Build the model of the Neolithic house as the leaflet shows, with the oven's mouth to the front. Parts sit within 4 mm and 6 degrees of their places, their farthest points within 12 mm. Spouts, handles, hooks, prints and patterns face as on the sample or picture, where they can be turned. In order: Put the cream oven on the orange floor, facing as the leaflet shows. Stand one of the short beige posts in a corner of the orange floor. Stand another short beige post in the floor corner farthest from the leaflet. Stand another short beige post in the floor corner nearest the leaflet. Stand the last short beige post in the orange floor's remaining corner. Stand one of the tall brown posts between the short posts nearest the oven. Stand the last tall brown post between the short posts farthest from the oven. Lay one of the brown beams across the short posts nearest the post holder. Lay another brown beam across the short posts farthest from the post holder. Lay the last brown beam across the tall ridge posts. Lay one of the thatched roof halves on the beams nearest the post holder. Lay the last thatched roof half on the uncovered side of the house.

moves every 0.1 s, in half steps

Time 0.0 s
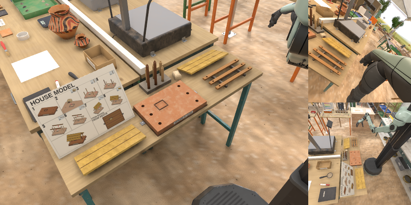C547 R661668531500600500441500580115t519487648i527625649m505626650r484626645e640643443

hold
R500494500
R500480500e500482500
R500468500e500466500
R499466499e499462499
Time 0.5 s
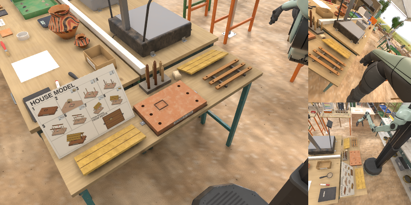C547 R661663531500600500441500580115t519487648i527625649m505626650r484626645e640639443

R499474499e499474499
R500488500e500488500
hold
hold
hold
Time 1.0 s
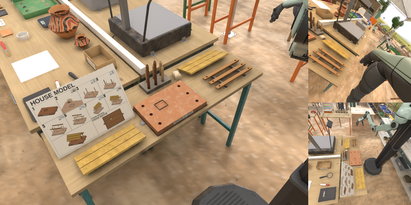C547 R661661531500600500441500580115t519487648i527625649m505626650r484626645e640636443

hold
hold
B500500502
B500500506
B500500511
B500500514
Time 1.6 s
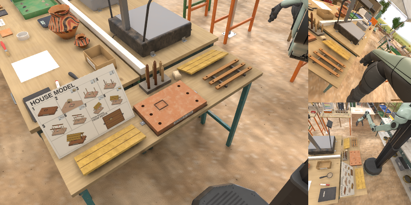C547 R658661532500600500439500579115t519487648i527625649m505626650r484626645e638636443

B500500518
B500500522
R497500500 B500500525
B500500528
B500500532
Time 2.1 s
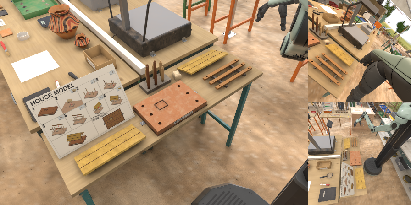C547 R643661535500600500432500574115t519487648i527625649m505626650r484626645e631636446

B500500536
B500500539
B500500542
B500500545
B500500548
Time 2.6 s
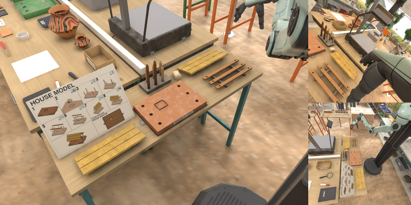C547 R618661539500600500423500564115t519487648i527625649m505626650r484626645e617636448

B500500551
R499498499 B500500554
B500500556
R499500499 B500500558
B500500560
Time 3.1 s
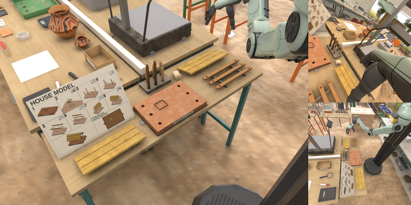C547 R577661536500600500410500544115t519487648i527625649m505626650r484626645e598636448

B500500562
B500500564
B500500566
B500500567
B500500567
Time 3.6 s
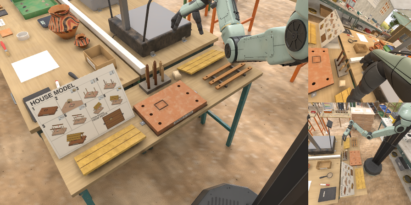C547 R533661523500600500402500520115t519487648i527625649m505626650r484626645e576636443

B500500568
B500500570
R499500499 B500500570
B500500570
B500500570
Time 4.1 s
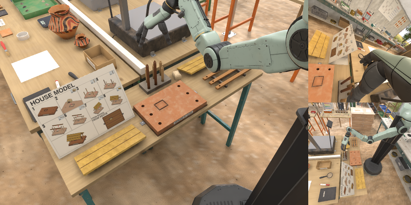C547 R492661497500600500400500493115t519487648i527625649m505626650r484626645e555636432

B500500570
B500500570
B500500569
B500500568
B500500567
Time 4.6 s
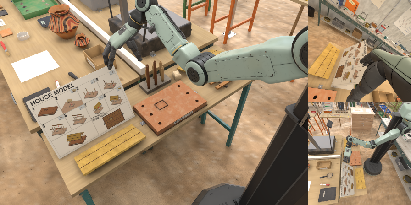C547 R460661461500600500406500467115t519487648i527625649m505626650r484626645e538636415

B500500566
B500500564
B500500562
B500500560
R501498501 B500500559
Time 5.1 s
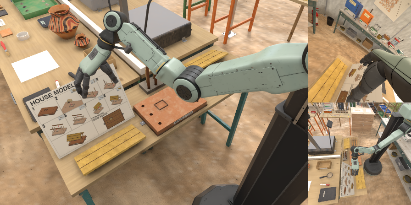C547 R440661421500600500417500445115t519487648i527625649m505626650r484626645e526636396

B500500557
B500500554
B500500551
B500500549
B500500546
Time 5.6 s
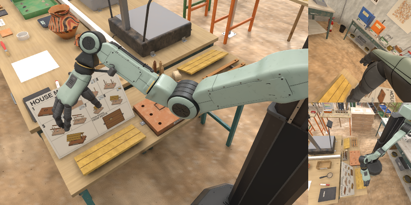C547 R431661385500600500430500429115t519487648i527625649m505626650r484626645e521636378

B500500543
B500500540
R501500501 B500500536
B500500533
B500500529
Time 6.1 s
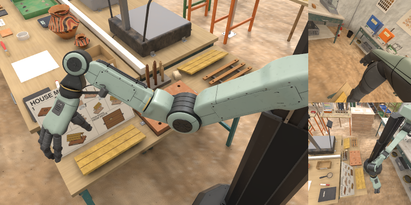C547 R429661361500600500441500420115t519487648i527625649m505626650r484626645e519636365

B500500526
B500500522
B500500518
R500500503 B500500514
B500500511
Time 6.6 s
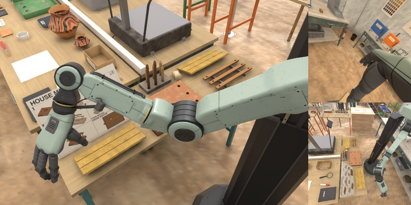C547 R430661344500600500448500414115t519487648i527625649m505626650r484626645e519636358

B500500507
B500500503
B497500501
B490500500
B481500500
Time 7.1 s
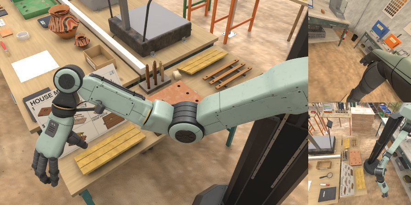C547 R430661342500600500450500414115t519487648i527625649m505626650r484626645e520636359

B473500500
B466500500
B460500499
B454500500
B448500500
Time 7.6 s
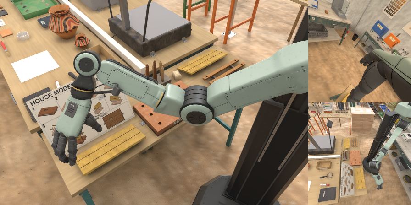C547 R441661361500600500450500414115t519487648i527625649m505626650r484626645e530636376

B444500500
B442500500
B441500500
B440500500
B440500500
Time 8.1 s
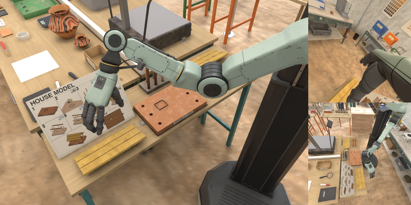C547 R456661386500600500450500414115t519487648i527625649m505626650r484626645e546636404

B442500500
B445500500
B449500500
B455500500
B461500500
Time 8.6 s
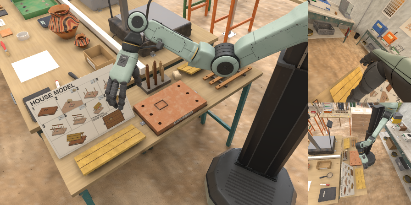C547 R472660413500600500450500414115t519487648i527625649m505626650r484626645e561636430

B468500500
B475500500
B483500500
B491500500
B497500498
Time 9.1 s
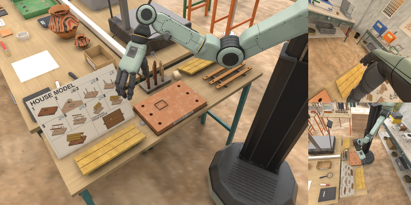C547 R479660426500600500450500414115t519487648i527625649m505626650r484626645e568636440

B500500492
B501500483
B500500473
R500498506 B500500465
B500500457
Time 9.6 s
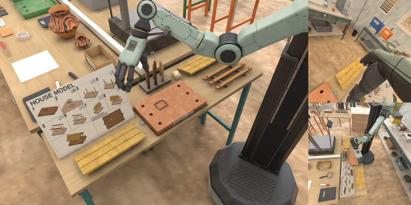C547 R478661439500600500443500418115t519487648i527625649m505626650r484626645e568636447

R500500503 B500500451
B500500446
B500500442
R501498501 B500500439
B500500437
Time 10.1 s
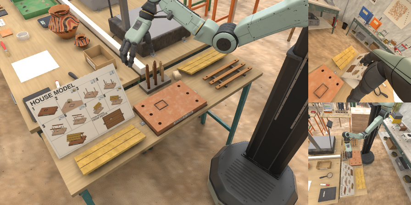C547 R481661478500600500427500432115t519487648i527625649m505626650r484626645e570636466

B500500436
B500500437
B500500440
B500500443
B500500448
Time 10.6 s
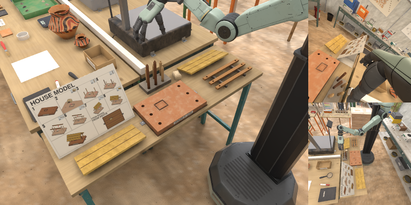C547 R494661519500600500413500451115t519487648i527625649m505626650r484626645e578636486

B500500454
B500500461
R500500497 B500500468
R498500496 B500500477
B500500486
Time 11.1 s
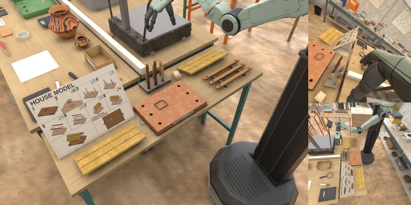C547 R506661541500600500407500464115t519487648i527625649m505626650r484626645e585636497

R498500496
hold
hold
hold
hold
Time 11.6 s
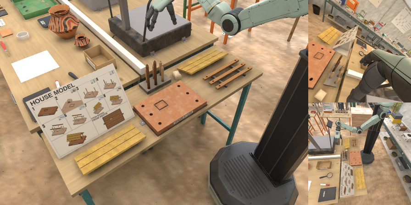C547 R507661541500600500406500465115t519487648i527625649m505626650r484626645e586636497

hold
Rr500498500
Ri502500500m501500500r500477500
Ri503500500m502500500r501439484
Rm503500500r502427449
Rr502450438
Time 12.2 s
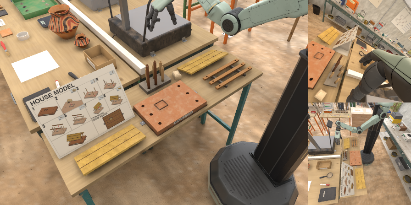C547 R507661541500600500406500465115t519487648i530625649m508626650r485554613e586636497

Rr502483453
Rr501498484
Rr501500494
Rt500502501i500496501m500498500
R501504499500504500500t500505501i500492501m500495500r500501497
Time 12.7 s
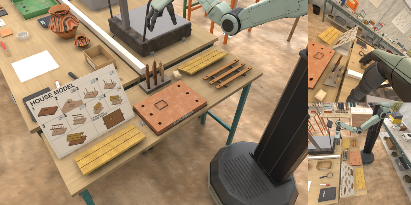C547 R507661541500600500406500465115t519487648i530624649m508625650r487548581e586636497

R503512497500508500500t500508501i500490501m500492500
R505522497497514500500t500510501i501490500m500490500
R508530497497520500500t500510501i501490500m500489500
R511536497499526501500t500507500i500490499m500489500
R511538494499528501500t500505499i500490500m500489500
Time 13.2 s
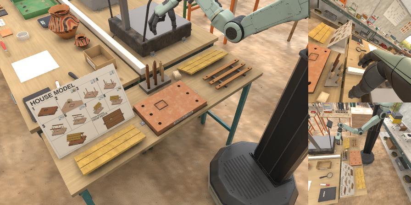C547 R509669541500600498401499483086t520502650i531605650m508609650r487548580e590643493

R511540494496528502500t500503498i500496500m500495500
R511540494496528502500t500506499i500497500m500495500
R512540495499528501500t500508500m500496500
R511540494499528501500t500505500
R512540492497528500500t500501500i500499500m500499500
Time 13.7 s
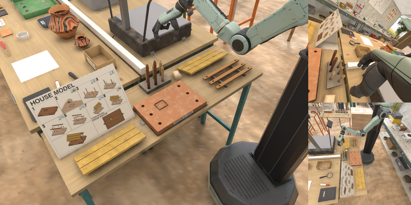C547 R512680539497600495401498511072t520510649i531601650m508601650r487548580e597653484

R514540494497530500500t500506500i500496500m500497500r500500499
R512542495499530501500t500501500i500499500m500499500r500500501
R514544494499530501500t500503500i500499500m500498500r500500501
R515546492497532500500t500499500i500502500m500501500r500500501
R515546492496532502500
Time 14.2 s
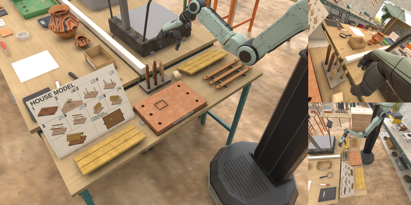C547 R516691537495600494407498537068t520512649i531599650m508600650r487548580e603661474

R515548492497532503500
R515548492499534501500
R516548491499534501500
R516546491497532503500
R518546492497532503500
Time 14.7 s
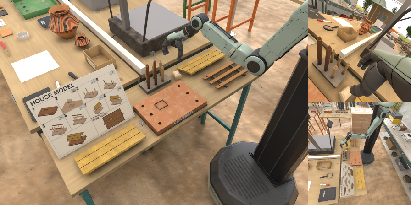C547 R520705535490599493426498567070t520512649i531601650m508601650r487548580e610667464

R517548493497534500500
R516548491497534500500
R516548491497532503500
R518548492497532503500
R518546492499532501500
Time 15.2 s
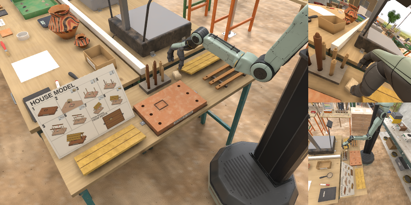C547 R525719533486599493452499588070t520512649i531601650m508601650r487548580e616670456

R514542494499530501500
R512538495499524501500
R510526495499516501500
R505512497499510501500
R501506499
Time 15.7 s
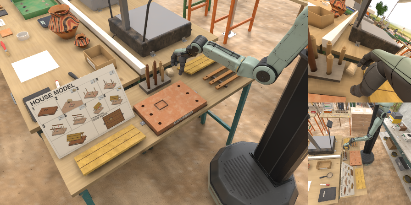C547 R527726532483598495468500595070t520512649i531601650m508601650r487548580e617671453

R501504499499502499500
hold
hold
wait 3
R495500503
R491500508501502501500
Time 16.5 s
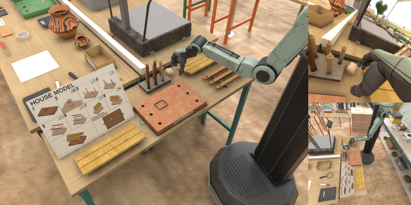C547 R528726532484599494468500595070t520512649i531601650m508601650r487548580e617671454

R484498512
R478498515500502500500
R471498520500504500500
R467498522500506500500
R470500522
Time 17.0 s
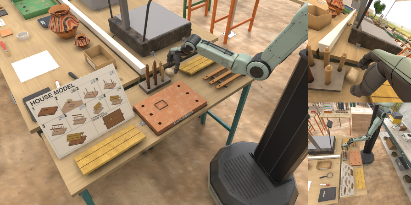C547 R520726537483598495472500596070t520512649i531601650m508601650r487548580e610668458

R476500518500504500500
R485500511
R490500505
hold
R499500501
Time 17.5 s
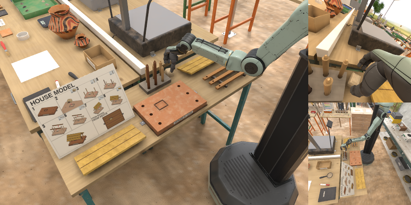C547 R516726540483598495473500596070t520512649i531601650m508601650r487548580e606666461

hold
hold
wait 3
R501504499
R503508500
R503514500
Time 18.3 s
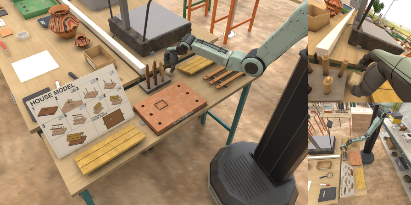C547 R516727540483598495473500596070t520512649i531601650m508601650r487548580e606666461

R504518501
R504524501
R503528500
R501528499
R501526499t500502500i500498500m500498500
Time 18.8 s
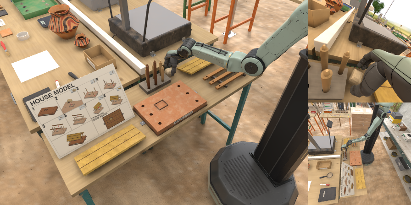C547 R517734540483598495473500596070t520512649i531601650m508601650r487548580e606666462

R500522500t500505500i500495500m500495500
R500518500i500495500
R500510500t500505500i500495500m500495500
R500504500t500504500i500495500m500495500
R500500500t500504500i500495500m500495500
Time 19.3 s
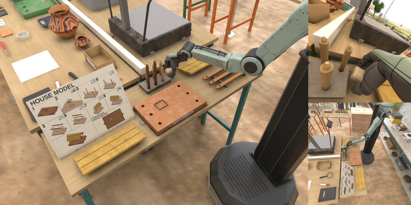C547 R517738540483598495473500596059t520517649i531595650m508595650r487548580e605666462

Rt499504500i500495500m500495500
Rt499504500i500495500m500495500
Rt500504500i500495500m500495500
Rt500504500i500495500m500495500
Rt500503500i500499500m500499500r500500499
Rt501509499i500497500m500497499r500500497
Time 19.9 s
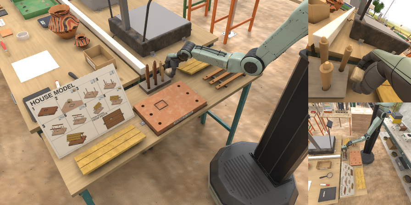C547 R517738540483598495473500596047t519521649i531587650m508587650r487548580e605666462

Rt501515497i499495499m500495498r500500496
Rt501516497i499493499m500493498
Rt501517497i499491498m500491498r500500496
hold
Rr500500497
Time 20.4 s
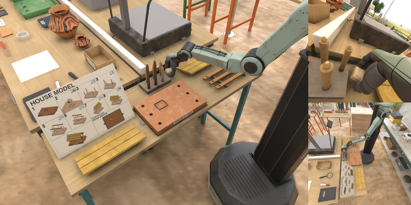C547 R517738540483598495473500596045t519523649i531587650m508587650r487548574e605666462

Rr500501497
hold
Rr500501497
R500494500
R500486500500502500500r500501497
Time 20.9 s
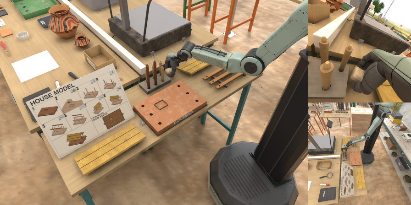C547 R517738540483598495473500596045t519523649i531587650m508587650r487550570e605666462

R500476500
R501470501497504497500
R501468501496510496500r500501499
R501468499494516495500
R502470491492522491500
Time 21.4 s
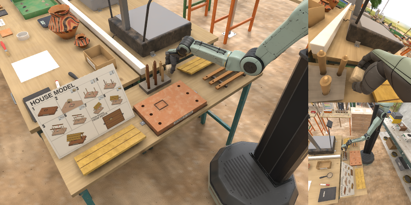C547 R518730540485599494481504598045t519523649i531587650m508587650r487551568e604665462

R502474483492524491500
R502476467494524492500
R504476453495526490500
R502478440497526492500
R498480434497526495500
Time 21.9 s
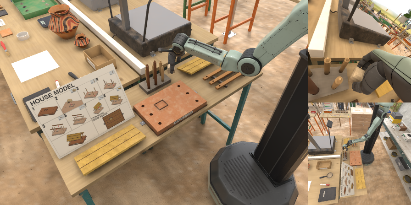C547 R519724529491599492506509599045t519523649i531587650m508587650r487551568e600664459

R494484428497528495500
R490488427498530493500
R482492427500530494500
R475496429498530496500
R466498430497530497500
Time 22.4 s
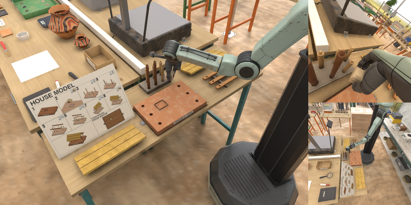C547 R516721512493599493532509594045t519523649i531587650m508587650r487551568e593663453

R462502429500530497500
R463504427503530500500
R466506424504530501500
R470508420507528501500
R474510418509528502500
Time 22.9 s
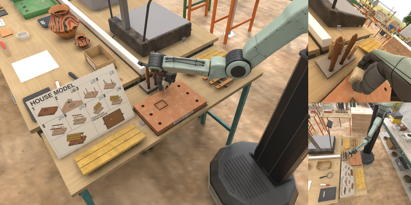C547 R506722489491600500560505580045t519523649i531587650m508587650r487551568e580656447

R480510420510528504500
R484508424510528504500
R489506434510526504500
R493506445507522504500
R495504463504514501500
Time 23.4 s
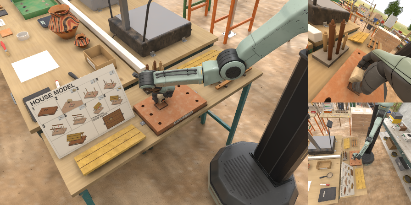C547 R502725471489599512577500563045t519523649i531587650m508587650r487551568e570649438

R499500480500508500500
R500498492500504500500
hold
R500500500
hold
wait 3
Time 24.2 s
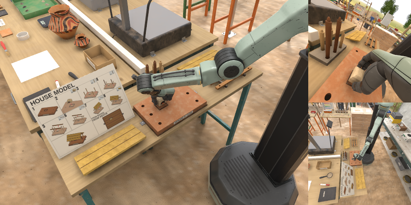C547 R502725467490598514581500559045t519523649i531587650m508587650r487551568e568647437

R500502500
R501504499
R501508499497502500500
R504514498
R503516500
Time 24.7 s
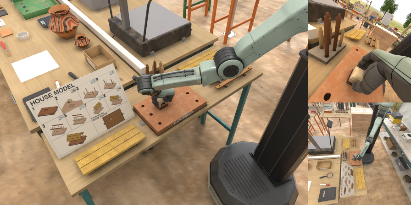C547 R502727467490599513581500558045t519523649i531587650m508587650r487551568e567646437

R503516500499500499500
R501512499
R500508500
R500506500
R500506500t501512498i500494499m499493498
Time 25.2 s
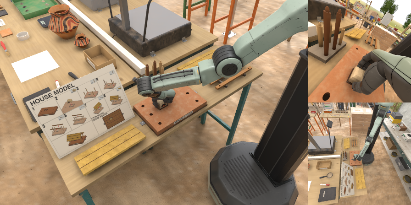C547 R502730467491599513581500558044t519523649i531587650m508587650r487551568e566645437

Rt500504500i500498500m500498500
Rt499500500i500501500m500501500
Rt500499500
R500506500i500501500m500502501
Ri500501500m500502501
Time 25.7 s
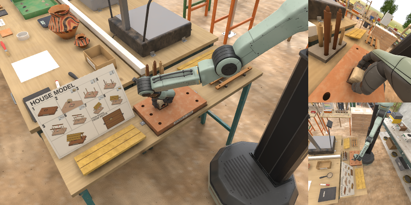C547 R502730467491599513581500558048t519520649i531588650m508587649r487551568e565644437

Rt500498500i500503500m500504501
Rt500494500i500507500m500510501r500499503
Rt500493500i500508500m500513501r500498507
Rt500496500r500497508
Rt500499500m500502500r500498508
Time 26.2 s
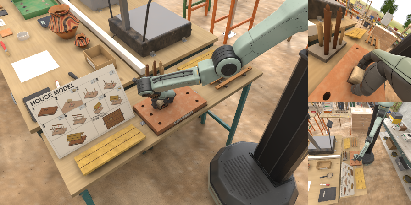C547 R502731467491599513581500558064t519514649i531597650m508600650r487549575e565644437

Rt500501500m500498500
Rr500500503
Rr500500502
hold
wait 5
R500494500
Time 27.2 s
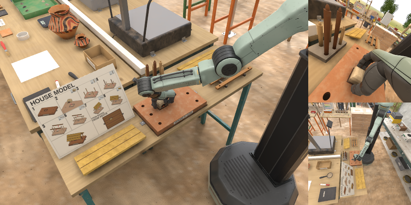C547 R502731467491599513581500558063t519515649i531597650m508597650r487548580e566645437

R500486500
R500476500
R499466501499498501500t500502500i500498500m500498500
R498460509497496500500t500505500i500495500m500494500
R494460519494492500500t500508500i500491500m500491500
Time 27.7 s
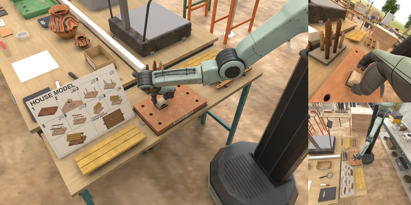C547 R502723468490599511580501559059t519517649i531595650m508595650r487548580e569648438

R489466533492484500500t500510500i500490500m500490500
R488474546490480499500t500511500i500489500m500489500
R491480559490476499500t500511500i500495500m500494500
R494484564491472498500t500503500i500494500m500494500
R502486566494472497500t500504500
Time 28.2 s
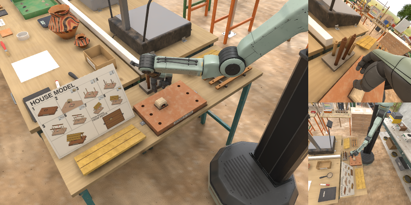C547 R499716483490600499565507576031t519531649i531581650m508581650r487548580e573651445

R509486567497472497500t500502499m500497499
R514482566498472496500t501509498i499496499m500496498r500501498
R513474560498474496500t500502500i500499500m500499500r500501500
R513466555500474497500t500499501m500501501
R512462553503472497500r500500501
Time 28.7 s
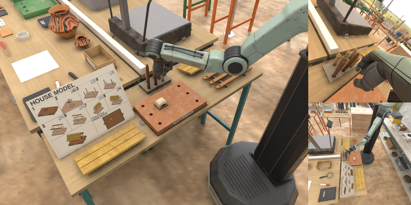C547 R503708500495600495542507590025t519534649i531578650m508579650r487549579e579655451

R510464549504472496500i500501500m500501500
R507470546504472496500
R504482544504472498500
R504492544506474500500
R504500538507476498500
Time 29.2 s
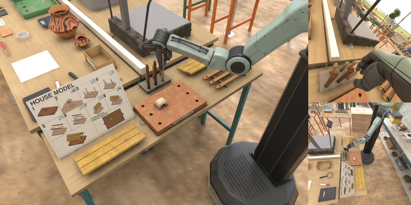C547 R505703513499600498517503599027t519533649i531579650m508579650r487549580e584657455

R503506532504480498500
R501506523503486500500
R501504514503492500500
R500504506503496500500
hold
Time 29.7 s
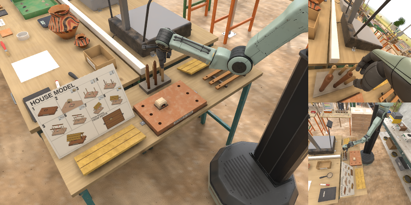C547 R505704518500600500507500600027t519533649i531579650m508579650r487549580e587659456

hold
hold
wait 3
R500502500
R500508500
R500518500
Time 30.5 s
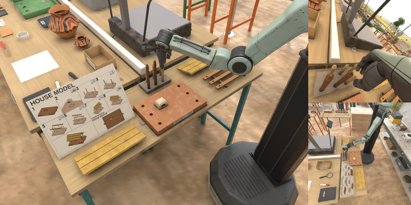C547 R505706518500600500507500600027t519533649i531579650m508579650r487549580e587659456

R500526500
R500528500
R500528500t500504499i500498500m500498500
R500522500t500507499i500495500m500495500
R500514500t500506500i500495500
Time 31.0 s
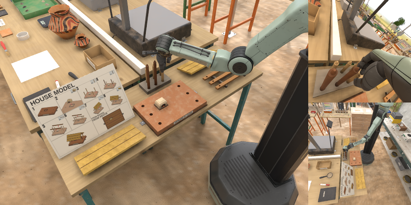C547 R505713518500600500507500600019t519538648i531576650m508576650r487549580e587659456

Rt500504500i500495500m500495500
Rt500503500i500495500m500495500
Rt500504500i500495500m500495500
Rt500504500i500494500m500495500
Rt500504500i500494500m500495500
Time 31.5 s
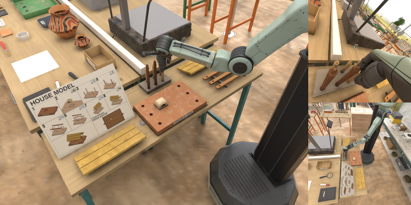C547 R505713518500600500507500600009t520542649i531570650m508570650r487549580e587659456

Rt500501500i500499500m500499500
Rt500506498i499498499m500498499r500500499
Rt501511496i499497498m500496497r500500496
Rt501514496i499494498m499494497
Rt501512496i499494498r500500496
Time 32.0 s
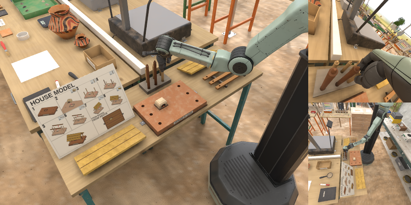C547 R505713518500600500507500600005t520544648i531568650m508569650r487549576e587659456

Rt501512496i499493497m499494497r500500497
Rm500493497r500500497
Ri498494498r500500497
R500494500r500501497
R500486500
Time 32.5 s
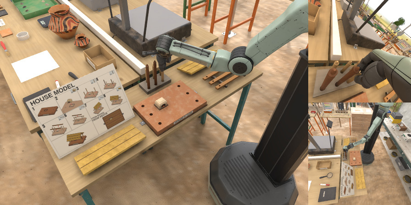C547 R505712518500600500507500600004t520544648i531568650m508569650r487550571e587659456

R501474499t500511497r500501497
R503466497
R502464491
R503468481500498497500r500501498
R507476466501496496500
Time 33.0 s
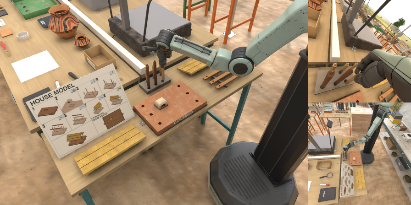C547 R506703514501600500506500600005t520544648i531568650m508569650r487551568e587659455

R509482454503494497500
R505486443503492497500
R499488435500490497500
R489486431501488499500
R483482429501486499500
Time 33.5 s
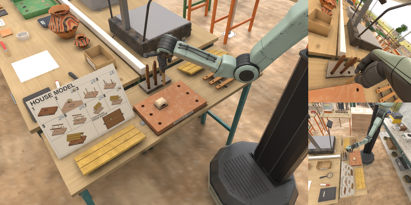C547 R505699497502600503496497600005t520544648i531568650m508569650r487551567e591662448

R478478429500484500500
R475478429500482503500
R476478428499482504500
R479476428497484503500
R482480427499482501500
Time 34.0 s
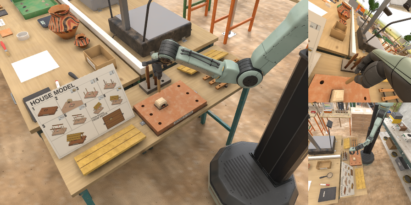C547 R499693477499600503480497598005t520544648i531568650m508569650r487551567e591663441

R486484426499482501500t499511496r500501500
R491490423499482501500
R495494418497482500500
R500500419497482500500
R501502421499480499500
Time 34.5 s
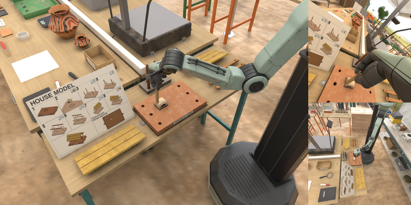C547 R497691455498600502463497593005t520544648i531568650m508569650r487552567e594664434

R504504423497482497500
R506504430497484497500
R507504442497486497500
R507502453497488500500
R504502469497492500500
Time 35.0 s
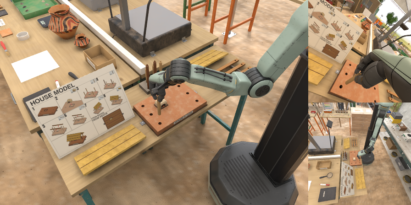C547 R499692438499600501450499587005t520544648i531568650m508569650r487552567e597666429

R502500483499494499500
R502500491
R501500496
hold
hold
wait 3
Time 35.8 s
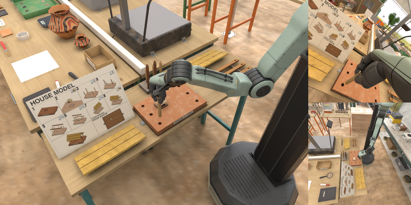C547 R499692436500600500449500586005t520544648i531568650m508569650r487552567e597666428

R500510500t498510497
R500520500501500501500
R501532501
R503542500503500503500
R500544500
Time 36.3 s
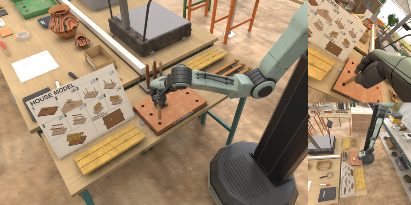C547 R499698436499600501449499586005t519544648i531567650m508569650r487552567e600667429

R500538500
R500530500
R500522500
R500516500
R500512500
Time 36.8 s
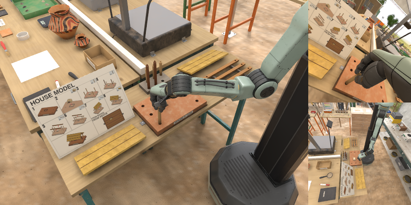C547 R499707436499600502449498586005t519544648i531567650m508569650r487552567e602668429

R500508500
R500504500
hold
R500500500
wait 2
R500502500
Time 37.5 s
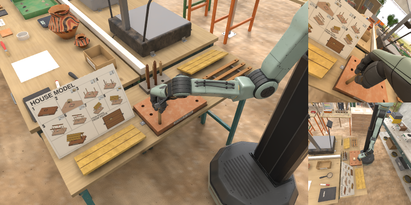C547 R499708436499600502449498586005t519544648i531567650m508569650r487552567e602668429

R500506500
R500510500
R500514500
R501516501
R501516501t500508498i499496499m500495498
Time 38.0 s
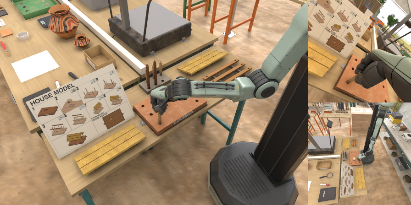C547 R500712436499600502449498586005t519544648i531567650m508569650r487552567e603668429

R500512500t500503499i500499499m500498499
R500508500t500499500i500501500m500501500
hold
Rt500499500i500501500m500501500
Rt500499500i500501500m500501500
Rt500497500i500503500m500503500
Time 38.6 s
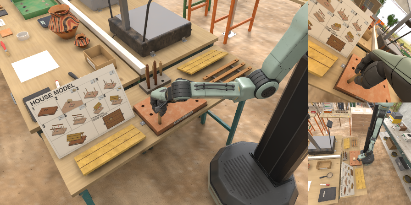C547 R499713436499600502449498586009t519542649i531569650m508571650r487552567e603668429

Rt500493500i500508500m500508500r500498503
Rt500492500i500510500m500509500r500497507
Ri500507500m500506500r500497508
Rr500498508
Rt501499500r500499506
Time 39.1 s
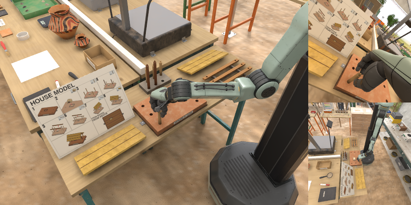C547 R500713436499600502449498586026t519534649i531579650m508580650r487549575e603668429

hold
R500498500
R500492500
R500484500
R500470506
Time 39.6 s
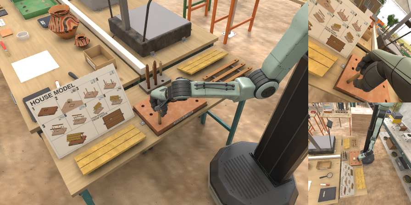C547 R500711436499600502449498586027t520533649i531579650m508580650r487548579e603668429

R501458514500498500500
R499450531500496500500
R497448548501492499500
R497452567500490497500
R496458580498490496500
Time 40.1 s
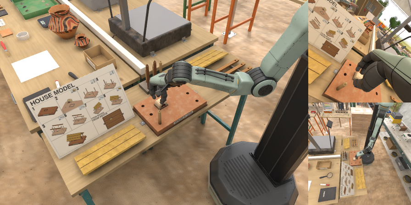C547 R499700445499600502445498583027t520533649i531579650m508580650r487548579e602668433

R495464584500488497500
R493470583499488499500
R493476583499490499500
R495478584500492500500
R495478587501490501500
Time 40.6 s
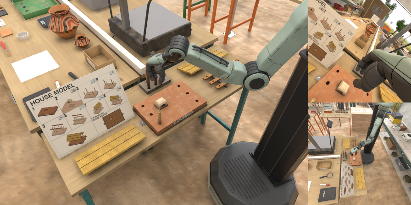C547 R498691468501600500436501577027t520533649i531579650m508580650r487548579e598666441

R497478588501490501500
R498478589500490500500
R498478589500490500500
R497482588500490500500
R494488588501490499500
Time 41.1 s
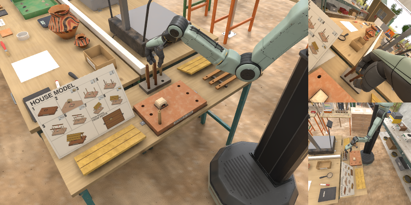C547 R496685496501600500428501569027t520533649i531579650m508580650r487548579e594663452

R491492586501488499500
R491500583500486500500
R492514581500486500500
R492526576500486500500
R492542560500484503500
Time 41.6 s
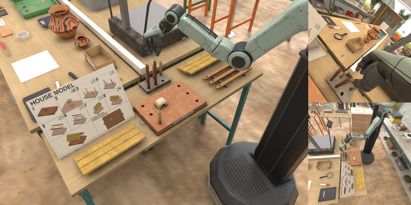C547 R494687519503600499419503559027t520533649i531579650m508580650r487548579e589658465

R495558544500484503500
R498566523502488504500
R500562506503490505500
R503546497502494504500
R501526493500496503500
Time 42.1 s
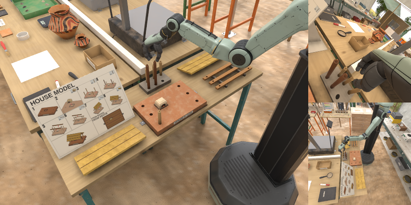C547 R493702525500600500413500549027t520533649i531579650m508580650r487548579e592658467

R501514496
R500508497
hold
hold
hold
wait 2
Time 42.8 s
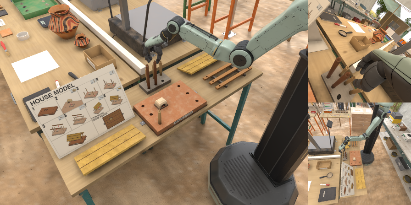C547 R493704524500600500413500549027t520533649i531579650m508580650r487548579e593659467

R501504499
R501508499
R500514500
R500518500
R501524501
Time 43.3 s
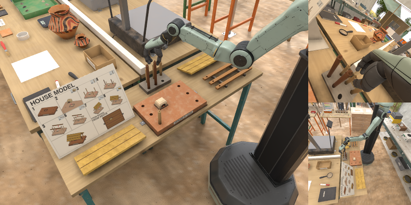C547 R493708524500600500413500549027t520533649i531579650m508580650r487548579e593659466

R503528500t500502500i500498500m500498500
R500526500t500505500i500495500m500495500
R500520500
R500510500t500504500i500495500m501495500
R501506499t500504500i500495500m501495500
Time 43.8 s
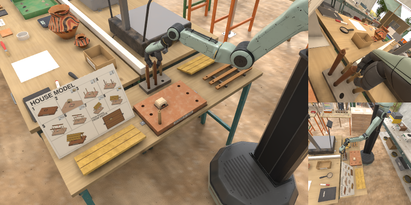C547 R493713524500600500413500549017t520538649i531574650m508575650r487548579e593659466

Rt500504500i500495500m500495500
Rt500504500i500495500m500495500
Rt500504500i500495500m500495500
Rt500499500i500494500m500499500
Rt500503499i499498499m500498499
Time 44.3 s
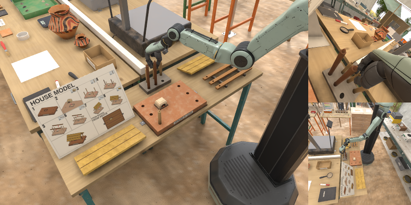C547 R493713524500600500413500549008t520540649i531567651m508569650r487548579e594660466

Rt500509497i499498498m499497498r500501498
Rt501514496i499498498m499495497r500500496
Rt501510497m500496498
Ri499496499r500500496
Rr500500497
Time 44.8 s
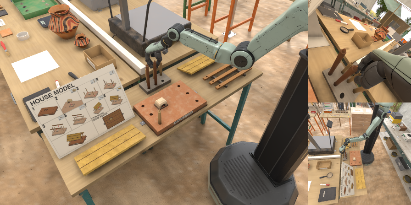C547 R493713524500600500413500549006t520543648i531568650m508569650r487548575e594660466

Rt500508498r500500497
Rm499495498r500501497
Ri499495498r500501497
R500494500t500509497r500501497
R500486500r500501497
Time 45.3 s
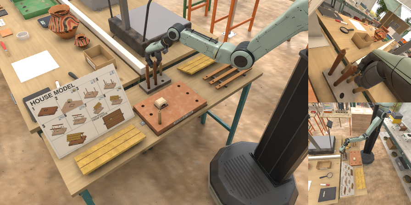C547 R493713524500600500413500549006t520543648i531567650m508568650r487549570e594660466

R500472500t500510497
R501460499r500501498
R505446497499498499500r500502499
R511436497499494499500
R522430493497492500500
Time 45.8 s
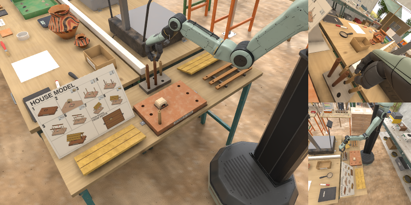C547 R495698523500600499411500546005t520543648i531567650m508568650r487552567e593659467

R535430488496490499500t500511496i499494498m500494497
R549440482497486497500
R558456474497486497500
R566476468499486499500t500511497
R569490462501484499500
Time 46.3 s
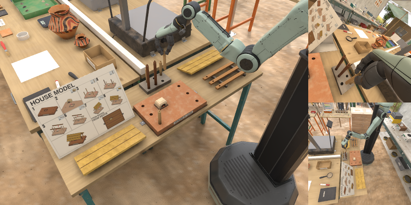C547 R510686517500600499406501535005t520543648i531567649m508568649r487552567e601663465

R565504454501486499500
R562510448500486497500
R556512443500486497500
R550510440499486499500
R549510436499486499500
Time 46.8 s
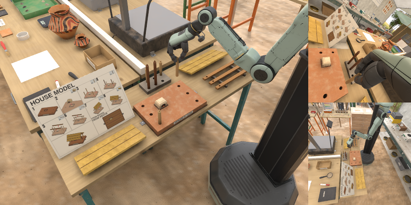C547 R526688502501600500402501522005t520543648i531567649m508568649r487552567e615670454

R549508436499486501500
R553508437499486501500
R556508437499486499500
R557512439499484499500
R556514437500484500500
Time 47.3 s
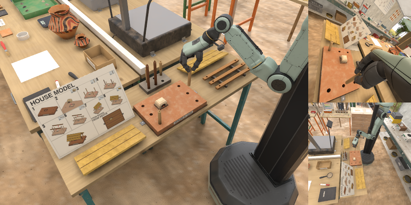C547 R541690484499600500400499508005t520543648i531567649m508568649r487552567e630674442

R552512442500486500500
R545510446499488499500
R530506463499490499500
R516504479499494499500
R506502490
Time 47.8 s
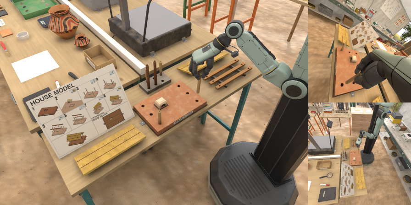C547 R550692474499600500400499499005t520543648i531567649m508568649r487552567e642674433

R501502496
hold
R501500499
hold
hold
hold
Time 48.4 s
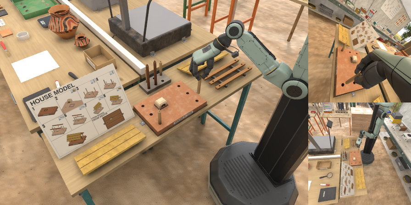C547 R550692473500600500400500499005t520543648i531567649m508568649r487552567e642674433

R500508500
R500520500
R501532501
R501542501500498503500
R500542500
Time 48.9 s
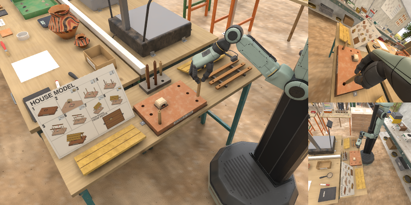C547 R551698473500600500400500499005t520543648i531567649m508568649r487552567e645674431

R500538500
R500530500
R500520500
R500514500
R500512500
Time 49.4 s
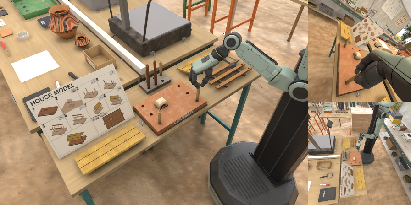C547 R550707473499600500400499498005t520543648i531567649m508568649r487552567e647674429

R500508500
R500506500
hold
hold
hold
R500502500
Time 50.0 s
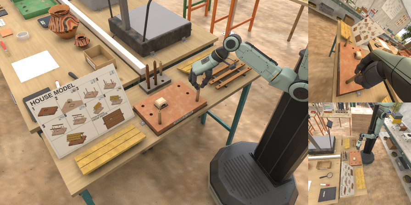C547 R550708473499600500400499498005t520543648i531567649m508568649r487552567e647674429

R500506500
R500510500
R501514499
R501518499
R500516500t500509498i499496499m500496499
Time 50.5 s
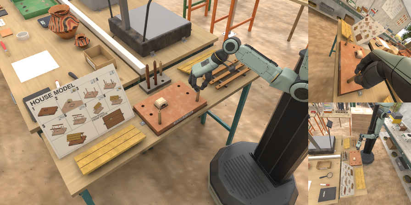C547 R551712473499600500400499498005t520543648i531567649m508568649r487552567e648673428

R499512501t500503499i500499499m500499499
R500508500t500499500i500501500m500500499
R500504500m500500499
Rt500499500i500501500m500501500
Rt500499500i500501500
Rt500497500i500503500m500504501
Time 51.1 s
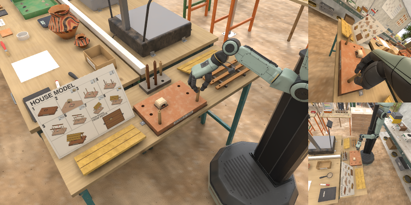C547 R550713473499600500400499498010t520541649i531569650m508570649r487552567e648673428

Rt500493500i500509500m500508500r500498503
Rt500492500i500510500m500509500r500497507
Rt500495500r500497508
Ri499503500r500498507
Rr500500505
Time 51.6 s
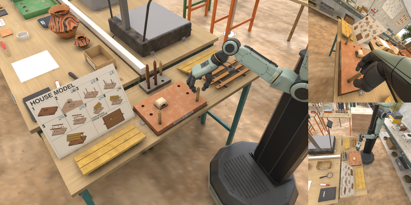C547 R550713473499600500400499498027t520533649i531579650m508579650r487548577e648673428

Rr500500504
hold
hold
hold
R500492500
R500484500
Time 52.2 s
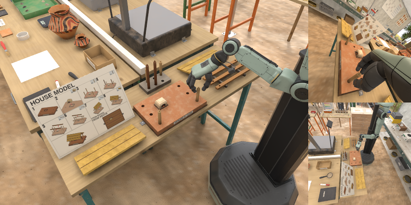C547 R550713473499600500400499498027t520533649i530579650m508580650r487548580e648673428

R496472502
R493462505499500499500
R482460511497498497500
R471462520496494496500
R460466526494492495500
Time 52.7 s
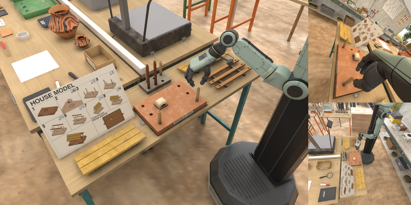C547 R547703476500600498400500496027t520533649i530579650m508580650r487548580e641674434

R451472534493490496500
R444474539494490497500
R437474543494490500500
R430476545496490502500
R426478547496492504500
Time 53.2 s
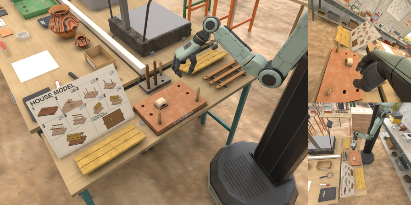C547 R530696486503600493401501486027t520533649i530579650m508580650r487548580e620672450

R422476546497494506500
R419472546497494506500
R419468546497494506500
R423468547499494507500
R429470552502494507500
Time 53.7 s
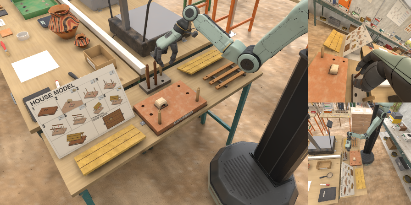C547 R510689498499599490402497480027t520533649i530579650m508580650r487548580e600662466

R437476559502496507500
R446492564503496508500
R454510566505494507500
R458528559506492505500
R460544548509492502500
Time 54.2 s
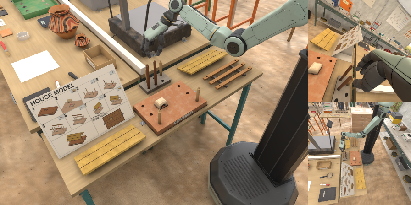C547 R492688516495600492404493473027t520533649i530579650m508580650r487548580e587650479

R465554525508494500500
R468558506508494497500
R474554493510492495500
R479544487510492495500
R487530488505496497500
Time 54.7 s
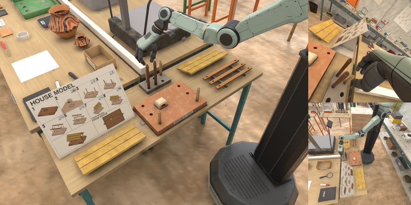C547 R484702519499600498406499465027t520533649i530579650m508580650r487548580e579642482

R493516493504498498500
R498508496
hold
R501502499
hold
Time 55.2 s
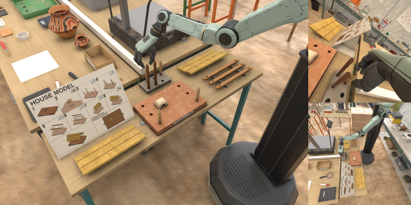C547 R483704518500600500407500464027t520533649i530579650m508580650r487548580e578642482

hold
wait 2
R499502499
R499508499
R499516499
R501524499
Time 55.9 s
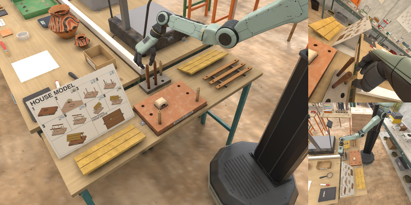C547 R483707518500600500406500465027t520533649i530579650m508580650r487548580e578642482

R501528499
R500528500t500501500m500499500
R500522500t500505500i500496500m500496500
R500514500
R500506500500500500500t500504500m500496500
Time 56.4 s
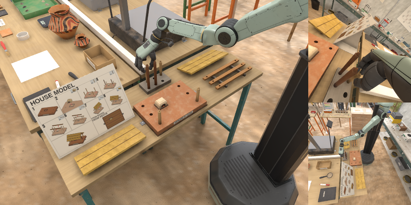C547 R483713517500600500407500464020t520537649i530576650m508577650r487548580e577641482

Rt500504500i500496500m500496500
Rt500504500m500496500
Rt500504500i500496500m500496500
Rt500504500i500496500m500495500
Rt500504500i500496500m500495500
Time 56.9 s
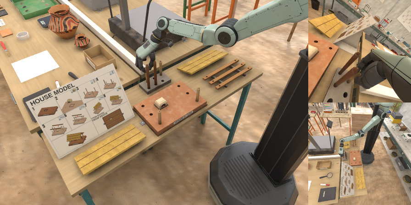C547 R483713517500600500407500464011t520542649i530572650m508571650r487548580e577641482

Rt500499500i500496500m501500500
Rt500501500i501500500m500499500
Rt500506498i500499499m500497498r500500499
Rt501512497i499497499m499495498r500500496
Rt500510497
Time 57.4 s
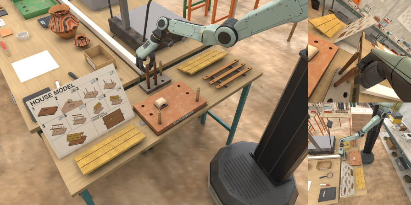C547 R483713517500600500407500464007t520543649i531570650m508569650r487548578e577641482

Ri499496499r500500496
Rm500495498r500500497
R500494500r500500497
R500486500r500500497
R500476500r500501497
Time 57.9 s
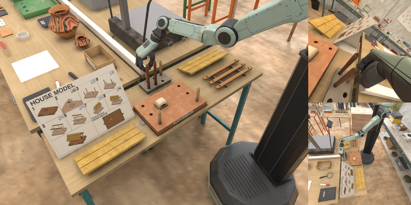C547 R483712517500600500407500464006t520544648i531569650m508569650r487548573e577641482

R499468499
R494464497499502499500r500501497
R490464496499504499500
R478470494499506499500
R471478490498510496500r500501498
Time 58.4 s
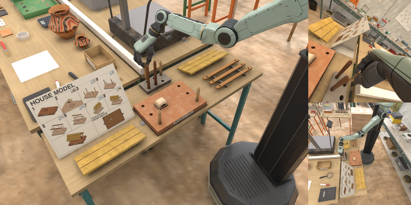C547 R480703517501600499406500467006t520544648i531569650m508569650r487550569e576640481

R465480485500514494500
R462482477501516496500
R463480467501520496500
R468480458501524496500
R479482449501526499500
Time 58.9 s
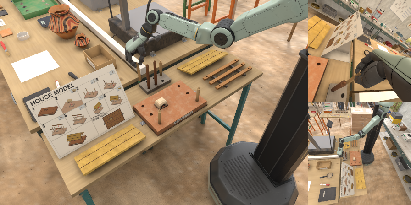C547 R471698509506600499401505485006t520544648i531569650m508569650r487551567e571639476

R488484441501528501500t501509497i499495498r500501500
R500490433501526501500t501511497m500494498
R512492430503524503500t501511496i499494498
R516494425503526503500
R517494424502526504500m500494497
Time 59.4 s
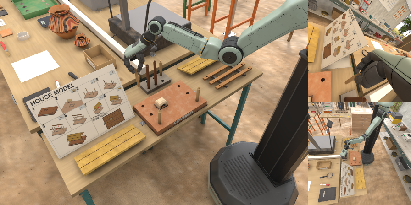C547 R471694491503600500401503511005t520544648i531569650m508569650r487552567e578652461

R518494425503526503500
R517492430501526501500
R514492440501524501500
R513494447501520501500
R512496457500516500500
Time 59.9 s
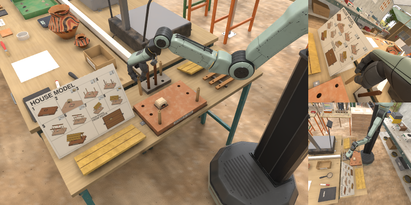C547 R476692473500600501406500534005t520544648i531569650m508569650r487552567e586660448

R511498467497512500500
R507500477497508500500
R504500487t500509497i499496498m500495498
R501498496500502500500t500507498i499497499m500496499
R501500499
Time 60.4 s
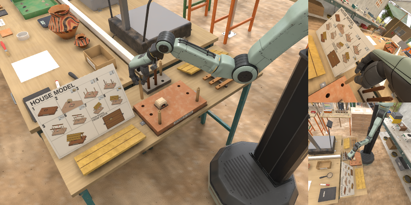C547 R478692467500600500409500541006t520544648i531569649m508569650r487552567e588661445

hold
Rm499496498
hold
hold
hold
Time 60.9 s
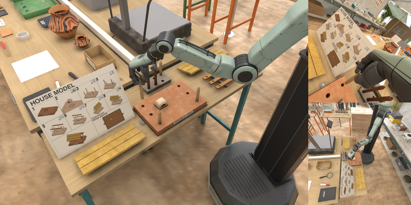C547 R478692467500600500409500541006t520544648i531569650m508569650r487552567e588661445

R500508500
R501520499501500501500
R501534499506500503500
R501544499507500504500
R501544499
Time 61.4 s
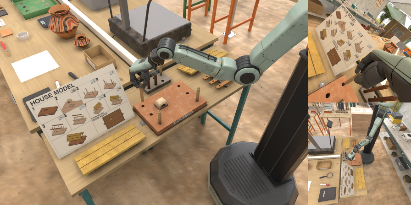C547 R478699467498600503409497541006t520544648i531569650m508569650r487552567e591663444

R501538499503500503500
R501530499
R501522499
R500514500
R500510500
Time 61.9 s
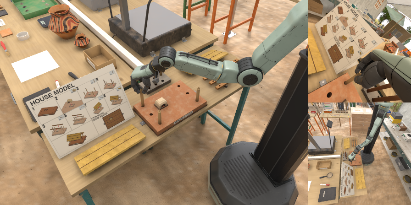C547 R478707467497600505409496541006t520544648i531569650m508569650r487552567e593664443

R500508500
R500506500
hold
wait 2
R500502500
R500506500
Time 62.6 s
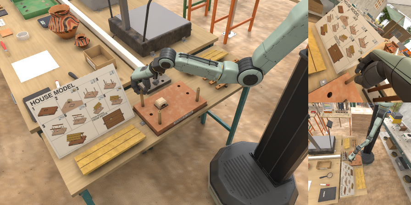C547 R478708467497600505409496541006t520544648i531569650m508569650r487552567e593664443

R501512501
R501514501
R500516500
R500518500
R500514500
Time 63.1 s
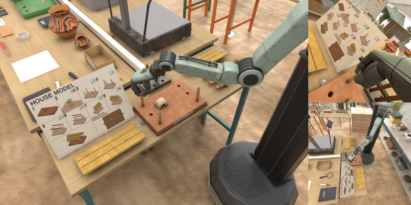C547 R478713467497600505409496541006t520544648i531569650m508569650r487552567e594664443

R500508500t499505499m500497499
Rt500502500i500499500m500499500
Rt500499500i500501500m500501500
hold
Rt500499500i500501500m500501500
R500502500t500499500i500501500m500501500
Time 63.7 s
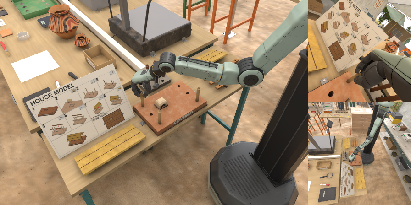C547 R478714467497600505409496541009t520542649i531571650m508570650r487552567e594664443

Rt500497500i500504500m500504500
Rt500492500i500507500m500509500r500499503
Ri500508500r500499506
Ri500505500r500499506
Rr500499507
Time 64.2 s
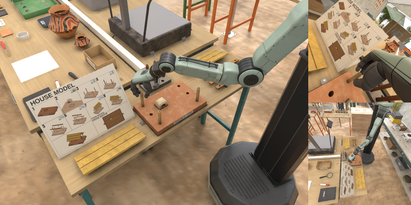C547 R478714467497600505409496541024t520535649i531578650m508578650r487550571e594664443

Rr500499506
Rr500498505
Rr500499503
hold
hold
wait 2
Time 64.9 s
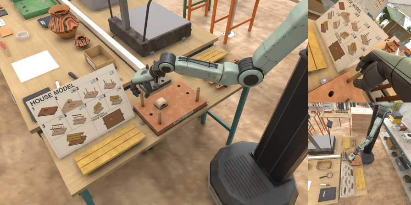C547 R478714467497600505409496541026t520534649i531579650m508579650r487549579e594664443

R500492500
R500484500
R502470504
R502458513500502500500
R503452527501504499500
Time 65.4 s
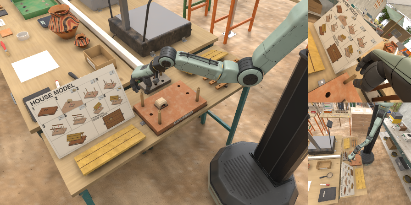C547 R478706469497600505409495541026t520534649i531579650m508579650r487549579e593664444

R507448541501504499500
R512446553503504500500
R516448560503506500500
R519450563503508500500
R522450562
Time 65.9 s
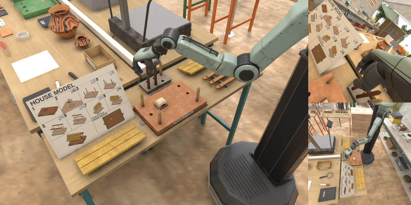C547 R482691485497600507411494546026t520534649i531579650m508579650r487549579e592663449

R523454564501504499500
R525462571501506499500
R534472576500506500500
R543482578499504499500
R550494577500504497500
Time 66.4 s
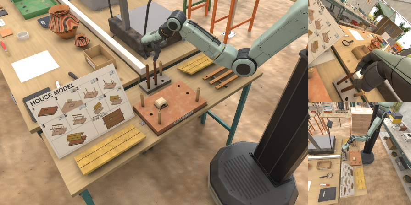C547 R492683505498600507414495550026t520534649i531579650m508579650r487549579e592662456

R555506571500506497500
R552522565499506499500
R545534561499506499500
R530550559496504499500
R516560557496504499500
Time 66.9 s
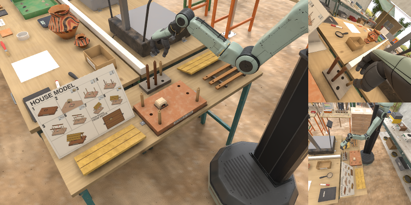C547 R503691521500600504416497554026t520534649i531579650m508579650r487549579e599663462

R506562551496504499500
R501556541494504500500
R497538527
R498520514
R499510504500500500500
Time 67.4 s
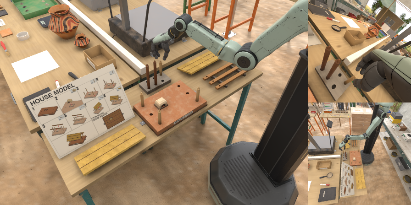C547 R503704531500600500417500556026t520534649i531579650m508579650r487549579e598662467

R499504501
R499502501
hold
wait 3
R500502500
R500508500
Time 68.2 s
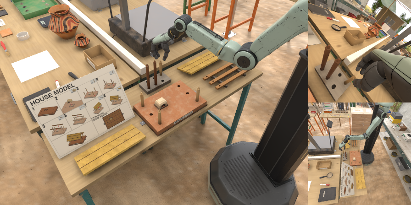C547 R503704532500600500417500556026t520534649i531579650m508579650r487549579e598661467

R500518500
R500524500
R500528500
R500528500t500501500i500499500m501498500
R500522500t500505500i500496500m501495500
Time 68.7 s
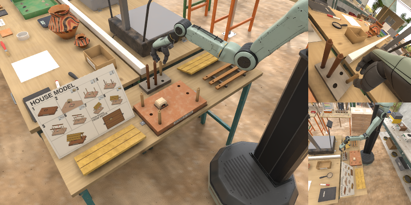C547 R503711532501600500417500556026t520534649i531579650m508579650r487549579e599662467

R500514500m500495500
R501508499t500504500i500496500m500494500
Rt500504500i500496500m500494500
Rt499504500i500496500m500494500
Rt499504500i500495500m500494500
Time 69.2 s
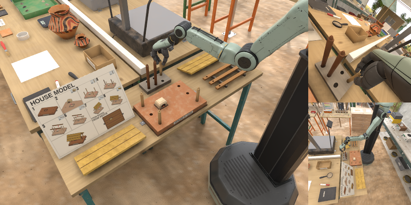C547 R503713532500600500417500556011t520540649i531573650m508570650r487549579e599662466

Rt500504500i500495500m500494500
Rt500499500i500495500m500497500
Rt500504499i500499500m500498499
Rt501510497i499498499m499497498r500500497
Rt502515495i499497498m499496497r500500496
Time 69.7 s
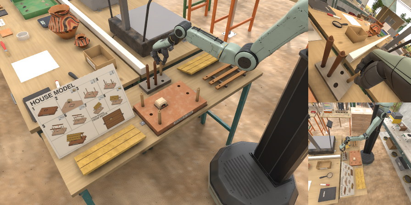C547 R503713532500600500417500556007t519542649i531570650m508566650r487549579e599662466

Rt501513496i499495498m499495497
Rt501512496i498492497m500495497r500500497
Rt500509498m500497499r500500497
R500498500t500507498m500499500r500500497
R500494500i499493498r500501497
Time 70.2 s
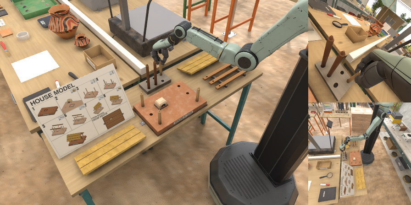C547 R503713532500600500417500556004t520544648i531571650m508563649r487549574e599662466

R500486500r500501497
R500476500r500501497
R501468499
R505462494r500501497
R511462488
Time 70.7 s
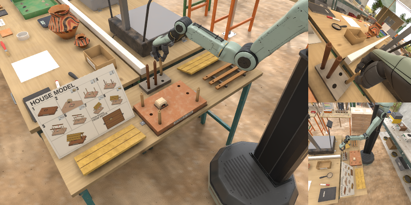C547 R504706531500600500417500556004t519544648i531571650m507564649r487550569e599662466

R518468476
R528474466t501508498i498492498r500501499
R537478455t501510497i498491497m500498499
R544480451t501511496
R545480449
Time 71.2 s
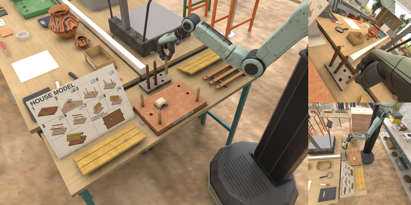C547 R511699522500600501417500556004t519544648i531571650m507564649r487551567e606667459

R547480448t501511497i498490497
R547480448
R544482451
R539486457
R533488463
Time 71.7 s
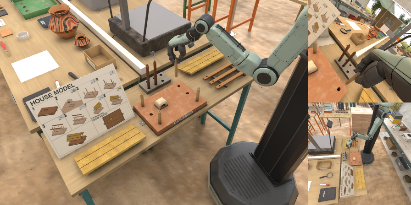C547 R524693508500600501417499556003t519544648i531571651m507564649r487552567e617671450

R520492475
R509496487
R505500494t501509497i498491496m501499500
Rt501507498i498492497m501500501
hold
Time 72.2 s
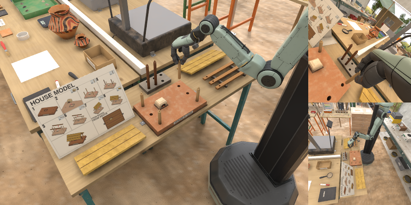C547 R528692503500600500417500556004t519544648i531571650m508564649r487552567e620672448

hold
hold
hold
hold
R501508499t500509497i498491497
R501518499501500501500
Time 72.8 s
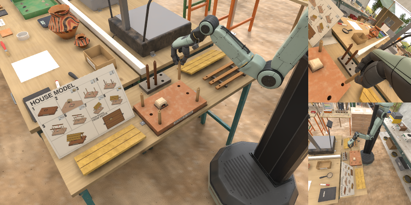C547 R528693503500600500417500556004t519544648i531571650m508564650r487552567e620672448

R501532499
R503542497503500503500
R501544499t501510497
R501538499i498490496m500499499
R501530499
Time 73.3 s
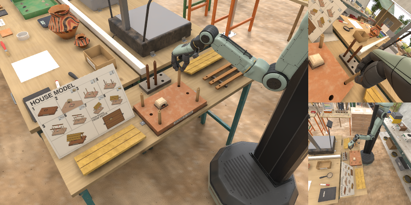C547 R529704503499600502417498556004t519544648i531571650m508564649r487552567e625673445

R500522500
R500516500t501511497m500499500
R500512500
R500508500
R500504500i498489497
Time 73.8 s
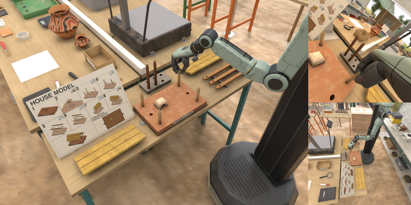C547 R528708503499600502417498556004t519544648i531571650m508564650r487552567e626673444

hold
hold
R500504500
R500506500
R500512500
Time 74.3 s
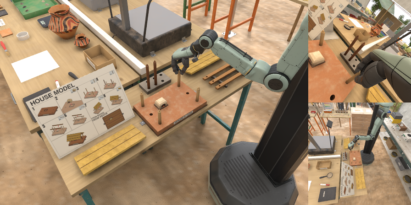C547 R528709503499600502417498556004t519544649i531570650m508564650r487552567e626673444

R501516501
R501518501
R500518500
R500514500
R500510500t501509497i498492497
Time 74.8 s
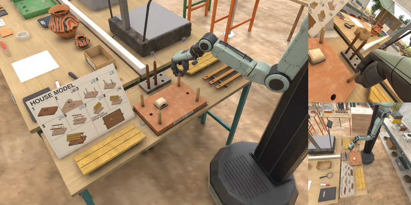C547 R528713503499600502417498556003t519544648i531570650m508564650r487552567e627674443

R500508500501500499500t500503499i499497499m500499500
Rt500499500i500501500m500501500
hold
Rt500499500i500501500m500502500
Ri500501500m500502500
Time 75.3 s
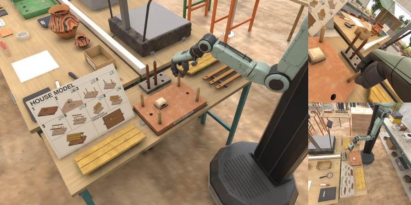C547 R528714504500600503417498556007t519542649i531572651m508564649r487552567e627674443

Rt500497500i500503500m500504501
Rt501493500i500506500m500511501r500499504
Rt501491500i500508499m500514500r500498506
Ri500505499r500499507
Rt500497500i500501500m500505500r500499507
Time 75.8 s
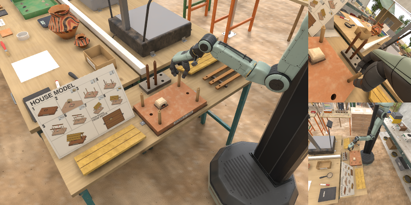C547 R528714503500600503417498556027t519533649i531580650m508579650r487550574e627674443

Rr500499506
Rr500499505
hold
hold
hold
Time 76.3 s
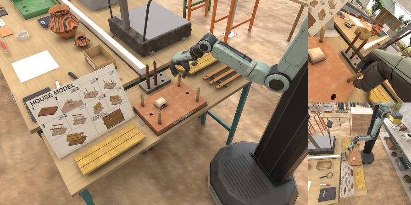C547 R528714503500600503417498556027t519533649i531579650m508579650r487549579e627674443

hold
hold
hold
hold
hold
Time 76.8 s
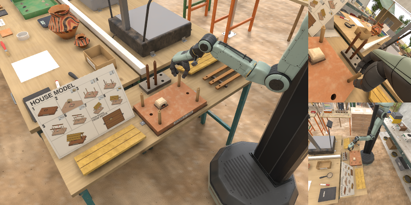C547 R528714503500600503417498556027t519533649i531579650m508579650r487549580e627674443

R500492500
R500482500
R496470502
R492460503
R481452507
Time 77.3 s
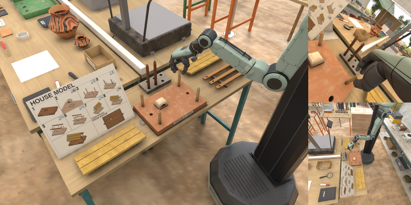C547 R528708504499600503417498556027t519533649i531579650m508579650r487549580e625673444

R469448510499500501500
R460448512
R453448514
R447446514499500501500
R445446513
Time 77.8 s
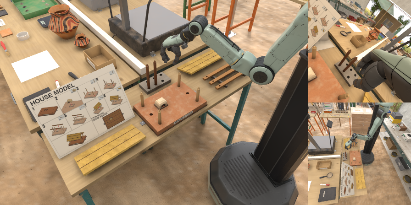C547 R516693507498600502417498556027t519533649i531579650m508579650r487549580e612670452

R441456512
R437470511
R435486509497500500500
R441502509499500499500
R459508507
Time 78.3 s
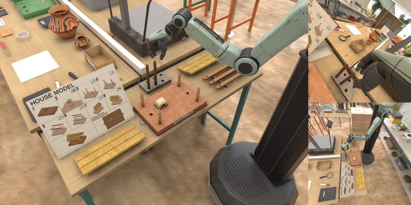C547 R498687510500600500417500556027t519533649i531579650m508579650r487549580e596663459

R478508504500500500500
R490506502
hold
R499502499
hold
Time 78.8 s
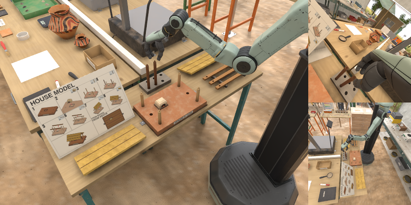C547 R495688511499600500417499556027t519533649i531579650m508579650r487549580e594662460

hold
hold
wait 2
R500504500
R500510500
R501518499
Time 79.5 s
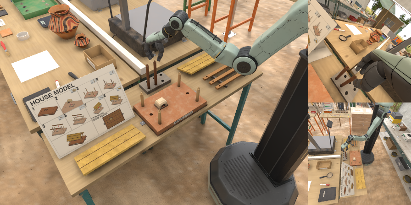C547 R495689511500600500417500556027t519533649i531579650m508579650r487549580e594662460

R501528499499502499500
R500542500
R500552500
R500556500
R500554500
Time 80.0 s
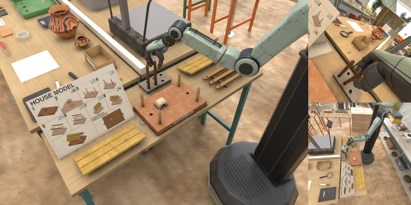C547 R495703511500600499418501557027t519533649i531579650m508579650r487549580e597663458

R501548499
R501538499t500502500i500497500m500498500
R500526500t500505500i500493500m500495500
R500514500m500495500
R500506500t500505500i500493500m500495500
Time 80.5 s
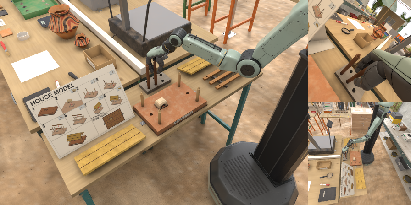C547 R496711510500600499418501557017t519537649i531573650m508575650r487549580e598664457

Rt500504500i500493500m500495500
Rt500504500i500493500m500495500
Rt500504500i500493499m500495500
Rt500505500i500494499m500494500
Rt500503499i499497499m500498499
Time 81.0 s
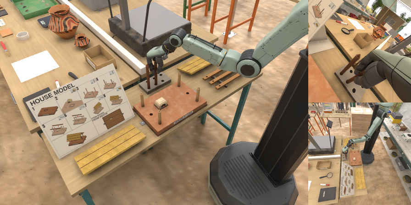C547 R495711510500600500418500557006t520541649i532564650m508569651r487549580e598664457

Rt501508497i499497498m500497497r500500498
Rt501513495i498495498m500495496r500500496
Rt501513496
Rr500500496
Rm499494498r500500497
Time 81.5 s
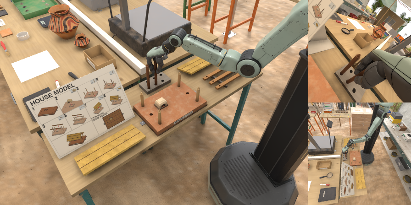C547 R495711510500600499418500557005t520542648i531564650m508569650r487549575e598664457

Rr500500497
Rr500501497
R500494500
R500486500r500501497
R501474499
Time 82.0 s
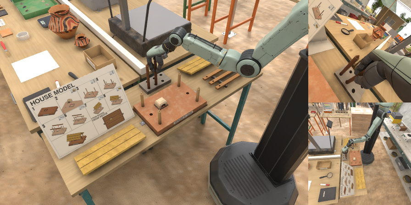C547 R496709510500600500418500557004t520543648i531564650m507569650r487550570e598664458

R504464498m500493497r500501497
R509456492
R519456482500500500500
R524460467
R523466453500500500500
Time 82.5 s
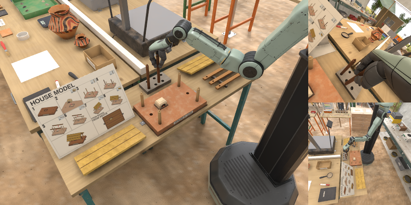C547 R500697505499600500418499557004t520543648i531564650m508569650r487551568e600665456

R514472440
R499478429500500500500
R483480423
R474482424500500497500
R470480425
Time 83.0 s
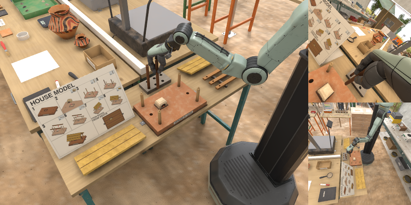C547 R497691485500600501418499557004t520543648i531564650m508569650r487551568e601667449

R469476427500500497500
R470478428
R473484428
R477492426
R480500423
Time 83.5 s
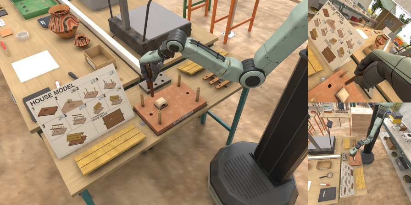C547 R490687464500600501418500557004t520543648i531564650m508569650r487551568e595665442

R489508428
R495512439497498500500
R499512456
R500508476
R501504490
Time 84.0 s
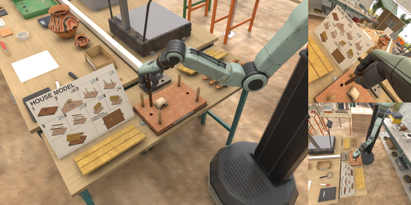C547 R489690452500600500417500556004t520543648i531564650m508569650r487551568e595665437

hold
R500500497
hold
hold
hold
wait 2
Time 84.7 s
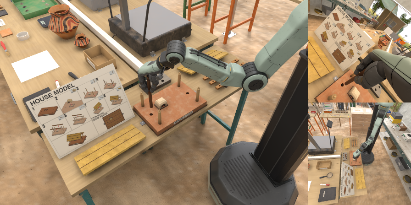C547 R489690451500600500417501556004t520543648i531564650m508569650r487551568e595665437

R500508500501500501500
R500518500500500503500
R501532501500500503500
R500542503502500504500
R500544500
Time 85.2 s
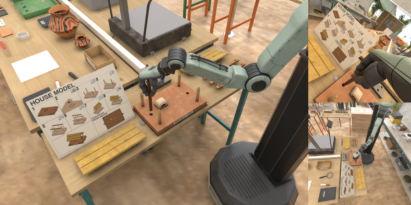C547 R488698452498600501417498556004t520543648i531564650m508569650r487551568e599667437

R500538500500500503500
R500528500
R501522501
R500516500
R500512500
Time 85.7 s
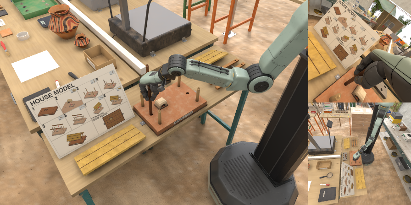C547 R488705452497600500417497556004t520543648i531564650m508569650r487551568e601668437

R500508500
R500504500
hold
hold
R500502500
R500506500
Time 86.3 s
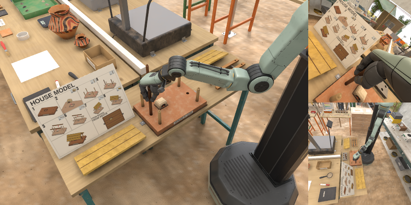C547 R488706452497600500417497556004t520543648i531564650m508569650r487551568e602668437

R500510500
R501514499
R501518499
R501518501t500508498i499496499m500495498r500501499
R501512501t500503499i500499499m500498499r500501500
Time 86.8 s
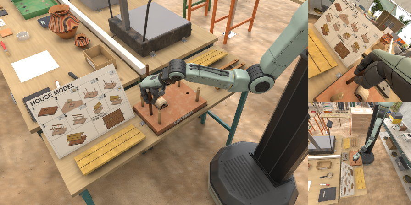C547 R489710452497600501417497556005t520543648i531564650m508569650r487551568e602668437

R500508500t500499500i500501500m500501500r500499500
Rr500499501
Rt500499500i500501500m500501500
Ri500501500m500501500
Rt500497500i500503500m500503500
Rt500493500i500510500m500507500r500499503
Rt500491500i500514500m500509500r500499506
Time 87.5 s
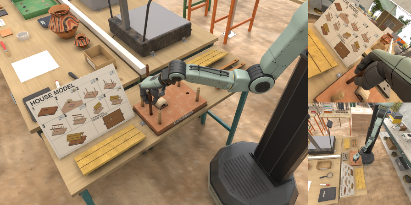C547 R489711452497600501417497556014t519538648i531569650m508574650r487550569e603668437

Rt500494500i500511500m500505500r500498508
Rt500498500i500505500r500499507
Rr500499505
Rr500500503
hold
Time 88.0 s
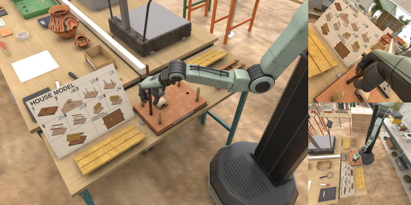C547 R489711452497600501417497556027t519533648i531579650m508579650r487548579e603668437

hold
hold
hold
R500492500
R500482500
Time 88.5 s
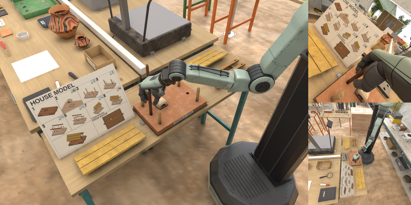C547 R489710452497600501417497556027t519533648i531579650m508579650r487549579e603668437

R500468500
R500454500
R500442500
R500438500
R500440506
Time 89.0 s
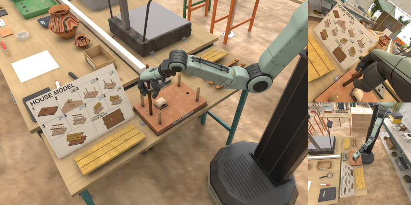C547 R489697452497600501417497556027t519533648i531579650m508579650r487549579e600667437

R502448513
R501458525
R501468538
R499480552500500497500
R496490561
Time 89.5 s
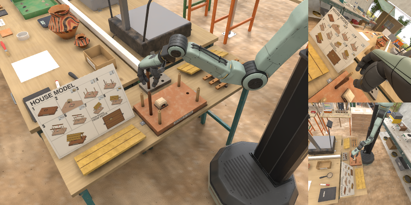C547 R489686460498600500417498556027t519533648i531579650m508579650r487549579e596665440

R493494568
R493496571
R494498573
R493498574501500499500
R493498574
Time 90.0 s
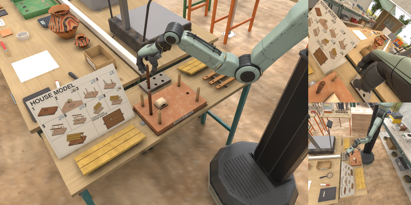C547 R487685480499600500417499556027t519533648i531579650m508579650r487549579e591663448

R493500571
R495502568
R497504564
R497508554500500500500
R498512544
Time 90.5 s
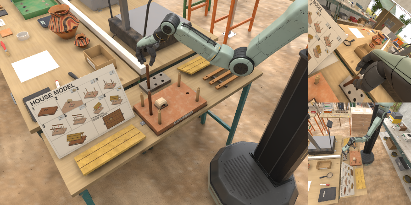C547 R485686497499600500417499556027t519533648i531579650m508579650r487549579e588659456

R500510530
R502506515500502500500
R500502506
hold
R500500500
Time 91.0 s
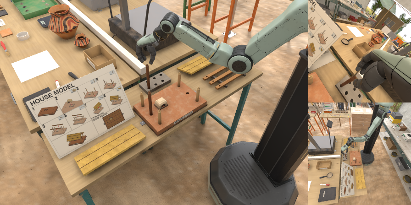C547 R485688503500600500417500556027t519533648i531579650m508579650r487549579e588659458

hold
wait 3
R500504500
R500510500
R503520500500498500500
R503532500
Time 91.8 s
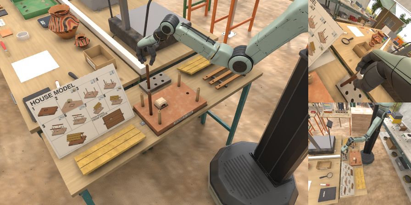C547 R485690503500600500417500556027t519533648i531579650m508579650r487549579e589659458

R500544500
R500552500
R500554500
R500554500
R500546500
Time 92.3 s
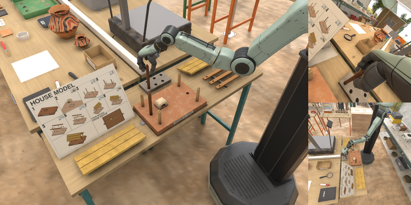C547 R485705503500600500417500556027t519533648i531579650m508579650r487549579e591661457

R500536500t500501500i500498500m500498500
R500524500t500504500i500494500m500495500
R500514500m500495500
Rt500504500i500494500m500494500
Rt500504500i500494500m500494500
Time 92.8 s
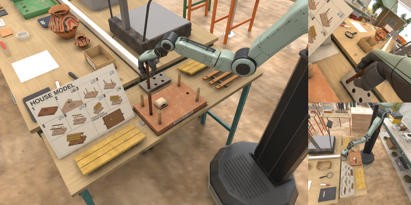C547 R485711503500600500417500556019t519536648i531574650m508574650r487549579e592661456

Rt500504500i500494500m500494500
Rt500504500i500494499m500494499
Rt500504500i500494499m500494499
Rt500499500i499499500m500495500
Rt501504498i499498499m500499499
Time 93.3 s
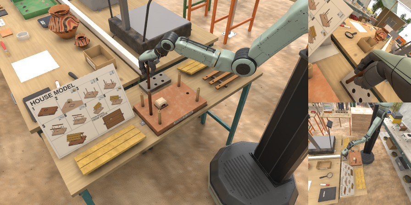C547 R485711503500600500417500556007t519540649i532567650m508566650r487549579e592661456

Rt501510497i498497498m500498498r500500497
Rm500499498
Ri499496499r500500496
Rm500497499r500500497
Ri499494498r500500497
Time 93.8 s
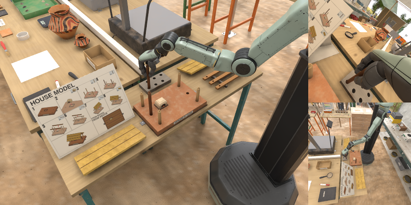C547 R485711503500600500417500556006t519542648i531568650m508567650r487549575e592661456

Rm500496498r500500497
R501494499r500501497
R501486499r500501497
R500474500t501509497r500501497
R503466500r500501497
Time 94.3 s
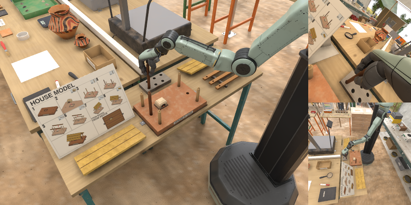C547 R485708503500600500417500556006t519541648i531567650m508567649r487550570e592661456

R510462498t501510497
R521464495m500496498r500501498
R535470491501498499500r499501499
R549478487t501511497i499494498m499495498
R560482484499496499500
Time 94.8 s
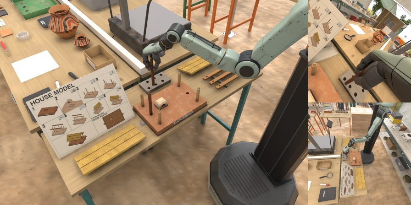C547 R493699501500600501416499555006t519541648i531567650m508567649r486551568e597664455

R565484481
R568486481499496499500
R570486479
R571486480500498500500
R571488480499496499500
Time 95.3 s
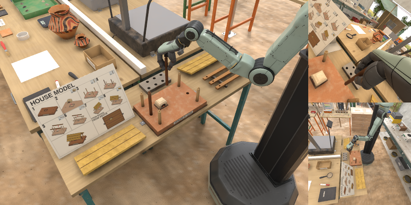C547 R512694496499600501415499552005t519542648i531567650m507566649r486551568e612670449

R570488479
R568486481500496497500
R568488481
R567490482499498499500
R558490483499498499500
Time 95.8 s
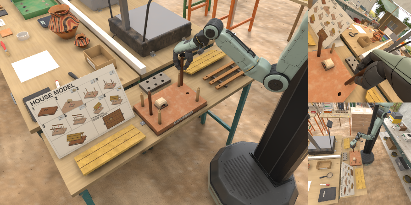C547 R531691491500600500413500550005t519542648i531567650m507566649r486551568e627674443

R547492486500496500500
R532496491
R517500496
R507500498500500497500
R503500500
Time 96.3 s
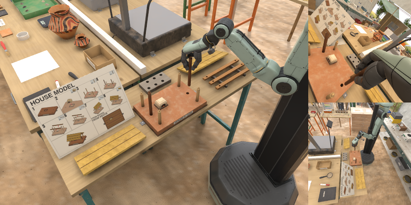C547 R539690488499600500412499548005t519542648i531567650m507566649r486551568e633674439

hold
hold
hold
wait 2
R500508500
R501518499500500503500
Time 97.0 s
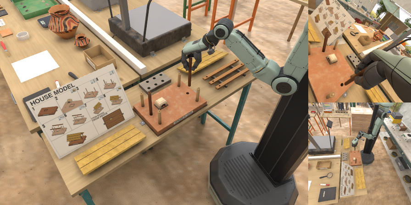C547 R540691489500600500412500548005t519542648i531567650m507566649r486551568e633674439

R501532499500500506500
R500542497500500506500
R500544497
R499538499500500503500
R500530500
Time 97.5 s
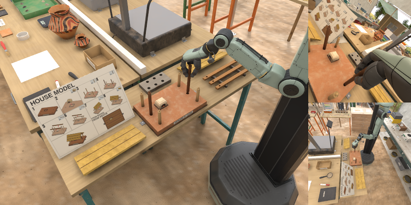C547 R539702488497600500412497548005t519542648i531567650m507566649r486551568e639674436

R500522500
R500514500
R500512500
R500508500
R500506500
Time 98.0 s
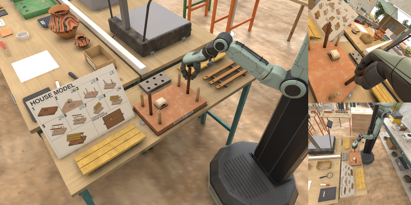C547 R539705488496600500413497548005t519542648i531567650m507566649r486551568e640674435

hold
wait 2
R500502500
R500506500
R500510500
R500514500
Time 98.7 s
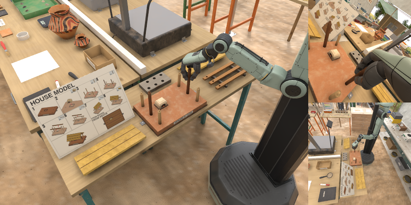C547 R539707488496600500413496548005t519542648i531567650m507566649r486551568e641674435

R501518499
R500518500t501508498i499495498m500497499
R500512500t500503499i500498499m500499499
R500508500t500499500i500501500m500501500
hold
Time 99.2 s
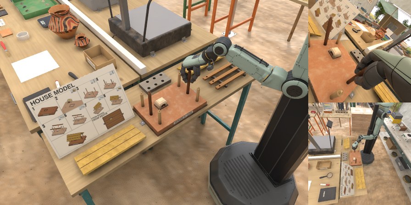C547 R539711488496600500413496548007t519541648i531568650m507567649r486551568e642674434

Rt500499500i500501500m500501500
Rt500499500i500501500m500501500
Rt500497500i500503500m500503500
Rt500493500i500510500m500510500r500499503
Rt501492500i500510500m500511500r501498507
Rt501495500r501497508
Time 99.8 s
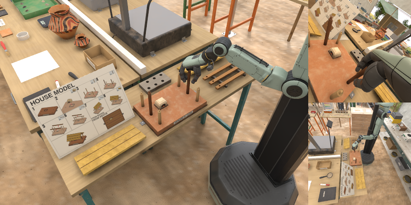C547 R539711488496600500413497548023t519534648i531577650m507576649r486550571e642674434

Rt500499500r501498508
Rm501501500
Rr500500503
hold
Rr500500501
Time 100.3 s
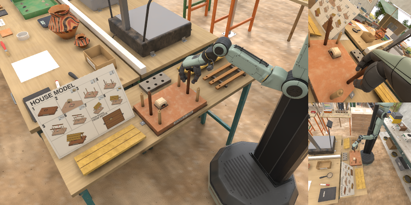C547 R539711488496600500413496548027t519533648i531579650m508579649r487548579e642674434

hold
hold
hold
hold
hold
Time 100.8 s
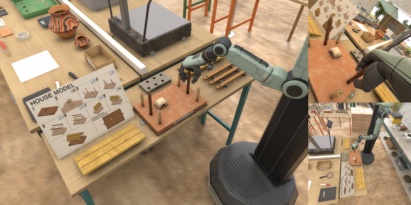C547 R539711488496600500413496548027t519533648i531579650m508579649r487548579e642674434

R500492500
R500482500
R500468500
R500456500
R500446500
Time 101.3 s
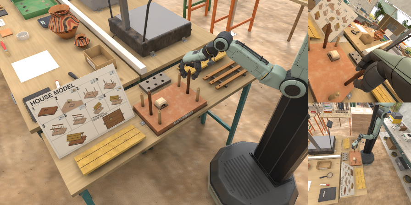C547 R539703488496600501413496548027t519533648i531579650m508579649r487548579e640674435

R501440501
R503442508500502500500
R507450517500504500500t500497500i499502500m500502500
R515470532500506500500
R524490548500510500500
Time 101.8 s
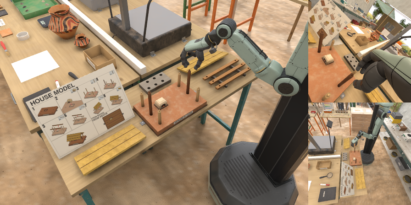C547 R542690494496600501415496552031t519531648i530581650m508581649r487548579e635674438

R534510558499512499500i500501500
R545526561500512497500
R553536558500512497500
R558544552500512497500
R558546549501512499500
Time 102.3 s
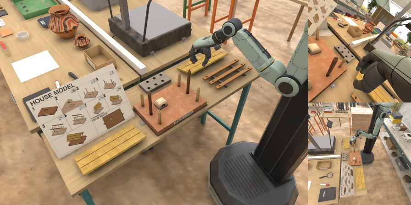C547 R556699510497600500421498561032t519530648i530582650m508581649r487548579e637674437

R560548550501512499500
R560548550501512499500
R558546552501512499500
R557544551500512497500
R557544551500512497500
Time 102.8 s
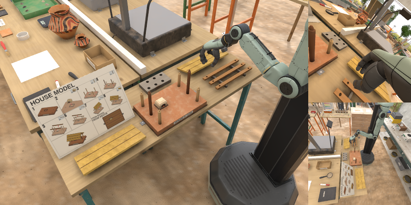C547 R572712524498600499429499570032t519530648i530582650m508581649r487548579e639674434

R558544549501512499500
R561544549503512497500
R562544545503512497500
R562542542501512499500
R557536538501512499500
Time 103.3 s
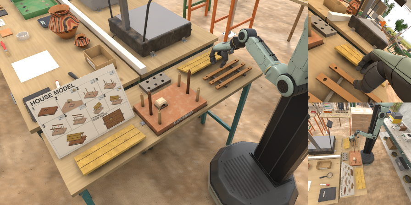C547 R589724537499600500437499578032t519530648i530582650m508581649r487548579e638674435

R549530533501510499500
R535522523501506499500
R521512513501504499500
R510506506
R504502501500502497500
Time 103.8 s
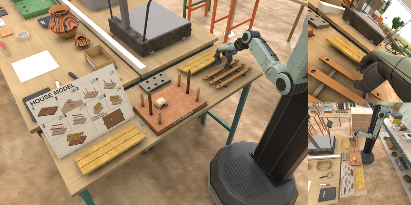C547 R596729542499600500441499581032t519530648i530582650m508581649r487548579e638674437

hold
R500500500
hold
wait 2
R500504500
R500508497
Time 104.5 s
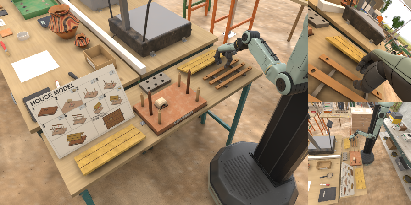C547 R596729542500600500441500581032t519530648i530582650m508581649r487548579e638674437

R500514497
R499520499
R499524499
R499526499t501500500i500499500m500499500
R500522500t501504500i500495500m500496500
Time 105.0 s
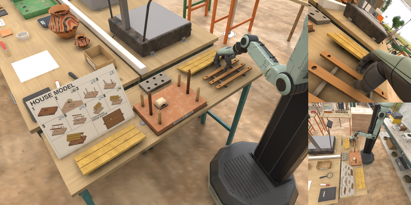C547 R596735541500600500441500581031t519530648i530581650m508581649r487548579e638674436

R501516499
Ri500495500m500496501
R500502500t500503501i500495500m500496501
Ri500495500m500495500
Rt499503501i500495500m500494500
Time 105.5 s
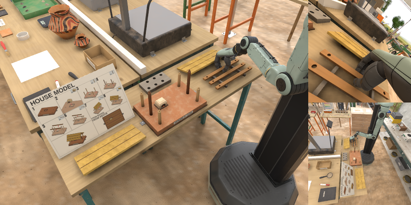C547 R596737541500600500441500581019t520535649i531573650m508574650r487548579e638674436

Rt499505500i500495500m500494500
Rt500501500i500500499m500498500
Rt501507498i500497499m500498498
Rt501513496i499495498m499496497r500500497
Rt501518495i499492498m499493497r500500496
Rt501516495m499493497
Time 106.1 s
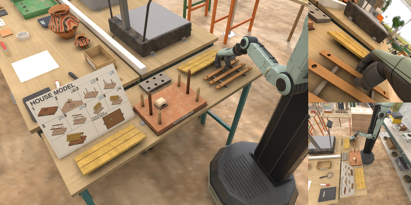C547 R596737541500600500441500581015t520538649i531572650m508572650r487548577e638674436

Rm500492497r500500496
Ri498492497
Rr500500497
R500494500r500501497
R499486499
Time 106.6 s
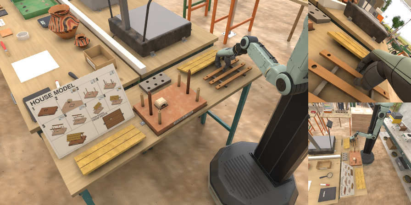C547 R596737541500600500441500581015t519538649i530571650m509572650r487548572e638674436

R494474497i499492498r500501497
R487464496
R471460493r499501498
R453460490497502500500
R437462489496502499500
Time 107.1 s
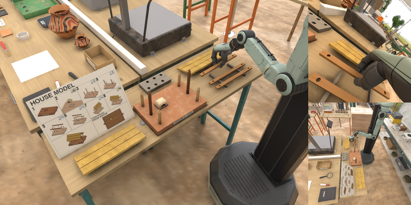C547 R588726539501600499442501581015t519538649i530572650m509572650r486550569e637674437

R424468489496500499500r500502499
R417478491496498499500
R414484491494498500500
R414488488494500500500
R415490484496500502500
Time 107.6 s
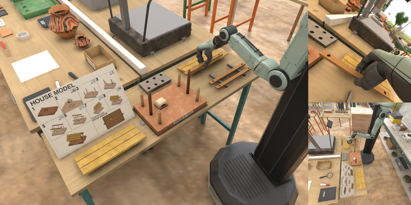C547 R564721536502600495442505581015t519538649i530572650m509572650r486552568e632674445

R415490478496500502500
R416488474496500502500
R420486469497498503500
R422482465499498504500
R423476460
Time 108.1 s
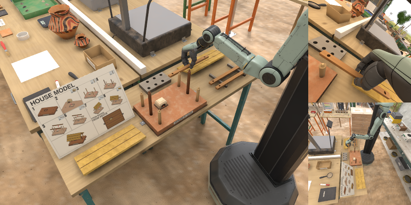C547 R544718528501600493441506580015t519538649i530572650m509572650r486552568e624672450

R424474456
R427472453
R428470452500500500500
R429468450503500500500
R432470447503500500500
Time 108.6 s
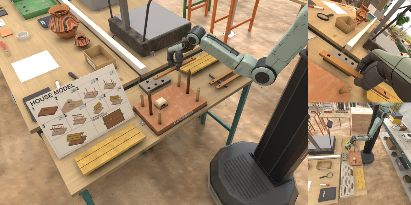C547 R523710515501600494441505581015t519538649i530572650m509572650r486552568e614671451

R436472440503500500500
R441476434503500500500
R446482428503500500500t503515496
R453488423504500501500
R463494427504500501500
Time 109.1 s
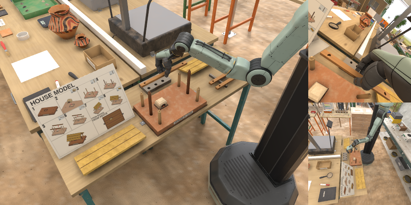C547 R506704494501600498442502581015t520538649i530572650m509571650r486552568e606669448

R474500436503500503500
R483502456
R491502474500498500500
R497500489
R498500496
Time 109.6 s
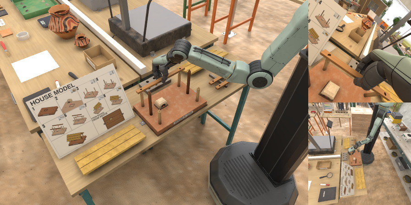C547 R503704485500600500441500581015t520537649i530572650m509571650r486552568e605669444

hold
hold
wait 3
R500502500501500501500
R500504500t501516496
R501508501502498504500
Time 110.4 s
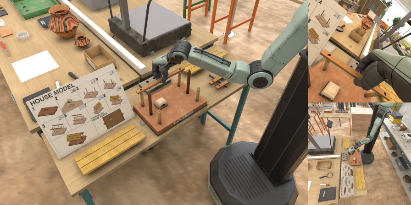C547 R502705485499600500441499581015t520538649i530572650m509571650r486552568e605669444

R500512503
R501514501502498504500
R501514501502498504500
R501514501
R500510500
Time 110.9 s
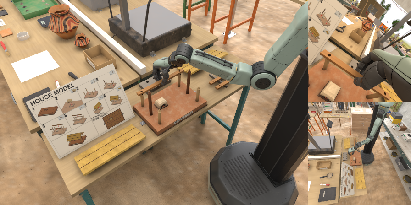C547 R503709486496600501440497580015t520538649i530572650m509572650r486552568e608670444

R500510500
R500508500
R500506500
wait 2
Rt501512497i499494498m499494498
Rt500504499i500498499m500498499
Rt500499500i500501500m500501500
hold
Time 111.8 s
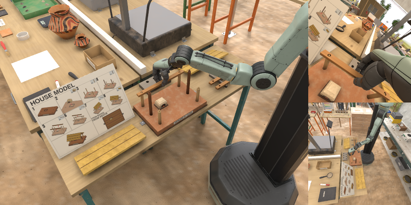C547 R503710486496600501440497580017t520536649i531573650m509573650r486552568e609670444

Rt500499500i500501500m500501500
Ri500501500m500501500
Rt500497500i500503500m500503500
Rt500496500i500505500m500505500r500499503
Rt500497500r500499506
Rt500500499r500499506
Rr500499506
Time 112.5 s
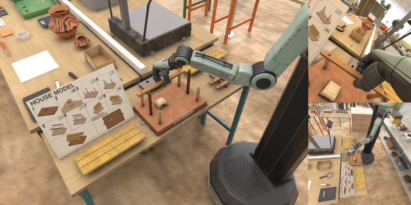C547 R503711486496600501440497580027t520532649i531578650m509578650r486551572e609670444

R500494500t500499500i500503500m500503500r500499505
R501486501t500499500i500501500m500501500r500498505
R510474506t500497501i500503500m500503500
R522468514t500498500
R541472529497500500500
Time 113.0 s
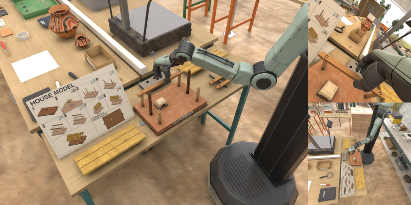C547 R504706487496600501440497580030t520531649i531581650m509581650r486549579e610670444

R559476542
R571484550499498499500
R577494555498498496500
R580502558
R578508559499500499500
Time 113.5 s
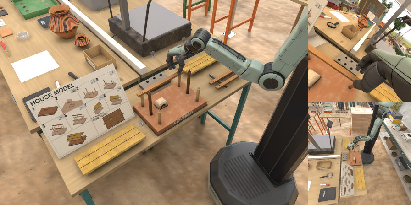C547 R524702501497600499439499579032t520530649i531582650m509582650r486548579e621673445

R578516559499500499500
R577522555500498497500
R575526551500500497500
R573530547500500497500
R576532541500500497500
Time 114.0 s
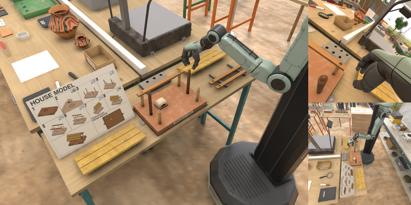C547 R546708517498600497438501578032t520530649i531582650m509582650r486548579e631674442

R578534535499500499500
R580532531499500499500
R582532528
R583532524
R583530521501502499500
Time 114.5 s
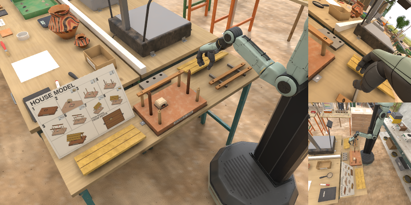C547 R566717525499600496438502578032t520530649i531582650m509582650r486548579e638674436

R583528518
R582528517503502497500
R583530515503504497500
R583528512504504498500
R578528508504504498500
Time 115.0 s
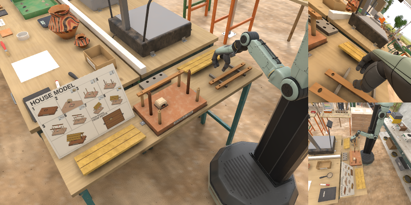C547 R590725530499600497440502580032t520530649i531582650m509582650r486548579e640674428

R566524508
R544516505501502499500
R526508504
R513506501501500499500
R506502500
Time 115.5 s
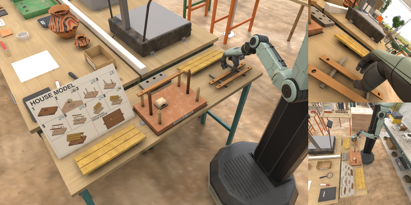C547 R603729531499600499441500581032t520530649i531582650m509582650r486548579e639674425

hold
hold
hold
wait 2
R500504500
R499508499
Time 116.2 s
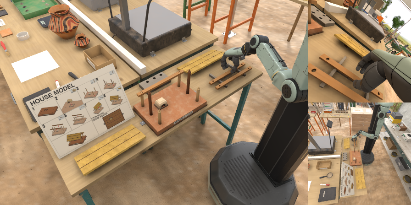C547 R604730531500600500441500581032t520530649i531582650m509582650r486548579e639674425

R499514499
R500520500
R499522501500502500500
R500522500t500502500i500497500m500497500
R500518500t500506500i500494500m500494500
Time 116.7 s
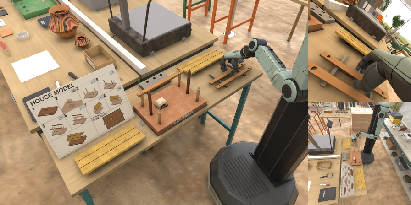C547 R603735531500600499442500581032t520531649i531582650m509581650r486548579e639674425

R500512500i500494500
Rt500505500i500494500m500494500
Rt500504500i500494500m500494500
Rt500504500i500494500m500494500
Rt499500500m499499500
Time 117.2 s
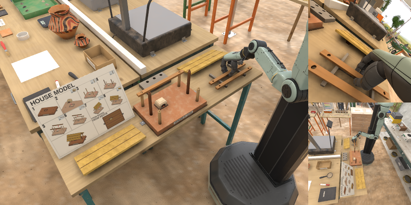C547 R603737531500600500442500581017t520536649i531573651m509573651r486548579e639674425

Rt500506498i499497498m499497498
Rt501512496i499495498m499495497r500500497
Rt502517494i499493497m500493496
Rt502516496m500493497r500500496
Rt501515496i499492497r500500497
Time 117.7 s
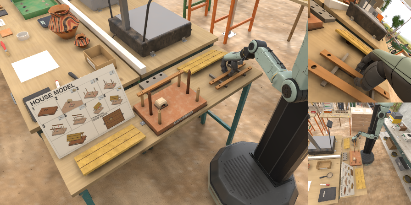C547 R603737531500600500442500581015t520538648i531572650m508572650r486548577e639674425

Rr500500497
Rr500501497
hold
Rr500501497
R500494500
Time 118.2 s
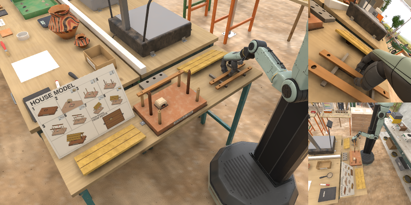C547 R603737531500600500442500581015t520538648i531572650m508572650r486550572e639674425

R499486499r500501497
R494474495
R491464489497498500500
R482452478496496502500r500501498
R470446468494496500500
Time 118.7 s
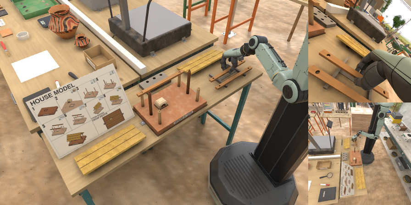C547 R601728528499600498440501580015t520538648i531572650m508572650r486551568e640673424

R459444458492496500500
R453444450490494502500
R452448449490494502500
R452450449490494502500
R450454448493496502500
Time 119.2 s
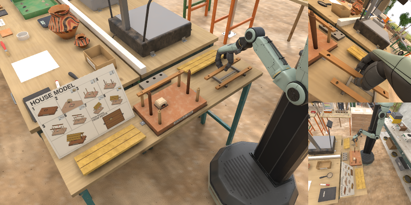C547 R589713515499600491437507577015t520538648i531572650m508572650r486551567e643673422

R449458446494496500500
R449460443494496500500
R447460442494498500500
R447464439
R445466438
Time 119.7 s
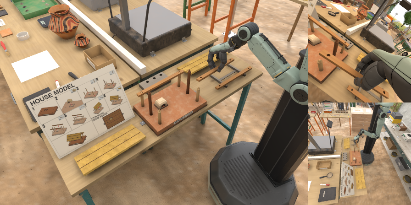C547 R574702499500599488435509576015t520538648i531572650m508572650r486551567e648673423

R445470435
R445472435
R444476437499500499500
R444482439501500499500
R444486439501500499500
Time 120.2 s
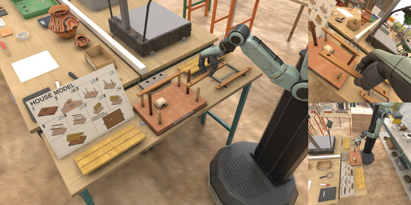C547 R559695481501599489436509576015t520538648i531572650m508572650r486551567e649673430

R440492438503502500500
R436498440504502498500
R433508443506502500500t503515496
R430516446504504501500
R428524452504506501500
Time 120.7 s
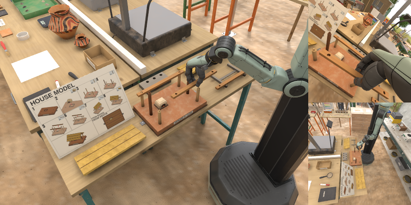C547 R541696464502600494438506578015t520538648i531572650m508572650r486551567e639674436

R430530459506506503500
R437532465506504503500
R450528472506502503500
R465520482503502503500
R481512491501502501500
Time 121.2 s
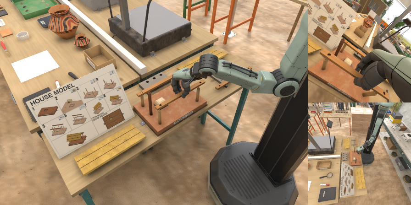C547 R526703456501600499441501581015t520538648i531572650m508572650r486551567e628674436

R493506496
hold
R499500499
hold
hold
hold
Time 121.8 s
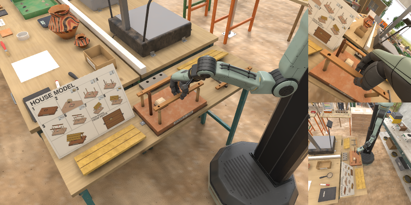C547 R524705455500600499442501581015t520538648i531572650m508572650r486551567e627674436

hold
R501502501
R501504501
R501508501500498500500t501515496i498492498
R501512501
R501512501
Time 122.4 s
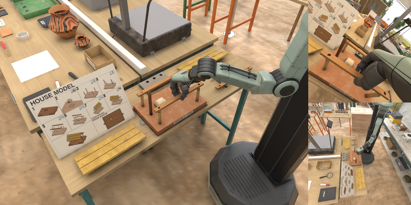C547 R524707455500600499441501581015t520538649i531572650m508572650r486551567e628674436

R501512501
R501514501
R501512501
R500508500
R499508501501500501500
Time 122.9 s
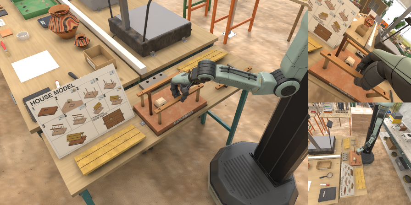C547 R524710456500600500441500581015t520538649i531572650m508572650r486551567e629674436

hold
R500502500
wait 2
Rt501511497i499494498m500495498
Rt500504499i500498499m500498499
Rt500499500i500501500m500501500
hold
Rt500499500i500501500m500501500
Ri500501500m500501500
Rt500497500i500503500m500503500
Rt500495500i500506500m500505500r500499503
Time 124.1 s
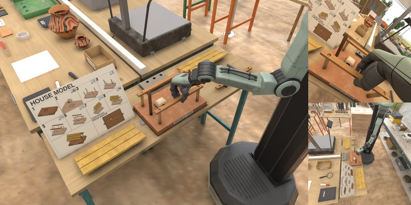C547 R524710456500600500441500581019t520536649i531574650m509574650r486551567e629674436

Rt500496500i500505500r500499506
Rt500499500r500499506
Rr500499507
R500494500t500499500i500502500m500502500r500499506
R501486501r500499505
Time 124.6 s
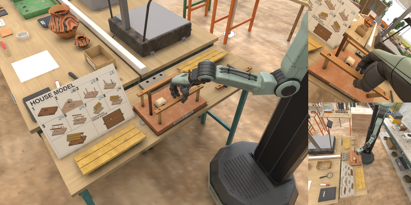C547 R524710456500600500441500581028t520532649i531580650m509579650r486550575e629674436

R507476504r500499503
R519468509499500499500
R536464516m499501500
R554464524499500499500
R567470533497500497500m500501500
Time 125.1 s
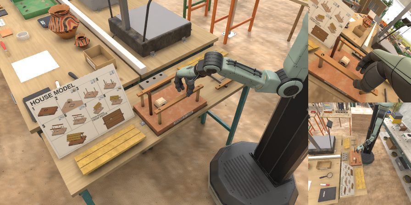C547 R532701459500600499441501581031t520531649i531581650m508581650r486548579e634674437

R572476540496500496500
R572484545496500496500
R569490551497500495500
R565496556497500495500
R561502557496500496500
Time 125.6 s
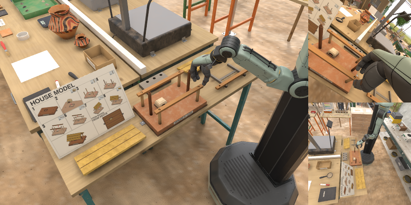C547 R550697471503600495441506580031t520531649i531581650m508582650r486548579e647674434

R559510558
R557518559500500497500
R557524559
R557528556
R558530552
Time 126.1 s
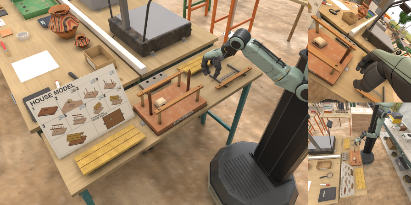C547 R568702489505600492440509580031t520531649i531581650m508582650r486548579e653673426

R558532552501500501500
R560536550503500503500
R561536546504500501500
R562534545506502500500
R562534545504502501500
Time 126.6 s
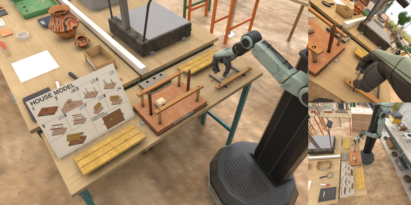C547 R583711501503600494440507580031t520531649i531581650m508582650r486548579e652671415

R561538543504500501500
R561538543504500501500
R565540544504502501500
R565540544504502501500
R559538539506500500500
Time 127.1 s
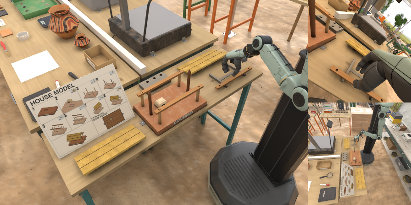C547 R602723515501600497441503580031t520531649i531581650m508582650r486548579e643671412

R550534534506500500500
R535526523
R519514514503502500500
R509506505
R504502501
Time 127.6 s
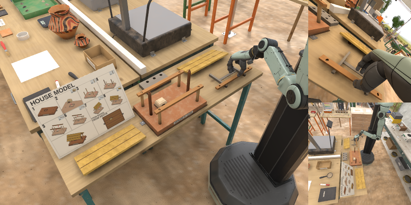C547 R611729521500600500441500581031t520531649i531581650m508582650r486548579e639672414

hold
hold
hold
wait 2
R500504500
R499508499
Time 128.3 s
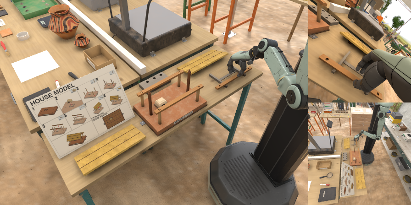C547 R611730521500600500441500581031t520531649i531581650m508582650r486548579e639672414

R500514497
R500522497
R500524497
R500524500t500502500i500497500m500498500
R500520500t500505500i500494500m500494500
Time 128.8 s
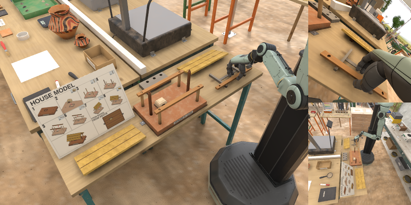C547 R611736521500600500441500581029t520532649i531580650m508581650r486548579e639672414

R500514500i500494500
Rt500505500i500493500m500494500
R500502500t500504500i500493500m500494500
Rt500504500i500493500m500494500
Rt500499500i500499499m500494499
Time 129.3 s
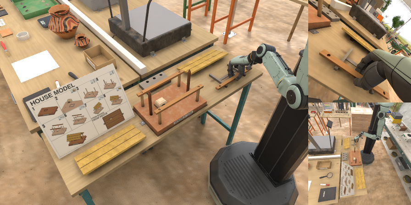C547 R611737521500600500441500581017t520536649i531572651m509572651r486548579e639672414

Rt500506498i499496498m499498498
Rt501513496i499494497m499496497r500500497
Rt501518495i499492498m499495497r500500496
hold
Rr500500497
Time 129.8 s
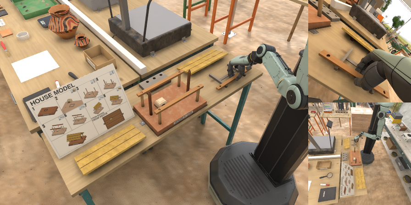C547 R611737521500600500441500581015t519538648i531571650m508572650r486548576e639672414

Ri498492497m500493497r500500497
Rt502515496r500500497
Rr500501497
Rr500501497
R500494500
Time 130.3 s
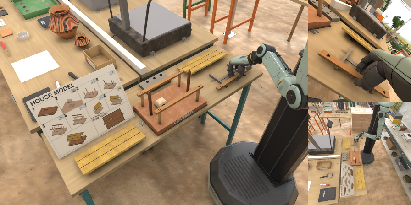C547 R611737521500600500441500581015t519538649i531571650m508572650r486549571e639672414

R499486499r500501497
R494476500499500501500
R486468501
R470462503497500500500r500502499
R453460504496498499500
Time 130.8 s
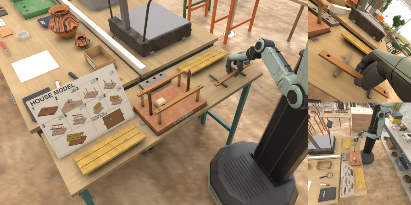C547 R607730521500600499441501581015t519538649i531571650m508572650r486551568e640672415

R438458506496498499500
R427458507496500499500
R422458506494500497500
R419456503496500499500
R418458499494500500500
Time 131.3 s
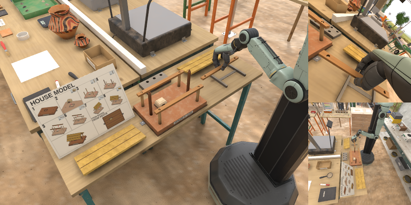C547 R587718522502600495441506581015t519538649i531571650m508572650r486552568e642674426

R419460495494500500500
R420460490496500499500
R421462483
R422466476499498501500
R425468470
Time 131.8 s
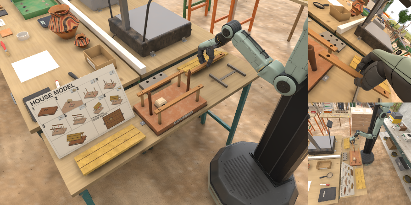C547 R563707517503600492441509580015t519538649i531571650m508572650r486552568e636674438

R424468465500496503500
R424470462
R426468460502496504500
R428468457
R431466454500498503500
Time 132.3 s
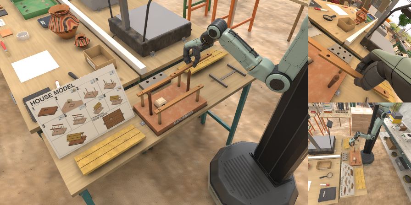C547 R542698506502600493438506579015t519538649i531571650m508572650r486552568e629674443

R432466453501498501500
R435468453503500503500
R438470450t503516496
R441472442501502501500
R447476436
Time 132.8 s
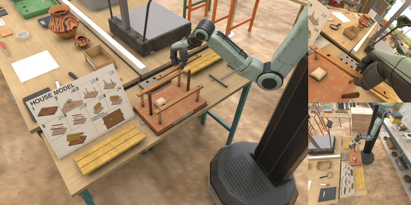C547 R524689491500600496439503579015t520538649i531572650m508572650r486552568e618672445

R449482431501502501500
R456490426503504500500
R465496428503502500500
R472500438501500501500
R482502457501500501500
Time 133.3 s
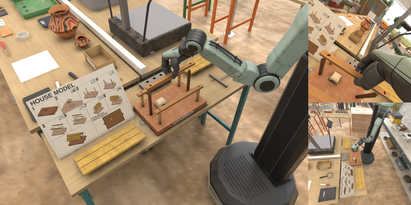C547 R514688472500600499441501580015t520538649i531572650m508572650r486552568e611671441

R490502475
R495500488500500500500
R500500494
hold
hold
hold
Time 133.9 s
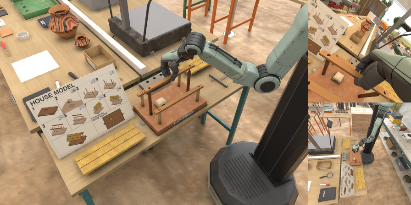C547 R513688470500600499441501581015t520538649i531572650m508572650r486552568e610671440

hold
hold
R499502501
R499504501500502500500
R501508501
R501512501
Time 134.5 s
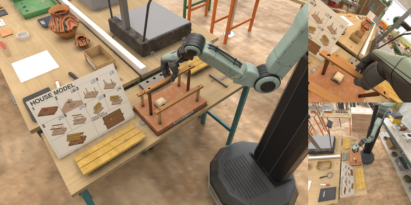C547 R514690470500600499441501581015t520538649i531572650m508572650r486552568e611671440

R500514503499502501500
R500512503
R499512501
R500512500
R500510500
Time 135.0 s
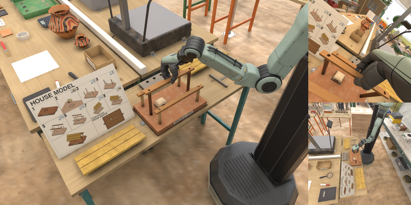C547 R513693471500600499442501582015t520538649i531572650m508572650r486552568e612671440

R500508500t502516495m499494498
R500506500
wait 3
Rt501508498i499496499m500497499
Rt501500500i500499500m500499500
Rt500499500i500501500m500501500
hold
Rt500500499i500501500m500501500
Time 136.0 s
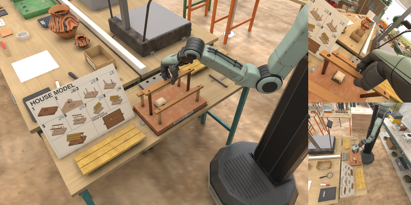C547 R513694471499600499442501582018t520536649i531574650m508574650r486552568e613671440

Rt500499500i500501500m500502500
Rt500496500i500505500m500505500
Ri500504500m500504500
Rt500498500i500504500r500498503
Rr500497507
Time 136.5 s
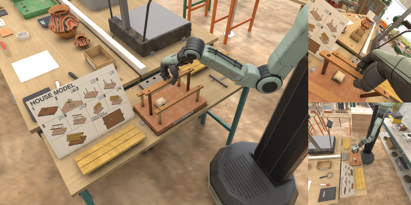C547 R513694471499600499442501582026t520533649i531578650m508578650r486551569e613671440

R500498500t500499500i500503500m500502500r500497508
R500490500t500498500m500503500r500499507
R501480501501498499500t500501500i500499500m500500499r500500505
R503472505501496496500
R506470511501490493500r500500502
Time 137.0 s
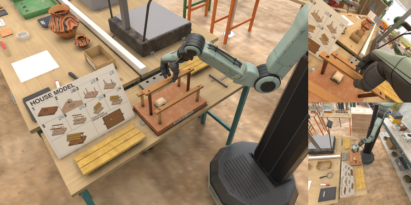C547 R514690471501600499441501581027t520533649i531579650m508579650r486549578e611671440

R508472518504484490500
R511478523505480486500
R513486528505476483500
R516490530505476483500
R517492532506474481500
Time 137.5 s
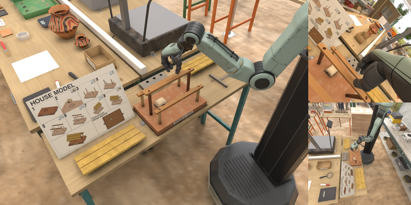C547 R518685479516599506425508566026t520534649i531578650m508579649r486549579e607669443

R520496531506474481500
R522500533508474483500
R523504534508474483500
R523508534506474481500
R525512535506474481500
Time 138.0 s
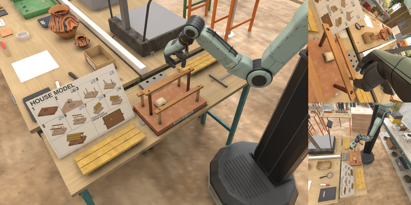C547 R525685489530594518413519545026t520534649i531578650m508579649r486549579e606669446

R526516537508474483500
R526518537506474484500
R526520537506474484500
R526524537508476483500
R528528535508476483500
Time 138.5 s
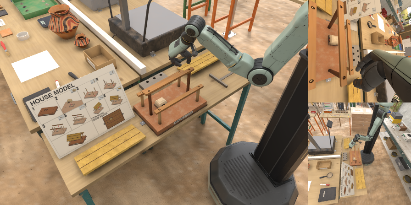C547 R533691500539586532408532524026t520534649i531578650m508579649r486549579e608669449

R528528535506474481500
R526528537506474481500
R526528537506472484500
R529528537505472483500
R529528537506472481500
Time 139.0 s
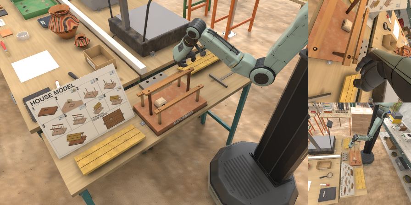C547 R541699511543577548412547502026t520534649i531578650m508579649r486549579e612670450

R528526538505472483500
R528526535505470483500
R529522534505470483500
R530520532503470484500
R531518531503470484500
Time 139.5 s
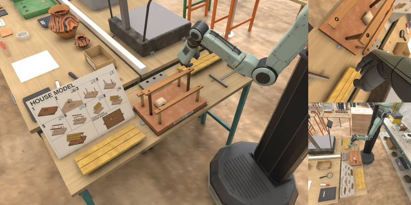C547 R549705522538568562424561480026t520534649i531578650m508579649r486549579e615671451

R533516529503470484500
R533514526502470486500
R534514525502472486500
R534512522502472486500
R535512521502472486500
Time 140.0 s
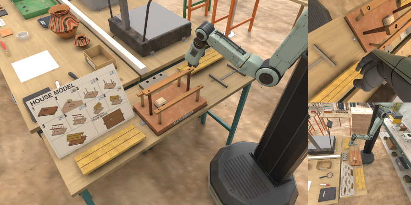C547 R558709530528562573441571462026t520534649i531578650m508579649r486549579e620672451

R537514519503472484500
R538514518503472484500
R539514516504472487500
R539514513504472487500
R539516513502472486500
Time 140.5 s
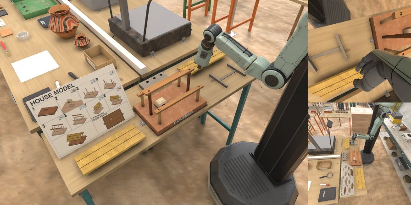C547 R568712535514557581464579451026t520534649i531578650m508579649r486549579e626673448

R538518512502472486500
R538520512502472486500
R536520514503472484500
R533522514503472484500
R532524515504472487500
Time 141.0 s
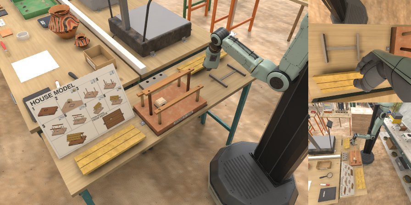C547 R577718539498554584490584446026t520534649i531578650m508579649r486549579e631674444

R532524512502472486500
R529526513502472486500
R528528514502470486500
R528528514503472484500
R525526511504474487500
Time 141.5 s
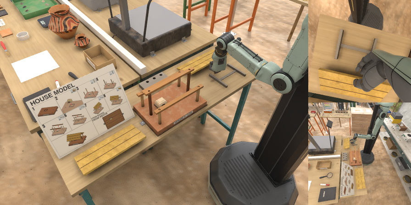C547 R584726543482553583517584449026t520534649i531578650m508579649r486549579e634674441

R516520509501480490500
R510514506501488493500
R507506504501494496500
R504502501
R500500500500498500500
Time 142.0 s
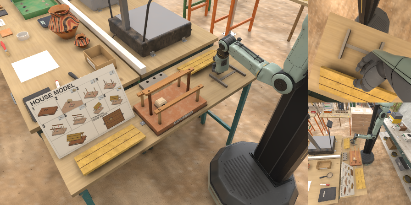C547 R586729544477554581525584451026t520534649i531578650m508579649r486549579e635674440

hold
R500500500
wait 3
R499502501
R496502504
R494504510
R490506515
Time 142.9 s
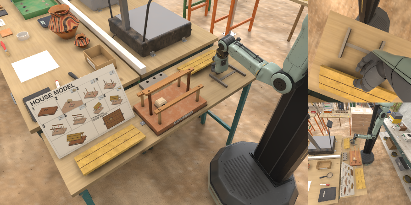C547 R585729545477554581525584452026t520534649i531578650m508579649r486549579e634674441

R487508518
R486510519
R486508519501500501500
R487506518504500501500t500501500i500497500
R489504512507500501500t500505500i500493500m500496501
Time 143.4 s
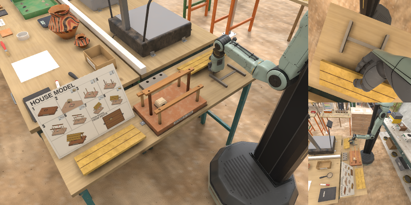C547 R582732551477552582525585453025t520534649i531578650m508579649r486549579e631674446

R495502506510498504500
R499502501513498506500t500505500i500493499m500496500
R500498500516498506500t500504500i500499499m500494499
R501498499517498505500t500504500m500494500
R500498497516498506500t500504500
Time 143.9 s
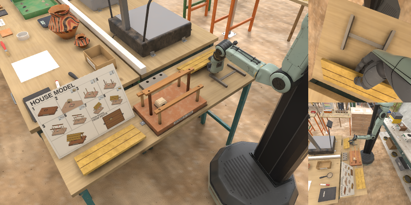C547 R581731552473540588522591465012t520541649i531572650m508571650r486549579e634674441

R500500497512500505500t500504500m500501500
R500500500509500502500t500501500m500498499
Rt500509497i499496499m500493497r500500499
R501500499t501517493i498491497m500488495r500500496
Rt502524490i498488496m499486494
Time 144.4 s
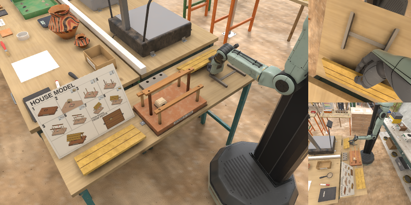C547 R581731552472534590520594471007t520544648i531570649m508570650r486549578e636674439

Rr500500496
R500500500501500501500r500500497
Rr500500497
Rr500501497
R500498500r500501497
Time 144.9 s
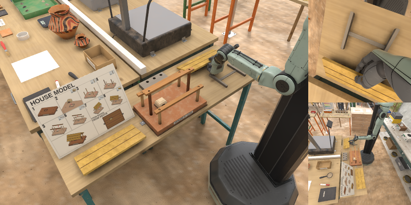C547 R581731552472533590519594471006t520544648i531570649m508570650r486549572e636674438

hold
Rr500501497
R500496500
R500490500
R499480499r500501498
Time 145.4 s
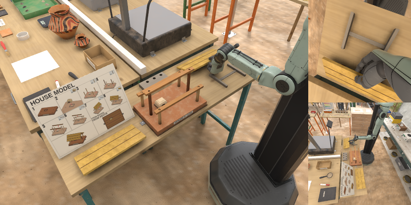C547 R581730552472533590519594471006t520544648i531570649m508570650r486551569e636674438

R498470496
R491456489504502498500
R485444478507504498500
R477434466510506498500
R471430455510506498500
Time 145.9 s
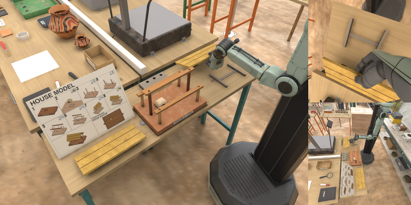C547 R577717547475530592520595475006t520544648i531570649m508570650r486552567e638674436

R467432447511508499500
R467436441511510499500
R468440437510510498500
R469444432508510500500
R471448431509508502500
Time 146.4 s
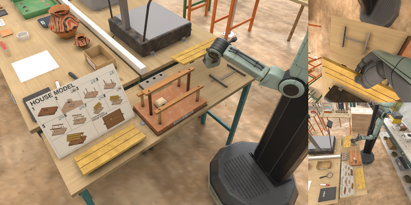C547 R570700532483523596520596481006t520544648i531570649m508570650r486552567e639674435

R473450428507508504500
R476452425506508505500
R476450425507506507500
R475450426510502506500
R470450428510498506500
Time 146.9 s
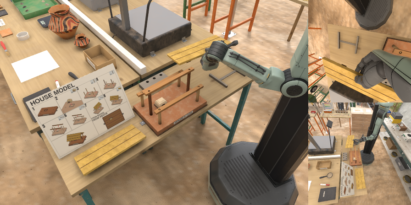C547 R563684509488515598514598487006t520544648i531570649m508570650r486552567e639674436

R466452430512496508500
R459458431513494509500
R452470430515492508500
R448480429516494503500
R446492428516496501500
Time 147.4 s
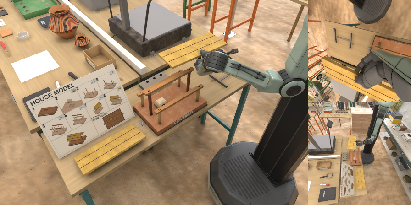C547 R551674489482502598508600500006t520544648i531570649m508570650r486552567e633674436

R448504424516498501500
R451512419517498502500
R458520417519500503500
R464528420523502507500
R467536423525500511500
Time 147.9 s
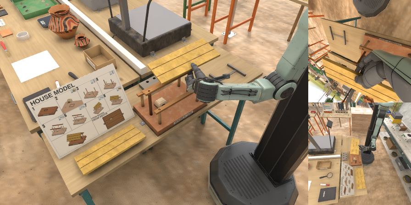C547 R539677467483483597505598518006t520544648i531570649m508570650r486552567e622673431

R472542432524496516500
R477548445524494518500
R483554458522490520500
R485560468520486523500
R490564478515482522500
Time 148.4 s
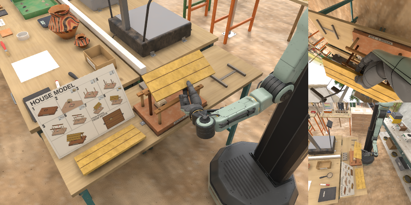C547 R533688452482460590488592538006t520544648i531570649m508570650r486552567e617672426

R494560486511482518500t502521492m499487494
R495550493508484512500
R497532497505490507500
R499518499502494504500
R500508500500496503500
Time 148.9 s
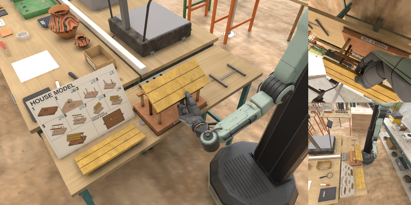C547 R531701449477449583470585544006t520544648i531570649m507570650r486552567e618672425

hold
hold
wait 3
R500500500
hold
hold
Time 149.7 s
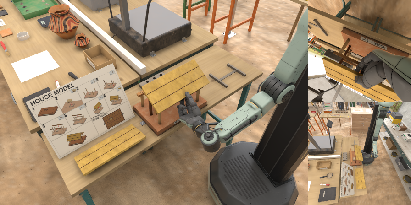C547 R531702449477449583470585543006t520544648i531570649m507570650r486552567e618672425

R500502500
R500504500
R500508500
R503510500500502500500
R503512500
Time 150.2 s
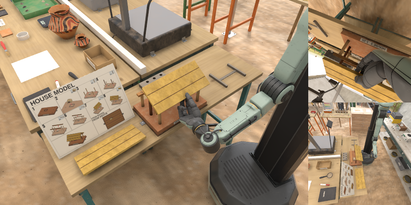C547 R532704449478449583470585543006t520544648i531570649m507570650r486552567e617672425

R501514499
R500514500
R500512500
R501508501
R501506501
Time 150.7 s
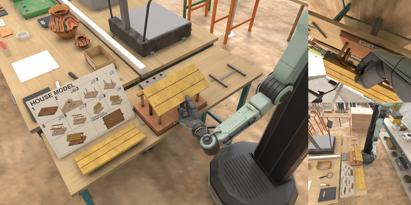C547 R532707449478449583470585544006t520544648i531570649m507570650r486552567e616671424

R500504500
R500502500
R500502500
hold
hold
Rt501516494i499492497m500490495
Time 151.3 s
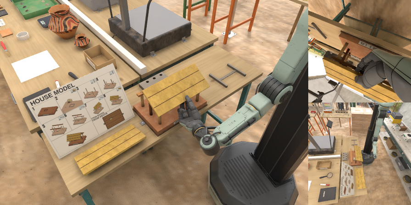C547 R532708449478450583470585543006t520544648i531570649m507570650r486552567e615671424

Rt500506498i500497499m500496498
Rt500499500i500501500m500501500
hold
Ri500501500m500501500
Rt500500499i500501500m500501500
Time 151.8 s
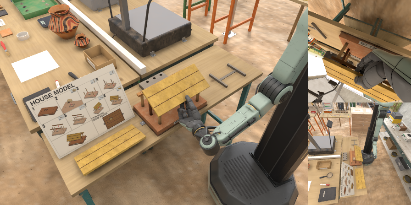C547 R532708449478450583470585543010t520542648i531571649m507572650r486552567e615671424

Rt500498500i500503500m500503500
Rt500493500i500507500m500506500r500499504
Rr500499506
Ri500503501r500499507
Rm501502500r500499507
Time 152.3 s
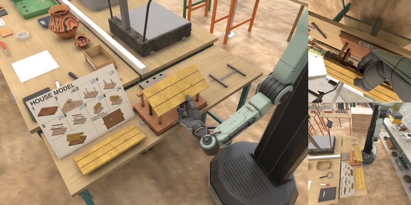C547 R532708449478449583470585544022t520536648i531578650m507576649r486550573e615671424

Ri500499500r500499506
R501500499t500500501m501502501r500498505
Rm501503501
R501500499
R503502497
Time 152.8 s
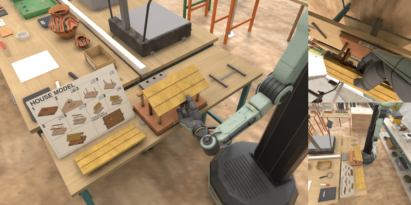C547 R532708449478449583470585544022t519535649i531577650m509577650r486548580e615671424

R504504496
R505504491m499500500
R509506487m499499500
R513510482
R514512481
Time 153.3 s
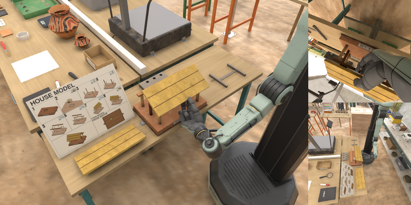C547 R534710446478449583470585543023t519535649i531577650m508578650r486548580e615671423

R514512481496500499500
R514508481494498497500
R513504482490492496500
R512500487487490494500
R508496491484488491500
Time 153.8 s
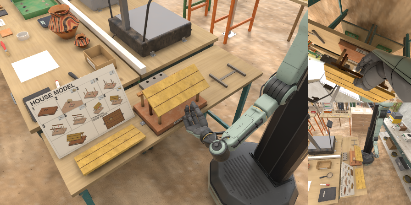C547 R538712441472457586471589535023t519535649i531577650m508578650r486548580e621672424

R505496494480486490500
R505496497480486490500
R505494497481484491500
R505494497481484491500
R507494498481486491500
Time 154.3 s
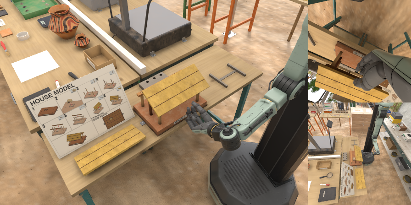C547 R539711439456478587477596513023t519535649i531577650m508578650r486548580e633674433

R506492500483486492500
R503494500485488492500
R503496500491492495500
R501498499494496497500
hold
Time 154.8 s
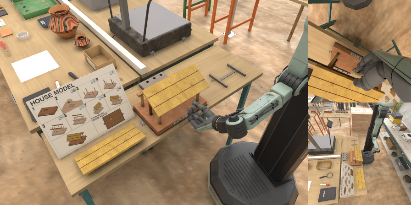C547 R539711439447492584482598498023t519535649i531577650m508578650r486548580e640674438

hold
R501500501500500500500
hold
hold
R500498500
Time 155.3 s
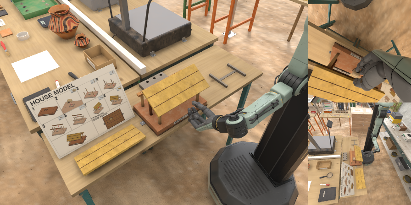C547 R539711439447492584482598498023t519535649i531577650m508578650r486548580e640674438

R500490500e500490500
R500474500e500474500
R500462500e500462500
R500460500e500458500
R500466500e500462500
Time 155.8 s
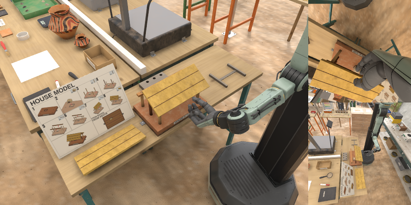C547 R539703439447492584482598498023t519535649i531577650m508578650r486548580e640667438

R500480500e500478500
hold
hold
Rt500499500i500501501
R500500500t500489502i501515501m500506501r500500502
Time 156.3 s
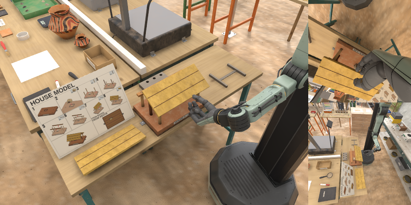C547 R539701439447492584482598498023t519535649i531578650m508578650r486548580e640664438

Rt499463501i500542497m500529500r499503517
Rt499440490i500564484m499557490r497533548
Rt498438480i497556480m498562482r496579551
Rt498457478i495532483m497547478r498595526
Rt500478484i496517487r500576496
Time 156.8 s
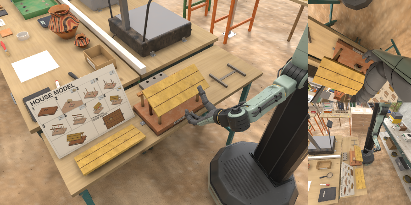C547 R539701439447492584482598498115t518465635i529647633m506645635r483618637e640664438

Rt502492492m499511491r502532490
Rt502496496i500505496m500505497r501515492
hold
hold
R499498501499498499500t500502501i500498502m500498502r500497503
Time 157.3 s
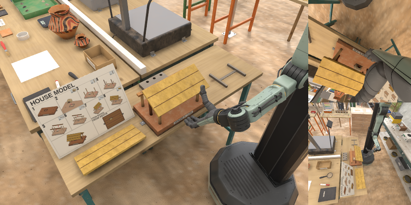C547 R539701439447492584482598498115t519456626i527655626m505656627r484656623e640664438

R497496503493494496500t500506503i500495505m500495505r500494505
R496494507487490494500m500495505r500494505
R495490509484488491500t500505504i500495505m500495505r500495505
R494488510480486490500t500504506i500495505m500494505r500496504
R492486512475484489500i500495504r500497503
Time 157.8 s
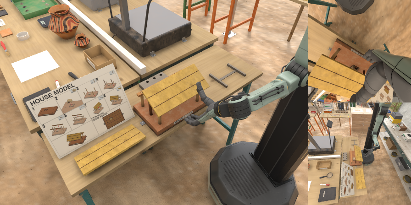C547 R538699441439507579490598484115t519463632i527649633m505649634r484648630e645664441

R491486513475482489500t500503504i500499501m500499501
R491486516477482487500t500504501i500497501m500498500
R490486515477484487500t500499499i500499501m500499501
R490488515475482489500t500501500m500499500
R488490516477482490500t500505503i500497502m500498501
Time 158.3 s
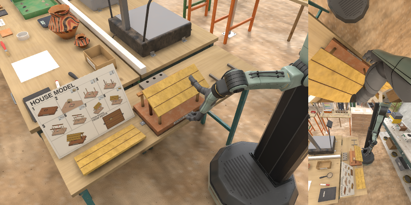C547 R535697444429533562507591460115t519466635i527645635m505646636r484647632e651663440

R488490516477484490500t500512507i500492504m500496502
R488488516477484490500t500499500i500501500m500501500
R488488516477482490500t500499500i501500500m500501500
R488488516477484490500t500493496i500505497m500503499
R490490518478484488500t500496498m500501500
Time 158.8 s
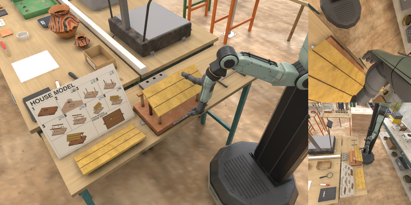C547 R531694447425552540524578442115t520469637i527643637m505645636r484647632e646664436

R488492519478484488500
R484494521478484488500i500501500
R480498525478484488500
R478500531477484490500
R476502533480484490500
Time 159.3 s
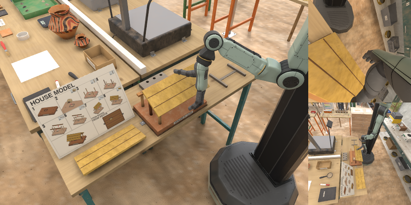C547 R527694452426566514542561432115t519466636i527646635m505646636r484647632e631664439

R479504530483486492500
R484504521488490495500
R491502513494494497500
R497500506
R499500501499500499500
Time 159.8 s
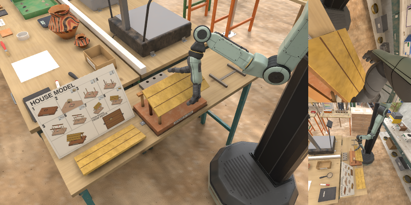C547 R523695457429570500550552431115t519466636i527646635m505646636r484647632e621663443

hold
hold
hold
hold
hold
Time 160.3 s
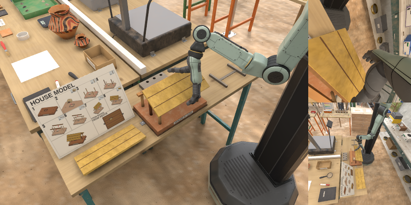C547 R523695457429571500551551430115t519466636i527646635m505646636r484647632e621663444

R499502501
R497506503
R497510506
R496514507
R496516507499500499500
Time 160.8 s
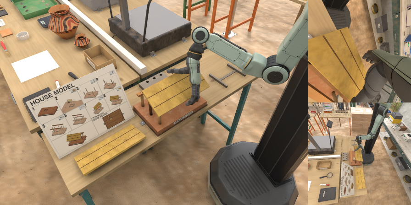C547 R522697458429570500551551430115t519466636i527646635m505646636r484647632e620663444

R495516509t500502501i500497502m500498502r500498502
R495514506t500506502i500494504m500495504r500495504
R496512504i500494504m500494504r500495504
R497508503t500505502i500495504m500494504r500494504
Rt500504503i500496503m500495504r500495504
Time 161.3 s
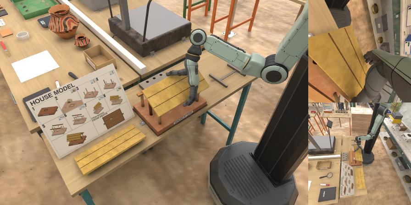C547 R521701460429571499551550430115t519472638i527639640m505639641r484640637e619662445

Rt500504503i500496503m500495503r500495504
Rt500500501i501500500m500495504r500495503
Rt501498498i500501499m500495503r500494504
Rt501498498m500495503r500495503
Rt500503501i500498501m500499500
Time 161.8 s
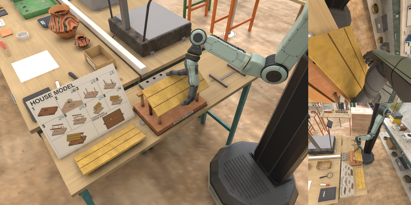C547 R521701460430571500551550430115t520471638i527639640m505633646r484632642e619662445

Rt500508504i500496503
Rt500512505i500493503m500498499
Rt500511504m500495500
Ri500492503
Ri500493503m500494502
hold
Rt500507502
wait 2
R500498500
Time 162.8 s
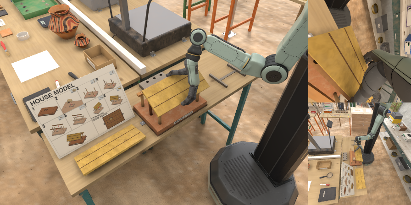C547 R521700460430571500551550430115t519477641i527638641m505635645r484632643e619662445

R500492500
R500482500500502500500
R501472501501504501500t499505501i500492503m500492501
R504464501500510503500
R506458503499516501500
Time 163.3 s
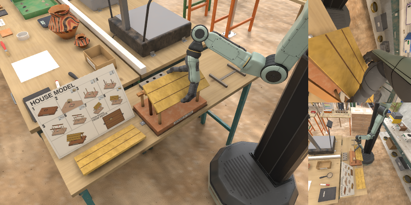C547 R521696460429571502549551429115t520478642i527637641m505635645r484632643e620662444

R507454504499522501500
R507452504499528501500
R506456505499532501500t497505502
R505462507499532499500
R499468507497532497500
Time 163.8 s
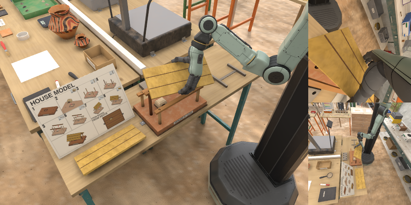C547 R524682462432571521526550417115t519477641i527636642m505635645r484632643e621663443

R493474507498532496500
R491480510500532494500
R487486512500532494500
R484488512498532493500
R482490511498532493500
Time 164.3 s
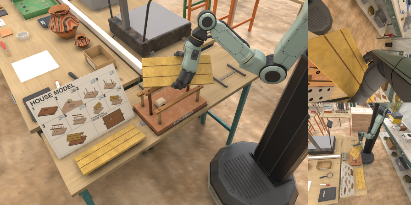C547 R521677466446574539502548412115t519477642i527636642m505635645r484632643e616662444

R482494508498532493500t499505501i500495502
R481494507500532494500
R482494508500532494500
R482496508500530494500
R483496507500530494500
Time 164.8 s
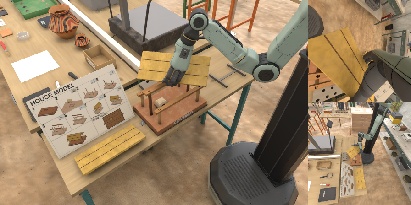C547 R517676469465577553477548415115t519477641i527636642m505635645r484632643e609660445

R483494507500532494500
R485494505501532496500
R486496506500530497500
R486496506500530497500
R486496506500532497500
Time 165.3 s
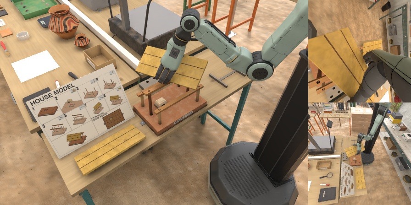C547 R514675471485578560457549425115t519477641i527636642m505635645r484632643e602657445

R488496508499534499500
R489498509499534499500
R488498508500532497500
R488498511500532497500
R487500512499532499500
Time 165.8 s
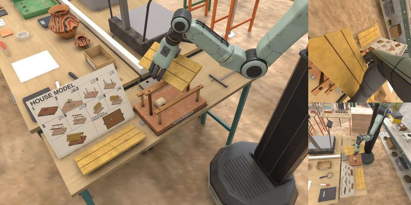C547 R511675474507579561436551442115t519477641i527636642m505635645r484632643e595654445

R487502512499532499500t499504501i500494502m500492502
R485502514500532497500
R485502514500532497500
R482504514500532497500
R482506514500532494500
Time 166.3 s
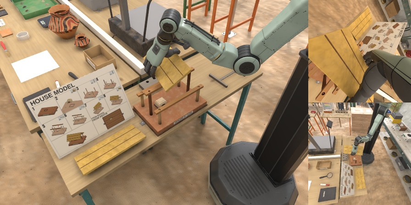C547 R507676478531578554422553468115t519477641i527635642m506635645r484632643e587650446

R482506514500532494500
R482506514501532496500
R482506514501530496500
R484506512501530496500
R485508511503530494500
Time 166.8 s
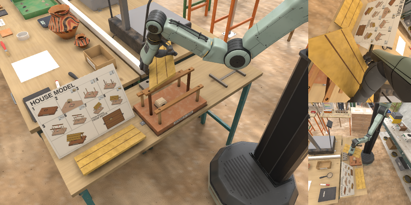C547 R504678481549576543419557491115t519477641i527635642m506635645r484632643e577643448

R485508511503530494500
R488510511503532494500
R491512508503532494500
R495514506504532496500
R497516503504532496500
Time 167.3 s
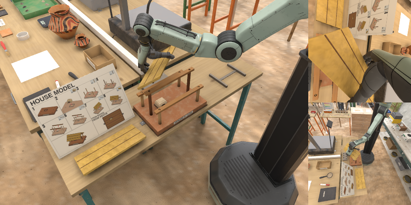C547 R501681483566571525425563520115t519477641i527635642m506635645r484632643e568636451

R500518503504532496500
R503520503504530496500
R506524500503530497500
R508526497503530497500
R512530495505532497500
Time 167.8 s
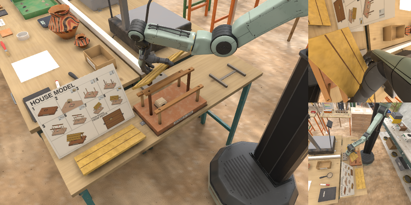C547 R502687482574567505438565544115t519477641i527635642m506635645r484632643e564631452

R514532494505532497500
R514530494503528497500
R514526494504524498500
R511520497504518498500
R507512498501510499500
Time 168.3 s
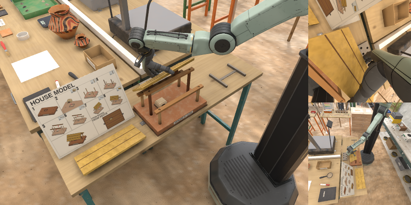C547 R506695480576565490453565560115t519477641i527635642m506635645r484632643e562629453

R503504500500504500500
hold
hold
hold
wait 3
R501502499500502500500
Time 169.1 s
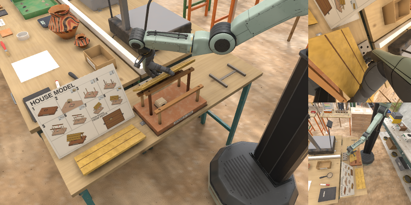C547 R507696480576564487455565562115t519477641i527635642m506635645r484632643e562629454

R501504499
R500508500
R497510500499502501500
R497512500
R500514500500500503500
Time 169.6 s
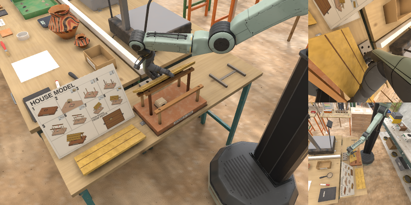C547 R506699480575565486456565562115t519477641i527635642m506635645r484632643e562628454

R500512500500500503500
R500510500
R499506501
R499506501
R499504501
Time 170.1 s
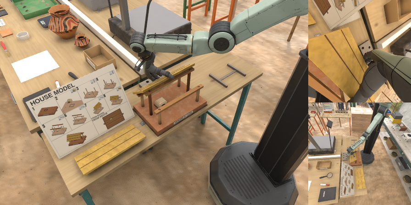C547 R506702480574565486455565562115t519477641i527635642m506635645r484632643e562628454

R500502500
hold
hold
Rt499502501i500497501m500496501
R500500500t499500500i500500501m500500501
Rt500499500i500501500m500501500r500501500
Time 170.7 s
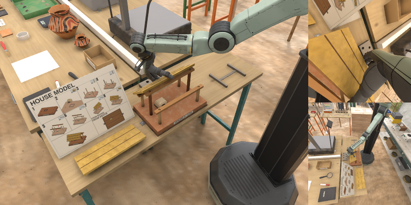C547 R506702480574565486455565562115t519476641i527636642m506635645r484632643e562628454

Rt500499499i500501499m500501499r500501499
Rt498499499r500502499
Ri500501499m500501499r500502498
Rt502496497i500504496m500504496r500504497
Rt500497498i500503497
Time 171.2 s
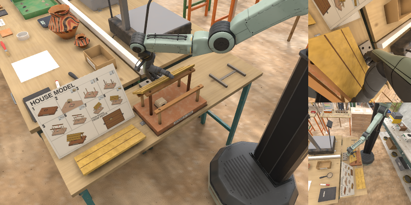C547 R506702480574565486455565562115t519473639i527640639m506639642r484635640e562628454

Rt501498498m500502498
hold
R500498500t501495498i500505497m500505496r500507496
R499496501t501493497i500508494m500507494r500509493
R497492503i500507495r500509493
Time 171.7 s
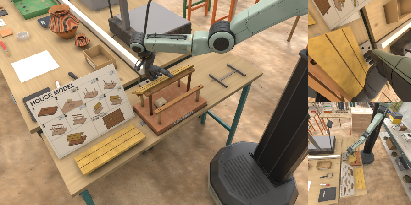C547 R506701481574565486455565562115t519467636i528647633m506645637r484643634e562628454

R497486506i500503498
R495480509i500500501
R489476512499498501500t500499500i500499502
R485474514499494504500i500498502
R482472514499490504500
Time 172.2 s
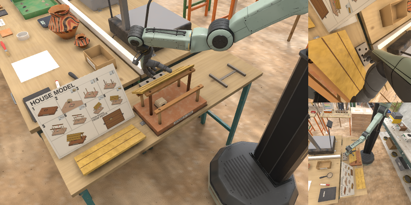C547 R503696483574566487453564561115t519465635i528647634m506647635r484647631e561627456

R478472515500486506500
R477470517500484506500
R477470517499484507500
R476472518500484508500
R476472518500484508500
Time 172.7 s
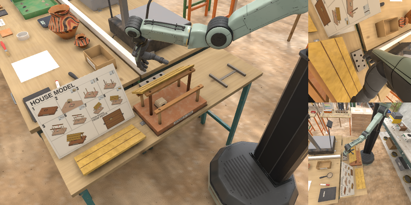C547 R496687489570572499439560552115t519465635i528646635m506647635r484647631e559625457

R476472518499484507500
R478472518499486507500
R481476515500486506500
R485482511502490504500
R491488508500494503500
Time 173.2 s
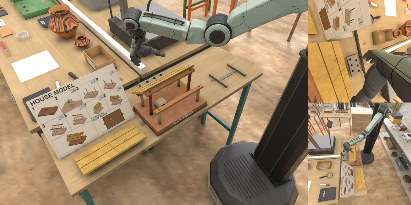C547 R491681493566575507430557543115t519465635i528646635m506647635r484647631e558623458

R495492503499496501500
hold
hold
hold
B500500502
B501500509
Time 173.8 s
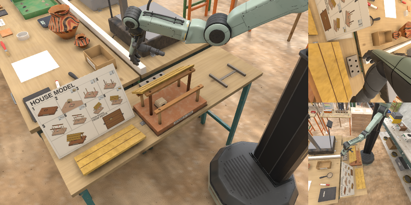C547 R490680494565576507429557542115t519465635i528646635m506647635r484647631e558622458

B502500519
B504500530
R498500496 B505500539
B505500546
R500500497 B506500552
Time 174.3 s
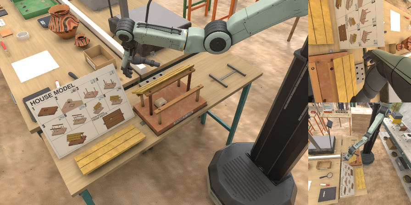C547 R482681468564575516424557532115t519465635i528646635m506647635r484647631e555622445

B507500557
R501500499 B507500561
B507500562
B507501562
B507501561
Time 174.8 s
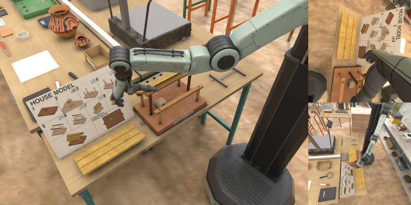C547 R478681424558575531419557513115t519465635i528646635m506647635r484647631e554622420

B506500557
B506500551
B506500545
B505500538
B503500530
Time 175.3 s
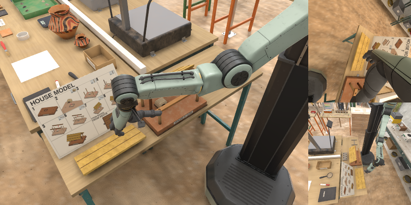C547 R481681391551575541418557498115t519465635i528646635m506647635r484647631e557622399

R500500503 B502500520
B501500510
R500498506 B504500502
B512500499
B523500499
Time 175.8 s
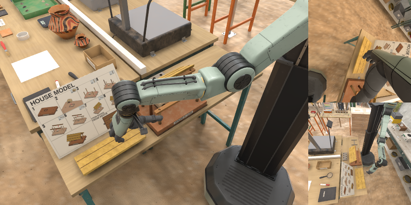C547 R481680385550576542418557496115t519465635i528646635m506647635r484647631e557623394

B533500499
B542500499
B550500499
B554500499
B555500499
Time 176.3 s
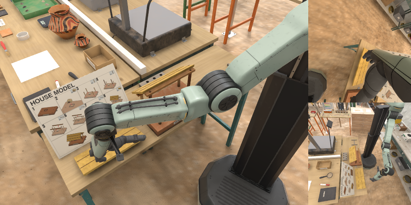C547 R465680364550576542418557496115t519465635i528646635m506647635r484647631e543623374

B554500499
B551500499
B545500499
B537500499
B528500499
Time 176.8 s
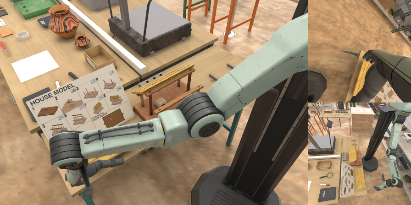C547 R451681345551575542418557497115t519465635i528646635m506647635r484647631e527623353

B517500499
B507500500
hold
hold
hold
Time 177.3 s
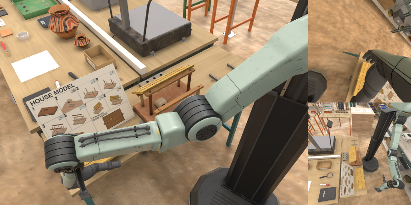C547 R449680342550576542418557497115t519465635i528646635m506647635r484647631e525623349

hold
hold
Rt500501500i500499501m500499500
Rt500506504i501494506m500496503r499488505
Rt501512508i502483512m501489508r499447505
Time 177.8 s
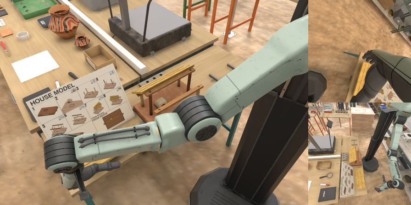C547 R448680342551576542418557497115t519468637i528644638m506645637r484640634e525623350

Rt498518511i503484512m502485512r501410475
Rt499517509i502485509m502484511r503420448
Rt500511505m502488507
hold
Rr501498492
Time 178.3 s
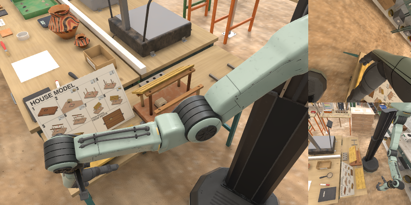C547 R448680342551576542418557497115t519487647i530624650m508626650r486549586e525623350

Rt500504501i501500500r500499493
R501502501500498500500t500508501i500497500m500496500r500500495
R502506504501494499500t500511501i500494500m500493500
R502512510503488497500t500511500i500492500m500490500
R502516513501482496500t500511500i500493499m500489500
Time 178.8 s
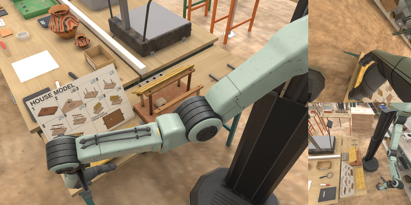C547 R449682343549574546419558492097t520500649i530615651m508617650r486548580e525623350

R505522518503476494500t500510500i500492499m500489500
R507526522504472493500t500511500i500491499m500489500
R507530522505470491500t500511500i500490500m500489500
R507530522505468491500t500511500i500490500m500489500
R507528522504468493500t500510500i500489500m500489500
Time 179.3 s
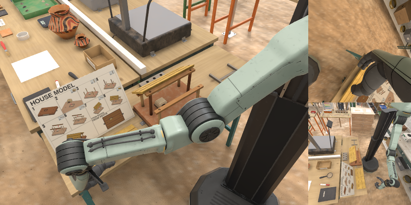C547 R450690350539569561429565472064t519516649i530600650m508600650r486548580e528627352

R506528524504470493500t500509500i500489500m500489500
R506530524504470493500t500508500i500489500m500489500
R507530525502470491500t500508500i500489500m500489500
R508530524504468490500t500509500i500489500m500489500
R507528522504468493500t500499500i500499500m500499500
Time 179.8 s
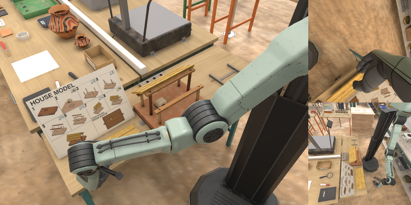C547 R451698357524564573446572455034t519529649i530583650m508582650r486548580e531632354

R508530524504470493500t500503499i500498499m500498499r500500498
R507528525504470493500t500500499i500498500m500498500r500500499
R507528525505470491500t500504500i500496500m500495500
R507530525505470491500r500500501
R507530525504468493500t500503501i500497500
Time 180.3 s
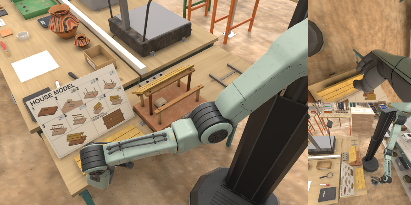C547 R452705364508559580465577446030t519531648i530581650m508580650r486548579e536637357

R508530524504468493500t500501500i500499500
R508528524504470493500t500505499i500497500m500497500r500500499
R507528525504470493500t500502500i500499500m500499500r501500500
R507528525505470491500t500504500i500499500m500499500
R507528525505470491500t500499500i500501500m500501500r500500501
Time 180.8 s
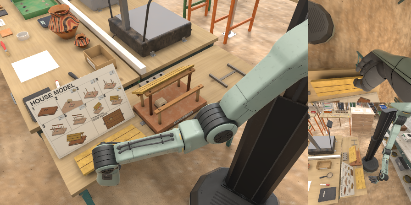C547 R453714372485556581490581442023t520535649i530578650m508578650r487549579e541642361

R507528525504468493500t500499500m500501500
R509530526504468493500
R509528526505470491500
R509528526505470491500
R507528528504470493500
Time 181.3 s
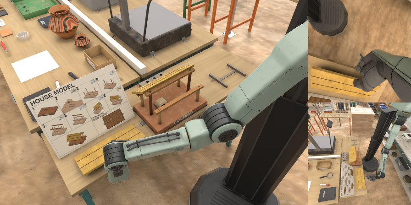C547 R454721378468555577512583446025t520534648i530579650m508579650r487549580e547647364

R507528528504470493500
R507524525504472493500
R507522522504474493500
R505518515504480496500
R502510510503488497500
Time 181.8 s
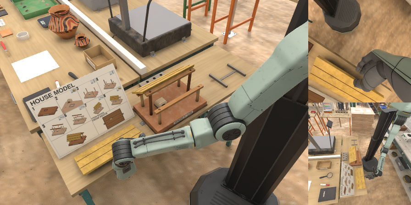C547 R455728385452555569531584455025t520534648i530579650m508579650r487549580e551650368

R502506504
R501502501500498500500
R501500501
hold
hold
hold
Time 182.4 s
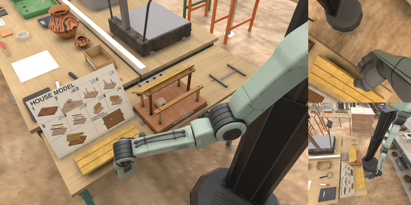C547 R455729385451555568532584455025t520534648i530579650m508579650r487549580e552650368

hold
R499502501
R496504504
R492504509
R490506515
R486508519499498499500
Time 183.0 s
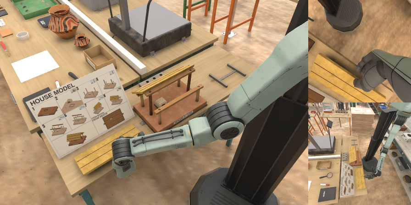C547 R454730387451555568532584455025t520534648i530579650m508579650r487549580e550649369

R486508519
R486508519501500501500
R488506516504500501500t500501500i500499500m500499500
R491504510506500503500t500504500i500496500m500495500
R495502506507500507500
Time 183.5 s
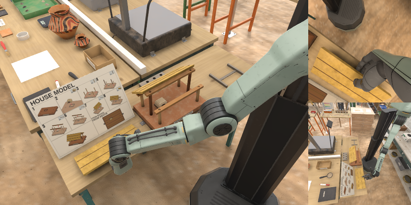C547 R450732392451553569532585457025t520534648i530579650m508578650r487549580e545646370

R497500503510500509500t500504500i500496500m500495500
R501500501515500510500t500504500i500495500m500498500
R501500499515500510500m500501500
R501500499513500509500t500503500i500495500m500501500
R500498497510500506500t500504500i501500500
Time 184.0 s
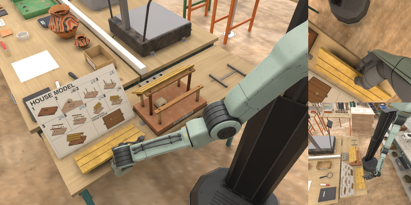C547 R449731393446539575523592468013t520541648i531572650m508574650r487549580e547647367

R501498499506500505500i500501500
R500498500504500504500t500504500
Rt499504500
R500500500t499504500
Rt500503499i500496499m500498499
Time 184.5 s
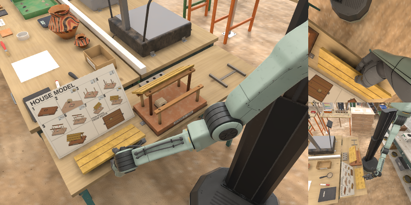C547 R450731393445535576521594472010t519545649i531574650m508575650r487549580e548648366

R500500500t501512495i499491497m499493497r500500497
Rt503520491i498487495m499489495r500500496
Rt503523490i498486495m499489495
Rm500490496r500500496
R500498500t503522491
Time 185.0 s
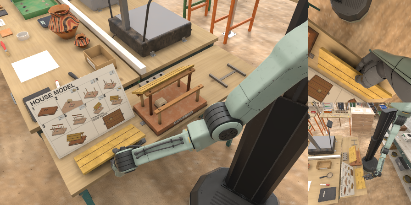C547 R450731393445535576521594472006t520547648i531572650m508572649r487549576e548648367

R500494500r500500497
R500488500r500501497
R500476500501500501500
R500468503504500504500r500501497
R497464506510500506500
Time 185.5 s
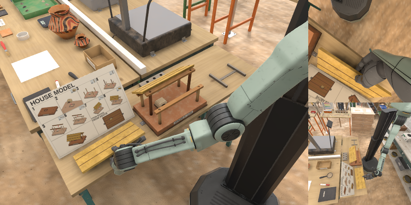C547 R449727393445534576520594472006t520546648i532572650m509572649r487550571e551650367

R495462512516498509500r500501497
R494464513519496514500
R495464514522494517500
R501454514522490520500r500501499
R511450515522486520500
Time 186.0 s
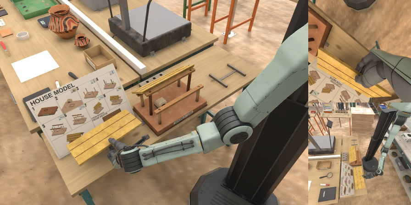C547 R447716396439515578509599488006t520546648i532572650m509572649r486551568e559654367

R521442516521484519500
R531436517521482519500
R543434517519484517500
R555434520519488514500
R565436520519492512500
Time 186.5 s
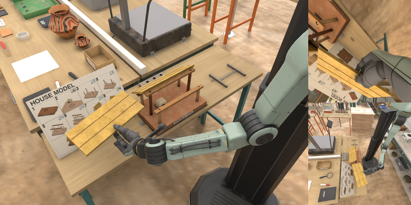C547 R457696401427489567492599508006t520546648i532572650m509572649r486551568e582662371

R569444522518494510500
R575456524518500510500
R581466527516506509500
R581482529516514509500
R581500532516518512500
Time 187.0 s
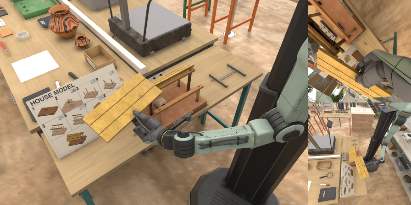C547 R476684407428475565485597521006t520546648i532572650m509572649r486551568e604664375

R580518534515522513500
R577530534515524516500
R571538534515520522500
R567544536516516525500
R567544539514510523500
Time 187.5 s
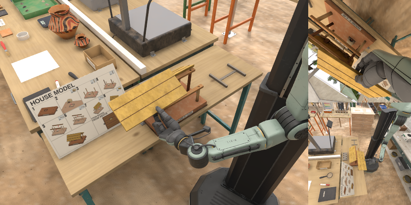C547 R500691418449453572474588540006t520546648i532571650m509572649r486551568e613664377

R566540540513504522500
R569532543508500518500t504522491
R572524545505494510500
R573512547503492503500
R573500547500494497500
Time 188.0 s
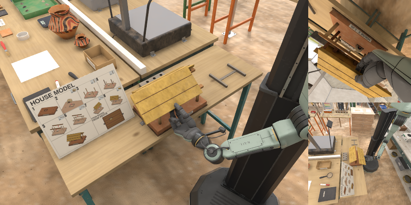C547 R520699430454441567462581545006t520546648i532571650m509572649r486551568e626662375

R562496547500496494500
R547496547501500493500
R530502548501502493500
R513510549501504496500
R502516540
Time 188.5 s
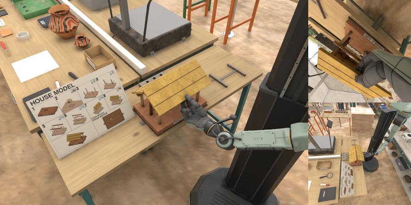C547 R531699444450444566466583545006t520546648i532571650m509572649r486551568e632659364

R496514526501504499500
R495508514
R497504506
R500502503
hold
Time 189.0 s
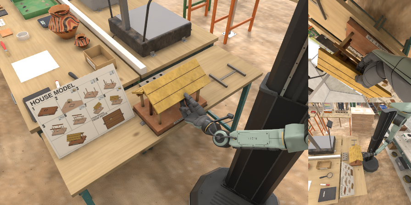C547 R530702448451444567468583546006t520546648i532571650m509572649r486551568e628660363

hold
hold
hold
R500502500
R501504499500500503500
R500508497499500504500
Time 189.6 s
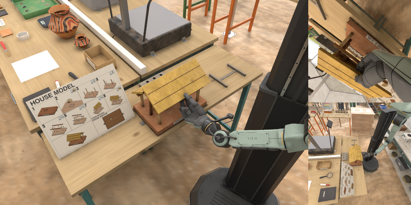C547 R530702448452443567467582546006t520546648i532571650m509572649r486551568e628661364

R499512499
R500514500499498501500
R500514500499498504500
R500514500
R500512500t505522491i497487495
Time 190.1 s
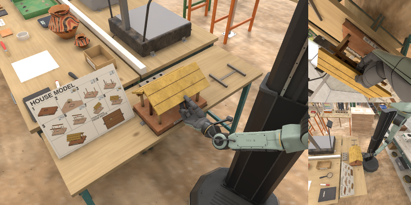C547 R530706447453443567464582545006t520546648i532571650m509572649r486551568e626661365

R500510500
R500508500
hold
R500502500
hold
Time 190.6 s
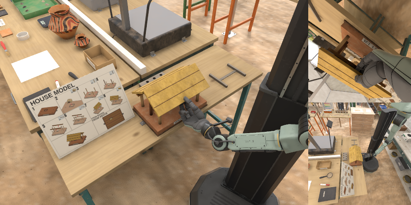C547 R530708447453443567464582545006t520546648i531571650m509572649r486551568e625661365

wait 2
Rt502512496i499493498m499495498
Rt500501500i500499500m500499500
Rt500499500i500501500m500501500
hold
Rt500500499i500501500m500501500
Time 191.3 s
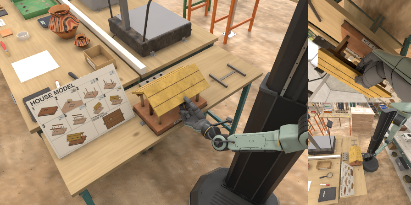C547 R530708447453443567464582545010t520544648i531573650m509574649r486551568e625661365

Rt501500500i500501500m500501500
Rt501495500i500505500m500505500r500500501
Rt500491500i499506500m500506500r500498505
Rt499492500i499504500r500499506
Ri500501500m500501500r500499506
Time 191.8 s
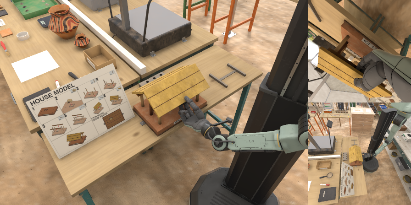C547 R530708447453443567464582545023t520537648i531579650m509580649r487550572e625661365

Ri500498500m500498501r500499506
R501500499r500499505
Ri500499500r500499504
Rt500500501
R501500496
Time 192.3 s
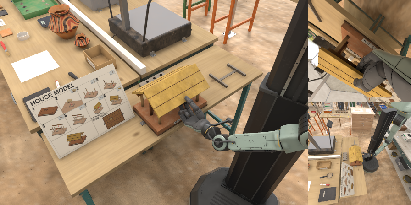C547 R530708447453443567464582545023t519535649i531577650m509578650r487549579e625661365

R503502494r500500501
R507506493
R509510487
R512510484499500499500
R513506482497500497500
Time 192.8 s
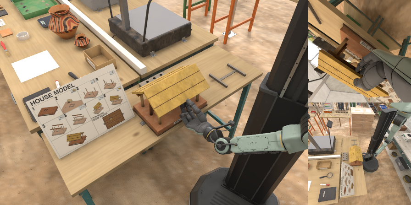C547 R532710444452444567465583544023t519535649i531577650m509578650r487549580e627661365

R513500482496502496500
R512490487495502493500
R507486493495500493500
R500486497495500493500
R496488504
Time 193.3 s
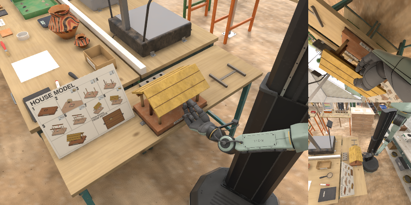C547 R534707442450450570470586541023t519535649i531577650m509578650r487549580e633659365

R495494509
R495498509
R493500507
R495500506
R496500507
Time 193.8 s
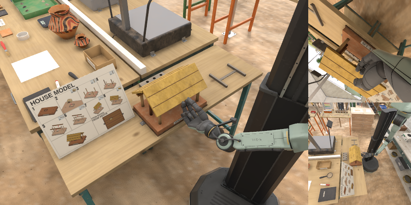C547 R533707444450450570470586541023t519535649i531577650m509577650r487549580e632660364

R497500506
R497498503
R497498503
hold
Rm499502500
R499500501
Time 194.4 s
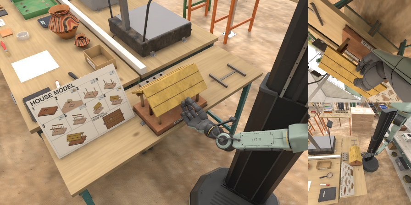C547 R532707444450450570470586541022t519535649i531577650m508576649r487549580e631660364

hold
hold
Rm500503501
R499500499m501503501
R500500497
R501500499m501503502
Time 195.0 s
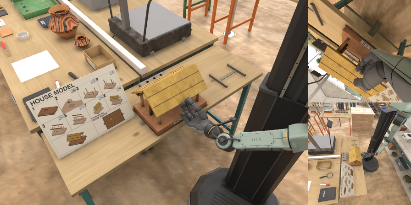C547 R532707444450450570470586541023t519535649i531577650m508577649r487549580e632660364

R503500497
R504500496
R504500496
R504500496m500499499
R504500496
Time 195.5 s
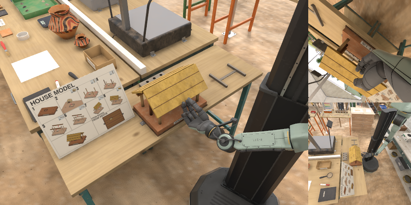C547 R533707443450450570470586541023t519535649i531577650m509578650r487549580e633659364

R504498493
R506494490m500499500
R511490488499502501500t500499500i500501500m500501500
R509482490499506507500t500495500i500504500m500504500
R506476490498508511500t500492500i500508500m500508500
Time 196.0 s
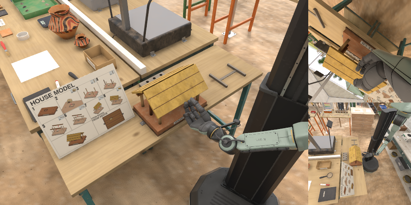C547 R536704440454449572469586541028t519533649i531580650m509580650r487549580e636658366

R503470497495514517500t500489500i500510500m500510500
R500468503491518522500t500489500i500511500m500511500
R499468504490520523500t500489500i500511500m500511500
R499472504491522522500t500489500i500511500m500511500
R495474506490524520500t500488500i500511500m500511500
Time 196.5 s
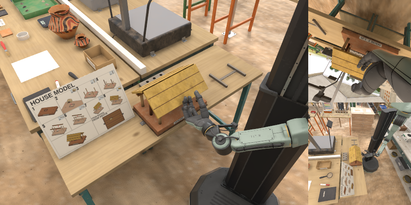C547 R537696441478449583460582540062t519516649i531597650m509597650r487549580e634659371

R493478507487524521500t500488500i500511500m500511500
R492478509487524521500t500489500i500510500m500510500
R492478509488524519500i500507500
R488476508488524519500
R485478511488524519500
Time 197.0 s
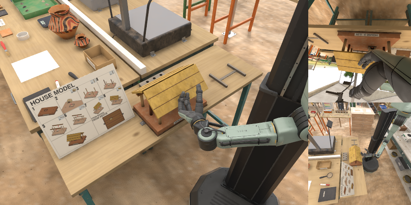C547 R536690444504457590454579540086t519504649i531609650m509609650r487549580e624662373

R484476512488526519500
R482474514487526518500
R478474515487526518500
R478472518488526519500
R477470520488526519500
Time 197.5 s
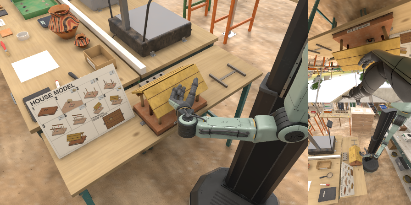C547 R532683448536473589450575543087t519503649i531609650m509609650r487549580e608664374

R477470520490526518500
R474470520490526518500
R476472521490526518500
R476472521487526518500
R477472523487526518500
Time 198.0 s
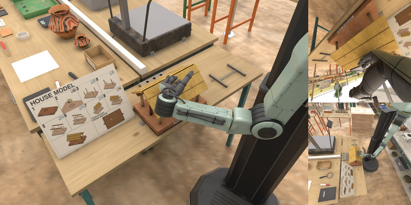C547 R526676454561490579450572548087t519503649i531609650m509609650r487549580e589663378

R477474523490526518500
R477476523490526518500
R477480523488526519500
R480484522488524519500
R480488522488524519500
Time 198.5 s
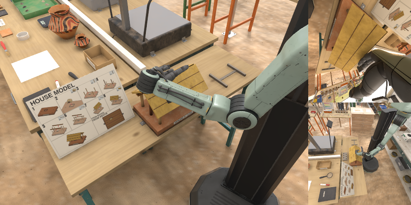C547 R521672459577508563450569552087t519503649i531609650m509609650r487549580e570658385

R480490522487524521500
R482494524487524521500
R482498524487524521500
R482504524487524521500
R483506525487522521500
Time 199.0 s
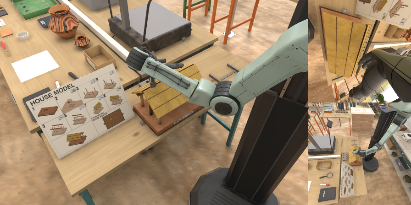C547 R515672465586533538450566556087t519503649i531609650m509609650r487549580e557651394

R485508526487522521500
R486512525487522521500
R486514525487520521500
R486516528486520519500
R487520529486522519500
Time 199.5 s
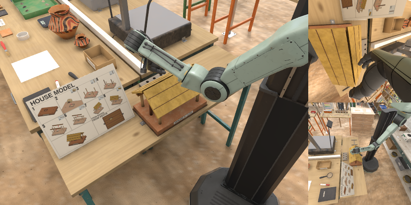C547 R511677471584552514451565558087t519503649i531609650m509609650r487549580e551645405

R487520529487522521500
R487522529487522521500
R487524529487522521500
R489524528487520521500
R489524528487520521500
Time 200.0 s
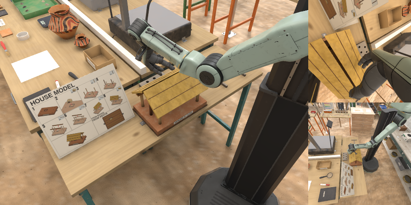C547 R507684478574567489451564560087t519503649i531609650m509609650r487549580e549638416

R489526528487522521500
R489526528486522519500
R490526526486520519500
R490524526487522521500
R491522525487524521500
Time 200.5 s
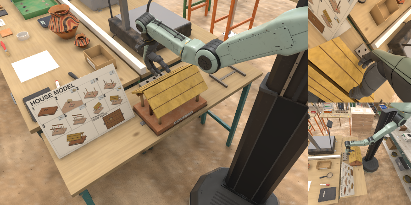C547 R503691484558574467453564561087t519503649i531609650m509609650r487549580e549631428

R491522522487522521500
R493520520487520518500
R494516519490518515500
R495510512494514510500
R497506506497508506500
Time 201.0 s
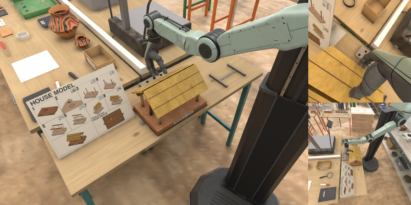C547 R501696488540577449455564562087t519503649i531609650m509609650r487549580e551625436

R500502503499504504500
R500502500
hold
R500500500
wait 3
R501500499
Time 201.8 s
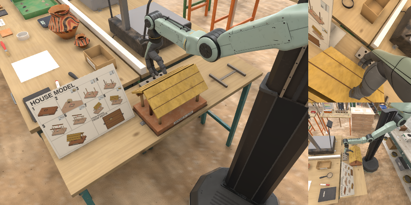C547 R500697488537577448455564562087t519503649i531609650m509609650r487549580e551625436

R503502497
R505504494
R507504493499500499500
R505506491
R505506491499500499500
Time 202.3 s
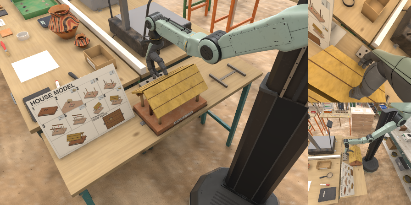C547 R501698487538576448455564562087t519503649i531609650m509609650r487549580e552627435

R507504493497500497500
R504502496497500497500
R503502497497500497500m499501500
R503502497497500497500
R503502497496500499500
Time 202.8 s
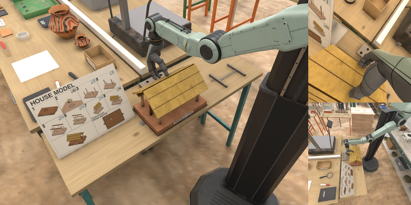C547 R503699486539574446457567560086t519503649i531609650m508608650r487549580e552626436

R503502497496500499500
R503502497t500499500m500501500
Rt500504500i500497500m500498500r500500499
Rt501508500i500495500m500496500r500500496
R501502499t501511500i499494500m500495500
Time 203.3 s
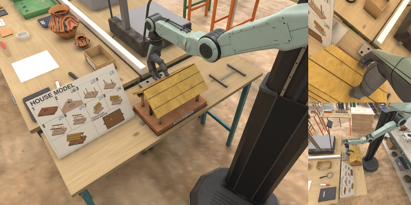C547 R503699485540573445457568559084t519504649i531608650m508608650r487549579e552625436

Rt500507500i500498500m500497500r500500496
Rt500502500i500501500m500499500r500500497
Rt500497500i500502500m500502500r500500497
Rt500496500i500503500r500500497
Rt500495500i500503500m500502500r500501498
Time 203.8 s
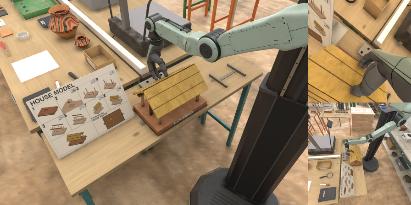C547 R503699485540573445457568559076t520510649i531605650m508606649r487549573e552625436

Rt500496500m500502501r500501500
Rt500497500i500502500r500500502
Rt500497500r500499503
R501500499503500500500m500503500r500499503
Rr500500503
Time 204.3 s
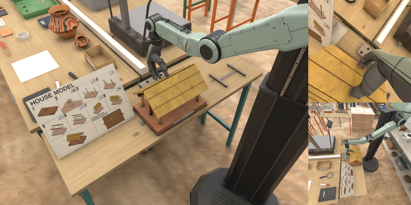C547 R503699485540574446457567560083t520505649i531608650m508607650r487549575e552626436

R499500499501500501500
R499500501503500503500
R497498503503500503500r500500501
R495494506
R494490510501500501500t500498499i500501500m500501500r500499503
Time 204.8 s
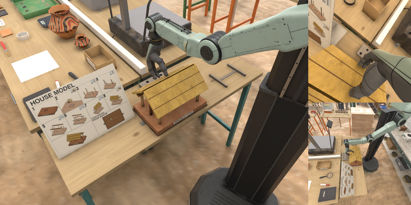C547 R502698486539576447456565561084t520504649i531608650m508609650r487549577e552627435

R494492510
R496494507501500501500
R497494503
R500498500
hold
hold
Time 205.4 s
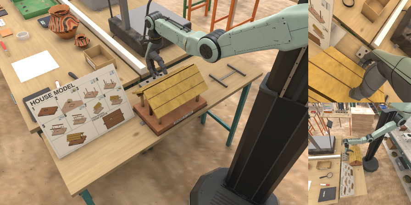C547 R501697488538576448455565562087t519503648i531609650m508609650r487548580e552626436

hold
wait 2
R501494499501500501500
R501486496506500503500
R503480494509500505500
R505476491512500508500
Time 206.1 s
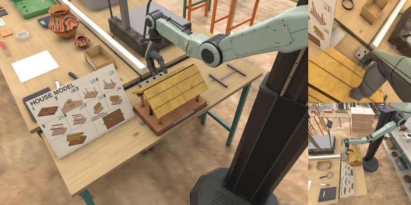C547 R501694487536579451454561564087t519503648i531609650m508609650r487548580e554630433

R508474488515500510500
R509474484519498512500
R510476482521498513500
R512478481521500516500
R516480476519500514500
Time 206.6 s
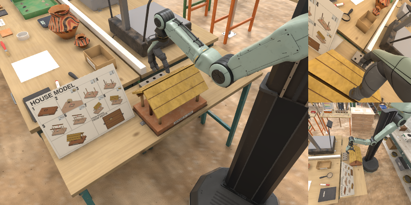C547 R503688484525591467447541574087t519503648i531609650m508609650r487548580e563644420

R520480472519500514500
R523478465519500514500
R529478459519502514500
R534478453519502514500
R537478447519500514500
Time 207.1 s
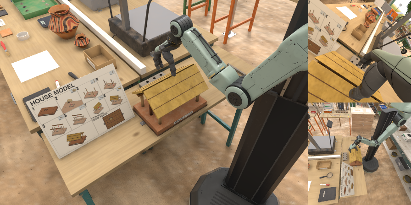C547 R510682475511598486443517580087t519503648i531609650m508609650r487548580e577657403

R538478445522500514500
R539480444522500514500
R541480442521500516500
R541478442521500516500
R537480450518500513500
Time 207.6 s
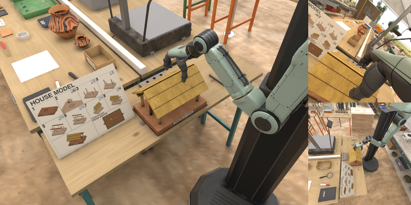C547 R520675460495600508442491581087t519503648i531609650m508609650r487548580e597664381

R530484457515500510500
R520488472510500509500
R512492484506500505500
hold
R500500497
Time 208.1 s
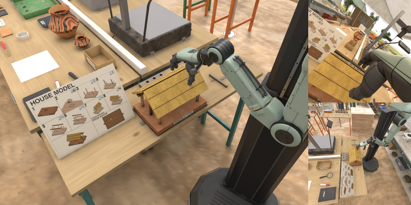C547 R525672453488598517444480580087t519503648i531609650m508609650r487548580e607664371

R500500497500500500500
R501500499
hold
hold
hold
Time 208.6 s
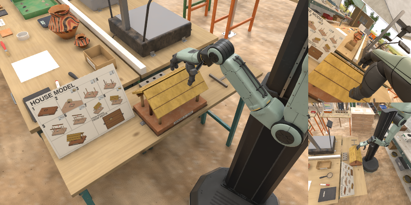C547 R525672453488598517444480580087t519503648i531609650m508609650r487548580e607664371

hold
hold
hold
hold
hold
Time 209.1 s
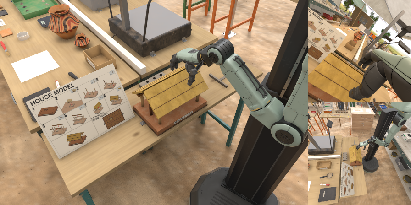C547 R525672453488598517444480580087t519503648i531609650m508609650r487548580e607664371

hold
hold
hold
hold
hold
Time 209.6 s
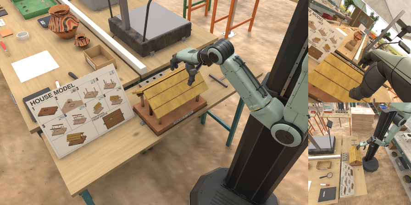C547 R525672453488598517444480580087t519503648i531609650m508609650r487548580e607664371

done
